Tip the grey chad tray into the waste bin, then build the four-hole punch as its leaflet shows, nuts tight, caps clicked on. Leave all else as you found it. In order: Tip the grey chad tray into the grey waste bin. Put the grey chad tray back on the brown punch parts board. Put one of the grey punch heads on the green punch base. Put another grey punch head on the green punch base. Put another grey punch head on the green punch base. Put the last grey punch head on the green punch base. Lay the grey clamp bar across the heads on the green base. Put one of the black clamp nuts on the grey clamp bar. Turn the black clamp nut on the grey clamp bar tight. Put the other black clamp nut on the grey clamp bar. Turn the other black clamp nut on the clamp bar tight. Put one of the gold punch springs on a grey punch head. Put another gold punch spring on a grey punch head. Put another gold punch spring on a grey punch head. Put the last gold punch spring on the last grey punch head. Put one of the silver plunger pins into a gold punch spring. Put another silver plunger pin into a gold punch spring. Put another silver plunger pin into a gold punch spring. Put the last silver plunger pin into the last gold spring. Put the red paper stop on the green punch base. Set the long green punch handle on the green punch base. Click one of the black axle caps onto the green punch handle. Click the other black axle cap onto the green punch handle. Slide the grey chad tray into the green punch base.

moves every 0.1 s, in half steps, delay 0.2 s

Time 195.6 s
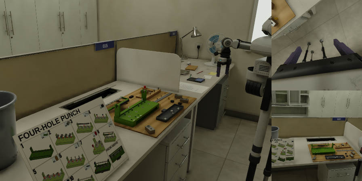C519 R661609664501600499575500566110e746568641

hold
R499490496
R494472490499498502500
R482458468500490506500
R465454439501482511500
R452458412502476517500e487518525
R443466397502470521500e480524536
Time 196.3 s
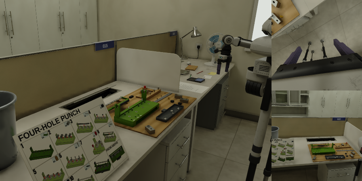C519 R657602657497600500571503571110e745566641

R437476389502468521500e474512534
R434480384502466523500e467496528
R435486382502466523500e461490529
R435490382502466523500e440498546
R435492381500466523500e420502557
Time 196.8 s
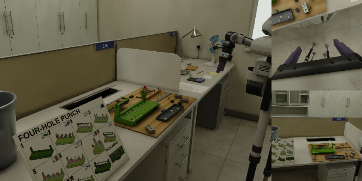C519 R641595629477597500546511588110e737567649

R434494380500466523500e400500562
R435494381502466523500e388490554
R436496379502466523500e368488549
R436498379500466523500e350490541
R436498379500466523500e334490529
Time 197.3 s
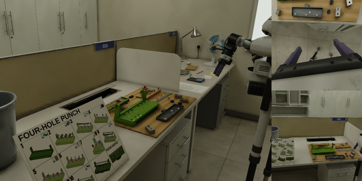C519 R624593599459591493515515598110e710565663

R435496381501466525500e316498513
R436496379501466525500e300510497
R437498377502466523500e293522476
R437498377502466523500e306526453
R437496377501466525500e332526439
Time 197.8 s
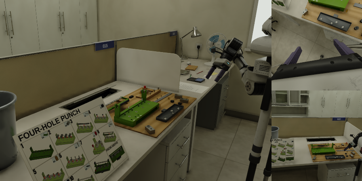C519 R607593567446582480482512598110e662565664

R438496379501466525500e356524427
R441498384502468523500e380522425
R445498391500472521500
R456500413502476517500
R469500438501482513500
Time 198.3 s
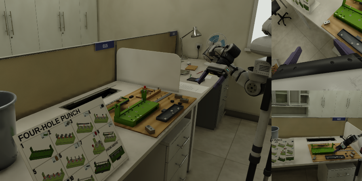C519 R591592537439571465453504588110e626569646

R482502466500490508500
R492502485
hold
hold
hold
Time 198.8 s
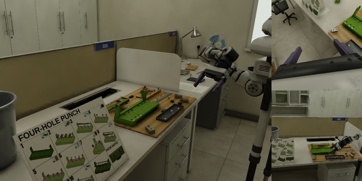C519 R587592528438567460446500584110e621569640

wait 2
R495496511499504496460
R487492525499508487460
R473494553499518473460
R460500578501528459500
R449506602500538446500e520506524
R443506615500544440461e519502520
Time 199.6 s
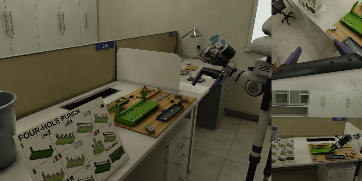C519 R583591536444575465454507589104e623571644

R441506623501546438500e511500511
R442506621501544436500e500500500
R442510619501544436500e492500492
R443518617502544438500e483504485
R446534614502544440500e476514483
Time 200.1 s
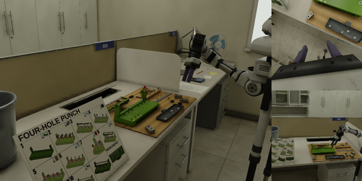C519 R568593567482596479501521598057e626572647

R448552604501542442500e468522479
R454574591502536449500e472520480
R460594578502530457500e474522482
R467612559503524468500e479520486
R476622543503518476500e483540495
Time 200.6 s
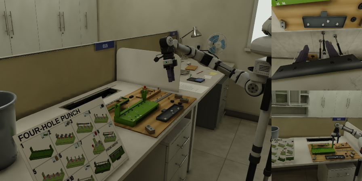C519 R556606594525594478544509589057e619577642

R484622529502512486500e484554504
R491614516502506492500e490556508
R496586507e496540507
R498558501e500528506
R500528500e501512504
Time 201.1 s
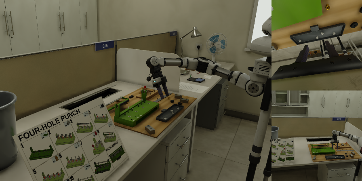C519 R551636603538589475555500583057e615589642

R500510500500500500500
hold
hold
hold
hold
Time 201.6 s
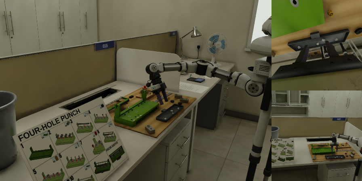C519 R551641603538589475555500583057e615591643

hold
R496528501
R493552502500498500500
R493558502
R498544499
R502532499
R505524497e507506506
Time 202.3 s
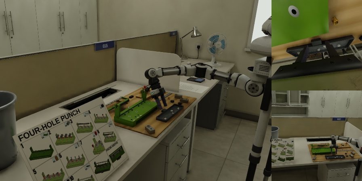C519 R550652603538589475554500584057e614597642

R504514499e507500506
R502504499e505500504
Re502500501
hold
R500500500
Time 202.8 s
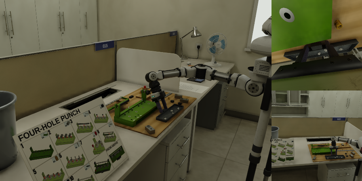C519 R551655603538589475554500584057e615598643

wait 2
R500500500500500500460
R500500500500500500460
R500500500500500500460
hold
R500500500500500500460
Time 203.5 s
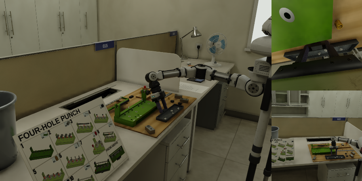C519 R551655603538589475554500584045e615598643

R500500500500500500490
R500490500500500500490
R500470500500500500490
R500466500
R500480500
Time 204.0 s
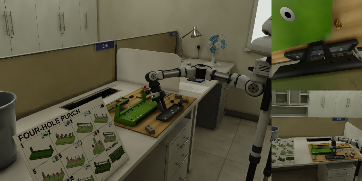C519 R551653603538589476554500584035e615597643

hold
hold
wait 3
R500496500
R500486500e502484501
R500474500e502468501
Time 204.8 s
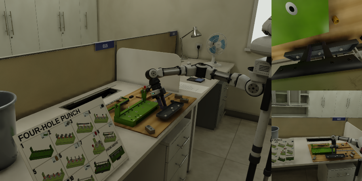C519 R551650603538589476554500584035e615595643

R500460500e502458501
R500452500e502454501
R500442500e502448501
R500444500e502448501
R500448500e502452501
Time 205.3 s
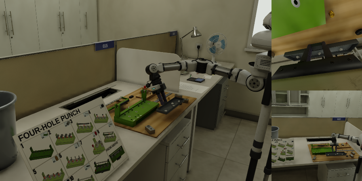C519 R551639603538589475554500584035e615584643

R500454500e500454500
R500454500e500454500
R500454500e500454500
R500454500e502454501
R500454500e502454501
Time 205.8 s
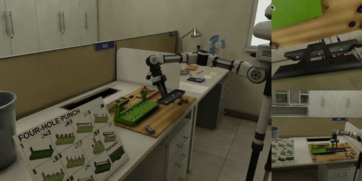C519 R551626603538589475554500584035e615572643

R500454500e502454501
R500456500e502454501
R500464500e499458502
R500476500e500472500
Re500490500
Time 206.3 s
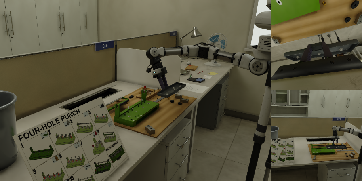C519 R551615603538589475554500584035e615560643

hold
hold
hold
hold
R502500501498488499500
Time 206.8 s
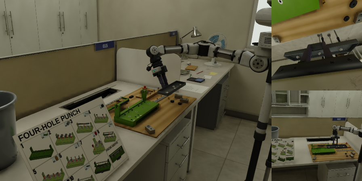C519 R551614603538589475554500584035e615559643

R501500502500472500500
R503500505500450500500e479490471
R503498505500432500500e478464461
R502496507502420501500e477448454
R500496508502416501500e482458460
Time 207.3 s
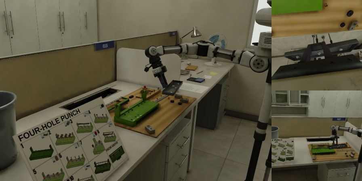C519 R552614604544589489523501597035e611556638

R499494510500412500500e487458465
R497492510500412500500e496460476
R495486509502412501500e502464486
R494482507502412501500e509470498
R494472507500412500500e515466506
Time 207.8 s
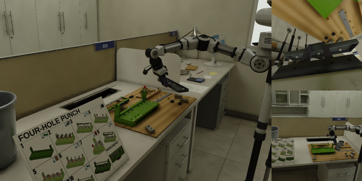C519 R551612606539589524447500585035e609545630

R492464506500412500500e525460515
R492452506500414500500e529464523
R491440504500414500500
R491436502502414501500
R490436499502412501500e543474539
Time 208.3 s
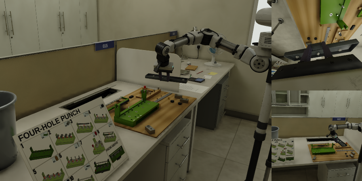C519 R549601608510589544402501521035e615536635

R490434499502412501500e545488548
R490436499500414500500e545504554
R492440498500420500500e542514551
R495446496502426501500
R495458496502444501500
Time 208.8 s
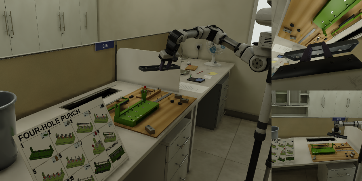C519 R546585608475589538416500445035e627534647

R497472497502462501500
R499486498500482500500
R500496500500494500500
R500498500
hold
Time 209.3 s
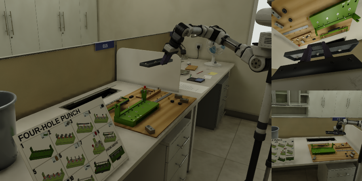C519 R546578607465589529437500422035e631534651

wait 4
R500500500 B500503501
B501506502
B502509502
B503512503
B503515504
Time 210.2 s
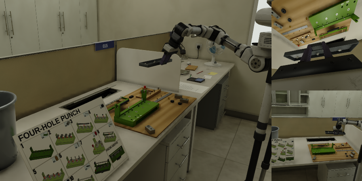C519 R543578605465589529437500422035e629534650

B503518505
B503521506
B504524507
B505526507
B505529507
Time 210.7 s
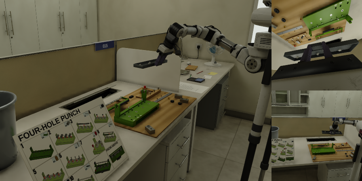C519 R534578596464589528439500421035e618534642

B506531508
B506533509
B506536510
B506538511
B507539511
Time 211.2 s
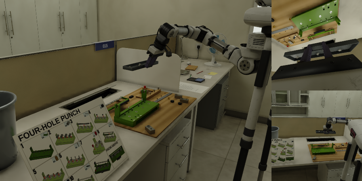C519 R518578581463589527441500419035e601534630

B507541511
B508543511
B508544512
B508544513
B507545513
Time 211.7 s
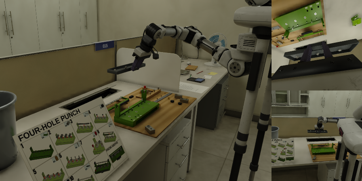C519 R497578561462589525445500417035e578534613

B508546512
B508547512
B508547513
B508547513
B508547513
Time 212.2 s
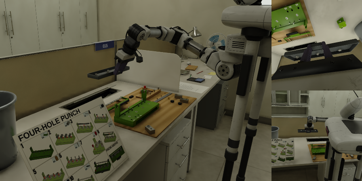C519 R475578537461589524449500414035e554534593

B508547513
B508546513
B508545512
B508544512
B508542511
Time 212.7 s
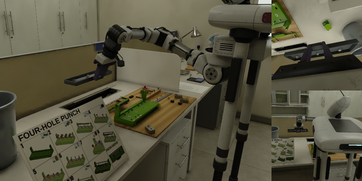C519 R455578512460589522453501412035e531534572

B507541511
B507540511
B506538511
B506536510
B506534509
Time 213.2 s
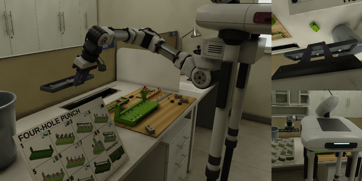C519 R438578489459589520457501410035e511534552

B506532508
B505530508
B505527508
B505524507
B504521506
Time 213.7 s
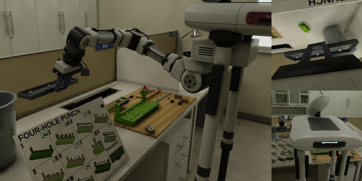C519 R425578471459589519459501409035e497534536

B503519505
B503516504
B502513503
B502510503
B501507502
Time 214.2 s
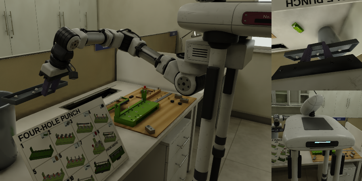C519 R418578461458589518461501408035e489534527

hold
hold
hold
hold
hold
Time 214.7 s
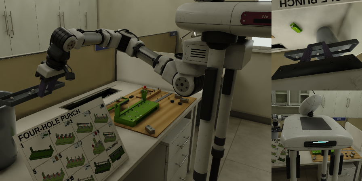C519 R417578459458589518461500408035e487534526

R486500515
R470500533
R447504556
R430504572500498500500e505516518
R416504587e504518516
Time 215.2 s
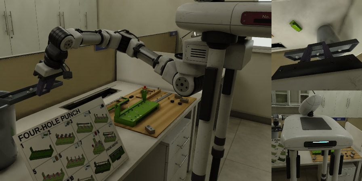C519 R411578466458589518461500408035e488536528

R409504595499498502500e501520513
R407504597e495522505
R412504594501498502500e487520494
R424496581511496499500e480508476
R437488562520496495500e472496457
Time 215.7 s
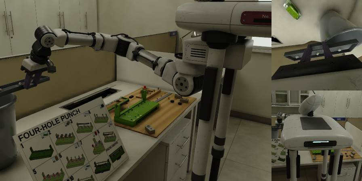C519 R388580490459590517463500407035e486542529

R457476534531496492500e466480437
R473466513541494488500e469472425
R478458504547488488500e472472422
R477458502546482490500e477478432
R471460500544476491500e482482439
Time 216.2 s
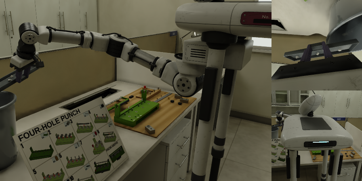C519 R377574499465585540471530409035e479538513

R467462499542474491500
R466462495543474495500
R467462491542474497500
R468462487542474499500
R469464483541474501500
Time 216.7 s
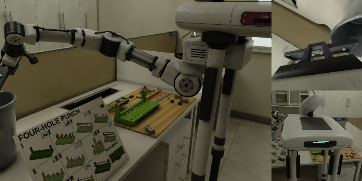C519 R369564499459568561493565424035e475535500

R473470478543472503500
R478474475543472503500
R481476472542474505500
R483476470541474509500
R486482467540474511500e511480505
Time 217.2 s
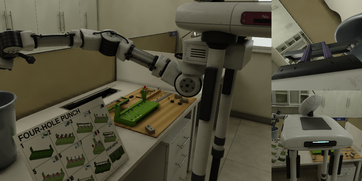C519 R362556493442541570507589454035e475533496

R491488466538474513500e512482510
R495490465538474513500e507498521
R499492466539474515500e506502524
R503496468538474519500e506502524
R507496469536474520500e506510533
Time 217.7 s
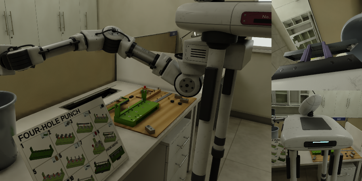C519 R360552484423509563504599491035e477530500

R510498470535474522500e506512533
R514498473535474524500e506514533
R518498474534474526500e505518535
R521496477532474527500e505518535
R522494479531474529500e508522539
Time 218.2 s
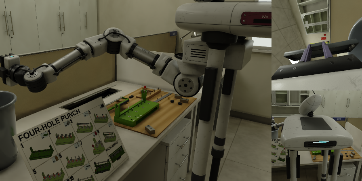C519 R363552476412475540482596521035e478533508

R523488484531474529500e506526539
R524482488529474531500e509530544
R525476490526474532500e510524538
R522478494521478529500e510520532
R516482496517484521500e507522527
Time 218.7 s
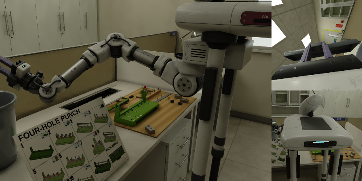C519 R369549472417445508451579537035e480539518

R509488498509490513500e505518520
R504496499503496505500
hold
hold
hold
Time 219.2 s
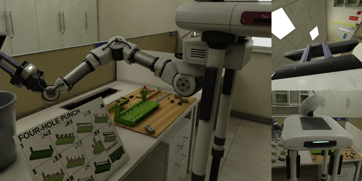C519 R372546471422437496441571538035e481543522

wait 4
R499498502
hold
hold
R500498500
hold
R498500499498502499500
R491508502492508492500
R482516505483516479500
R470524512470528465500
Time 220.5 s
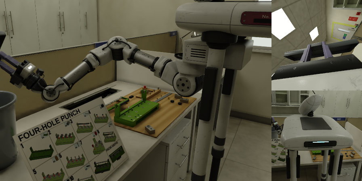C519 R371547472421439500443573538035e481543522

R463526521457540453500
R459520534444548447500
R462512548434552446500
R473510559426552453500e476494437
R488514565422552458500e482474431
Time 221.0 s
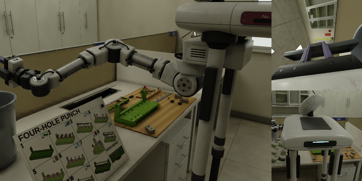C519 R362551479414484548489598514035e476545513

R507518566420554467500e486480438
R524528563416554475500
R538546558413554484500
R549558547415554493500
R560568529416554504500
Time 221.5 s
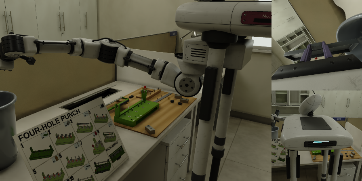C519 R364558495448551568504581442035e472543500

R565572514416552510500
R553570504419542515500e523552591
R539562502425530517500e532562596
R523546500441516517500
R510530501459506514500
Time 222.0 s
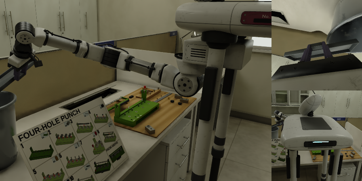C519 R378576499463587532468520407035e476555518

R502514499479502507500
hold
hold
hold
R499500502
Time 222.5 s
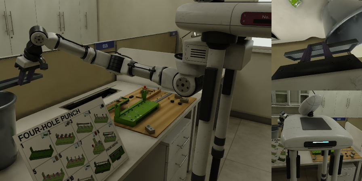C519 R380580499458589516464500407035e479562525

B500498500
B499496500
B499493500
B498490500
B498487500
B497484500
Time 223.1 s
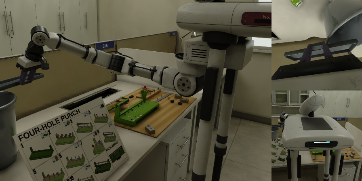C519 R381580501458589516464500407035e481562527

B497481500
B496478501
B496476501
B495473501
B495471500
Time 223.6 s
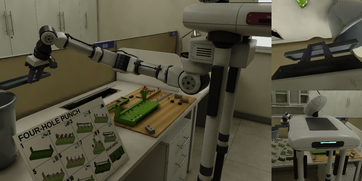C519 R388580508458589516464500407035e488562535

B495469500
B495467500
B494464501
B493462501
B493461501
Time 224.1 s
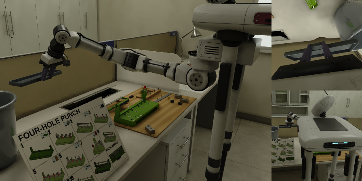C519 R400580521458589516464500407035e499562548

B493460500
B493458501
B493456501
B492455501
B492455500
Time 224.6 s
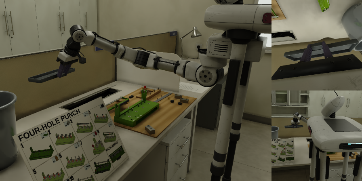C519 R414580537458589516465500406035e514562564

B492454501
B492453501
B492453501
B492453500
B492453501
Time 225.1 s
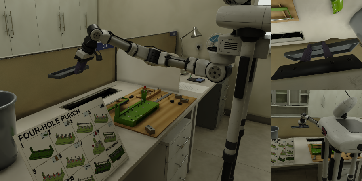C519 R431580555458589516465500406035e530562582

B492454501
B492454501
B492454500
B492455501
B493457501
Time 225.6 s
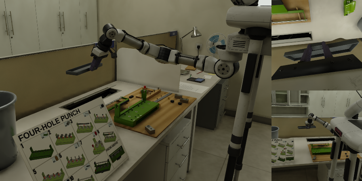C519 R447580573458589516465500406035e547562600

B493458501
B493459500
B493460500
B493462501
B494464501
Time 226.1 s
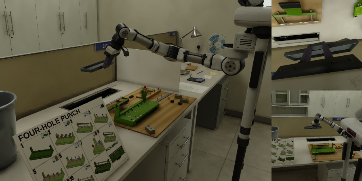C519 R462580589458589516465500406035e561562617

B494466501
B495468500
B495471500
B495473500
B496476501
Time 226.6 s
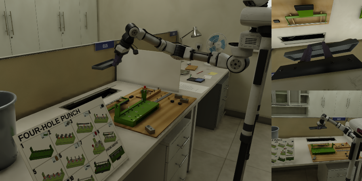C519 R474580602458589516465500406035e573562630

B496478501
B497481500
B497483500
B498486500
B498490500
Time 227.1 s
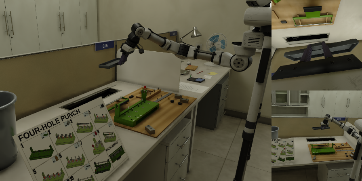C519 R481580610458589515466500406035e580562638

B499493500
B499496500
hold
hold
hold
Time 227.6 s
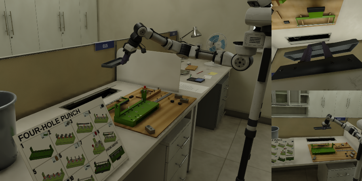C519 R484580613458589515466500406035e583562641

R518498497500502500500
R540496490
R567496483500504500500
R587496476500506500500e530512543
R607496472500508500500e543478555
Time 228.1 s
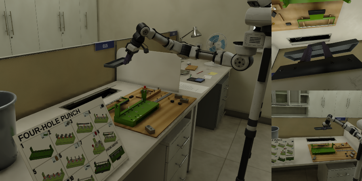C519 R491580611458589516464500407035e585564645

R619496468500510500500e556438561
R625496468501510498500e563416557
R625502468499510498500e557428543
R623510468499510498500e553438533
R621520467499508498500e543460526
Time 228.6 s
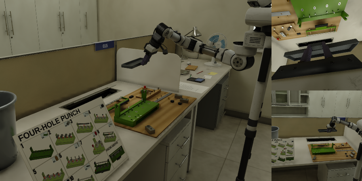C519 R521579603458589520456500410035e599551659

R616538470501508498500e534472520
R607560473501508498500e531474517
R591582477501508498500e518492511
R578596480499506498500e504518507
R563608482499504498500
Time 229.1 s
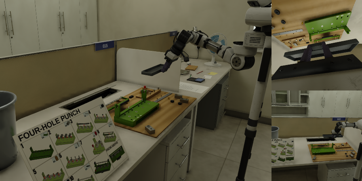C519 R550592595460589523450500414035e608544665

R549616487500504500500
R538620490500504500500
R529622493
R520624495e480558490
R514622495
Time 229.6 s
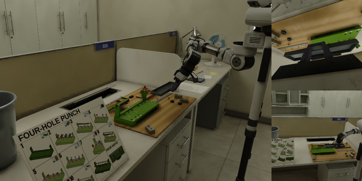C519 R563622592462589524447500415035e604557665

R509614496
R507600498500502500500
R502576499
R500550500
R499524502
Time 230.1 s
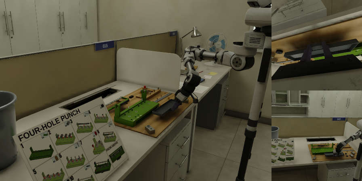C519 R565650591462589525446500416035e600572662

hold
hold
hold
R501502498
R500506500
R502510501
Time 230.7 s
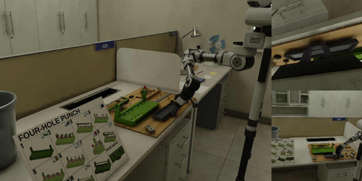C519 R565653591462589524446500416035e600574662

R502512501
R500512500
R500514500
R500500500498500499500
hold
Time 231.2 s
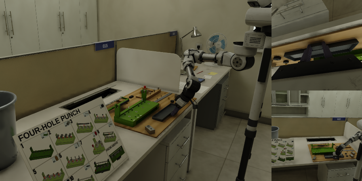C519 R565655591461588526446501416035e599575661

hold
hold
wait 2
R500500500498500499515
hold
hold
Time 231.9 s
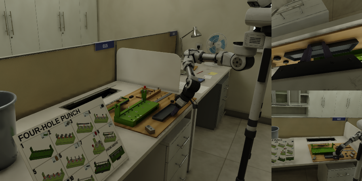C519 R565655591462589525446501416035e600575662

R498500499499500502500
hold
hold
R505494497
R510480492
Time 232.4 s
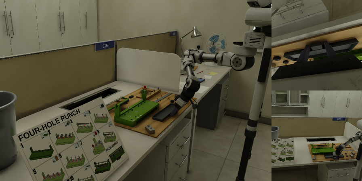C519 R565655591462589525446500416050e600575662

R513458491
R510438492
R507436496
R504448499
R502468501
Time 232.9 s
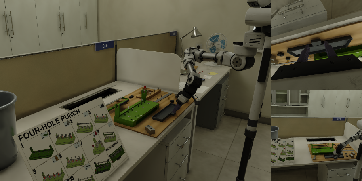C519 R567645590461589524446500416050e600569662

R500486500
hold
hold
hold
hold
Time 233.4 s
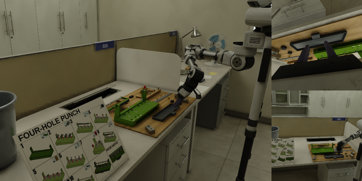C519 R568639590462589525446500416050e601567663

hold
R498502499
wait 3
B501502500
B503506500
B507513501
B511520501
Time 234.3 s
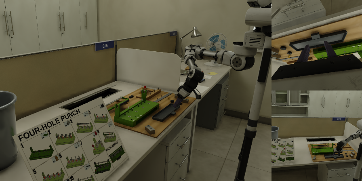C519 R567639589462589525446500416050e600567662

B514526501
B517531501
B519536502
B520539502
B521541502
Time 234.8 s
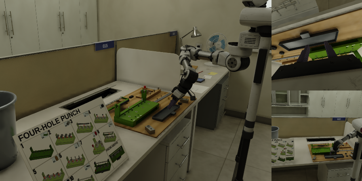C519 R555639582461589524447500415050e585567653

B522542501
B522541501
B521539502
B519536502
B517532502
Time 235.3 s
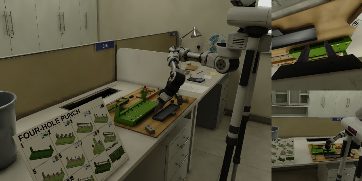C519 R533639568461589524447500415050e564567640

B514527501
B512522501
B508515500
B504508500
hold
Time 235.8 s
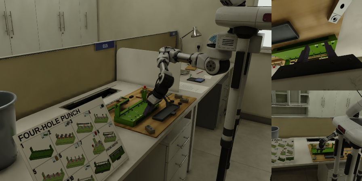C519 R519639558461589524448500415050e550567631

hold
hold
hold
hold
R502494494499504498494
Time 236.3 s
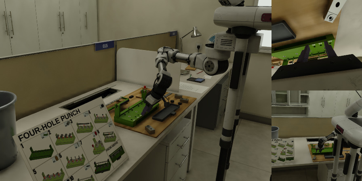C519 R518639558461589524448500415050e550567631

R501490488493510494500
R504494472487520488500
R508498457478532482500
R510502441472542474500
R511506430467550468500
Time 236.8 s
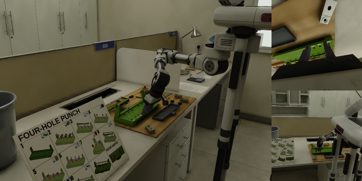C519 R519638552472594520436497423044e548572629

R508516432467548470500
R508526442471540476500
R504534464481526485500
R503534482492512492500
R502522494e501508498
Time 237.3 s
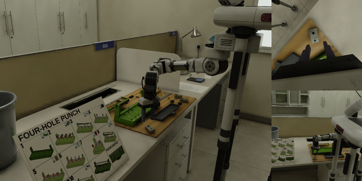C519 R521643537499600501412500453044e545588623

hold
hold
R500500500
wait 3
R507510506
R512520510
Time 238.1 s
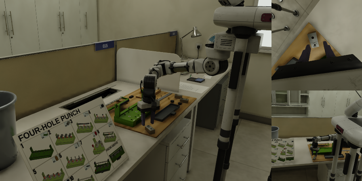C519 R521646536500600500411500454044e545589623

R511534507
R503542503
R500534500
R500518500
hold
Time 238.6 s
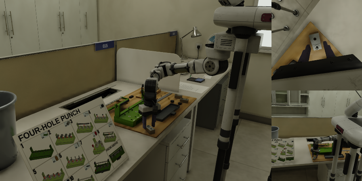C519 R523653538500600500411500454044e547593624

hold
hold
R500500500499498502460
R500500500499498502460
R500500500500500500460
hold
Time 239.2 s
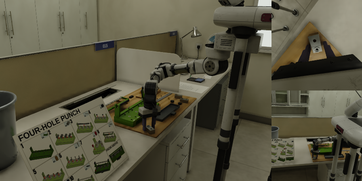C519 R523655537499600500412499453044e548593624

R500500500500500500464
hold
R500490500
R500472500
R500442500
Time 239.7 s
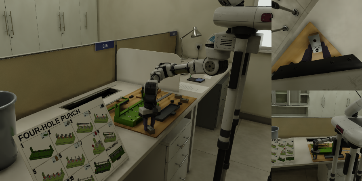C519 R523654537500600500412500453030e548593624

R501410498e488456505
R500390500500502500500e486446505
R498384501501508498500e484444498
R492396506499522498500e491450502
R484420512498538499500e499436510
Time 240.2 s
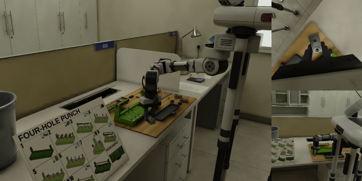C519 R523634538499600500411499455030e545582624

R478452519500556500500e506438516
R471478523500570500500e510460515
R468492526501578498500e512486516
R467498528498580499500e512496510
R468500526500578500500e511500513
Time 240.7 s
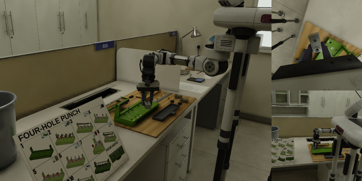C519 R517619542500600500400500500030e546570627

R468500526500578500500e510498509
R468498526500580500500e508498508
R468496526498580499500e510496509
R468500526498580499500e507500506
R465498528500580500500e506494508
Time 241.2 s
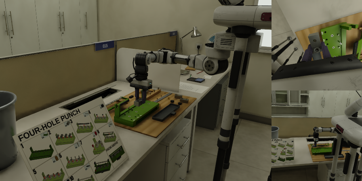C519 R509620549500600500425500567030e548570630

R468500526500580500500e505498504
R468496526499580502500e505494505
R468498526500580500500
R467500528498578499500
R468506524498574499500
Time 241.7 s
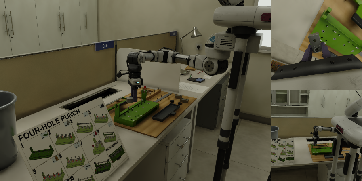C519 R500620556500600500489500599030e550570631

R473524522500568500500e503506503
R479550517502554501500
R486574513499534502500
R494580507499518502500
R497562503
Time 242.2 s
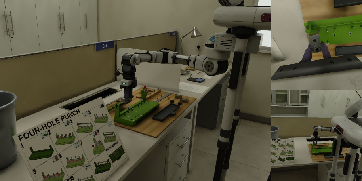C519 R493627562500600500547500588030e550574631

R500536500
R500514500
hold
hold
hold
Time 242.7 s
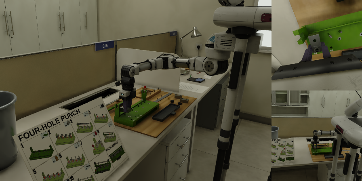C519 R493639563500600500551500586030e551580631

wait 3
R504500501
R508502502501500498500
R509504505502500499500
R509504507e503496503
R507506504e505492505
R505508504e503498503
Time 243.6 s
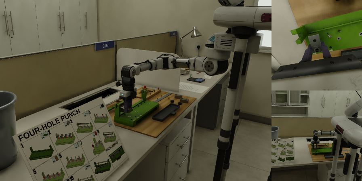C519 R494640563500600501551499586030e552580632

R502510501
R500510500
R500510500
R500510500
R500510500
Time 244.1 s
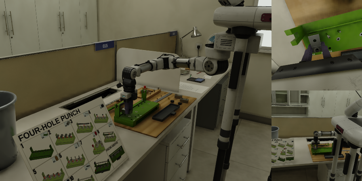C519 R495642564500600501551499586030e552581632

R500510500
R500510500
R500510500
hold
hold
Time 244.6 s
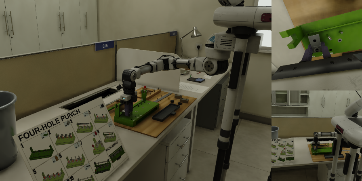C519 R495645564500600501551499586030e552582632

R500502500500500500514
hold
hold
hold
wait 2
R500498500
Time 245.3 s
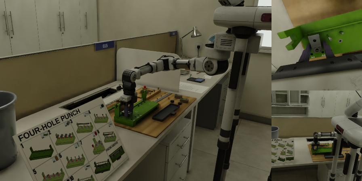C519 R495646564500600501551499586044e552582632

R500482500
R501460502
R503430513e504460509
R507410529e517450521
R514412562e540454536
R522428593e563464549
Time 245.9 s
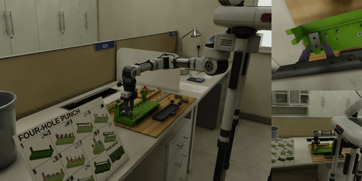C519 R495635566500600501551499586044e554575634

R528454616e581476553
R529474626e591492552
R528488630500502500500e595496547
R530498631e591504538
R530502631e585500530
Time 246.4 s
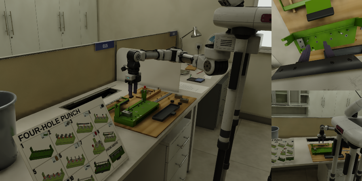C519 R502621593500600501551499586044e575570647

R530502631e584498525
R530502631e576502517
R528498630e567502512
R528498630e559496510
R530502631500502500500e554502507
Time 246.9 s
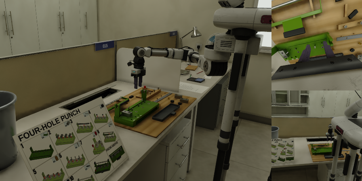C519 R510621627500600500552500586044e597571653

R530500631e545500504
R528498630e531494502
R531506629e527498501
R529514628e512500501
R526534623e506510500
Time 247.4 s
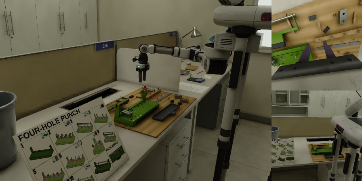C519 R518621661500600500552500585044e608571655

R525556613e496524499
R518580586502502501500e492536498
R512592555e490540497
R505582526
R500560508
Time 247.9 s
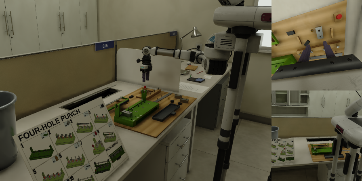C519 R525635689500600499553501585044e607577654

R498532501
hold
hold
hold
hold
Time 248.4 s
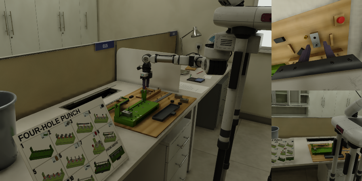C519 R525646691500600500553500585044e606581654

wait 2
R501512496
R502526494
R501542496
R501546498
R501534498
R500516500
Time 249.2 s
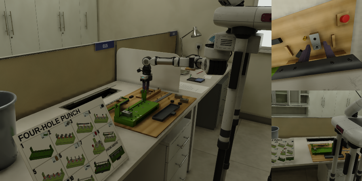C519 R525653690500600500553500585044e607586653

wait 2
R500500500
hold
R500500500500500500460
R500500500500500500460
R500500500500500500460
hold
R500500500500500500470
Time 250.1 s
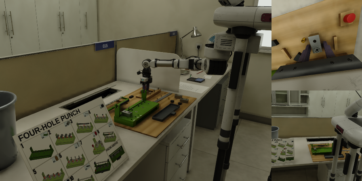C519 R525655690500600500553500585037e606587653

hold
R500496500
R500482500e499484504
R499460498e503474505
R499432487e506464508
R495410472e511460507
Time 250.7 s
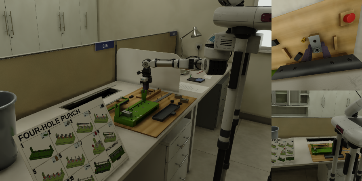C519 R525653690500600500553500585030e607584653

R492402448e515458506
R486406423e511456505
R483424404
R480440391
R479458382499498498500e492486500
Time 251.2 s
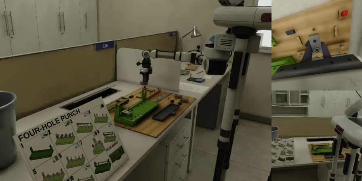C519 R523630678500600501553500585030e610574654

R478470378e484488500
R478480376e475492499
R477490373e465496499
R477494373e459502497
R477498373e450504494
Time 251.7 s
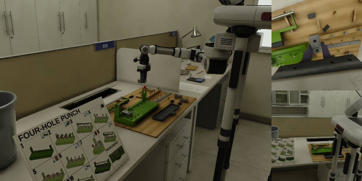C519 R517622647501600501552499585030e605571654

R477502373e444500493
R476508375498498499500e433506488
R476510375e430508485
R478516376e423506479
R480528378e420514474
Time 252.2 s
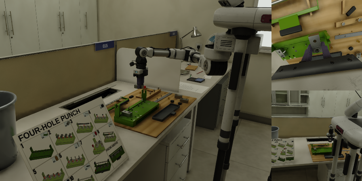C519 R511622614501600500552499586030e589572652

R478536384e421520470
R481552403500498500500e430526468
R487562426e449532474
R493558459e472530482
R498544483e490524491
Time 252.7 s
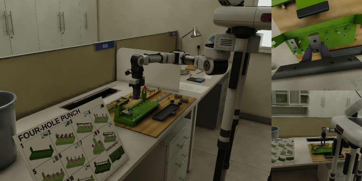C519 R505632585501600501551498586030e570578644

R499522498e501514498
Re502504501
hold
hold
hold
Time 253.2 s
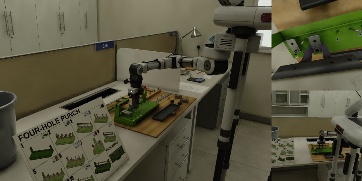C519 R505640581501600500551499586030e569581643

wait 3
R500500500
R501502498501500502500
R501506498501500504500
R502508499
R502510499
R500510500
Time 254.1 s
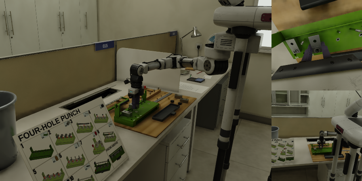C519 R505642581499600501551500586030e570582644

R500510500
R500510500
R500512500
R500512500
R500508500
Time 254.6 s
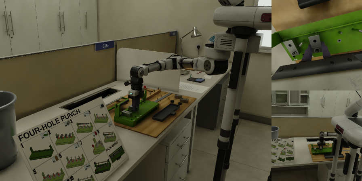C519 R505645581499600501551500586030e570583643

R500504500
hold
hold
R500502500500500500514
hold
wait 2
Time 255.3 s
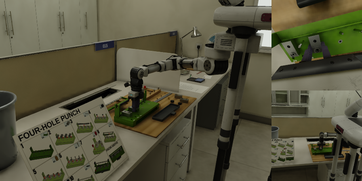C519 R505646581499600501551500586035e570584643

R500494500
R500476500
R503456503e499472504
R511438511500498500500e509460511
R526432528500496500500
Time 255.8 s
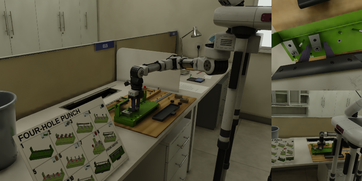C519 R505641581499600501551500586044e570582644

R549448557500494500500
R570472584500492500500
R582490595501490498500e624494538
R585498598501488498500e635490531
R585500598501488498500e636496519
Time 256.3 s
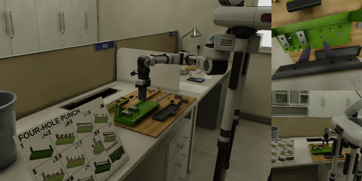C519 R519630597499600501546500589044e590576652

R586500601501488498500e637498507
R586500601501488498500e638496497
R587502599501488498500e630490486
R585500598501490498500
R585500598500490500500
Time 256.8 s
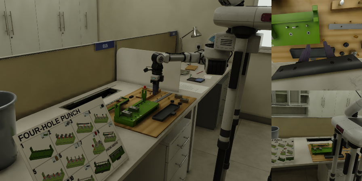C519 R542630623499600500535500594044e627575653

R585500598500490500500
R585500598501488498500e594492462
R585500598501488498500e582488460
R585502598502488499500e573488460
R585508598502490499500e560496463
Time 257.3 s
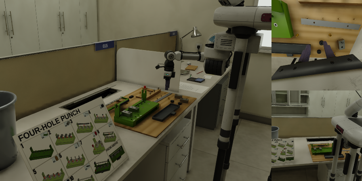C519 R564630648500600500526501597044e655574643

R579524590501490498500e551506466
R559550570500492500500e532520476
R537570546500494500500
R519564522
R506544508
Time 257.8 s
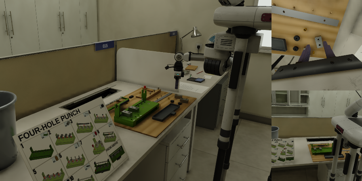C519 R582640668500600499518501598044e666577635

R500522500
hold
hold
hold
hold
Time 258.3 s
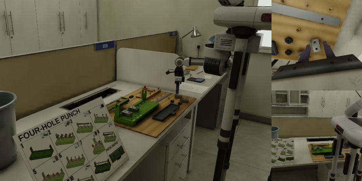C519 R583646669500600500517500598044e666580635

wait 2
R500508494
R501520490500502500500
R500534492
R501542496
R500534500
R500518500
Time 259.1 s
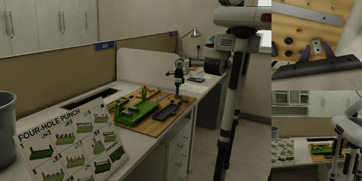C519 R583651668500600500518500598044e666584634

hold
hold
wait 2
R500500500501500498460
R500500500501500498460
R500500500500500500460
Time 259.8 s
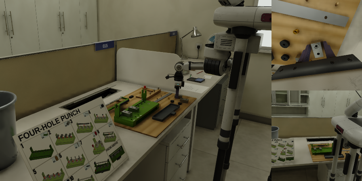C519 R583654668500600500518500598044e665585634

hold
hold
R500500500500500500467
R499496502
R500480500e501484502
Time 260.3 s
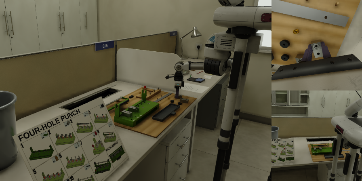C519 R583654668500600500518500598030e665585634

R500456500e503472503
R500422500e505458504
R499396498500498500500e505450504
R492384492500490500500e498442508
R483388481500480500500e495444509
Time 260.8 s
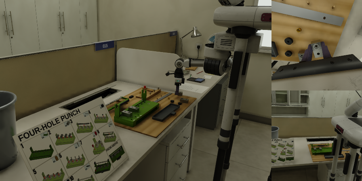C519 R583643668500600500518500598030e666577635

R465416463500460500500e483456516
R448450446500440500500
R437478435501426498500
R432494429501420498500
R431500427498418499500e442502536
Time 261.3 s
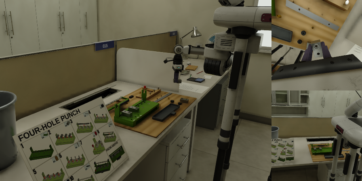C519 R574621659500600500483499599030e660568640

R431500427498418499500e441500534
R431498427500418500500e433498533
R431498427500418500500e424500533
R431500427500418500500e421500530
R430500429500418500500e413502528
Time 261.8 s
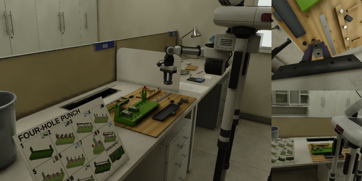C519 R556621640501600500420500560030e643568649

R432498429500418500500e409500523
R431498427500420500500e405500520
R431498427500420500500e401500514
R431500427500418500500e398498507
R432498429500418500500e400498501
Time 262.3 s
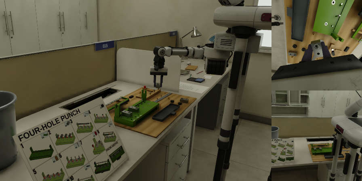C519 R538621621501600500401501489030e618568654

R432500429500420500500e398500495
R436512432499424502500e405506490
R442532438499430502500
R458560457500450500500
R476582475500470500500
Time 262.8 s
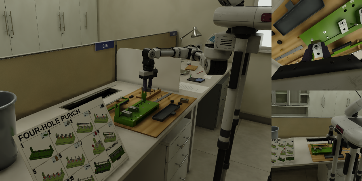C519 R520623603501600500433501426030e592569653

R491576489e489534495
R497554497499496502500
R499526502
hold
hold
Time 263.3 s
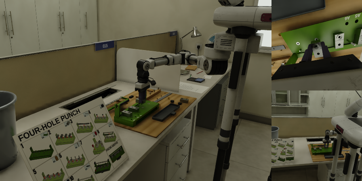C519 R515640598501600500449500414030e587577651

hold
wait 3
R501500498
R502502499
R502504499500502500500
R501508498
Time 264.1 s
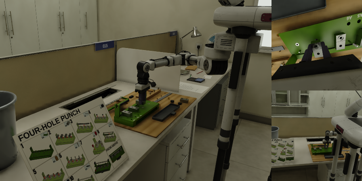C519 R515641598501600500449500414030e588577651

R501510498
R500510500
R499510502
R502512501
R502512501
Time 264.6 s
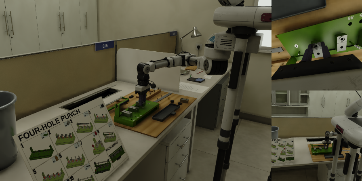C519 R515643598500600500448500414030e588579651

R502510501
R502506501
hold
hold
R500498500500500500500
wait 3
R500500500500500500514
hold
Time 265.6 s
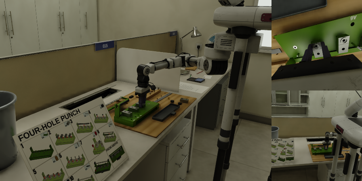C519 R515645598500600500449500414030e588580651

hold
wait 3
R500498500
R502482501
R504460501
R512430508
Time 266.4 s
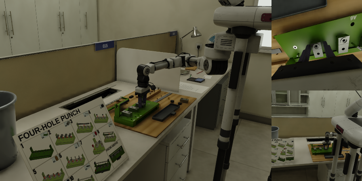C519 R515645598500600500449500414044e588580651

R524414517501498498500
R556428538501496498500e566458516
R587454559500496500500e612472516
R606478575500496500500e644488513
R609494578500494500500e654498499
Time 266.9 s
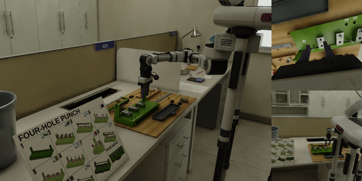C519 R524628604501600500450501413044e602571654

R611502578501494498500e655504487
R611500578500494500500e654498470
R614504577e653502455
R613498579501496498500
R613500579501494498500
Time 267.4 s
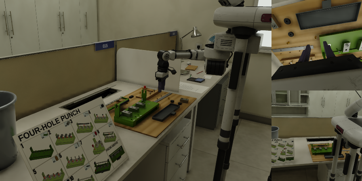C519 R553626623500600500454500411044e643571649

R612504576501494498500
R608514575500494500500e604502423
R601530569
R575560552502496499500
R545584531
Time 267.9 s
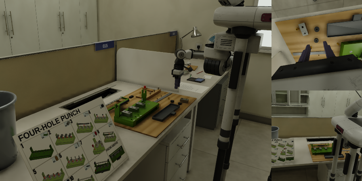C519 R582628643499600499459499409044e673573629

R519578515
R505556505
R500528500
hold
hold
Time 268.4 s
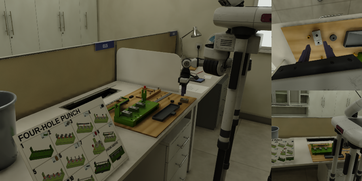C519 R590645649500600500460500408044e677581624

R500500500
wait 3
R497512495498500499500
R496524491
R498538493
R499544498
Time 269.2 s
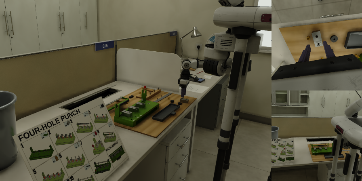C519 R590647648500600500460500408044e677582625

R500532500
R500516500
hold
hold
R500500500
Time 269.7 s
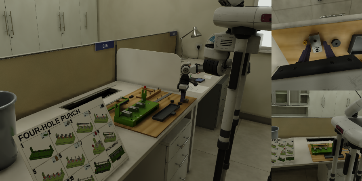C519 R590655648500600500460500408044e676585624

hold
R500500500500500500460
R500500500500500500460
R500500500500500500460
hold
R500500500500500500460
R500500500500500500470
R500496500
R500480500
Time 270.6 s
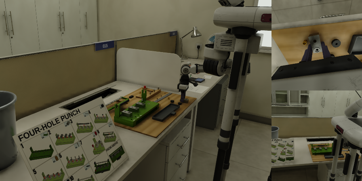C519 R590655648500600500460500408030e676585624

R500458500
R500426500
R499398498500502500500
R495380496500508500500e502438509
R488374492500518500500e489434516
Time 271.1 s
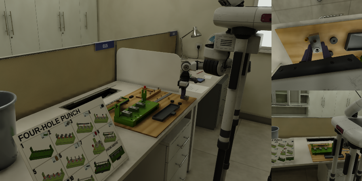C519 R590643648500600500460500408030e677579625

R473382484498538499500e480440526
R460400479498556501500
R451432474499570502500e459454534
R447460473500576500500e457458536
R445482472498580499500e451462536
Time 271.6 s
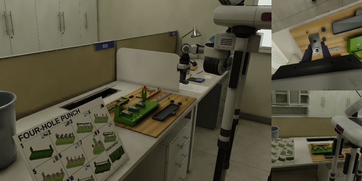C519 R584614644499600500432499426030e671564631

R445494472498580501500e452466532
R443500472499580502500e450472532
R444500470500582500500e445474533
R446498471500582500500e442470530
R446498471499580502500e443472526
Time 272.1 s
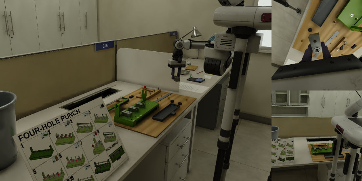C519 R569611637500600500401500490030e658555640

R445498472498580501500e442470523
R445500472498582501500e440470521
R446498471500582500500e435470519
R446498471500580500500e438468516
R446498471498580501500e437470512
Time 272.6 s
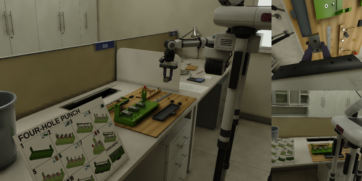C519 R555611630500600500420500560030e641547647

R446498471498580501500e435472509
R446498471499580502500e434474507
R443500472499582502500e432482506
R446508471498582501500e432512512
R448524471498580499500e432524514
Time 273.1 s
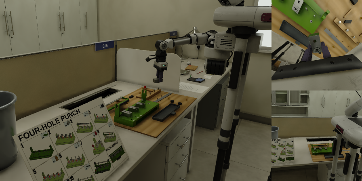C519 R540611622500600501481499598030e624540649

R451554474500574500500e431522510
R454582477499564502500e434526507
R469598483499546502500e448540508
R484600491499526502500e464548509
R494580498499512502500e481542507
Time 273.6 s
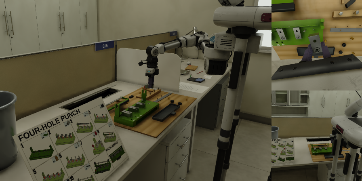C519 R527625616501600500544500590030e606547652

R498554499e487528503
R500524500
hold
R500498500
hold
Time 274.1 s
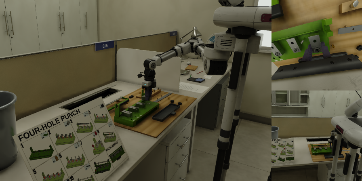C519 R526640615500600500552500586030e603554653

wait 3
R500500500
R500504500501500498500
R498508501
R498510501501500498500
R500510500
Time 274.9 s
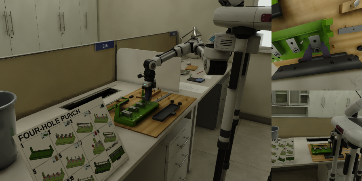C519 R526641615501600500551499586030e602554653

R502510501
R500510500
R502512501
R502512501
R502510501
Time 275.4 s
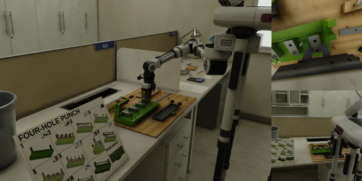C519 R526644615501600500551499586030e601556653

R502506501
hold
hold
R502502501501500498512
hold
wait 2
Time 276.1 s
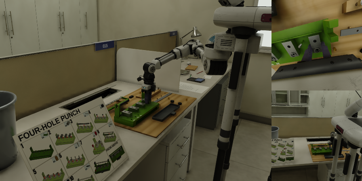C519 R526646615501600500551499586032e601557653

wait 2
R498494499
R500476500
R501460502500498500500
R506456510500492500500e521470500
R514464525500482500500e530470498
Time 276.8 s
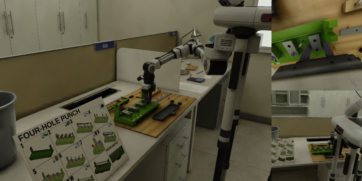C519 R526643615502600500551499586042e602555653

R531478552500460500500
R549492580500440500500
R559498601500426500500e594500497
R563500609500420500500e598496492
R567500612502416501500e591502488
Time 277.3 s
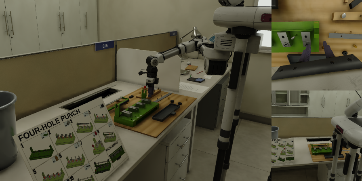C519 R534636628501600500519500598042e618552653

R567500612502414501500e581506485
R567500612502414501500e573508483
R565500609501418498500e562512484
R558500597501426498500e549514487
R547502579502440501500e532510490
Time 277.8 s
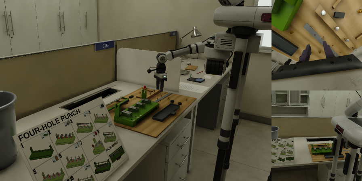C519 R551636657500600500446500584042e639554649

R531508552502460501500
R517512528502478501500
hold
R501502502501498498500
hold
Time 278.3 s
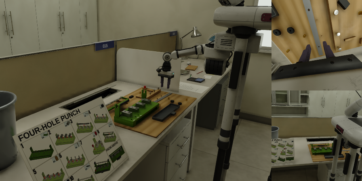C519 R561638672499600500418499557042e644556647

R498500499500500500500
hold
hold
hold
R490534485
R481568470
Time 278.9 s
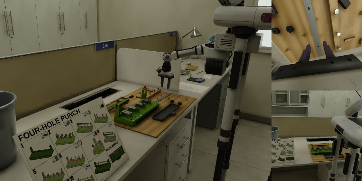C519 R561638672500600500418500557042e644556647

R477578464e476534512
R481566470
R489546480
R496526493
R500512500
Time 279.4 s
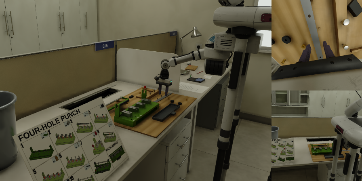C519 R556654665500600500418500557042e639565650

R499508502
hold
hold
hold
hold
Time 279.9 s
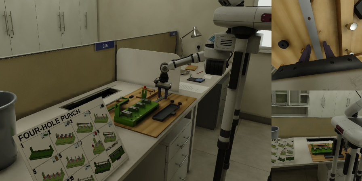C519 R556656665500600500418500557042e639566650

hold
R500500500500500500460
R500500500500500500460
R500500500500500500460
hold
R500500500500500500468
hold
R500490500
R501472498
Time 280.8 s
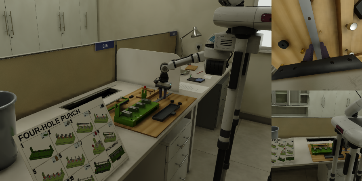C519 R556656665500600500418500557024e639566650

R500442500
R500410500e510448492
R500386500e507432489
R500374500e510432486
R501370498e513436483
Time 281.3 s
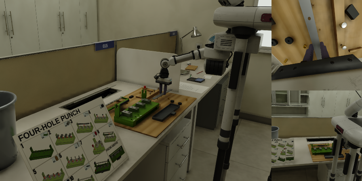C519 R556642665500600500418500557024e641556648

R501370498e507434481
R493384488500498500500e498444485
R479410469e486456492
R460444443e471468500
R442476418499498498500e453506518
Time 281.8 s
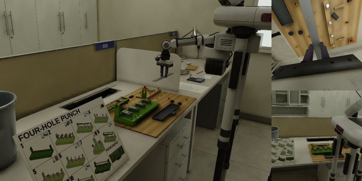C519 R555610663500600500417499556024e642541645

R430494400
R426500392500496500500
R426498390e418486513
R426498390e409484508
R425498390498498499500e399488505
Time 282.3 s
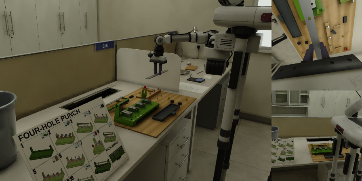C519 R538606640501600501416500555024e625540649

R426500390498496499500e393508506
R426498390e387522502
R426498392498496501500e384518491
R429502395e387504479
R435510403500498500500e393500473
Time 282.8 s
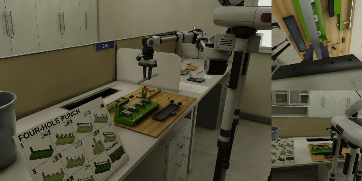C519 R519606611501600500415501553024e596542649

R450534426500498500500e415512477
R470570459e445532489
R488596484e469546500
R497606495e482552505
R500594500e488548505
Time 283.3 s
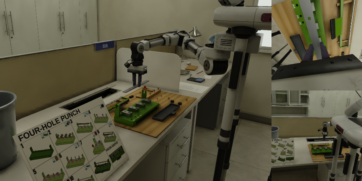C519 R505616593502600500414501552024e576547645

R501568502e495534505
R501538502
hold
hold
R500498500
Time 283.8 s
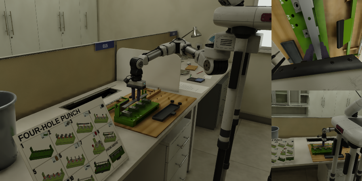C519 R505635592501600500414501551024e574555646

hold
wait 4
R499502502501500502500
R499506502
R500508500
R500510500
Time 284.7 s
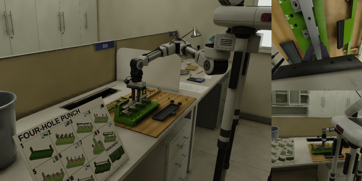C519 R505636593500600501414500551024e574555646

R500510500
R500510500
R500510500
R500510500
R500510500
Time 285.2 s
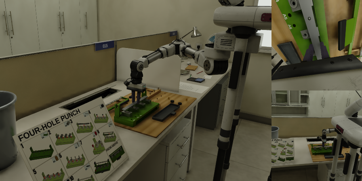C519 R505639593500600501414500551024e574557646

R500510500
R502510501
R502506501
hold
R500500500
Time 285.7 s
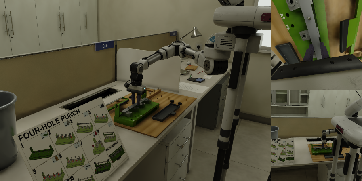C519 R505641593500600501414500551024e574559646

hold
R500502500500500500517
hold
hold
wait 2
R502486501
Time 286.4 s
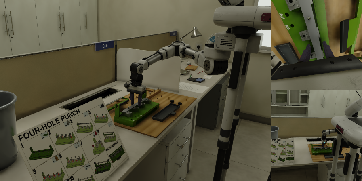C519 R505642593500600501414500551041e573559646

R503468503e506478500
R523456521500492500500e533468509
R550454543500484500500e569466521
R576464562500476500500e600472528
R591476575500470500500e623480528
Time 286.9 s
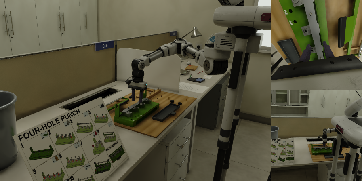C519 R511634597500600501412500547041e581553648

R598486581501468498500e635486523
R600492582501468498500e637492513
R600498582501468498500e639492501
R602502582500470500500e638494488
R602506582500470500500e635496477
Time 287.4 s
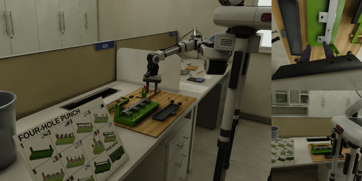C519 R536630617500600500402500520041e616550653

R600510582501468498500
R598522581501468498500
R595534578502470499500e604514462
R583552568502474499500e577516467
R564566553501480498500
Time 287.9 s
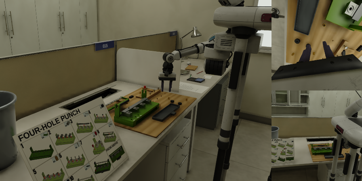C519 R562634638500600500400500492041e649552644

R539566532500488500500
R517552515500494500500
R505532504
hold
hold
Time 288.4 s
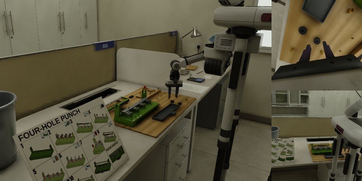C519 R572649646500600499402500481041e656559642

hold
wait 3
R497510495
R496520491502498501500
R498526493
R499524498
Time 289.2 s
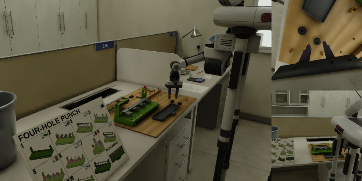C519 R571650645500600500402500481041e656560642

R500518500
R500510500
hold
R500502500
hold
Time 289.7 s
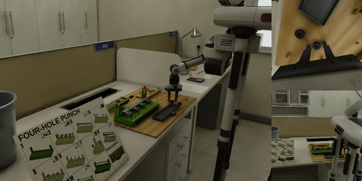C519 R571655644500600501402500481041e655563643

hold
R500500500500500500460
hold
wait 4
R500496500
R500480500
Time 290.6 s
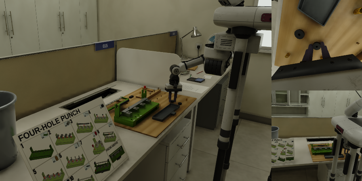C519 R571655644500600501402500481026e655563643

R500458500
R500426500e507450489
R497402497500498500500e508436486
R482394483498490499500e494438492
R461402462498480499500e476450504
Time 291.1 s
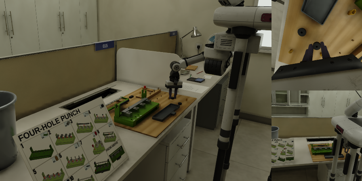C519 R571643644500600501402500481026e657554641

R434434438500466500500e442468523
R412468420500454500500e406488540
R403490409499450498500e381502548
R401498408498450499500e370504541
R401500408500450500500
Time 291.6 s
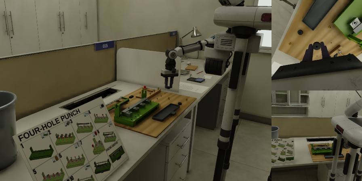C519 R556626631500600501411500454026e638546647

R401500408499450502500
R401500408499450502500e359514509
R400500410500450500500e354506495
R403498409500450500500e355510483
R403498409499450502500e364514473
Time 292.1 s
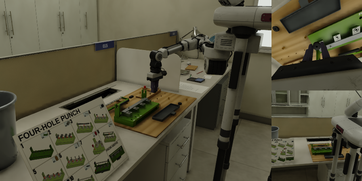C519 R530626607500600501440501420026e601549652

R403500409499450502500e368516461
R404502411499450502500e376518453
R411514417500454500500e389524451
R424526429500460500500e408526452
R452536456499476502500e443524468
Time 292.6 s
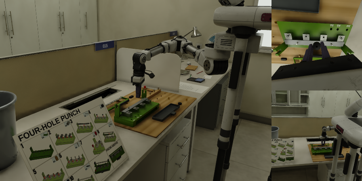C519 R504626584500600501483501402026e566553641

R478538482499490502500e477520487
R494526498
hold
hold
hold
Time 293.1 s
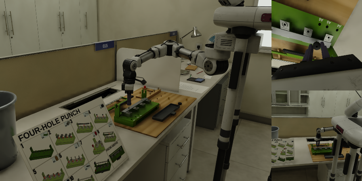C519 R495634576500600501498501400026e558558637

hold
R500500500500498500500
hold
R500500500500500500500
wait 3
R500504500499500502500
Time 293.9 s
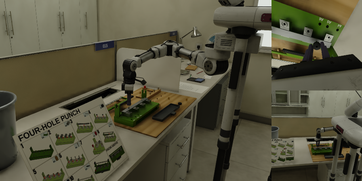C519 R495634576500600501498501400026e558558637

R499508502
R499510502
R500512500
R500512500
R500512500
R500512500
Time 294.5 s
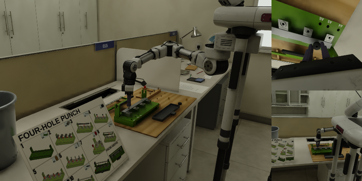C519 R495636576499600500498500400026e558559637

R500512500
hold
R500500500
hold
hold
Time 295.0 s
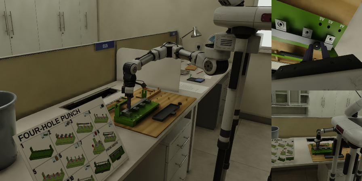C519 R495638576499600500498500400026e558560637

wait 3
R500500500498546499506
R500500500498594499500e500500500
R500500500498616499500
R500500500496618501500e502496501
R500500500496618501500
R500500500498618501500e502492501
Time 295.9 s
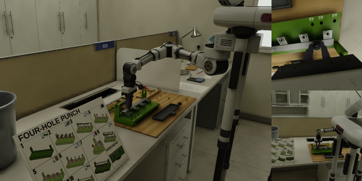C519 R495638576500600501438500421026e558560637

R500500500498618499500
R500500500498616499500e497498497
R500500500498616499500
R500500500498618499500e499490498
R500500500498618499500
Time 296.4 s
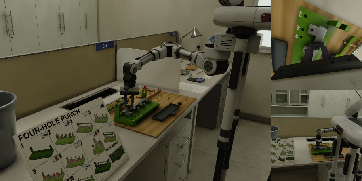C519 R495638576499600500401499516026e558560637

R500500500498618499500
R500500500498618499500e500496500
R500500500498618499500
R500500500498618499500e499490498
R500500500496618501500
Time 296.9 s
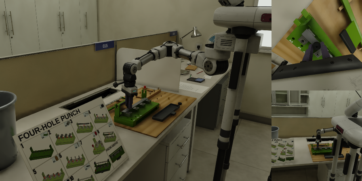C519 R495638576499600501467499594026e557558637

R500500500496618501500e502494501
R500500500498618501500
R500500500498616499500e499494498
R500500500498616499500
R500500500498618501500e502494501
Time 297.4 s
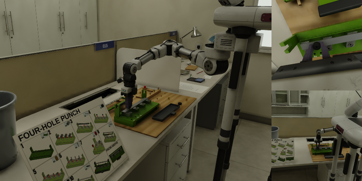C519 R495638576499600501567500574026e557556636

R500500500498618501500
R501500498498618501500e499492498
R501500498498610501500
R500500500498570501500
hold
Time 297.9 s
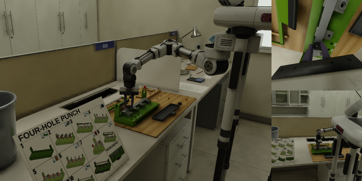C519 R495638576500600501597501477026e557555636

R500500500500504500500
hold
R500500500500502500510
R500500500500502500508
hold
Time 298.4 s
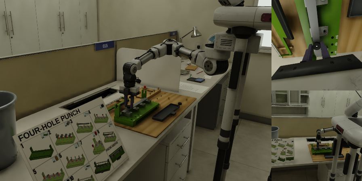C519 R495638576499600500590501457026e557555636

hold
R500500500500492500500e499494498
R500500500502450501500e499494498
R500500500502406501500
R500500500502384499500e499510502
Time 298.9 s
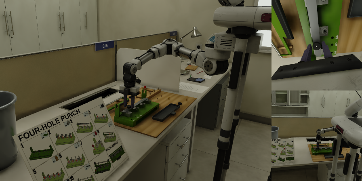C519 R495638576499600501595501470034e557555636

R500500500502380499500e498506499
R500500500502378501500
R500500500502378501500e503504503
R500500500502378499500
R500500500502378499500e498504499
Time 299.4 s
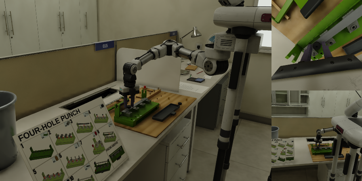C519 R495638576499600501571500570034e558557636

R500500500502378501500
R499500502502378501500e503502503
R500500500502378499500
R498500499502380499500e498504499
R499500498502380501500
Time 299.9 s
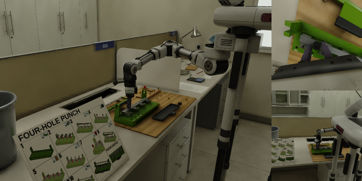C519 R495638576499600501468499595034e558558637

R500502500502378501500e500502500
R502502501502378501500
R500500500502378501500e500502500
R500500500502378499500
R500498500502378499500e500498500
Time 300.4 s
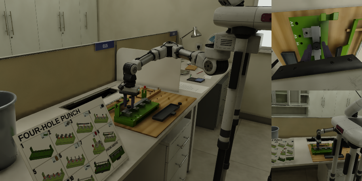C519 R495638576499600500401499514034e558560637

R500500500502380501500
R500500500502380501500e500500500
R500500500502378501500
R500500500502378501500e500500500
R500500500502378501500
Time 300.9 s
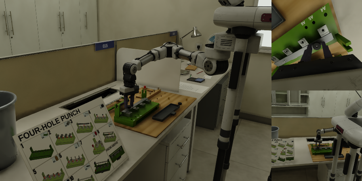C519 R495638576499600500443500418034e558560637

R500500500502378501500e500500500
R500500500502378501500
R500500500502388501500e500500500
R500500500502428501500
R500500500500472500500
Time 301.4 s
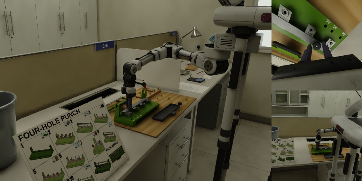C519 R495638576499600500546501411034e558561637

hold
hold
R500500500500502500488
hold
hold
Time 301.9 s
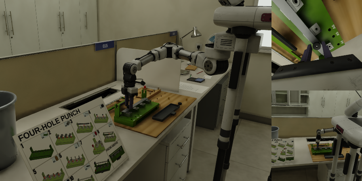C519 R495638576499600500556501417034e558561637

hold
R500500500500508500500
R500500500500548500500
R500500500498594499500e499494498
R500500500498616499500
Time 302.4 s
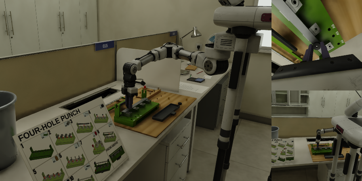C519 R495638576499600500544501410026e558561637

R500500500498620499500
R500500500498622499500e500496500
R500500500498622501500
R500500500498622501500e502492501
R500500500498622499500
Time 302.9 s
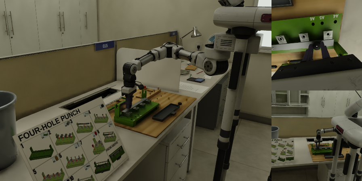C519 R495638576499600500441500419026e558560637

R500500500498622499500e500496500
R500500500498622499500
R500500500498622499500e500494500
R500500500498622501500
R500500500498622499500e499492498
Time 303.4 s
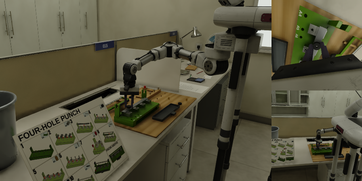C519 R495638576499600500401499517026e558560637

R500500500498622499500
R500500500498622499500e499492498
R500500500498622501500
R500500500498622501500e500496500
R500500500498620499500
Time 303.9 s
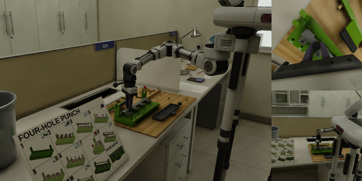C519 R495638576499600501471499596026e557558637

R500500500496620499500e499492498
R500500500498622501500
R500500500498622501500
R500500500498622501500e500498500
R500500500498622501500e502490501
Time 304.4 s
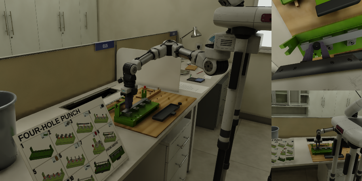C519 R495638576499600501572500569026e557557636

R500500500498622501500
R500500500498622499500e499494498
R500500500498614499500
R500500500500572500500
R500500500499528502500
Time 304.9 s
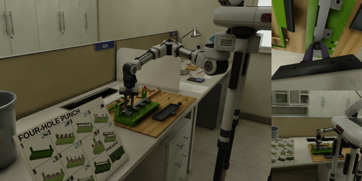C519 R495639576500600501595500468025e557556636

hold
hold
R500500500500500500509
hold
hold
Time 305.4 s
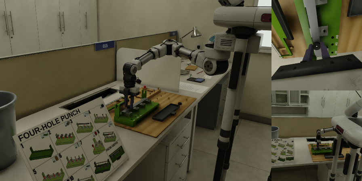C519 R495639576499600501590501456025e557556636

hold
R500500500500492500500e499494498
R500500500500450500500e499496498
R500500500502406499500
R500500500502384499500e499510502
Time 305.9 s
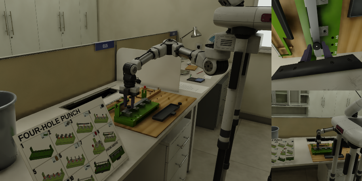C519 R495639576499600501595501469034e557555636

R500500500502378501500e501506502
R500500500502378501500
R500500500502378501500e500506500
R500500500502378499500
R500500500502378499500e500500500
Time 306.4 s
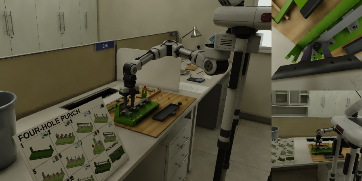C519 R495639576499600501571500570034e557557636

R500500500502380501500
R500500500502380501500e503500503
R500500500502378499500
R498500499502378499500e498504499
R498500499502378501500
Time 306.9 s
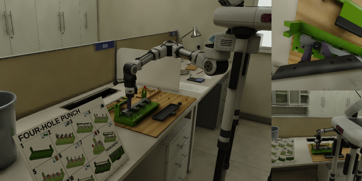C519 R495639576499600501469499595034e558558637

R500500500502378501500e503500503
R502500501502378499500
R500500500502380499500e500500500
R500502500502380501500
R500500500502378501500e500500500
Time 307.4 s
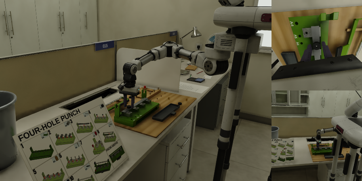C519 R495639576499600500401499515034e558560637

R500500500502378501500
R500500500502378501500e500500500
R502500501502378501500
R500498500502378501500e500500500
R500500500502380499500
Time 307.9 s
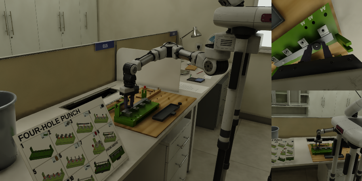C519 R495639576499600500442500418034e558561637

R500500500502380501500e500500500
R500500500502378501500
R500500500502386501500e500500500
R498500499502428501500
R500500500500472500500
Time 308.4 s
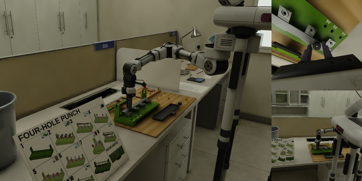C519 R495639576500600500545501411034e558561637

R500500500
hold
R500500500500502500488
hold
R500500500500500500500
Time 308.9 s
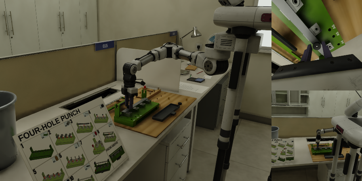C519 R495639576500600500556501417034e558561637

hold
hold
hold
R500500500500508500500
R500500500500548500500
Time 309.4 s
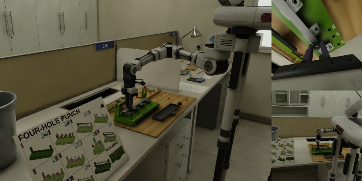C519 R495639576500600500556500417026e558561637

R500500500498594499500e500498500
R500500500498618499500
R500500500498622499500e502492501
R500500500498620499500
R500500500498620499500e500498500
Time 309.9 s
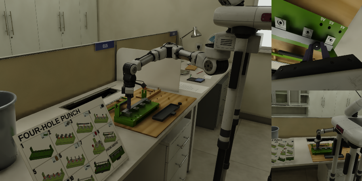C519 R495639576500600500481500402026e558561637

R500500500498622499500
R500500500498622499500e500496500
R500500500498622499500
R500500500498622499500e499492498
R500500500498622501500
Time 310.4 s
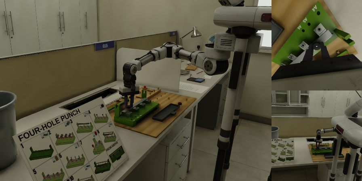C519 R495639576500600500404500473025e558560637

R500500500499622502500e500496500
R500500500498622499500e497496497
R500500500498622499500
R500500500498622499500e500498500
R500500500498620501500e502492501
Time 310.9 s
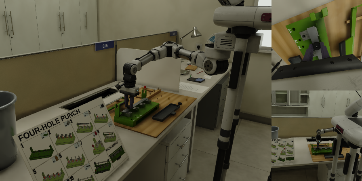C519 R495639576499600501433499574025e558559637

R500500500498620501500
R500500500498622499500e500498500
R500500500498622499500e497496497
R500500500498622501500e499492498
R500500500498622501500
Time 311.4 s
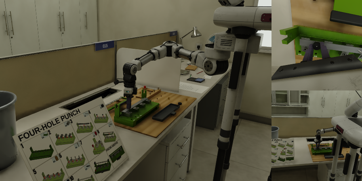C519 R495639576500600501536499593025e557558636

R500500500498622501500e499494498
R500500500498622501500
R500500500498622501500e499494498
R500500500496622501500
R500500500498612501500e502494501
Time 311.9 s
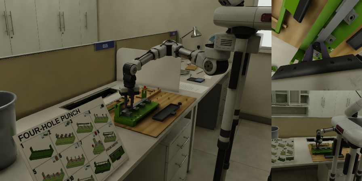C519 R495639576500600501600500509025e557557636

R500500500498572501500
R500500500500528500500
hold
hold
R500500500500500500509
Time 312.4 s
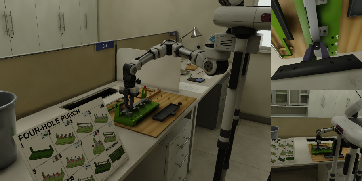C519 R495639576500600501590501456025e557556636

hold
hold
hold
R500500500500492500500
R500500500500450500500e500498500
R500500500502406501500
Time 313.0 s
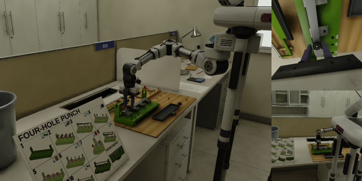C519 R495639576500600501591501458034e557556636

R500500500502384501500e500504500
R500502500502378501500
R500500500502378501500e500504500
R500500500502378499500
R500500500502378499500e498504499
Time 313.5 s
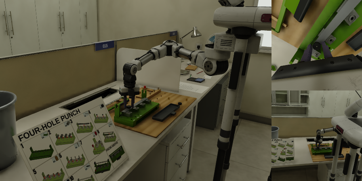C519 R495639576499600501585500553034e557558636

R500500500502378501500
R500500500502380501500e500502500
R500500500502380499500
R498500499502378499500e500498500
R500500500502378501500
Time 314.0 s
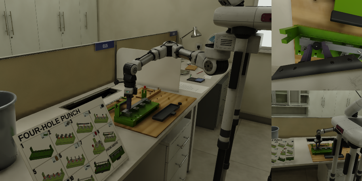C519 R495639576499600501491499600034e557559637

R500500500502378501500e500502500
R500500500502378499500
R500500500502380499500e500500500
R500500500502380501500
R500500500502378501500e500500500
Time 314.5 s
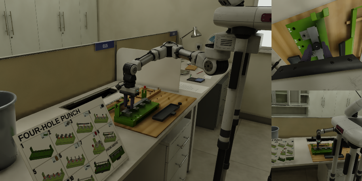C519 R495639576499600500407499537034e558560637

R500500500502378501500
R500500500502378501500e500500500
R502500501502378499500
R500500500502378499500e498502499
R500500500502380501500
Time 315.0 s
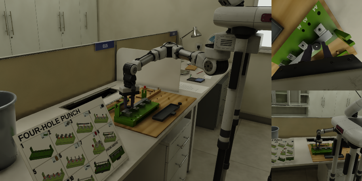C519 R495639576499600500426500433034e558560637

R500500500502380501500e500502500
R500500500502378501500e500502500
R498500499502378501500e500500500
R500500500502386501500
R500500500500428500500
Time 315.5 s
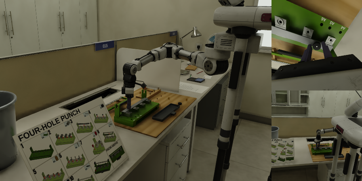C519 R495639576499600501527501404034e558561637

R500500500500472500500e500498500
hold
hold
R500500500500502500488
hold
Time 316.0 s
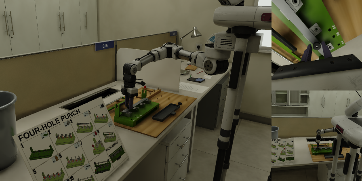C519 R495639576499600501556501417034e558561637

hold
hold
hold
hold
R500500500500508500500
R500500500498548499500
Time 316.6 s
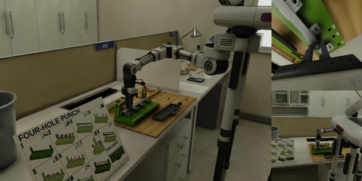C519 R495639576499600501556501417026e558561637

R500500500498594499500e502494501
R500500500498616499500
R500500500498620499500e500498500
R500500500498622499500
R500500500498622501500e500498500
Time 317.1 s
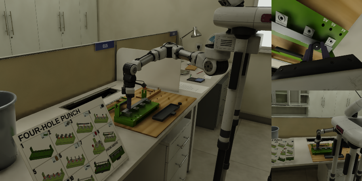C519 R495639576500600500492500400026e558561637

R500500500498622501500e502492501
R500500500498622499500
R500500500498622499500e500498500
R500500500498622499500
R500500500498620501500e502492501
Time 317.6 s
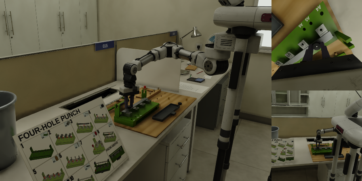C519 R495639576499600500407500463026e558560637

R500500500498620501500
R500500500498622499500e500496500
R500500500498622499500
R500500500498622499500e500496500
R500500500498622501500e499494498
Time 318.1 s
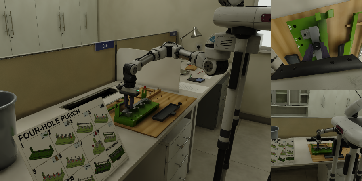C519 R495639576499600501425499566026e558560637

R500500500498622501500
R500500500498622499500e500496500
R500500500496622499500
R500500500498622501500e499492498
R500500500498622501500
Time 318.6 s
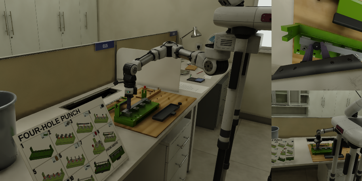C519 R495639576499600501526499597026e557559636

R500502500498620501500e499494498
R500500500498622501500
R500500500498622501500e499494498
R500500500498622501500
R500500500498614499500e499490498
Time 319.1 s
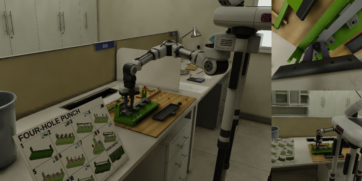C519 R495639576499600501598500520026e557557636

R500500500498572499500
R500500500500528500500
hold
hold
R500500500500498500509
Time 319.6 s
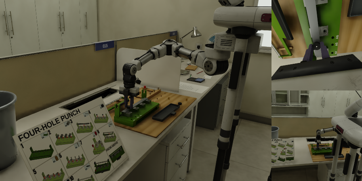C519 R495639576500600501590501456025e557556636

hold
hold
hold
R500500500500492500500
R500500500500452500500
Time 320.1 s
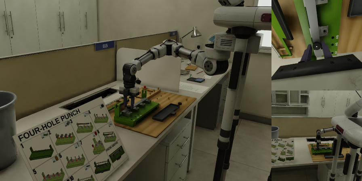C519 R495639576500600501590501456034e557556636

R500500500502408501500e501506502
R500502500502384501500e503500503
R500500500502378501500
R499500502502378499500e501506502
R499500502502378499500
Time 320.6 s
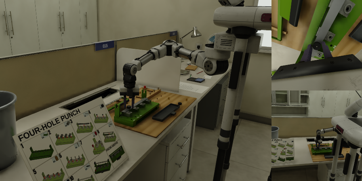C519 R495639576499600501595501532034e557558636

R500500500502378501500e500502500
R501500498502378501500
R500500500502378501500e500504500
R500500500502380499500
R500500500502380499500e500500500
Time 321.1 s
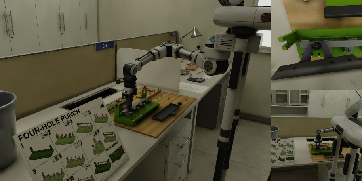C519 R495639576499600501513499599034e558559637

R500500500502378501500
R500500500502378501500e500500500
R500500500502378499500
R500500500502378499500e500498500
R500500500502378501500
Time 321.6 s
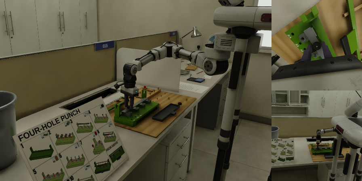C519 R495639576499600500417499556034e558560637

R500500500502380501500e500502500
R500500500502380501500
R500500500502378501500e500500500
R500500500502378501500
R500500500502378501500e500500500
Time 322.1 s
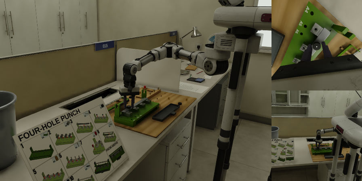C519 R495639576499600500413499451034e558561637

R500500500502378501500
R500500500502378501500e497500497
R500500500502380501500
R500500500502380501500e500502500
R500500500502386501500
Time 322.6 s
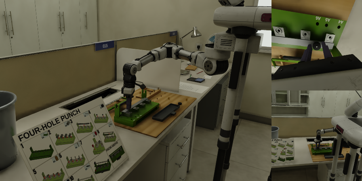C519 R495639576499600500505500400034e558561637

R500500500502426501500e497498497
hold
R500500500500496500500
hold
hold
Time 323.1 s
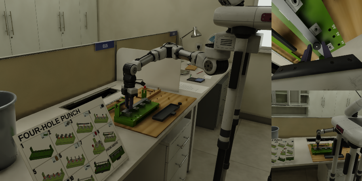C519 R495639576499600500556501417034e558561637

R500500500500500500466
hold
hold
hold
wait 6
R500500500500508500500
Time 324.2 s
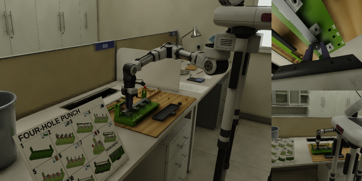C519 R495639576499600500556501417026e558561637

R500500500500550500500
R500500500498594499500e500500500
R500500500498616499500e500496500
R500500500498622499500e500496500
R500500500498622501500e502494501
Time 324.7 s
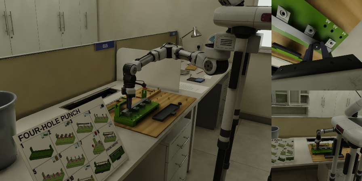C519 R495639576500600501503501400026e558561637

R500500500498622501500
R500500500496622501500e502498501
R500500500496622501500
R500500500498622501500e500500500
R500500500498622501500e500500500
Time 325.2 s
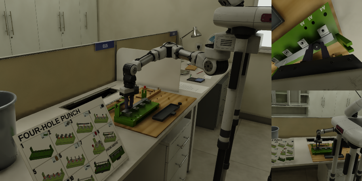C519 R495639576499600501412500453026e558560637

R500500500498620501500e502494501
R500500500498620501500
R500500500498622501500e500500500
R500500500498622501500e500498500
R500500500498622501500e502492501
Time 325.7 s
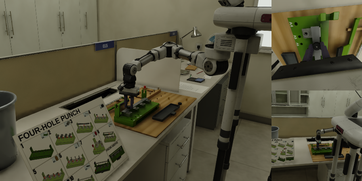C519 R495639576500600501418499557026e557560637

R500500500498622501500
R500500500498622501500e500498500
R500500500498622501500
R500500500498622501500e499492498
R500500500500474500500
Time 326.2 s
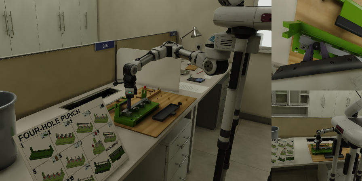C519 R495639576499600501514499599024e557559637

hold
hold
hold
hold
R500500500500514500500
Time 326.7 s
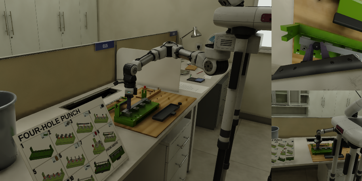C519 R495639576499600501503499600024e558559637

R500500500500526500500
R500500500500534500500
R500500500500534500500e497494497
R500500500500526500500
R500500500500518500500
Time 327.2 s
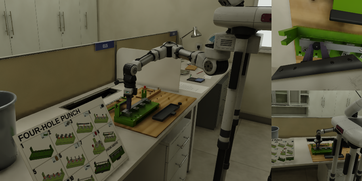C519 R495639576499600501523499597024e557559637

R500500500500514500500
R500500500500512500500
R500500500500512500500
R500500500500514500500
R500500500500514500500
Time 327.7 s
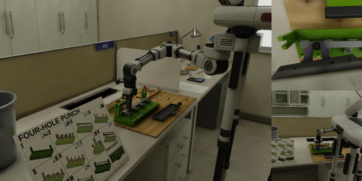C519 R495639576499600501534499594024e557559637

R500500500500512500500
R500500500498512499500
R500500500500500500500
hold
hold
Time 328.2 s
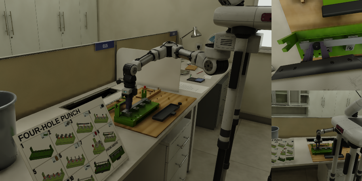C519 R495639576499600501541499591024e557559637

hold
hold
R500500500500498500516
hold
hold
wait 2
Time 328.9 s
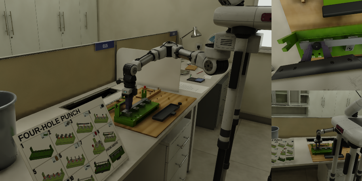C519 R495639576499600501540499592040e557559637

R500486500
R500468500
R503462503500498500500
R511468505
R528480520500492500500e532480519
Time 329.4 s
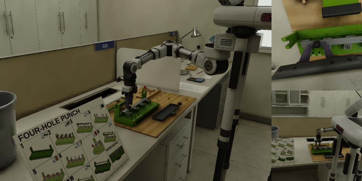C519 R495634576499600501539499592040e558557637

R552490537500484500500e554482531
R578498555500476500500e583488546
R597500568501468498500e608490553
R609500578501466498500e627488550
R613500579501466498500e642488543
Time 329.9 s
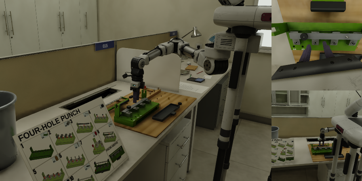C519 R511632587499600501523499597040e576553646

R613500579501464498500e647490530
R613500579501464498500e655492518
R613502579502464499500e660490505
R613504579502466499500e661488488
R613508579501466498500e659490471
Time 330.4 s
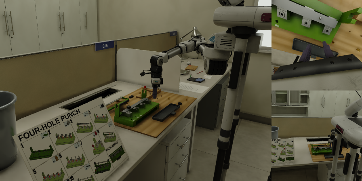C519 R541631607499600500491499600040e616551653

R613512581501466498500e655492456
R611518578501464498500e644498444
R610526576501466498500e630502436
R601542569501468498500e604508439
R585558559502474499500
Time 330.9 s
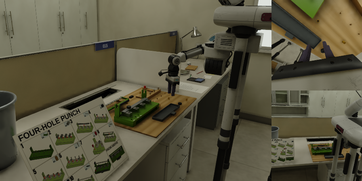C519 R570635627499600500461500592040e656550641

R557560541502482499500
R526552520
R507534506501496498500
hold
hold
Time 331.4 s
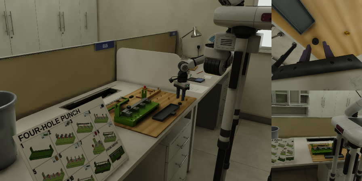C519 R583649635500600500448500585040e667555634

R500498500
hold
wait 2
R499510496500490500500
R498520491500480500500
R498526493500484500500
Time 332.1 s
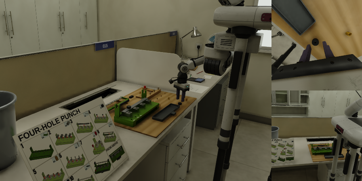C519 R583649635500600500447500585040e666556635

R499524496
R500518500500498500500
R500512500
hold
hold
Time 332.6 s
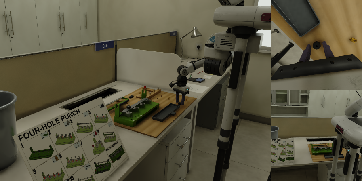C519 R583654634500600500439500579040e665559636

hold
R502500501500500500460
hold
R500500500
hold
hold
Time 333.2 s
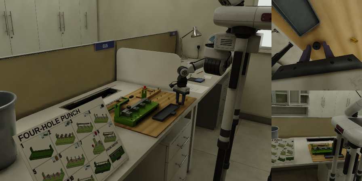C519 R583655634500600500439500579028e665559636

hold
R500490500
R500472500
R494448498500498500500
R487422494500496500500e496448493
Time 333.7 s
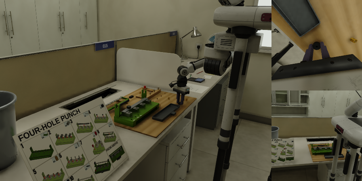C519 R583652634500600500439500579025e666558635

R472406488500490500500e484438498
R450400480500480500500
R427410472498470499500
R406430464498464499500
R391452460500458500500e387486556
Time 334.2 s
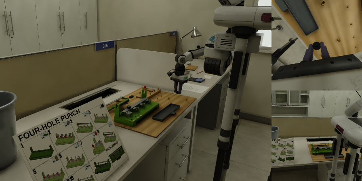C519 R573629631500600500429500570025e659544637

R384472455500456500500e373490554
R382486455500454500500e364502548
R382496455499454502500e361514536
R381506457499454502500e363514524
R382514455499454502500
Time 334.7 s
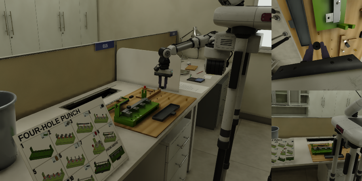C519 R543622620501600500407500537025e625543650

R391524460500458500500
R406536466502464501500
R432544475501474502500
R464544488499486502500e457522497
R488534497e485514500
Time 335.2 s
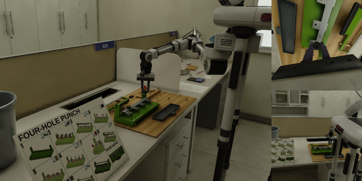C519 R517629610501600500400501503025e594551651

hold
R500504500
hold
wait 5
R501504498
R501508498
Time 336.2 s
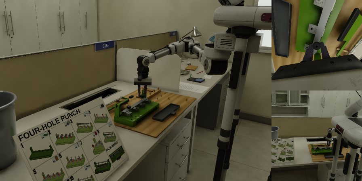C519 R515634610500600500400500501025e592553651

R501510498
R502512501
R502512501
R500512500
R500512500
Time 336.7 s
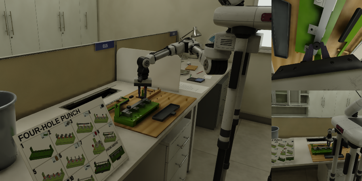C519 R516636610500600500400500501025e592555652

R500510500
R500506500
R500500500
hold
hold
hold
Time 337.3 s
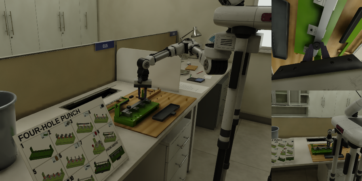C519 R515638610500600500400500501025e591556652

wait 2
R502500501500548500507
R502500501500596500500e500498500
R502500501500616500500e495492496
R500500500500618500500
R500500500498618499500e500496500
R500500500498618499500
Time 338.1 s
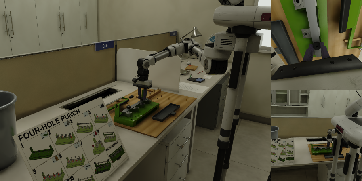C519 R516638610500600501421500562025e591555652

R500500500498618499500e497490497
R500500500498618499500
R500500500498616499500e499490498
R500500500498616499500
R500500500500618500500
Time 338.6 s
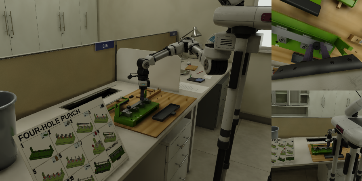C519 R516638610501600500517500599025e591553651

R500500500500618500500e499492498
R500500500498618501500
R500500500498618501500e501490498
R500500500500616500500
R500500500500616500500e497490497
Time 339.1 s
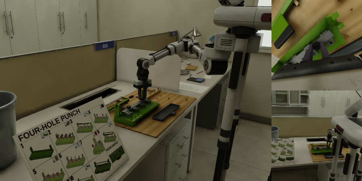C519 R516638610500600499594500533025e591552651

R500500500498618499500
R500500500498610499500e499490498
R500500500500570500500
hold
R500500500500504500500
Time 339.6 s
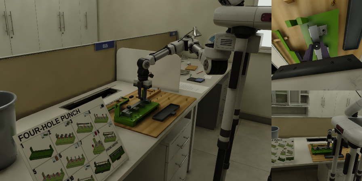C519 R515638610500600499578500438025e590549650

hold
R500500500500502500510
R500500500500500500509
R500500500500500500500
hold
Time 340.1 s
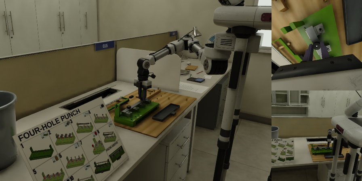C519 R515638610500600500575500434027e590549650

R500500500500492500500
R502500501500450500500
R502500501502406501500e500506500
R500500500502384501500
R498500499500380500500e501508502
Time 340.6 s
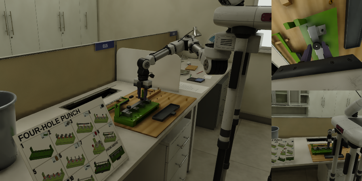C519 R516638610500600500593500463034e591550651

R500500500501378498500
R500500500502378501500e501508502
R500500500502378501500
R500500500500380500500e498504499
R500500500501380498500
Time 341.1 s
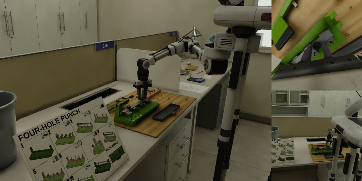C519 R516638610500600500575500566034e591553651

R500500500502378501500e498504499
R500500500502378501500
R502500501502378501500e500504500
R500500500500378500500
R500500500500378500500e500502500
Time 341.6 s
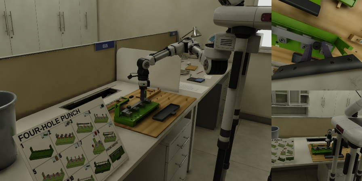C519 R516638610500600500474500597034e591554651

R499500502502380501500
R500500500502380501500e498502499
R500500500502378501500
R500500500502378501500e500502500
R500500500502378501500
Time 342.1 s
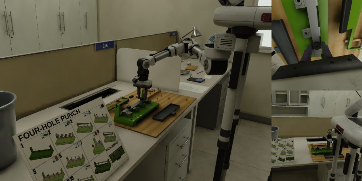C519 R516638610500600500402500520034e591556652

R500500500502378501500e502500501
R500500500501378498500
R500500500501380498500e498500499
R500502500500380500500
R500500500501378502500e506502502
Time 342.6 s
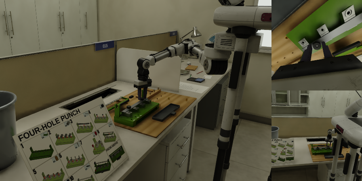C519 R516638610500600500438500422034e591557652

R500500500502378501500
R500500500502386501500e500500500
R500500500500428500500
R500500500500472500500
hold
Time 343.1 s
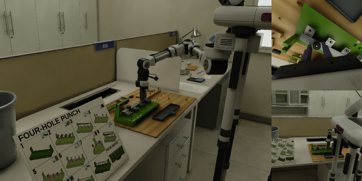C519 R516638610500600500530500405034e592557652

hold
R500500500500502500488
hold
hold
hold
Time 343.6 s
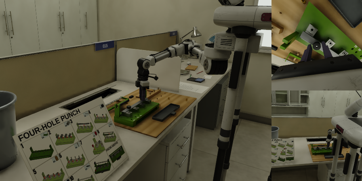C519 R516638610500600500531500405026e592557652

R500500500500508500500
R500500500500548500500
R500500500498594499500e500498500
R500500500498616499500
R500500500500620500500e500494500
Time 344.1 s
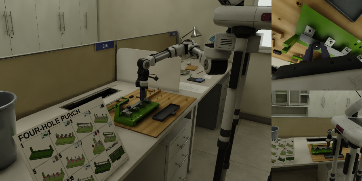C519 R516638610500600500498500400026e592557652

R499500502500622500500e500492500
R499500502500622500500
R499500502500622500500e500494500
R502500501498622499500
R502500501498622499500e497492497
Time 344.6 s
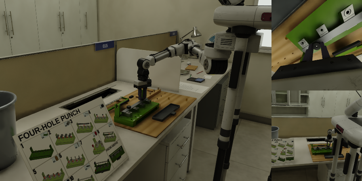C519 R515638610500600501410500457025e591556652

R502500501498622499500
R502500501500622500500e500496500
R500500500500622500500e498496499
R500500500498620499500e500494500
R500500500498620499500
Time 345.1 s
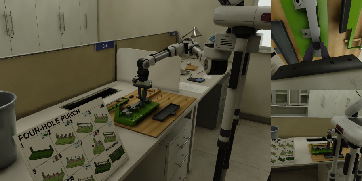C519 R515638610500600501421500562025e591555652

R502500501498622499500e499494498
R500500500498622499500
R500500500498622499500e497492497
R500500500498622499500
R500500500500622500500e497490497
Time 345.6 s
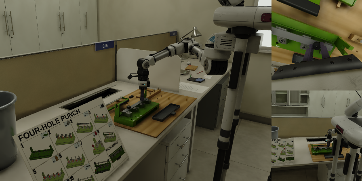C519 R516638610501600500520500598025e591554651

R500500500498622499500
R500500500498622499500e502494501
R500500500498622499500
R500500500500620500500e499488498
R500500500500620500500
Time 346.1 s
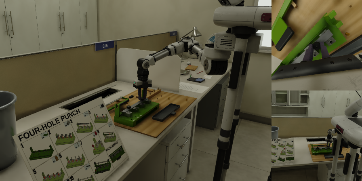C519 R515638610500600499597500526025e591552651

R500500500500622500500e499488498
R500500500498614501500
R500500500499572502500
R500500500500528500500
hold
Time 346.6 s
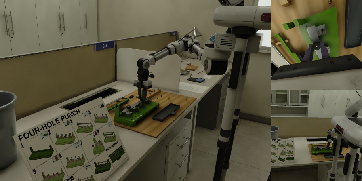C519 R515638610499600500576500435025e591551651

hold
R500500500500500500509
hold
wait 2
R500500500500492500500e502496501
R500500500500450500500e500498500
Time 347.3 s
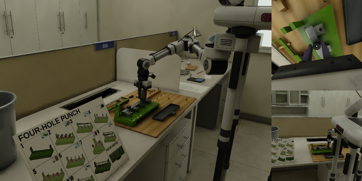C519 R515638610500600500575500434034e590551651

R500500500500406500500
R500500500500384500500e503510503
R502500501502378501500
R500500500502378501500e498502499
R500500500502378501500
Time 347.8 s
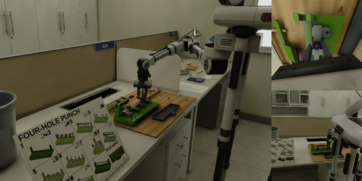C519 R515638610500600499600500495034e591552651

R500500500502378501500e498504499
R500500500500378500500
R500500500501380498500e499508502
R500500500502380499500e499504502
R500500500502378501500
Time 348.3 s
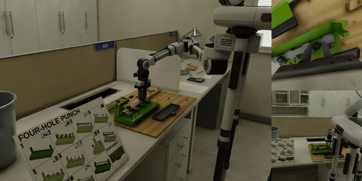C519 R516638610500600499549501587034e591554651

R500500500502378501500e498504499
R499502502502378501500
R500500500500378500500e500500500
R500500500500380500500
R500500500502380501500e500500500
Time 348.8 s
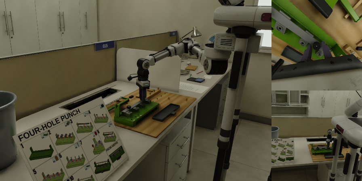C519 R516639610500600500444500583034e591555652

R500500500502378501500
R500500500502378499500e498500499
R500500500502378501500
R500500500500378500500e502502501
R500500500500378500500
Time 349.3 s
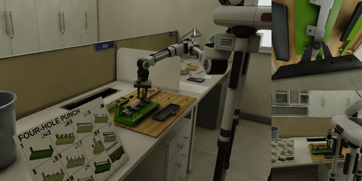C519 R516639610500600501401500487034e591556652

R500500500502378501500e500500500
R500500500502380501500
R500500500502380501500e502500501
R500500500500378500500
R500500500500386500500e502500501
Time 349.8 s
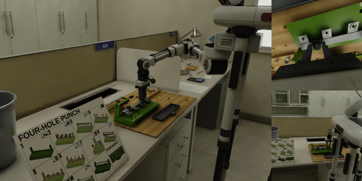C519 R516638610500600500467500406034e592557652

R500500500500428500500
R500500500502472501500
hold
R500500500500500500500
hold
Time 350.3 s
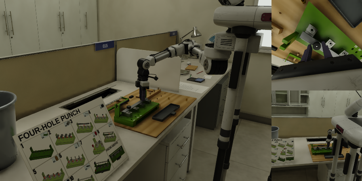C519 R516638610500600500532500405034e592557652

R499500502500500500488
hold
R500500500
hold
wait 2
R500500500500510500500
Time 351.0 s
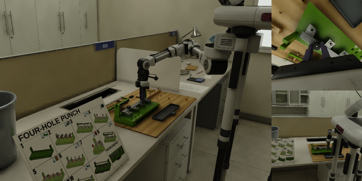C519 R516639610500600500532500405026e592557652

R500500500500550500500
R500500500498594499500e500498500
R500500500498616499500
R500500500500620500500e500494500
R499500502500622500500
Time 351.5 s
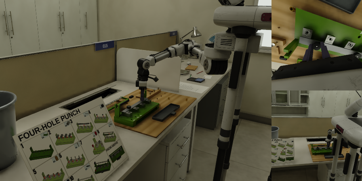C519 R516639610500600500476500403026e592557652

R499500502498622499500e500496500
R499500502498622499500
R499500502500622500500e500494500
R499500502500622500500
R501500502500622500500e497490497
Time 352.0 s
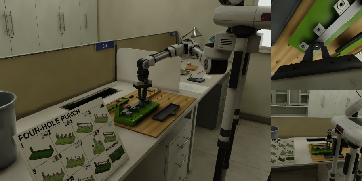C519 R515639610500600500402500478026e591557652

R502500501500622500500
R502500501500620500500e500496500
R500500500498620499500e500498500
R500500500498622499500e500494500
R500500500498622499500
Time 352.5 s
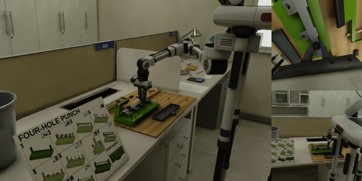C519 R516639610500600500436500577026e591555652

R500500500500622500500e497490497
R500500500498622499500
R500500500498622499500e499492498
R500500500500622500500
R500500500500620500500e502494501
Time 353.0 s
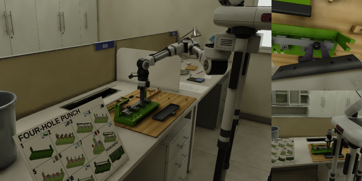C519 R516639610501600499541500591026e591554651

R500500500499620502500
R500500500498622501500e501490498
R500500500498622501500
R500500500498622499500e499490498
R499500502498622499500
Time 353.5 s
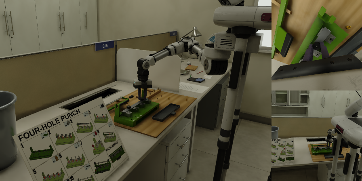C519 R515639610500600500600500505025e591552651

R499500502500614500500
R500500500500572500500e502494501
R502500501500528500500
hold
hold
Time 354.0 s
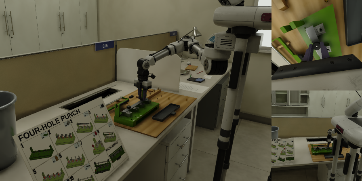C519 R515639610500600500575500434025e590551651

R502500501500498500509
hold
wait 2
R500500500
hold
R498500499500492500500
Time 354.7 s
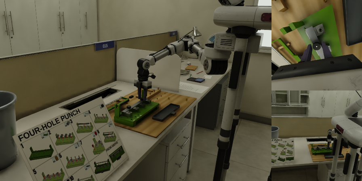C519 R516639610500600500575500434034e591551651

R500500500500452500500
R500500500502406501500e500502500
R500500500502382501500
R500500500502378501500e498506499
R500500500500380500500
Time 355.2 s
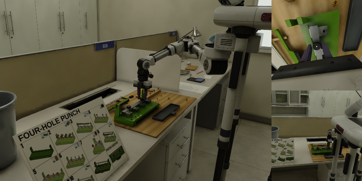C519 R515639610500600500596500474034e591552651

R500500500500380500500e501508502
R500500500500378500500
R500500500502378501500e498502499
R500500500502378501500
R500500500502378499500e496500499
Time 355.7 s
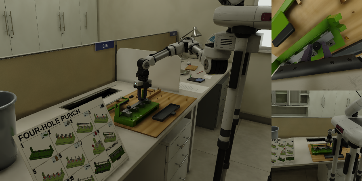C519 R516639610500600499567501575034e591554651

R502500501502378499500
R500500500502378501500e498500499
R500500500500380500500
R500500500500380500500e498504499
R500500500500378500500
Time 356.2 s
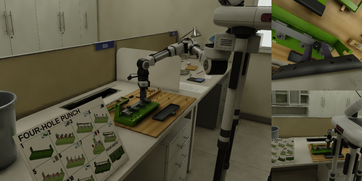C519 R516639610501600500463500593034e591555651

R499500502502378501500e500502500
R500500500502378501500
R500500500502378501500e500500500
R500500500500378500500
R500500500502380501500e502500501
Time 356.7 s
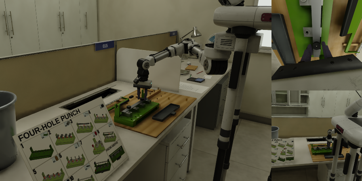C519 R516639610500600500400500508034e591556652

R500500500502380501500
R500500500502378501500e502502501
R500500500500378500500
R500500500500378500500e502500501
R500500500502378501500
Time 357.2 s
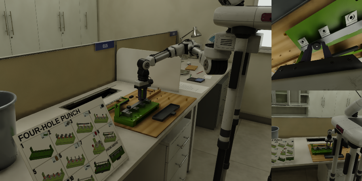C519 R516639610500600500448500415034e592557652

R500500500502386501500e502498501
R500500500500428500500
hold
R500500500500496500500
hold
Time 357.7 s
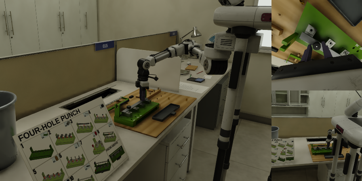C519 R516639610500600500532500405034e592557652

hold
R500500500500500500488
hold
hold
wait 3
R500500500500510500500
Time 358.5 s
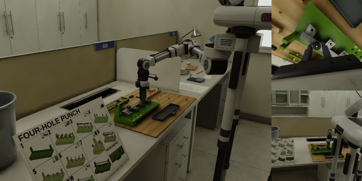C519 R516639610500600500533500405027e592557652

R500500500500550500500
R500500500500594500500e498496499
R500500500498616499500
R500500500498620499500e500496500
R499500502498622499500
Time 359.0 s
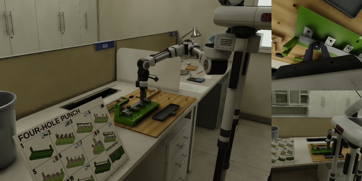C519 R516639610500600500487500401026e592557652

R499500502500622500500e498494499
R499500502500622500500e500494500
R499500502500622500500e500492500
R499500502500622500500
R501500502500622500500e502496501
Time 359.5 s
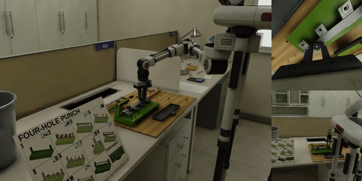C519 R515639610500600500406500467026e591556652

R501500502498622499500e499492498
R501500502498622499500
R502500501500622500500e500496500
R502500501500622500500
R500500500498622499500e500496500
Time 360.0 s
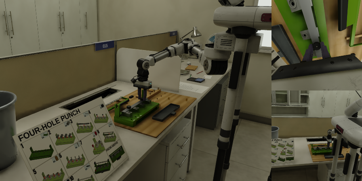C519 R515639610500600500428500570026e591556652

R500500500498622499500
R500500500498622499500e497492497
R500500500498622499500
R500500500500622500500e499490498
R499500502500622500500
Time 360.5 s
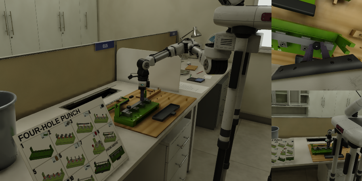C519 R516639610501600500531500595026e591555651

R499500502500622500500e502494501
R500500500498622499500e500494500
R500500500498622501500
R500500500499622502500e501492498
R500500500500620500500
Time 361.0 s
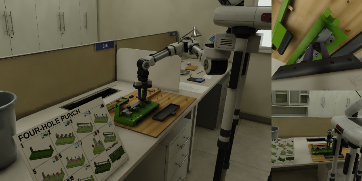C519 R515639610500600499599500515025e591553651

R500500500500612500500e497490497
R500500500500572500500
R500500500500528500500
hold
hold
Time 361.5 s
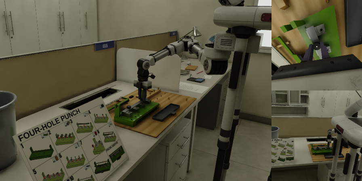C519 R515639610500600500575500434025e590551651

R500500500500500500509
hold
hold
hold
hold
hold
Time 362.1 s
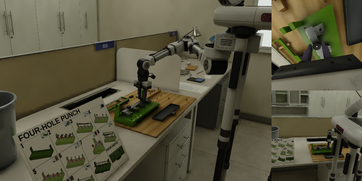C519 R515639610500600500575500434034e590551651

R500500500500492500500
R500500500500452500500
R500500500500406500500e505504504
R502500501500384500500
R500500500500378500500e500502500
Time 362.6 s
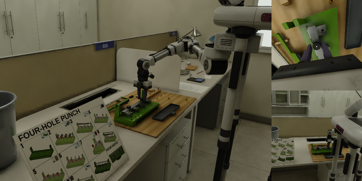C519 R515639610500600500593500463034e591552651

R500502500500378500500
R500500500502378501500e498504499
R500500500502378501500
R500500500502378501500e498502499
R500500500500380500500
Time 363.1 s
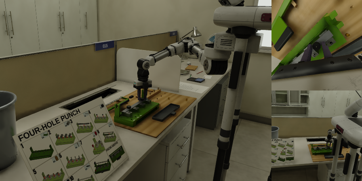C519 R516639610500600500575500566034e591554651

R500500500500380500500e498502499
R500500500502378501500
R500500500502378501500
R500500500502378499500e496502499
R499500502502378499500
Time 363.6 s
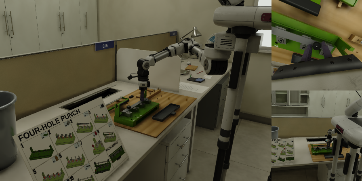C519 R516639610500600500474500597034e591556652

R500500500500378500500e500500500
R500500500500380500500
R500500500502380501500e500500500
R500500500502378501500
R500500500500378500500e502502501
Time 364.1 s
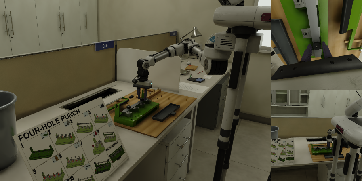C519 R516639610500600500402500521034e591556652

R500500500500378500500
R500500500502378501500e500500500
R500500500502378501500
R500500500502380501500e502498501
R500500500500380500500
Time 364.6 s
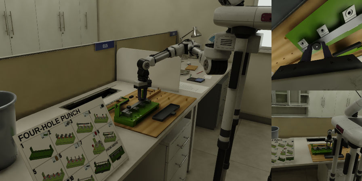C519 R516639610500600500438500421034e591557652

R500500500500378500500e502500501
R500500500502386501500
R500500500502428501500
R500500500500472500500
hold
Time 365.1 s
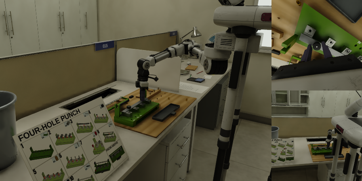C519 R516639610500600500530500404034e592558652

hold
R500500500500502500466
hold
hold
hold
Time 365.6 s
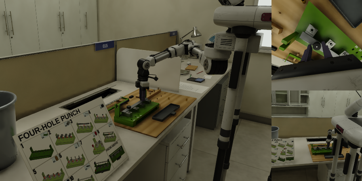C519 R516639610500600500531500405034e592558652

hold
hold
R500500500500508500500
R500500500500548500500e500496500
R500500500500594500500e500494500
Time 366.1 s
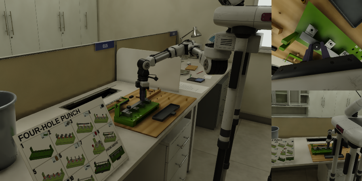C519 R516639610500600500529500404026e592558652

R500500500498616499500e500496500
R500500500498620499500
R499500502498622499500e500498500
R499500502498622499500
R499500502500622500500e500496500
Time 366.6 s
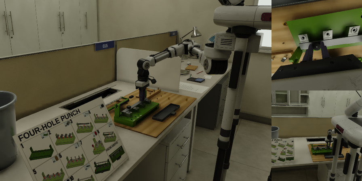C519 R516639610500600500437500422026e591557652

R499500502500622500500e500492500
R499500502500622500500
R501500502500622500500e502498501
R501500502499622502500e501494498
R501500502500622500500
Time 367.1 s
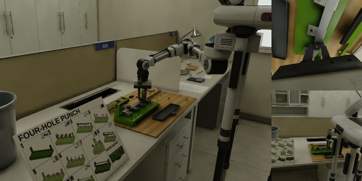C519 R515639610501600500402501522026e591557652

R502500501500622500500e502496501
R502500501498622499500
R502500501498620499500e502496501
R502500501498620499500e499490498
R502500501498622499500
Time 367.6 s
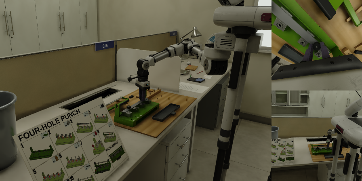C519 R515639610500600500476500597026e591556652

R502500501498622499500e504498501
R502500501498622499500
R502500501498622499500e502496501
R502500501498622499500e499490498
R500500500498622501500
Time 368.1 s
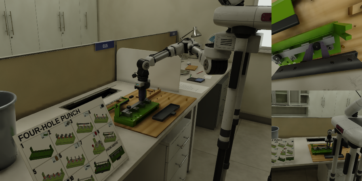C519 R515639610500600500576500565026e591555651

R500500500498622501500e501494498
R500500500498616501500
R500500500500588500500
R500500500500560500500
R500500500500492500500
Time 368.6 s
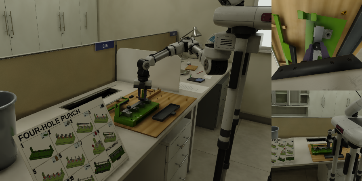C519 R516639610500600500596500471024e591553651

Re500500500
hold
hold
hold
R500500500500512500500
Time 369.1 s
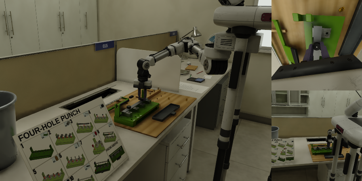C519 R516639610500600500596500473024e591553651

R500500500500524500500
R500500500500532500500
R500500500500532500500
R500500500500526500500
R500500500500518500500e502494501
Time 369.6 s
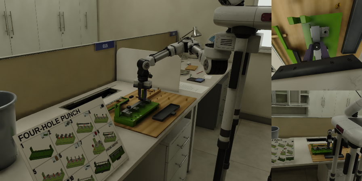C519 R516639610500600500590500456024e591554651

R500500500500514500500
R500500500500498500500
hold
hold
hold
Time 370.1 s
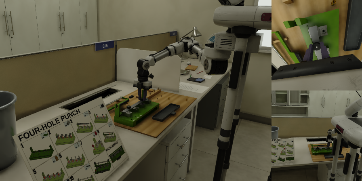C519 R516639610500600500587500451024e591553651

hold
R500500500500498500514
hold
hold
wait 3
R500496500
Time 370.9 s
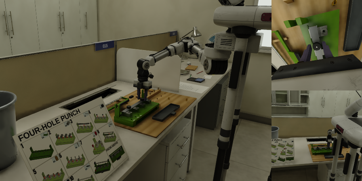C519 R516639610500600500587500451038e591553651

R502482501
R505462504
R518440517500496500500
R535428537500490500500
R560444560500482500500e594470505
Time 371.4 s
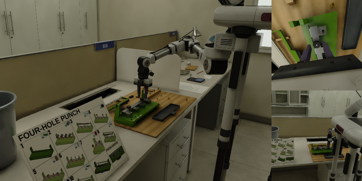C519 R517632611500600500588500453038e594550651

R582470581500476500500e613482502
R591490591501474498500e623494499
R593498592501474498500e619502491
R593500592501476498500e614506484
R593500592502474501500e610506476
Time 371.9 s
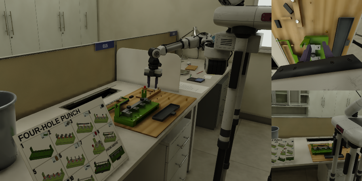C519 R537624631500600500596500471038e623546651

R593502592502474501500e601508472
R591508591501474498500e589510471
R581534583501478498500e571524476
R566562568501482498500e552538485
R542586543501488498500e523546498
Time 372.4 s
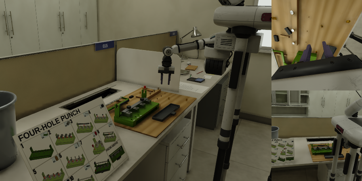C519 R561627654500600500600500493038e649549644

R519594520e502548507
R503580505502498501500e493540509
R500554500
R500526500
hold
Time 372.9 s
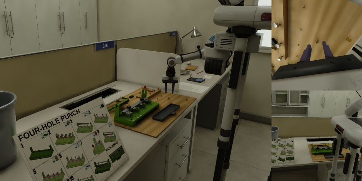C519 R567647660500600500600500500038e651560645

hold
R500500500
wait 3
R501510496500502500488
R500522492
R500530494
R499530498
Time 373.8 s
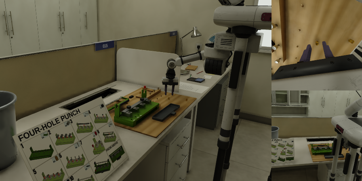C519 R567649659500600500600500498038e651562645

R500522500
R500512500
hold
R500502500
hold
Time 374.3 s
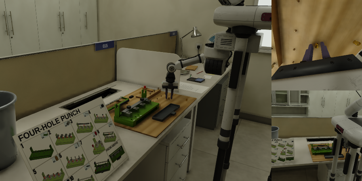C519 R567655659500600500600500498026e650565645

hold
hold
R500500500498500499482
hold
R500500500500500500500
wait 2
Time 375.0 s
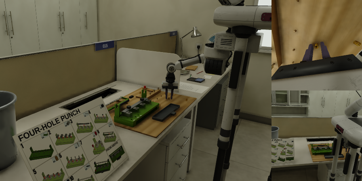C519 R567655659500600500600500498026e650565645

hold
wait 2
R500490500500500500506
R498472499
R494448492500498500500e499466498
R486426477498494499500e494452498
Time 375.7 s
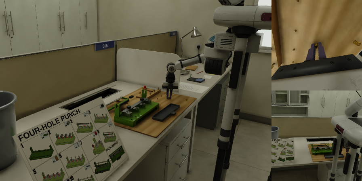C519 R567653659500600500600500498011e651564645

R470414457497486497500
R454418435495480496500
R440434417495474496500
R432450407493472496500e425474523
R428464401493470496500e416478525
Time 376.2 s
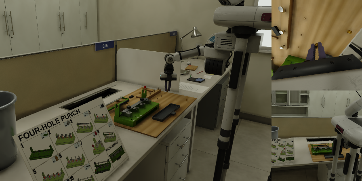C519 R559634648502600498600499510012e644554647

R427474397493468496500e406490524
R427482397493468496500e395502521
R427488397493468496500e386506516
R427494397493468496500e381506509
R425498396492468498500e376508499
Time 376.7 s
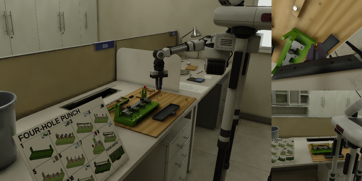C519 R540626622507600493593496537012e617551653

R425500396492470498500
R425502396493470496500
R427504397493468496500
R427506397493468496500e376518462
R427510397492468498500e379516450
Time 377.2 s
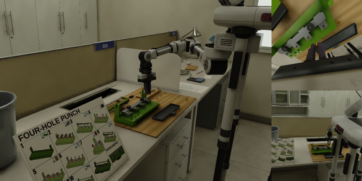C519 R520626595514599490578496562012e583555649

R426516399492468498500e382524440
R433524405492470498500e395530438
R440532415494474498500
R455538438496482499500
R474538466498490499500
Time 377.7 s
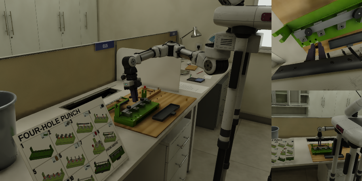C519 R501630569520597488557498582012e554562634

R489530489
hold
R500504500
hold
hold
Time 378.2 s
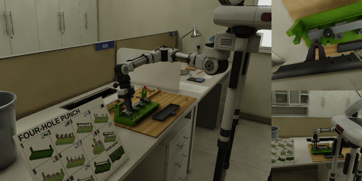C519 R496637563521597489551499586012e549566630

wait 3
R500506500498500499500
R499510502
R499510502
R498506501
R498504501
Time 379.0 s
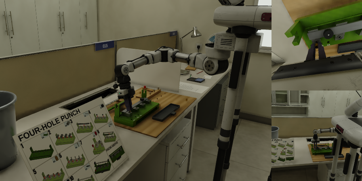C519 R496639563522597488551499586012e549567630

R495504503501500502500
R498502501507500512500
R500502500513500522500e509472507
R502502499515500529500
R502502499515500527500
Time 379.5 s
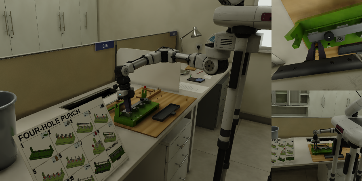C519 R496640563516598491551500586012e550565631

R502500499510500517500
hold
R500500500
hold
hold
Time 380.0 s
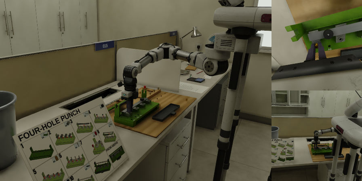C519 R496640563500600500551500586012e551561632

R500500500500500500515
hold
hold
hold
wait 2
R500498500
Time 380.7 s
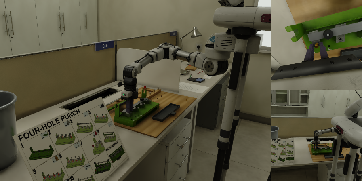C519 R496640563500600500551500586027e551561632

R500482500
R501466504
R503464526e519476514
R507474556e538480529
R513484589e561482544
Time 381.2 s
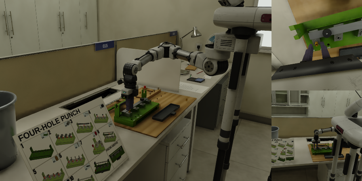C519 R496635565500600500551500586027e553558633

R516490614
R518494630502500501500
R518498631e583496544
R518500631e581496537
R518500631e578500532
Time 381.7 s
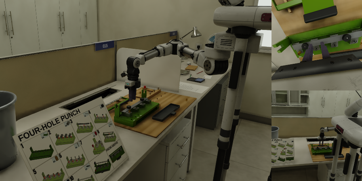C519 R501632594500600500551500586027e573556645

R520500632e574504527
R520500632e565502520
R518500631e556504515
R518500631e549504511
R518500631e539508509
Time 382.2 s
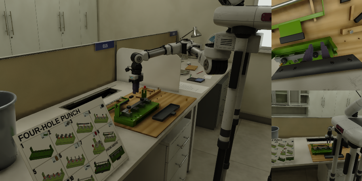C519 R506632629500600500551500586027e591557652

R518500631e531510507
R518502631e524510504
R520506630e518510503
R520514630e508518502
R517526625e494522500
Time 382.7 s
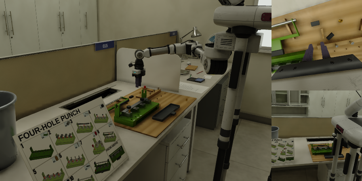C519 R511632663500600499551501586027e599560654

R514548606
R509564579
R506564545
R502550517
R498528501
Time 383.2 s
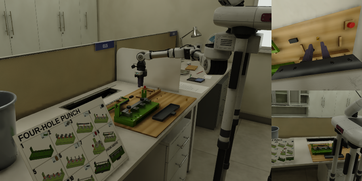C519 R515645688500600499551501586027e596569653

R498510499
hold
hold
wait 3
R499510496
R498520493
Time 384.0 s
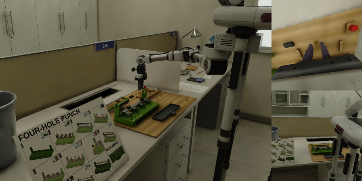C519 R515648688500600500551500586027e596571653

R497530495
R499532498e494510498
R500524500
R500512500502500501500
R500504500
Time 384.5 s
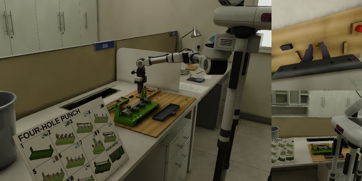C519 R515655687500600500551500586027e595574653

hold
hold
R500500500
hold
hold
R500500500500500500482
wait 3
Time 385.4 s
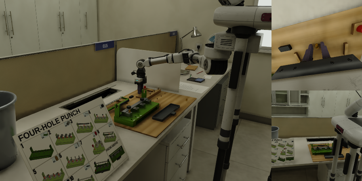C519 R515655687500600501551500586024e595574653

hold
hold
R500490500
R501472498
R500444492
R498416479498500499500
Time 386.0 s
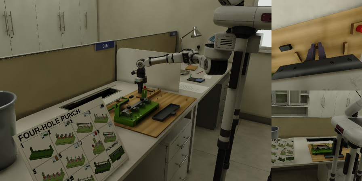C519 R515653687500600501551499586011e595573653

R496402453497500497500e512440501
R495404426497500495500e513438499
R494418403497500495500e507444498
R492438388496500493500e499458496
R490456377494500492500e489468495
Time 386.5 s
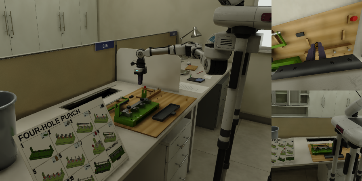C519 R513630672502600499551499586011e599559653

R491470369494500492500e485472494
R491482367494500492500e475480493
R492490365494500492500e463490492
R490496364494500492500e455494490
R489502366494500492500e449496488
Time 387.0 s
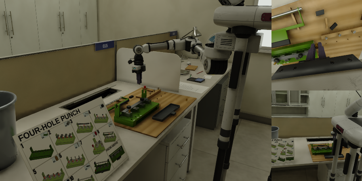C519 R511622639509599495551499586011e594552652

R491506367494500492500e444498485
R491510367494500492500e437502481
R491516369494500492500e430508476
R491520369494500492500e426514473
R492534378494500492500e427524472
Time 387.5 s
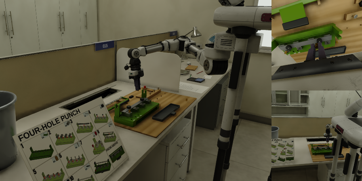C519 R508624604516598491551499586011e579552647

R494548395495500495500e433532471
R495554426497500495500e450534478
R498550462e472532488
R497534487e492518498
R499516498
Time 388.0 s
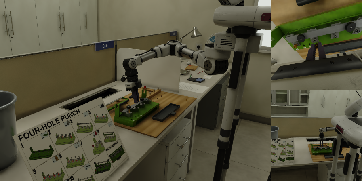C519 R507635581521597489551499586011e564559641

hold
hold
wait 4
R502506499498500499500
R502510499
R501510498
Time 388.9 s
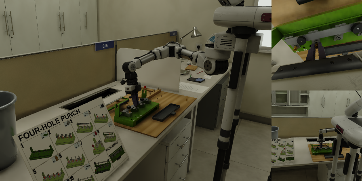C519 R506637581521597488551499586011e564561641

R498508499
R498504501
R497502503499500502500
R498502501505500512500
R500502500513500522500
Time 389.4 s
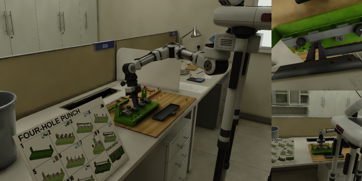C519 R506639581521597488551500586011e564562641

R502502499517500528500
R502502499517500528500e512468503
R502500499510500517500
hold
hold
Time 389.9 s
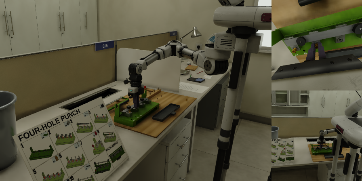C519 R507640581502600499551500586011e567556642

R500500500500500500515
hold
hold
hold
R500498500
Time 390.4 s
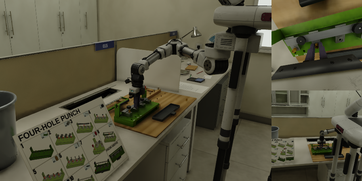C519 R507640581500600500551500586027e567556642

R500482500
R500466500
R505462504
R512470510
R532484526e537484514
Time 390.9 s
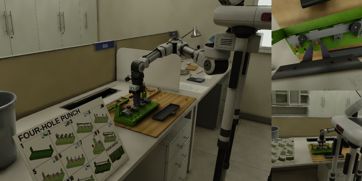C519 R507634581500600500551500586026e568553643

R552494545e565482526
R578500565e598484535
R592500579e624488538
R601500586e639488530
R603500586e648488520
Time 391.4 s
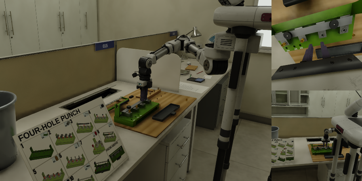C519 R523632594500600499551500586026e589549650

R605500587502500499500e650486506
R605500587e652484492
R603500586e651484477
R603502586e646492466
R603502586e639492453
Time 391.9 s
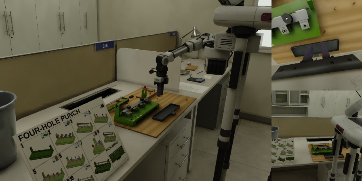C519 R550632616500600500551500586026e629546650

R605504587e632492443
R605508587e617496437
R603512586e605500436
R601518586e590504438
R599528583e574510444
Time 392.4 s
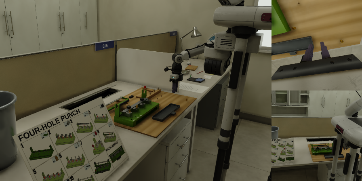C519 R577634638500600499551501586026e662545635

R589540574e553516457
R574552562
R546552537
R520544518
R505526505
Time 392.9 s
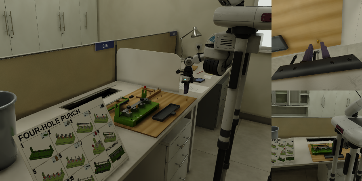C519 R598644655500600499551501586026e676551625

R500510500502500501500
hold
hold
hold
hold
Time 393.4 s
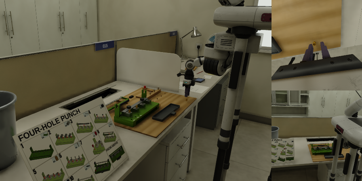C519 R599648656500600500551500586026e676553625

hold
R499508489
R497520481
R498528485
R499530496
R500524500
R500512500
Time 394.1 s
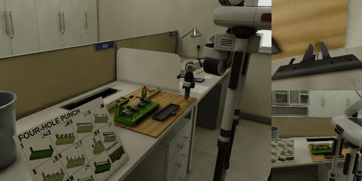C519 R599653653500600500551500586026e676556626

R500504500
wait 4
R500500500500500500482
hold
hold
hold
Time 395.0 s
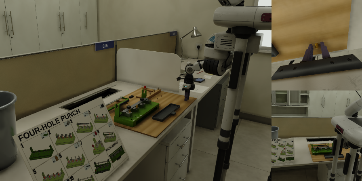C519 R599655653500600500551500586026e676557626

hold
hold
R500490500
R499470498e497474497
R489442493501500498500
R476416483499500498500
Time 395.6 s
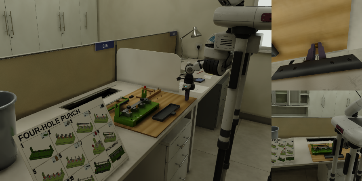C519 R598653653500600500551500586011e676555626

R453408466497500497500
R428416451495500495500e452448530
R409434438496500493500e426456550
R397452430496500493500e406470563
R392468427494500492500e392480568
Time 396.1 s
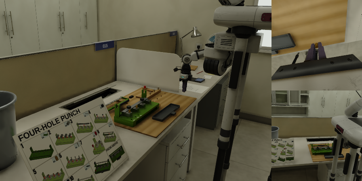C519 R587632645503600498551500586011e666542631

R390480424494500492500e376490567
R390490424494500492500e365500560
R391496422494500492500e358506550
R389500422494500492500e351510538
R388502424494500492500e350514525
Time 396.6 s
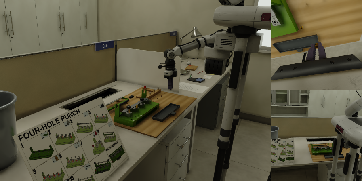C519 R558626626511599494551499586011e632540648

R390508424493500494500e352518511
R390514424495500495500
R397522428496500493500
R406532435495500495500
R431540450497500497500e406534480
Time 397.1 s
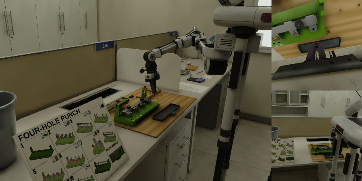C519 R529628606518598490551499586011e592546650

R460544472498500499500e444526486
R484532491
R496516499
R500504500500500500500
hold
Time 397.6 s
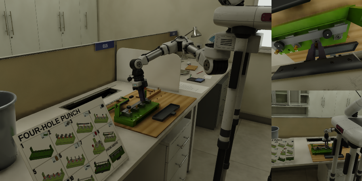C519 R517637598521597488551499586011e578552647

hold
hold
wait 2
R500506500499500502500
R502510501
R502510501
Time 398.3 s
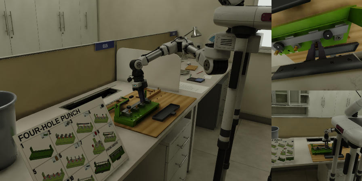C519 R517638598521597488551500586011e578553647

R500506500
R496504501
R495504503499498502500
R497502503507498512500
R499502502514500523500
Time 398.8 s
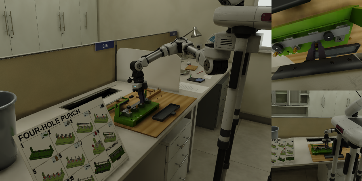C519 R517639598521597487551500586012e578554647

R499502502517502528500
R502502501515500527500e524472503
R500502500510500517500
R500502500
hold
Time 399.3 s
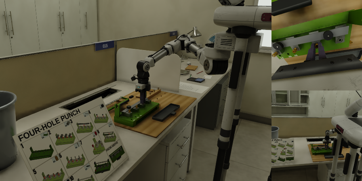C519 R517640598500600500551500586012e584548648

hold
R500502500500500500515
hold
hold
hold
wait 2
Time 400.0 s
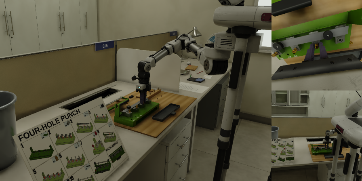C519 R517640598500600500551500586026e583548648

R500490500
R500474500
R509464507500492500500
R520466516500480500500
R537474533500464500500e556480509
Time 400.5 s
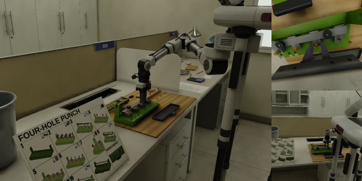C519 R517636598500600500549500587026e585546648

R555486548500446500500e579486514
R568494560502432501500e598494515
R577500567502424501500e609500511
R577506567502422501500e609504505
R576516564501424498500e602504499
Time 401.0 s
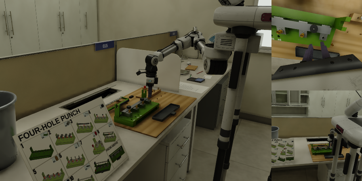C519 R532632611500600500501500600026e607543651

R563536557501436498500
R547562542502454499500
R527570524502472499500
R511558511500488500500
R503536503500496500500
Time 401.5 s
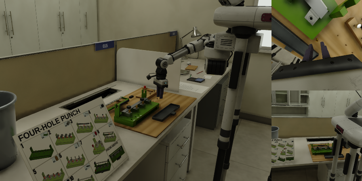C519 R547643623500600500453500588026e625550652

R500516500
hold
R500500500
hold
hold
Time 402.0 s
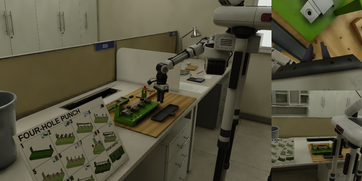C519 R547648623500600500451500587026e624553652

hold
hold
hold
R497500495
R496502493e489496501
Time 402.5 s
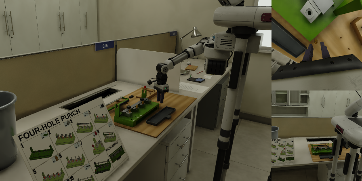C519 R547648623500600500451500587026e624553652

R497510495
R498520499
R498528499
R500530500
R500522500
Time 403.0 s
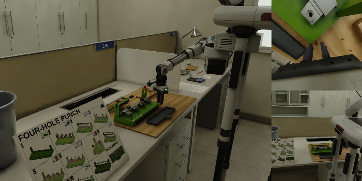C519 R546652622500600500451500587026e622555653

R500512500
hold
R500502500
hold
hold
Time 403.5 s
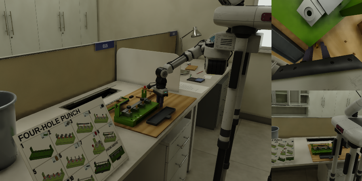C519 R546655622500600500451500587026e621557653

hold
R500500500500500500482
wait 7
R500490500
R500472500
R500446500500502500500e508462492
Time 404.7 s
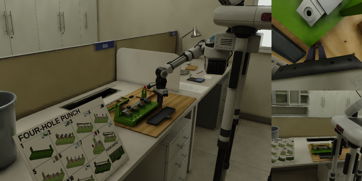C519 R546655622500600500451500587012e621557653

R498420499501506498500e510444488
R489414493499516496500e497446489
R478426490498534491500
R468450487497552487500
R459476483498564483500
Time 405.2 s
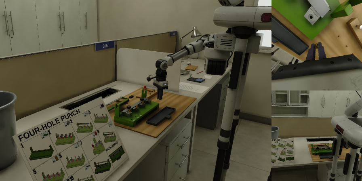C519 R545638622502600500459501591012e621545651

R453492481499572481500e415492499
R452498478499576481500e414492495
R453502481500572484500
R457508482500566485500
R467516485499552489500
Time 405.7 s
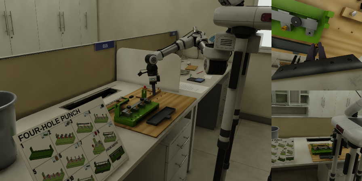C519 R534633617516598494520503598012e601543651

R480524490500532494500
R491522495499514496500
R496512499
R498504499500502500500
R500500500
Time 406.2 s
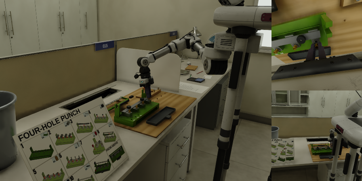C519 R527637615521597487551500586012e594547651

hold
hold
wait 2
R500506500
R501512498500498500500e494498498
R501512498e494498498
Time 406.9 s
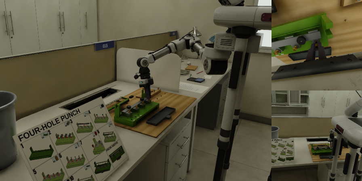C519 R527638615521597487551500586012e594548651

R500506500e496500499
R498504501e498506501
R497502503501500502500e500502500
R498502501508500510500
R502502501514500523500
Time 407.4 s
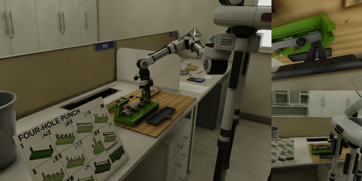C519 R527640615521597488551500586012e593548651

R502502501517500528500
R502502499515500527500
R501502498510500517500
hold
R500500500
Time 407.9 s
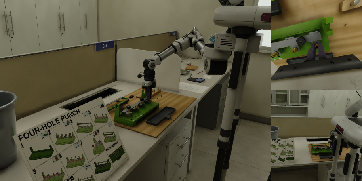C519 R527640615501600500551499586011e600543651

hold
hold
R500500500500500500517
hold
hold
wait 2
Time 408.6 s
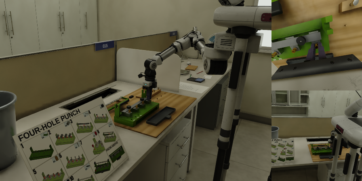C519 R527640615500600501551499586024e600543651

hold
R500490500e499486496
R499470502e511490499
R498442514e530500504
R498418537e543492502
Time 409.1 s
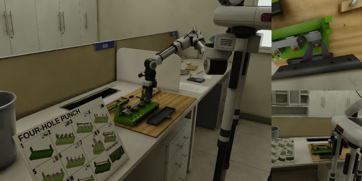C519 R527637615500600501551499586028e601542650

R495420569e545480496
R491442601e540486497
R489478623e528510504
R489514630498502499500e516532511
R490550611e503544513
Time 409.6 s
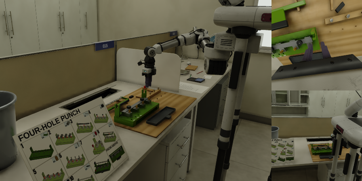C519 R525622635500600500551500586028e611541650

R495582579e494552513
R496588545502500501500e487550511
R497572520e490538508
R498544506
hold
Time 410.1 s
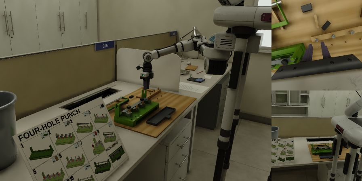C519 R524639653500600499551501586028e610553653

hold
hold
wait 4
R499512498
R497524495
R499528496
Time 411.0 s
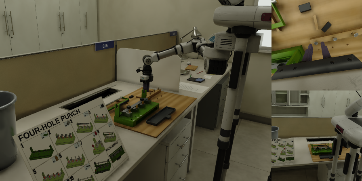C519 R524641653500600500551500586028e609554654

R499524498
R500516500
R500510500
hold
R500502500
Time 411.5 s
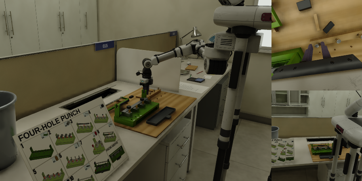C519 R524647653500600500551500586028e608558654

hold
hold
hold
R500500500500500500472
hold
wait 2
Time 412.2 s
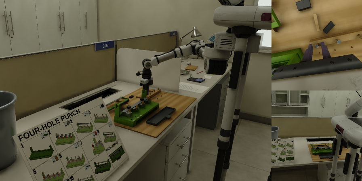C519 R524648653500600500551500586019e608558654

hold
hold
R500490500
R500472500
R500444500e510462494
R501414498e513446491
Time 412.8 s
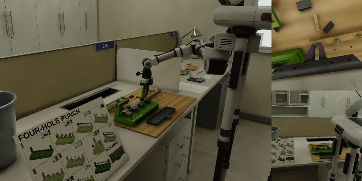C519 R524645653500600500551500586013e609557654

R498392491e511440489
R495384480500500500500e508438486
R486400453
R475432418
R468464391e459500499
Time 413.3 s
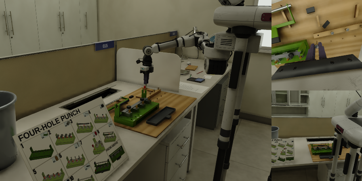C519 R523619648500600500552500586013e611542651

R465486380
R462498375
R462502373
R462502373e418488480
R462500375e412490474
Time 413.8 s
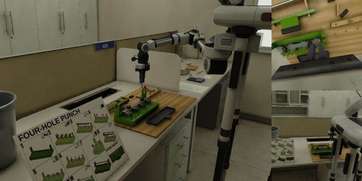C519 R513614617500600501551499586013e595541649

R464498376e409494469
R464500376498500499500e407494462
R464502374e401496452
R462504373e403498446
R465518385e409508446
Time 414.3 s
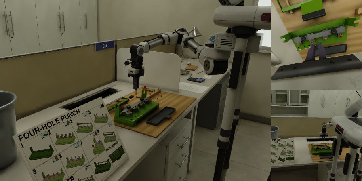C519 R503614584501600501552499586013e571539640

R472540405e422522452
R480552436e443528466
R490550468e467526483
R496534491
R500516500
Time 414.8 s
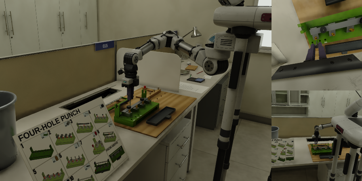C519 R496624563501600501552499586013e553543629

hold
hold
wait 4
R500502500501500498500
R499504502501498498500
R498506501
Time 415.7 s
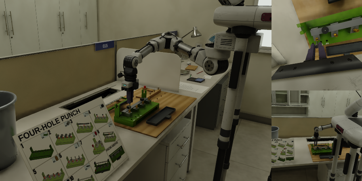C519 R496626563501600500552499586013e552545629

R498510501
R500512500
R500512500
R500512500
R500512500
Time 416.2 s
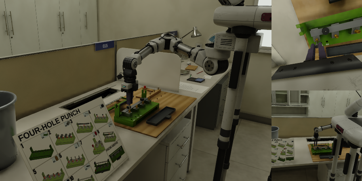C519 R496629563501600501551499586013e552546629

R500512500
R500512500
R500510500
R500510500
R500512500
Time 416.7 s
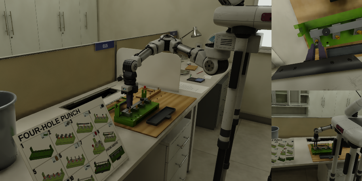C519 R496632563501600501551499586013e551548629

R500512500
R502512501
R502512501e495500495
R500512500
R500512500
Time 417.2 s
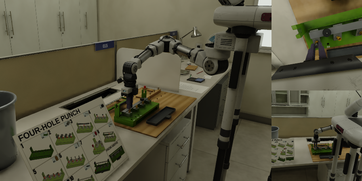C519 R496635564501600501551499586013e551549629

R500510500
hold
hold
hold
R500500500500500500513
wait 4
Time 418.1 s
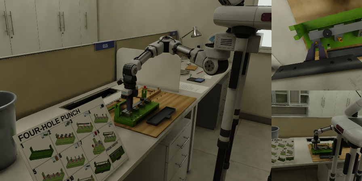C519 R496637564501600501551499586013e550550629

hold
R502492501
R503476505
R506460522
R517452552
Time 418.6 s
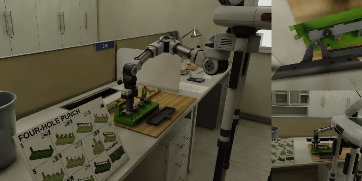C519 R496636564501600501551499586026e551549629

R529456583e571468544
R535470605e588472551
R538482616e594482551
R541492621e598494550
R541498621e598498544
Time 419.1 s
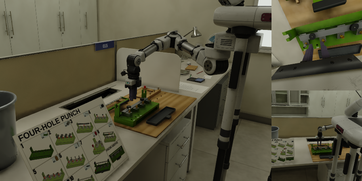C519 R503626582501600500551499586026e570543641

R541502621e594500534
R541500621502500501500e592502527
R541500621e591506523
R541500621e583506517
R541500621e576504511
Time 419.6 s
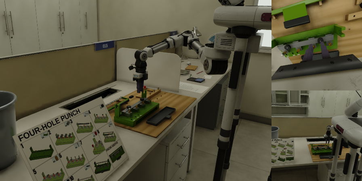C519 R514625614500600500551500586026e596543650

R541502621e569506507
R541504621e563510505
R542508619e555516505
R540518619e545522504
R535536607e532528505
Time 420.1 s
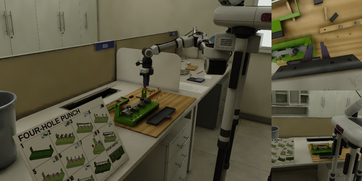C519 R525626646500600500551500586026e613546652

R529558585500502500500e517538507
R519564557e509538507
R510556530e503532505
R502538509e501518502
R499518502502500501500
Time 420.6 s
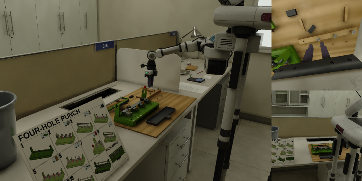C519 R533638668501600499551500586026e618555653

hold
hold
hold
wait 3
R499510496
R498520491
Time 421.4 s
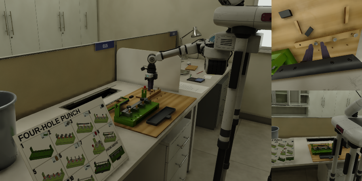C519 R533641668500600500551500586026e618556654

R498526493
R501524498
R500518500
R500510500
hold
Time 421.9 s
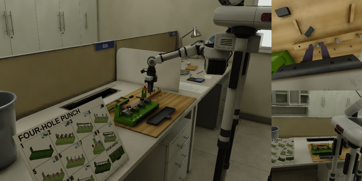C519 R533647667500600500551500586026e617559654

hold
hold
hold
hold
R500500500500500500475
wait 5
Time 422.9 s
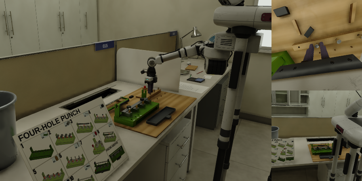C519 R533647667500600500551500586014e617559654

R500490500
R500472500
R499444498e505464495
R498416493e508450492
R493400473e507444489
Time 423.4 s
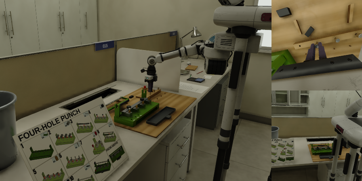C519 R533641667500600500551500586013e618556654

R486400444e501442488
R475414416e489446489
R469436396e476454489
R466458383e463468492
R464472376e456500500
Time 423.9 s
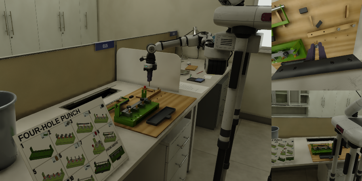C519 R528618651500600501551499586013e616542651

R462484373e447514504
R462494373e434504498
R462500373e424492491
R463504371e416494487
R463508371e408494481
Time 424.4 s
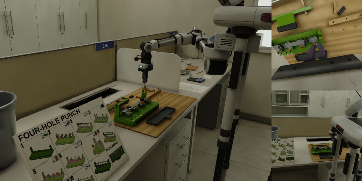C519 R518614618500600501551499586013e600541650

R462514373e402496473
R465524380e403504469
R469534394e409514469
R476540421498500499500e426520473
R487542457e456522486
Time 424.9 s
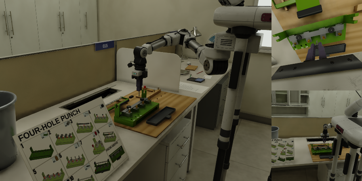C519 R508619587501600501551499586013e575541643

R496534484e483514495
R499516496e496508501
hold
hold
hold
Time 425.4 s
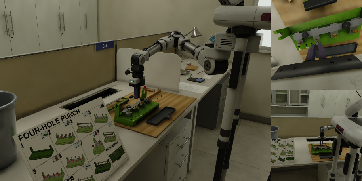C519 R507626581501600500551499586013e569544641

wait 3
R500502500499500502500
R500504500499500504500
R500506500499500504500
R500508500
R500512500
R500512500
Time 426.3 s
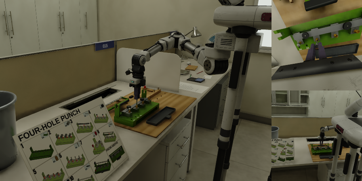C519 R507627581499600500551501586013e570545642

R500512500
R500512500
R500512500
R500512500
R500512500
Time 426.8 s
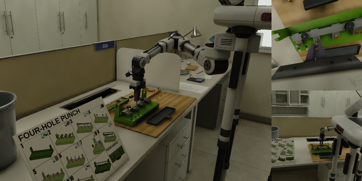C519 R507630581499600500551501586013e569547642

R500512500
R500512500
R500512500
R500510500
R500510500
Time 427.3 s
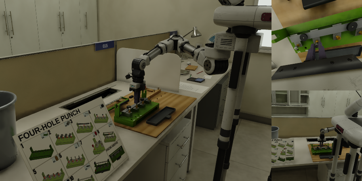C519 R507634581499600500551501586013e568549642

R500512500
R500512500e498502499
R500510500e497498497
hold
hold
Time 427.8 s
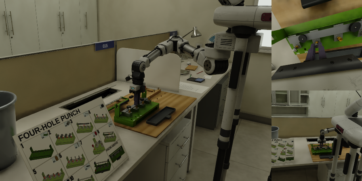C519 R507636581499600500551501586013e568550642

hold
R500500500500500500516
hold
hold
hold
hold
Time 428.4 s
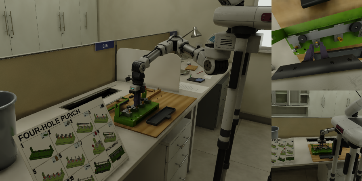C519 R507637581499600500551501586029e568550642

hold
R501492502
R503472505
R508458525
R520456562
R533464598e592476534
R540474619e605480533
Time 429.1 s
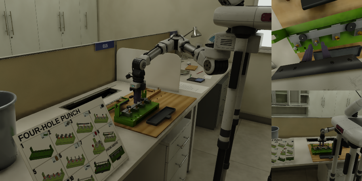C519 R508630584498600500551501586029e575546644

R542484628e607490527
R543490628e604500522
R543494630502500499500e595502516
R543498630e585502509
R543500630e578506505
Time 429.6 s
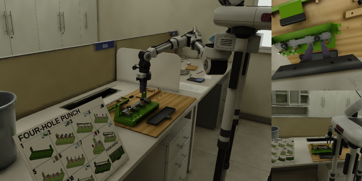C519 R519625616499600499551501586029e602544651

R543502630e570510503
R543504630e558514501
R543508628e548516501
R543514628e539518500
R543522628501500498500e529524502
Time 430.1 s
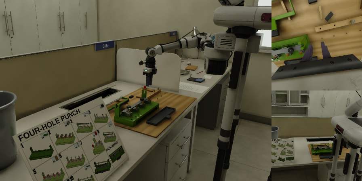C519 R530625650499600500551501586029e620547652

R540534619e515532504
R534550603e507538506
R526558578
R513554543
R504540516
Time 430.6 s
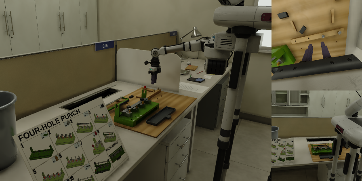C519 R541634680500600499551501586029e624556653

R499520504
hold
hold
hold
hold
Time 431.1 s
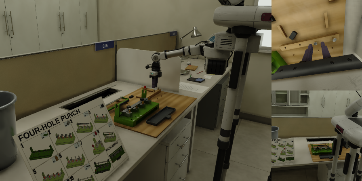C519 R542641684500600500551500586029e624559653

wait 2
R500510494
R499520489502500501500
R498526493
R499524498
R500518500e496504501
R500510500
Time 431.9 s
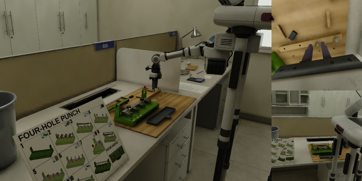C519 R542645682500600500551500586029e624562654

hold
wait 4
R500500500500500500472
hold
hold
hold
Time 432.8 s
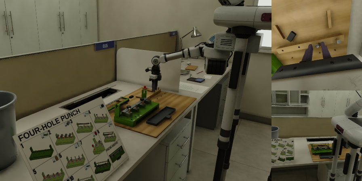C519 R542647682500600500551500586029e623562654

hold
hold
R500490500
R500472500
R500446500
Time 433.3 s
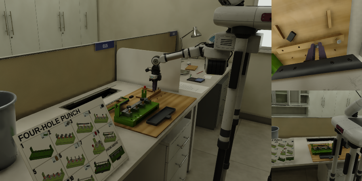C519 R542647682500600500551500586013e623561654

R501422498e508456494
R496406484e507444491
R488398459e501440490
R480410428e501444488
R473432401e492452490
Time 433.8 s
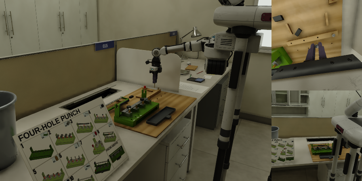C519 R541626678499600501551500586013e625550652

R467454385e486462492
R464472376499500498500e472470494
R463486371e463478498
R463494371e459508507
R463498371e450518509
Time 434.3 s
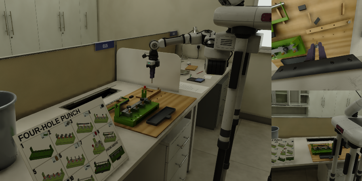C519 R532614649501600501551499586013e620540650

R463504371e438512506
R463508371498500499500e426496498
R463514371e417494494
R465524380e413498491
R468534391
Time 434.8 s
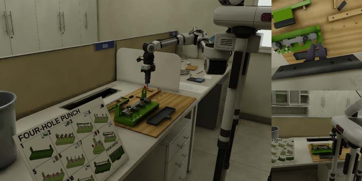C519 R522616615501600501551499586013e603541650

R477542419
R488544455
R496532484
R499516498
hold
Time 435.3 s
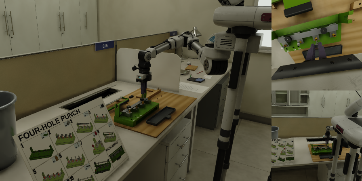C519 R517625598501600501551499586013e587545648

hold
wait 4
R501502498
R501504498498500501500
R501506498497500503500
R500508500
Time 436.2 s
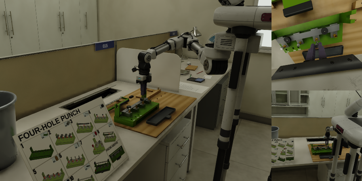C519 R517626598501600500551499586013e587546649

R500512500
R501514498
R501512498e496500499
R500510500e498498499
R500510500
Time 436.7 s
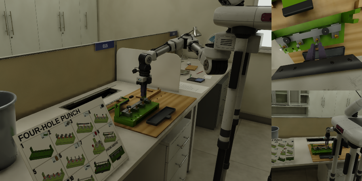C519 R517629597499600499551501586013e588547649

R500512500
R500512500
R500512500
R500512500
R500512500
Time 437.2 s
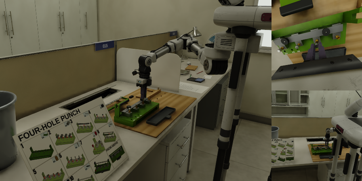C519 R517632597499600499551501586013e587549649

R500512500
R500512500
R500512500
R500512500
R500508500
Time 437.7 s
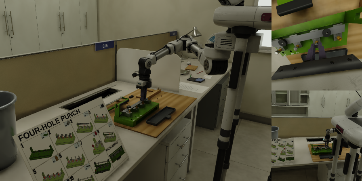C519 R517635597499600499551501586013e586551650

R500504500
hold
hold
R500500500500500500516
hold
hold
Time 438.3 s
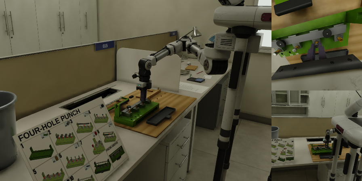C519 R517636597499600499551501586013e586551650

hold
hold
hold
R499492502
R501474504
R508460523e527472501
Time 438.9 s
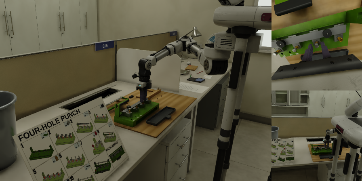C519 R517636597499600499551501586029e586551650

R521456560e557470505
R532462594e584478511
R538474616e598494513
R540484625e593498507
R542490628501500498500e584500503
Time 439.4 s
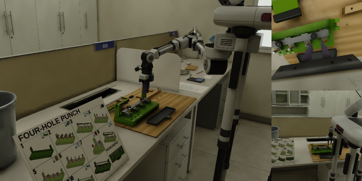C519 R523626615499600499551501586029e603546652

R543494628e573504499
R543496628e565506497
R543500628e557510497
R542502628502500501500e549512497
R542506628e536514497
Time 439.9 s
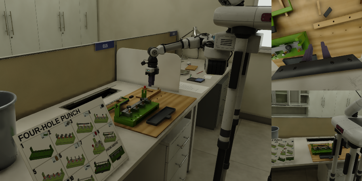C519 R534625649500600499551501586029e622547651

R542508628502500499500e527520499
R542514628e514522502
R540522625e505524504
R538534616e498532506
R533550600e490538508
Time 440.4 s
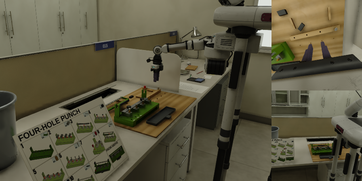C519 R546628682500600499551501586029e628553652

R523558575
R512554541
R502540515
R499520502
hold
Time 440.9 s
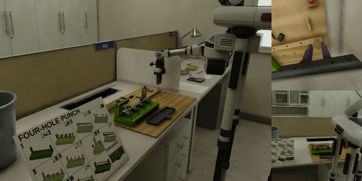C519 R551641698500600499551501586029e626562653

R498500499502502501500
hold
R500500500
hold
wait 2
R499510496500498500500
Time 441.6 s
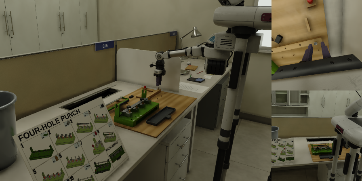C519 R551641698500600500552500586029e626562653

R498520491
R498526493
R499524498
R500518500
R502510501
R500504500
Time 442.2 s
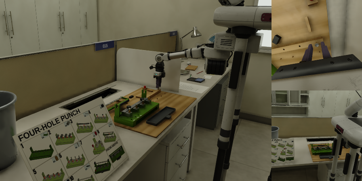C519 R551646697500600500551500586029e626565653

hold
R500500500
hold
hold
R500500500500500500472
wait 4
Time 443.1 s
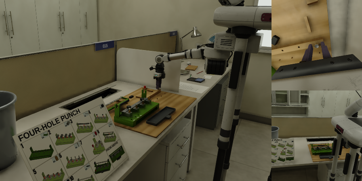C519 R551647697500600500551500586029e626566653

hold
hold
hold
R500490500
R500474500e502480499
R500450500e505468497
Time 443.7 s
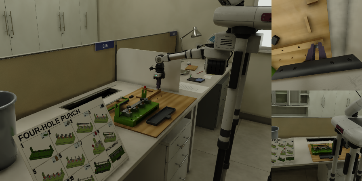C519 R551647697500600500551500586013e626566653

R501428498e505462497
R496420484e508454494
R487426457
R479444426
R472464399e510466492
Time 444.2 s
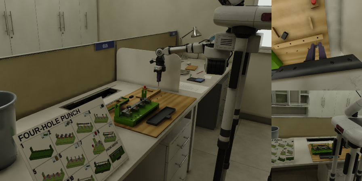C519 R550630693500600500551500586013e628555652

R467480385e502470494
R465492378498500499500e493474496
R466498376
R466500376498500499500
R465500378e466490503
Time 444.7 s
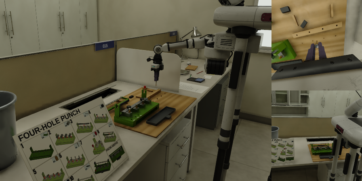C519 R541624664500600501551499586013e628548650

R463500378e458484503
R465502378e449486503
R465502378498500499500e441490502
R467502385e437492501
R471502401
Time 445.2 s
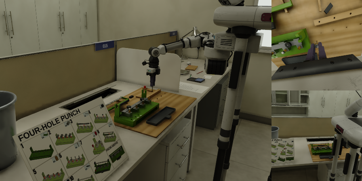C519 R532624632501600500551499586013e617544651

R479504426
R488508453
R494510478
R498506493
hold
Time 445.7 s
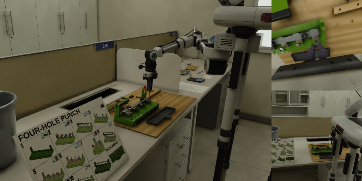C519 R527626615501600500551500586013e606544651

hold
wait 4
R501500498
R501504496
R501508496
R501510498
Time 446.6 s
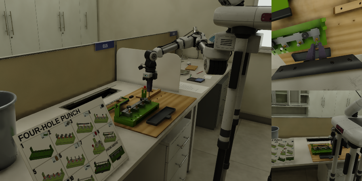C519 R527626615501600500551500586013e606545651

R500510500
R500512500
R500512500
R498512499
R500512500
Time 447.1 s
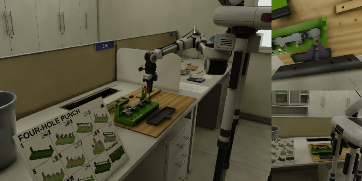C519 R527629614501600500551500586013e605546652

R500512500e496496499
R500512500e496496499
R500510500e498504501
R500512500
R500512500
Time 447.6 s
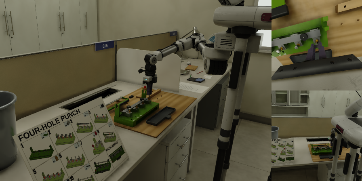C519 R527632614501600500551500586013e604547652

R500512500
R500510500
R500512500
R500512500
R500510500
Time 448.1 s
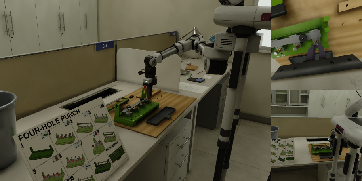C519 R527635614501600500551500586013e604549652

hold
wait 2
R500502500500500500520
hold
hold
R500500500
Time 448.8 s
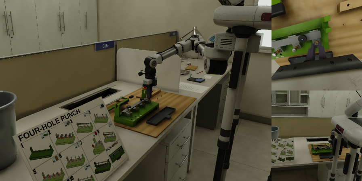C519 R527637614501600500551500586014e603550653

R500496500
R501482502
R500466508
R500448531e524470494
R498436560e535466493
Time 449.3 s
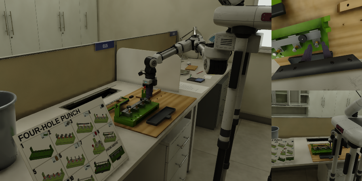C519 R527634615501600500551500586033e605548652

R498444591e543478495
R496462613e537496500
R497482624500500500500e529508502
R496492628e520514503
R498498628e509518505
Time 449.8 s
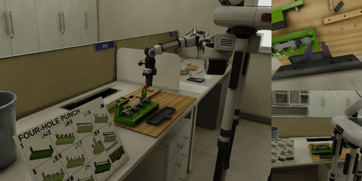C519 R527622636500600499551500586033e614544651

R497498630e501518504
R498500628e488520505
R496502628e480520505
R496502628e472522505
R496502628e462524504
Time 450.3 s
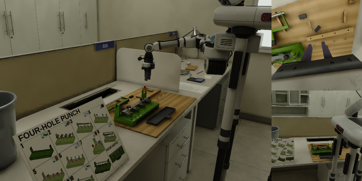C519 R526621669500600499551501586033e613550653

R496508628e449530503
R494520627e436534499
R494542619
R495562607
R497582578
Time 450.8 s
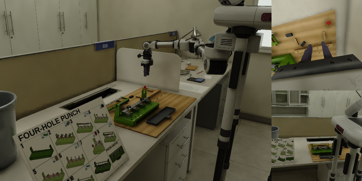C519 R526624703500600499551501586033e598559653

R497592549
R497580524
R497556510
R497530503
hold
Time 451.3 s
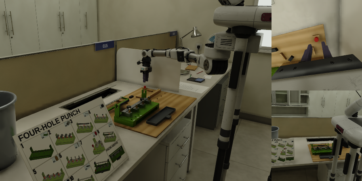C519 R526643718500600499551501586033e583573650

hold
hold
hold
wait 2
R496510499
R494522498
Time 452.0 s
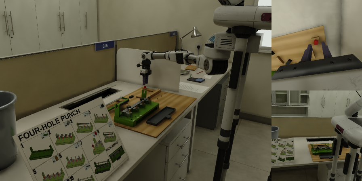C519 R525646718500600500551500586033e583574650

R495532496499500502500
R500534500
R502524501
R500512500
R500506500
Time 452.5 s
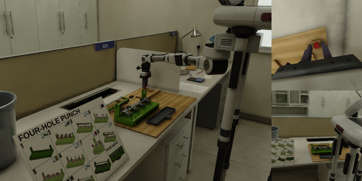C519 R525652718500600500551501586033e581578649

hold
hold
hold
hold
R500500500500500500468
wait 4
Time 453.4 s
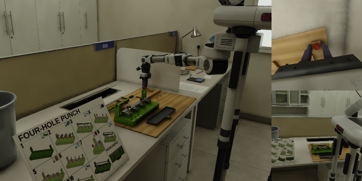C519 R525653718499600500551500586027e581578649

hold
R500488500
R500470500e509472505
R500440500e519458507
R500408500e516446509
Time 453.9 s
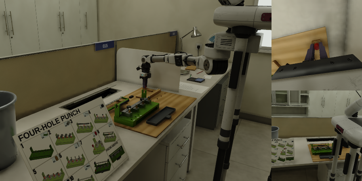C519 R524651718499600500551500586017e582576650

R499392496500500500500
R497390487
R494414461
R488448424
R484480392e572462510
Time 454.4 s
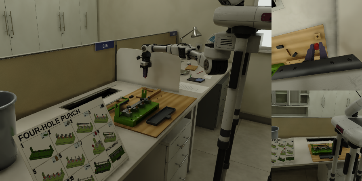C519 R524626714500600501551500586017e589562652

R483494373e560466506
R481500366e545472502
R480502364498500499500e529478500
R480502364e517482498
R480502364e505482497
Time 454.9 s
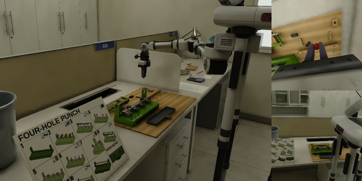C519 R519623682500600501551499586017e604553653

R480502364e493480496
R480502364e483484495
R480502364498500499500e474488495
R480500364e467486493
R480500364e457484490
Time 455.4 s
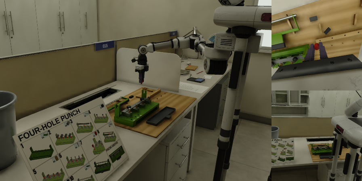C519 R514623647500600501552499586017e602548652

R481502366e451492491
R479500366e440490485
R479500366498500499500e433490481
R481500364e425494477
R481500366e421496472
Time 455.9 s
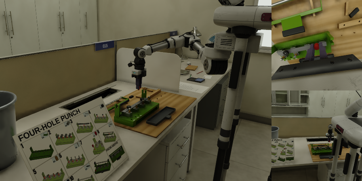C519 R508623612501600501552499586017e588544648

R481502366e415496464
R483502367498500499500e410500457
R483500367e410500450
R481500366e407500439
R483506375e414502437
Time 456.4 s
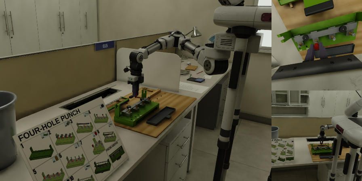C519 R503623577501600501552499586017e565544638

R484520392e423512439
R488544422e440530454
R495576459498500499500e459544474
R497584489e478542490
R500568500
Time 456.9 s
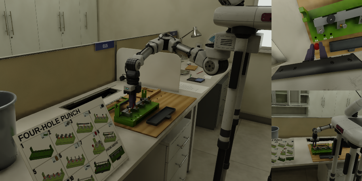C519 R500632553501600501552499586017e546549625

R500540500
R500518500
hold
hold
hold
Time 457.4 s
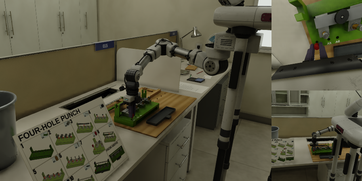C519 R500642552501600500552499586017e545554624

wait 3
R499500502
R498504506
R498508508498498499500
R496510505
R498512501
R500512500
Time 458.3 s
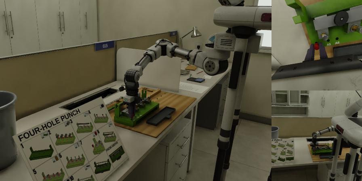C519 R499644554502600499551500586017e545555625

R500512500
R500512500
R501516502
R501512502
hold
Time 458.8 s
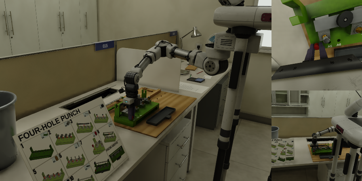C519 R499647553501600499551500586017e545557625

hold
R501502502501500498514
hold
hold
hold
R500500500
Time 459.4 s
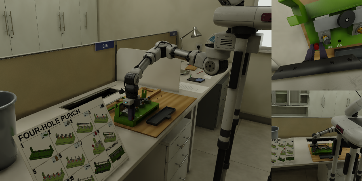C519 R499647554502600499551500586028e545558625

hold
R500492500
R500478500
R500458500e506474502
R500442500e510462503
R500440500e512460503
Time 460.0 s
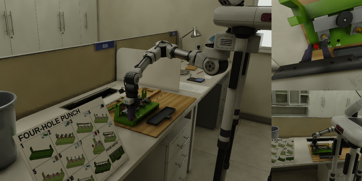C519 R499644554502600499551500586031e545555625

R501452498e510472503
R501470498500500500500
R500488500
hold
hold
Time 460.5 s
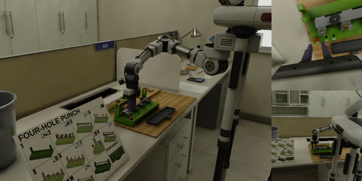C519 R499633553502600499551500586031e547549626

R500500500
B500502500
B500510500
B500519499
B500528499
B501533498
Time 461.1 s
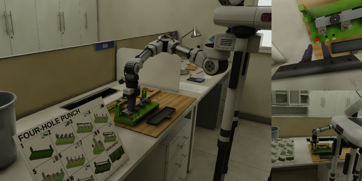C519 R498632552502600499551500586031e545549622

B501534498
B501529499
B500522499
B500512499
hold
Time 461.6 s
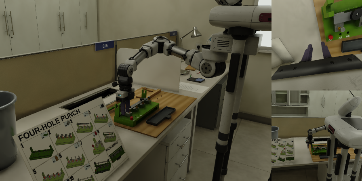C519 R490633538502600499551500586031e537549610

hold
hold
hold
hold
hold
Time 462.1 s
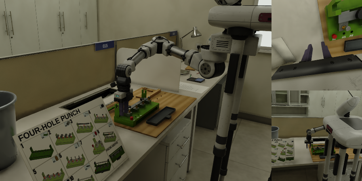C519 R489632538502600499552500586031e537549609

hold
R498482506498496499540
R496462515496490499540
R489452549488472497540
R482454582480452497540
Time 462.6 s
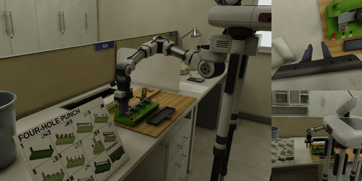C519 R488629539502600498549501587031e539548611

R476466610474436495540e563536559
R473480621471428494540e551546547
R474490626471424494540
R475496628471422494527
R475502628471422494500
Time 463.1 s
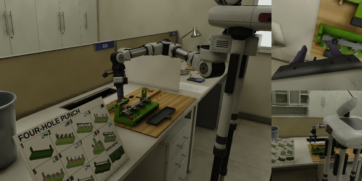C519 R483621566514597478496522597085e552558623

R475508628471424492500e468534481
R475520628473424493500e451528468
R476532624472426494500e436526453
R480554604476436496500e427516442
R484572581485452496500e430530437
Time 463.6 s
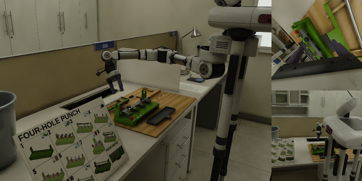C519 R476624600538587469440549563098e544568618

R489564547492470498500e453530452
R497552520
R498528506
hold
R498502499
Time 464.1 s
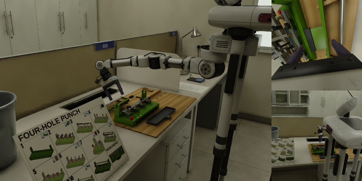C519 R475638612547583471428555543098e534574608

hold
hold
hold
hold
R508514494
R516530488
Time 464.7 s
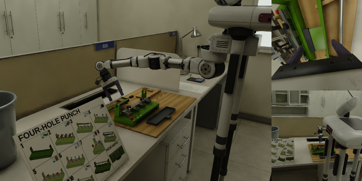C519 R474638611547584472428554543098e534574608

R520538487500502500500
R520534487
R515528490
R510520492
R507514496
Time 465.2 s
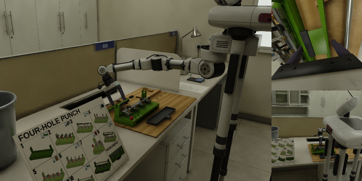C519 R479646608546584472429554544098e539578613

R505508497
R502504501
hold
R500500500
hold
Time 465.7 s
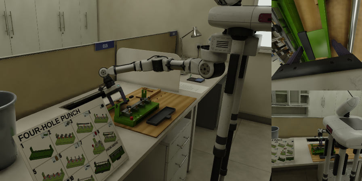C519 R480648608546584472429554544098e540579614

hold
R500500500500500500460
R500500500500500500460
R500500500500500500460
R500500500500500500460
R500498500500500500490
R500484500500500500490
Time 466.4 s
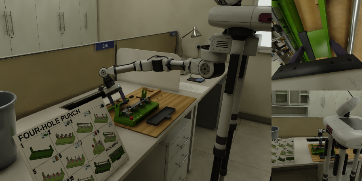C519 R480648608547584472429555544090e540579614

R500462500500500500490
R505430497e510460515
R512404493e525432523
R530394483
R547398472
R572422458500498500500e570408540
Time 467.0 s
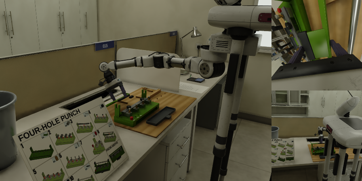C519 R482633606547584472429555544090e545568619

R591444448e576412540
R603470441e581442537
R601486441e580472534
R593498447499500498500e569484527
R576500457e551488518
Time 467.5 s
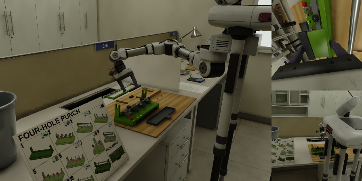C519 R504619594547584472429555544090e565553629

R550504470e534494512
R528506483e515496504
R510504492e506500502
hold
R498498499501500502500
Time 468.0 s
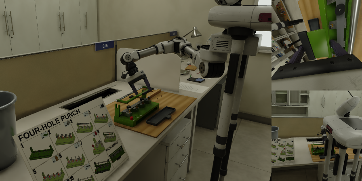C519 R518620585548583472429556543090e573551632

R498496499
hold
hold
hold
R501508498501500504500
R501518496500502506500
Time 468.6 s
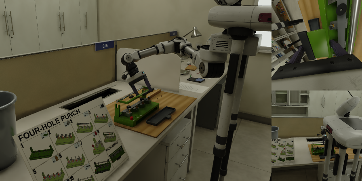C519 R518620585548583472429556543090e573552632

R501518496
R501514498
hold
R500500500
hold
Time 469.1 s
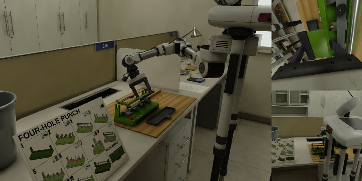C519 R519625584546584471428554544090e573554632

hold
R498500501
R498504501
R500508500
R500510500
R500508500
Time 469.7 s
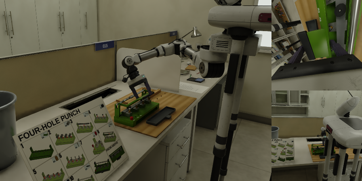C519 R519626584546584471428554544090e573555633

R500508500
R500508500e498500499
R500508500e498500499
R498508501e498500499
R499508502e498502499
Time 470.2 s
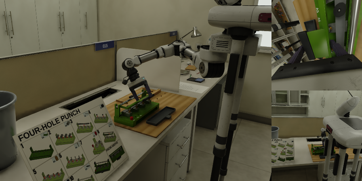C519 R519629584546584471428554544090e573556633

R500496500
hold
hold
hold
hold
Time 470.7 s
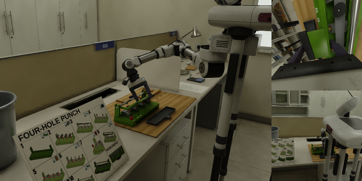C519 R519630584546584471428554544090e573557633

hold
R499496502502500501510
R499500502500500500509
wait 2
R500500500502500501500
R495490503
R488476507
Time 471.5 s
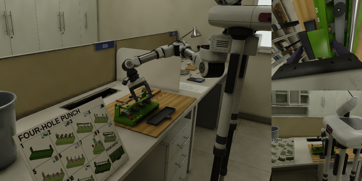C519 R519630584546584471428554544099e573557633

R483464516
R482460526501500502500
R482466551506500508500
R480478582508500515500e526474503
R475488605511500520500e532478505
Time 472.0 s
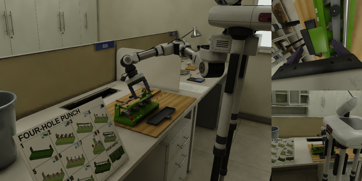C519 R515622589545585472428553545099e573553632

R473494621513500520500e531488507
R469498626514500523500e527498507
R471500629514500523500e523500506
R471504627514498523500e517504505
R471510629514500523500e515506504
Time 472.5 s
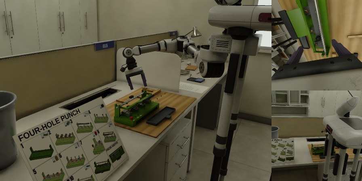C519 R508620618529594482420534549099e581550634

R469520626516500523500e509514505
R472532625516500523500e507526506
R472552615513500520500e496538505
R476572603512500518500e493548504
R481588578510500515500e493556504
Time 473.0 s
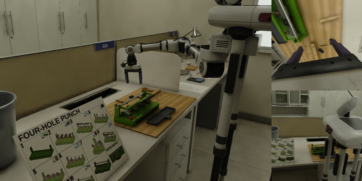C519 R501625651509599494415511552099e582556635

R488596551508500510500e493560502
R491586525e490550499
R495564509503500503500e494534498
R498536501e498516499
R500516500
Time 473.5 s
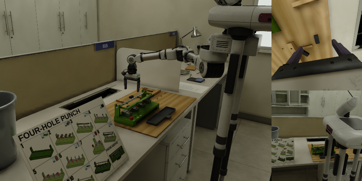C519 R498646666501600500415501552099e580568635

hold
hold
hold
hold
hold
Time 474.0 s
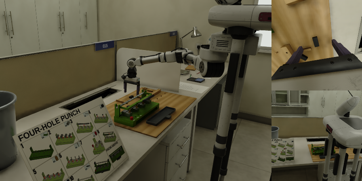C519 R498649666500600501415500552099e580569635

R501500498500500500460
R501500498500500500460
R500500500500500500460
hold
R500500500500500500460
R500500500500500500460
R500500500500500500465
hold
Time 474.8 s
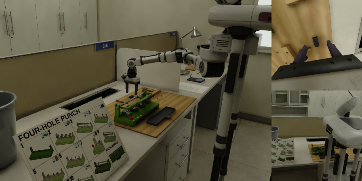C519 R498649666500600501415499552059e580569635

hold
hold
R500502500
R499512496498498499500
R500522492
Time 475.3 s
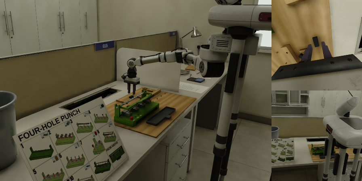C519 R498649666500600501415499552032e580569635

R500528494
R501528498
R500520500
R500512500
hold
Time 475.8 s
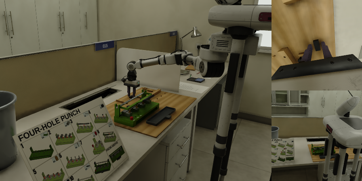C519 R498656665500600500414500551032e579573635

hold
hold
hold
hold
R499500502500500500468
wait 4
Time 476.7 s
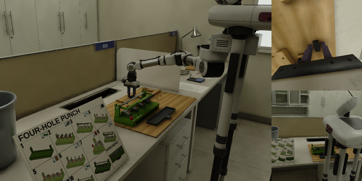C519 R498656665500600500414500551021e579574635

hold
R501496498
R501480498
R499458496500502500500e503470503
R497428487500506500500
R495406472500512500500
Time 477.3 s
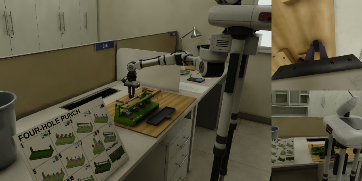C519 R497653665500600500414500551017e579571635

R491398450498522499500e515440500
R488406424498532499500e505436497
R483424402498542499500e502442494
R479440388498548499500e492450492
R477458380498552499500e484460489
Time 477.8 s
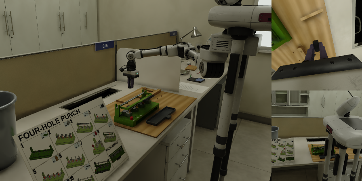C519 R495630652500600500426500567017e583555635

R476472375498556499500e477464487
R477484373498556499500e471470486
R477490371498556499500e461474483
R477498371498556499500e453480481
R477500371500556500500e448482477
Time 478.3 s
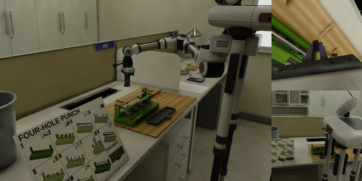C519 R489621621500600500466500594017e576546631

R477500371500556500500e441480471
R477500371498556499500e437480466
R477500373498556501500e432482461
R478502376498556501500e433504465
R481502389498550499500e436520468
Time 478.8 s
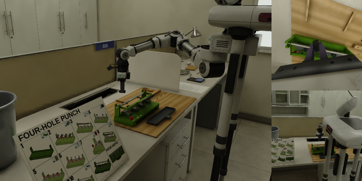C519 R483621587500600501517499599017e560540623

R483504410498540499500
R489506441500526500500
R494508469500514500500
R497506487
hold
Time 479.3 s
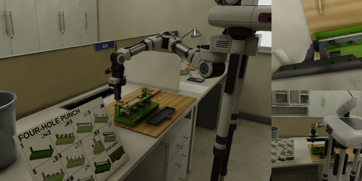C519 R479622564501600501550499587017e548543616

hold
hold
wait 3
R502512501500502500500
R501524502
R501526502
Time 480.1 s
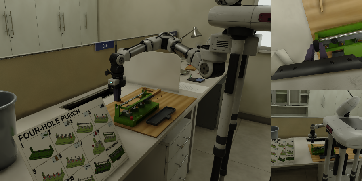C519 R479624563501600501551499586017e547544616

R500520500
R500514500
R500512500
R500508500
hold
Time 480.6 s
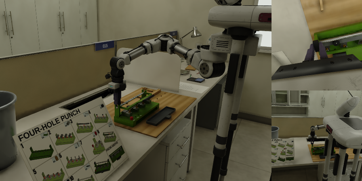C519 R479629563501600501552499586017e546547617

hold
hold
R500506500
R500510500
R500514500
R499516502e498502499
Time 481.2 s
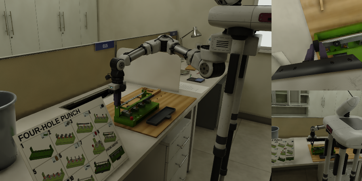C519 R479630563501600501552499586017e546548617

hold
R501512502
R501504502
R501496502
hold
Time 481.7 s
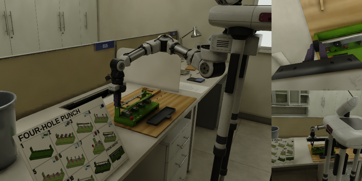C519 R479631563501600501552499586017e546547617

R499494502
hold
hold
R500500500
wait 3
R500500500500500500513
hold
hold
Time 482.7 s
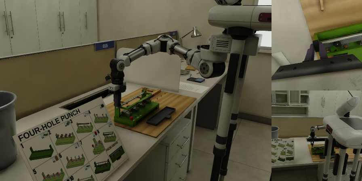C519 R479631563501600501552499586017e546547617

hold
hold
hold
R502492501
R501474502
R504462509500502500500
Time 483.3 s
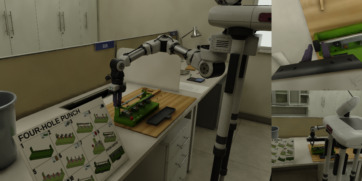C519 R479630563501600501552499586030e546547617

R511466528500508500500
R520478555500514500500e543482524
R532486586498522499500e567482537
R542492605500526500500e581486543
R545494616500528500500e586490540
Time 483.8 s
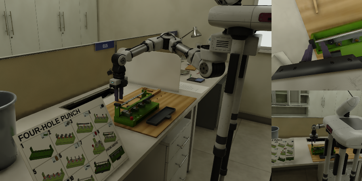C519 R482623571501600500558499582030e556543622

R546496619500530500500e586490534
R548498621500530500500e585494530
R548500619500530500500e580496524
R546500620500530500500e576498519
R546500620500530500500e570502515
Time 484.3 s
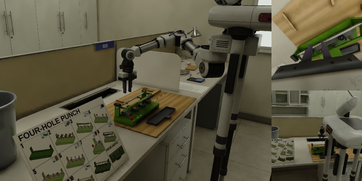C519 R494622602500600500577500564030e579541631

R548502621500530500500e565504512
R548506619501530498500e558508510
R546512619502530499500e550512508
R546518619502530501500e542516507
R547526617500528500500e535522508
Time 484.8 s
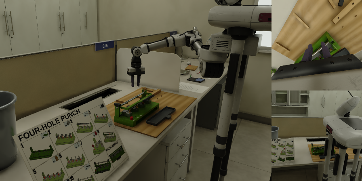C519 R507623633501600499592500540030e595542634

R545536614500528500500e527528507
R541552607502526501500e516536509
R537570593502524501500e508546510
R527582568500518500500e499554510
R515582544500510500500e494548507
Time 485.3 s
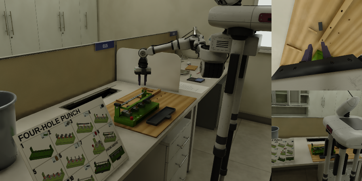C519 R519633662500600500599500516030e601551636

R505566520502504501500
R500542506
R500520500
hold
hold
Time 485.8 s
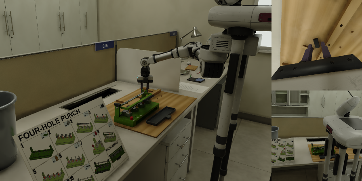C519 R522649670500600500600500509030e600560637

hold
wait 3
R499510496
R496522491500498500500
R498530491
R499530498
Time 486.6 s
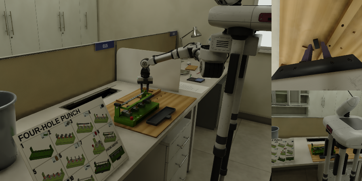C519 R522651669500600500600500509030e600561637

R500522500
R500512500
hold
R500500500
hold
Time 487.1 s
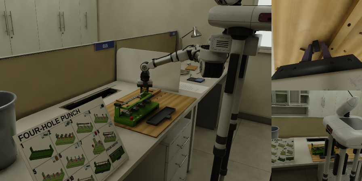C519 R522656669500600500600500510030e599564638

hold
hold
R500500500500500500470
hold
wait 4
R500490500
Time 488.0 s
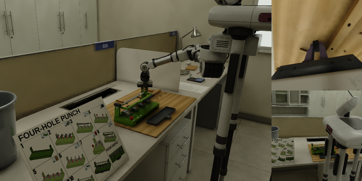C519 R522656669500600500600500510017e599564638

R500472500
R499446498500498500500e505462497
R500418492500496500500
R501396482500488500500
R498386468500478500500e520436489
R496396445501462498500e518436486
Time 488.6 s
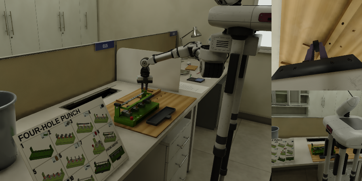C519 R522643668500600500599500512017e602554637

R495416420499444498500e518446486
R496448401499432498500e517466490
R496478395499426498500e510482494
R495496399499428498500e502494499
R493502411501436498500e498498499
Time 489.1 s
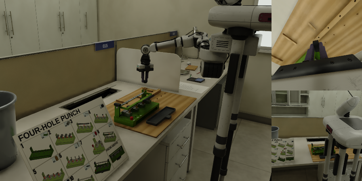C519 R521621649501600500584499554017e607542634

R496506432500452500500e496502501
R497510460498472499500e496502501
R499510481498486499500e498504501
hold
R501502498
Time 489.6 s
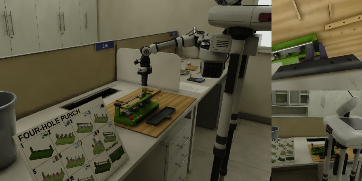C519 R519622631501600500553499585017e606542634

hold
hold
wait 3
R499512498501500502500
R500522494501498504500
R500524494
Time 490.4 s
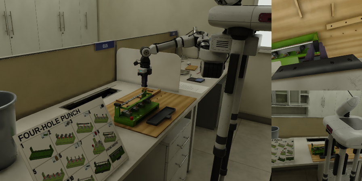C519 R519623631501600500552499586017e606543634

R501518498
R500516500
R500514500
R500508500
hold
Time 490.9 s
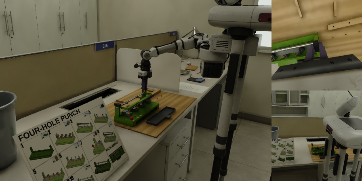C519 R519628630499600500551500586017e606546635

R500500500
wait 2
R500506500
R500510500
R500514500
R500514500
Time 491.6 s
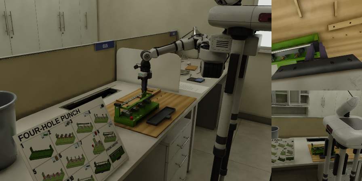C519 R519630630499600501551500586017e606547635

R500516500
R500512500
R500506500
R500498500
R500496500
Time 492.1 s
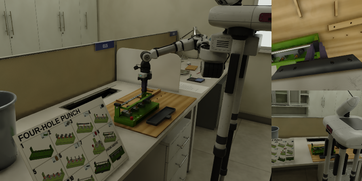C519 R519630630500600500551500586017e606547635

hold
hold
R500500500500500500500
hold
hold
hold
R500500500500500500513
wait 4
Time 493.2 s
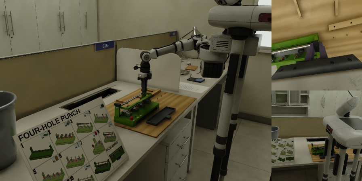C519 R519630630500600500551500586017e606547635

hold
R500492500
R500472500501500502500
R500454500
R500450500
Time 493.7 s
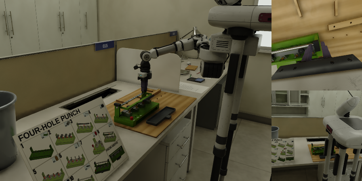C519 R519628630499600500551500586030e607546635

R501460498
R500480500e504482495
R500494500e499492498
Re498498499
hold
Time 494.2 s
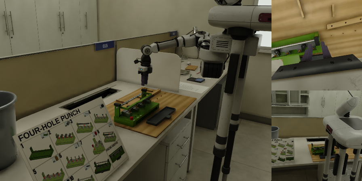C519 R519620630499600501551500586030e608542634

B498500500
B491502500
B480506500
B468509499
B457512499
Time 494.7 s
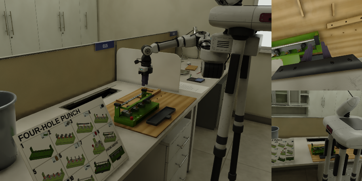C519 R522620627499600500551500586030e610542631

B448514499
B441516499
B437517499
B436517499
B437517498
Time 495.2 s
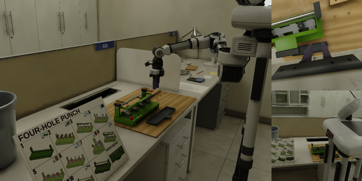C519 R542620607499600501551500586030e631542610

B441516498
B447514499
B455512500
R499502502 B465510499
B477507499
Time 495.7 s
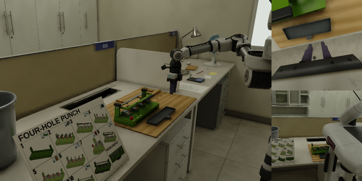C519 R564620585499600501552500586030e653542588

B489503500
hold
hold
hold
hold
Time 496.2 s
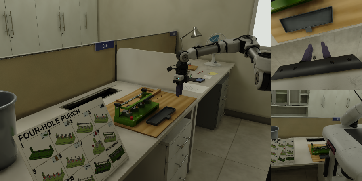C519 R569620581499600501552500586030e657542583

hold
hold
R496494499503500505527
R493488496508500510500
R486490492514502523500
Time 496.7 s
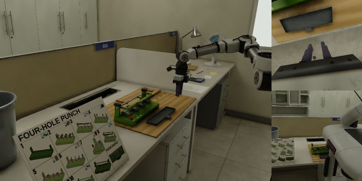C519 R568619580498600501552500586030e658542583

R477496487521502535500
R471504486528502547500
R467514483533502553500
R472544482528502547500e529540506
R477572485521502537500
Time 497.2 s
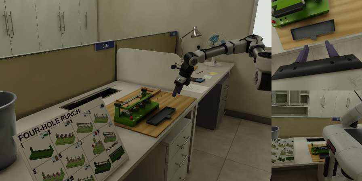C519 R562620577466591523553499584057e667543582

R486590492513500522500
R493592496507500512500
R499574498e498570508
R501550498e497542503
R500526500e495516503
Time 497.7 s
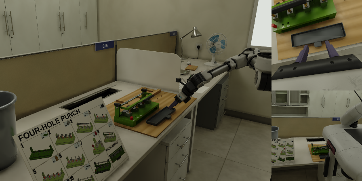C519 R559640575449580532554500584057e668563585

hold
hold
hold
hold
hold
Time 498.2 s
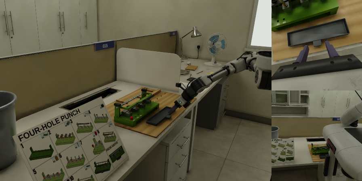C519 R559643575449580532554500584057e667565586

hold
R492520506
R485538510
R485546508
R493540504
R495530503
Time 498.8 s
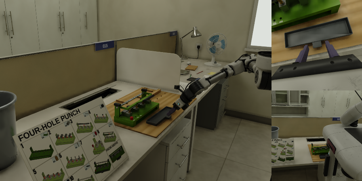C519 R556649576450580532554500584057e665571586

R495520503e492512500
R495514503e489502501
Re494502500
R499502502
hold
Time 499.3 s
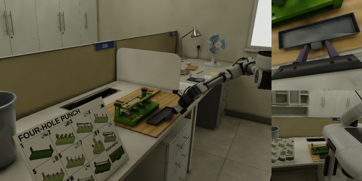C519 R555655577450580532554500584057e663574586

R500500500
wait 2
R500500500500500500460
R500500500500500500460
R500500500500500500460
R500500500500500500460
R500500500500500500461
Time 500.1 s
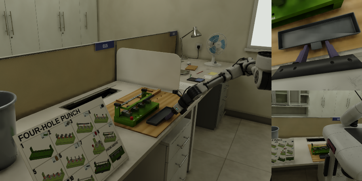C519 R555655577450580532554500584046e664574586

hold
R498490499
R495470496499500498500
R478462488493498488500
R454470473484496475500
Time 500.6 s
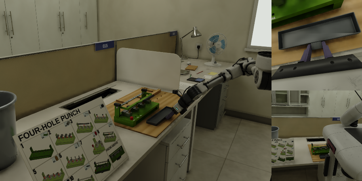C519 R555653577450580532554500584035e663572586

R439484465481496470500e389450505
R447496467484496475500e401470498
R467502478490498485500e439484496
R486502492e473496499
R497500497499500498500
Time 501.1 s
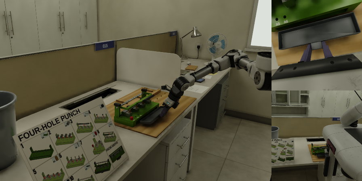C519 R544648570467592520551500586035e641562587

hold
R502502501
hold
hold
hold
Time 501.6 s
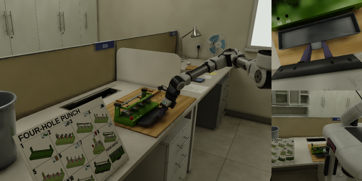C519 R543649570469593519552500586035e640562587

R498500501
R495502505501498502500
R492502508
R492500508
R490498506
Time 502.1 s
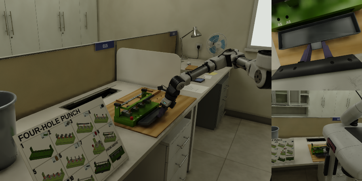C519 R542649571468593519551500586035e640562587

R490498506
R495496503
R498496501501500502500
R497500503502500507500
R495506503506500510500
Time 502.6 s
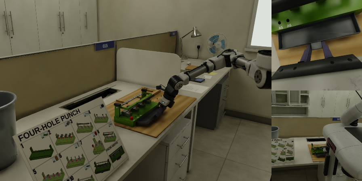C519 R540648572467592520551500586035e639563587

R495508503507500512500
R495508503507500512500
R498506501
R500502500501500504500
Re500494500
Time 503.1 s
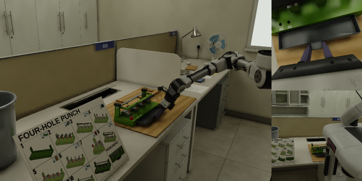C519 R539650573460588524551500586035e642566587

hold
hold
R493508504506502510500
R484516512511502520500
R472516517511502520500
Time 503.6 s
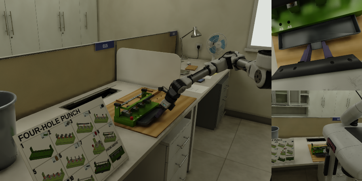C519 R539651573457587525551500586035e642567587

R462512525508500515500
R455506529
R455502529
R463500523
R475500516e482498499
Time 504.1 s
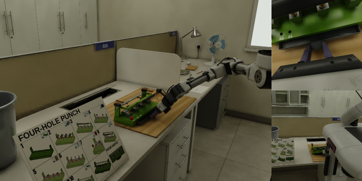C519 R529654579448580531551500586035e639574587

R487500509499500502500e487492501
Re494494500
hold
hold
hold
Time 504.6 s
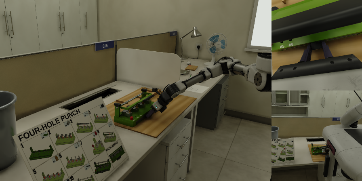C519 R526654581448580531551500586035e636573587

R500500500
hold
hold
hold
R500500500500500500522
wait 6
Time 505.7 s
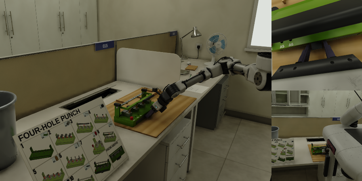C519 R526654581448580531551500586057e636573587

R505492497
R514478494
R531460484
R547446473e542460507
R557442468e545454502
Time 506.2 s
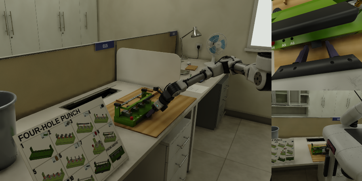C519 R529649579448580531551500586057e639571587

R557446466e548458501
R549460472e538472498
R534470480e531474500
R517484490e515486500
R505496495
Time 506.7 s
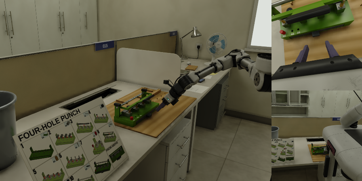C519 R542637571448580531551500586057e650561587

R501502498
hold
hold
hold
hold
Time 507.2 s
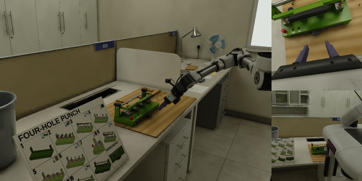C519 R543636571448580531551500586057e651561587

hold
hold
hold
hold
hold
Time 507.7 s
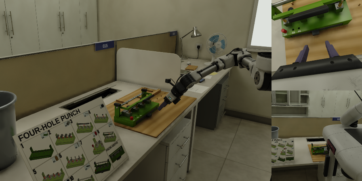C519 R542636571448580531551500586057e651561587

hold
hold
hold
hold
hold
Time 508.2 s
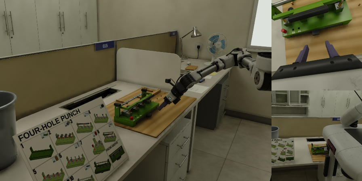C519 R542636571448580531551500586057e651561587

done
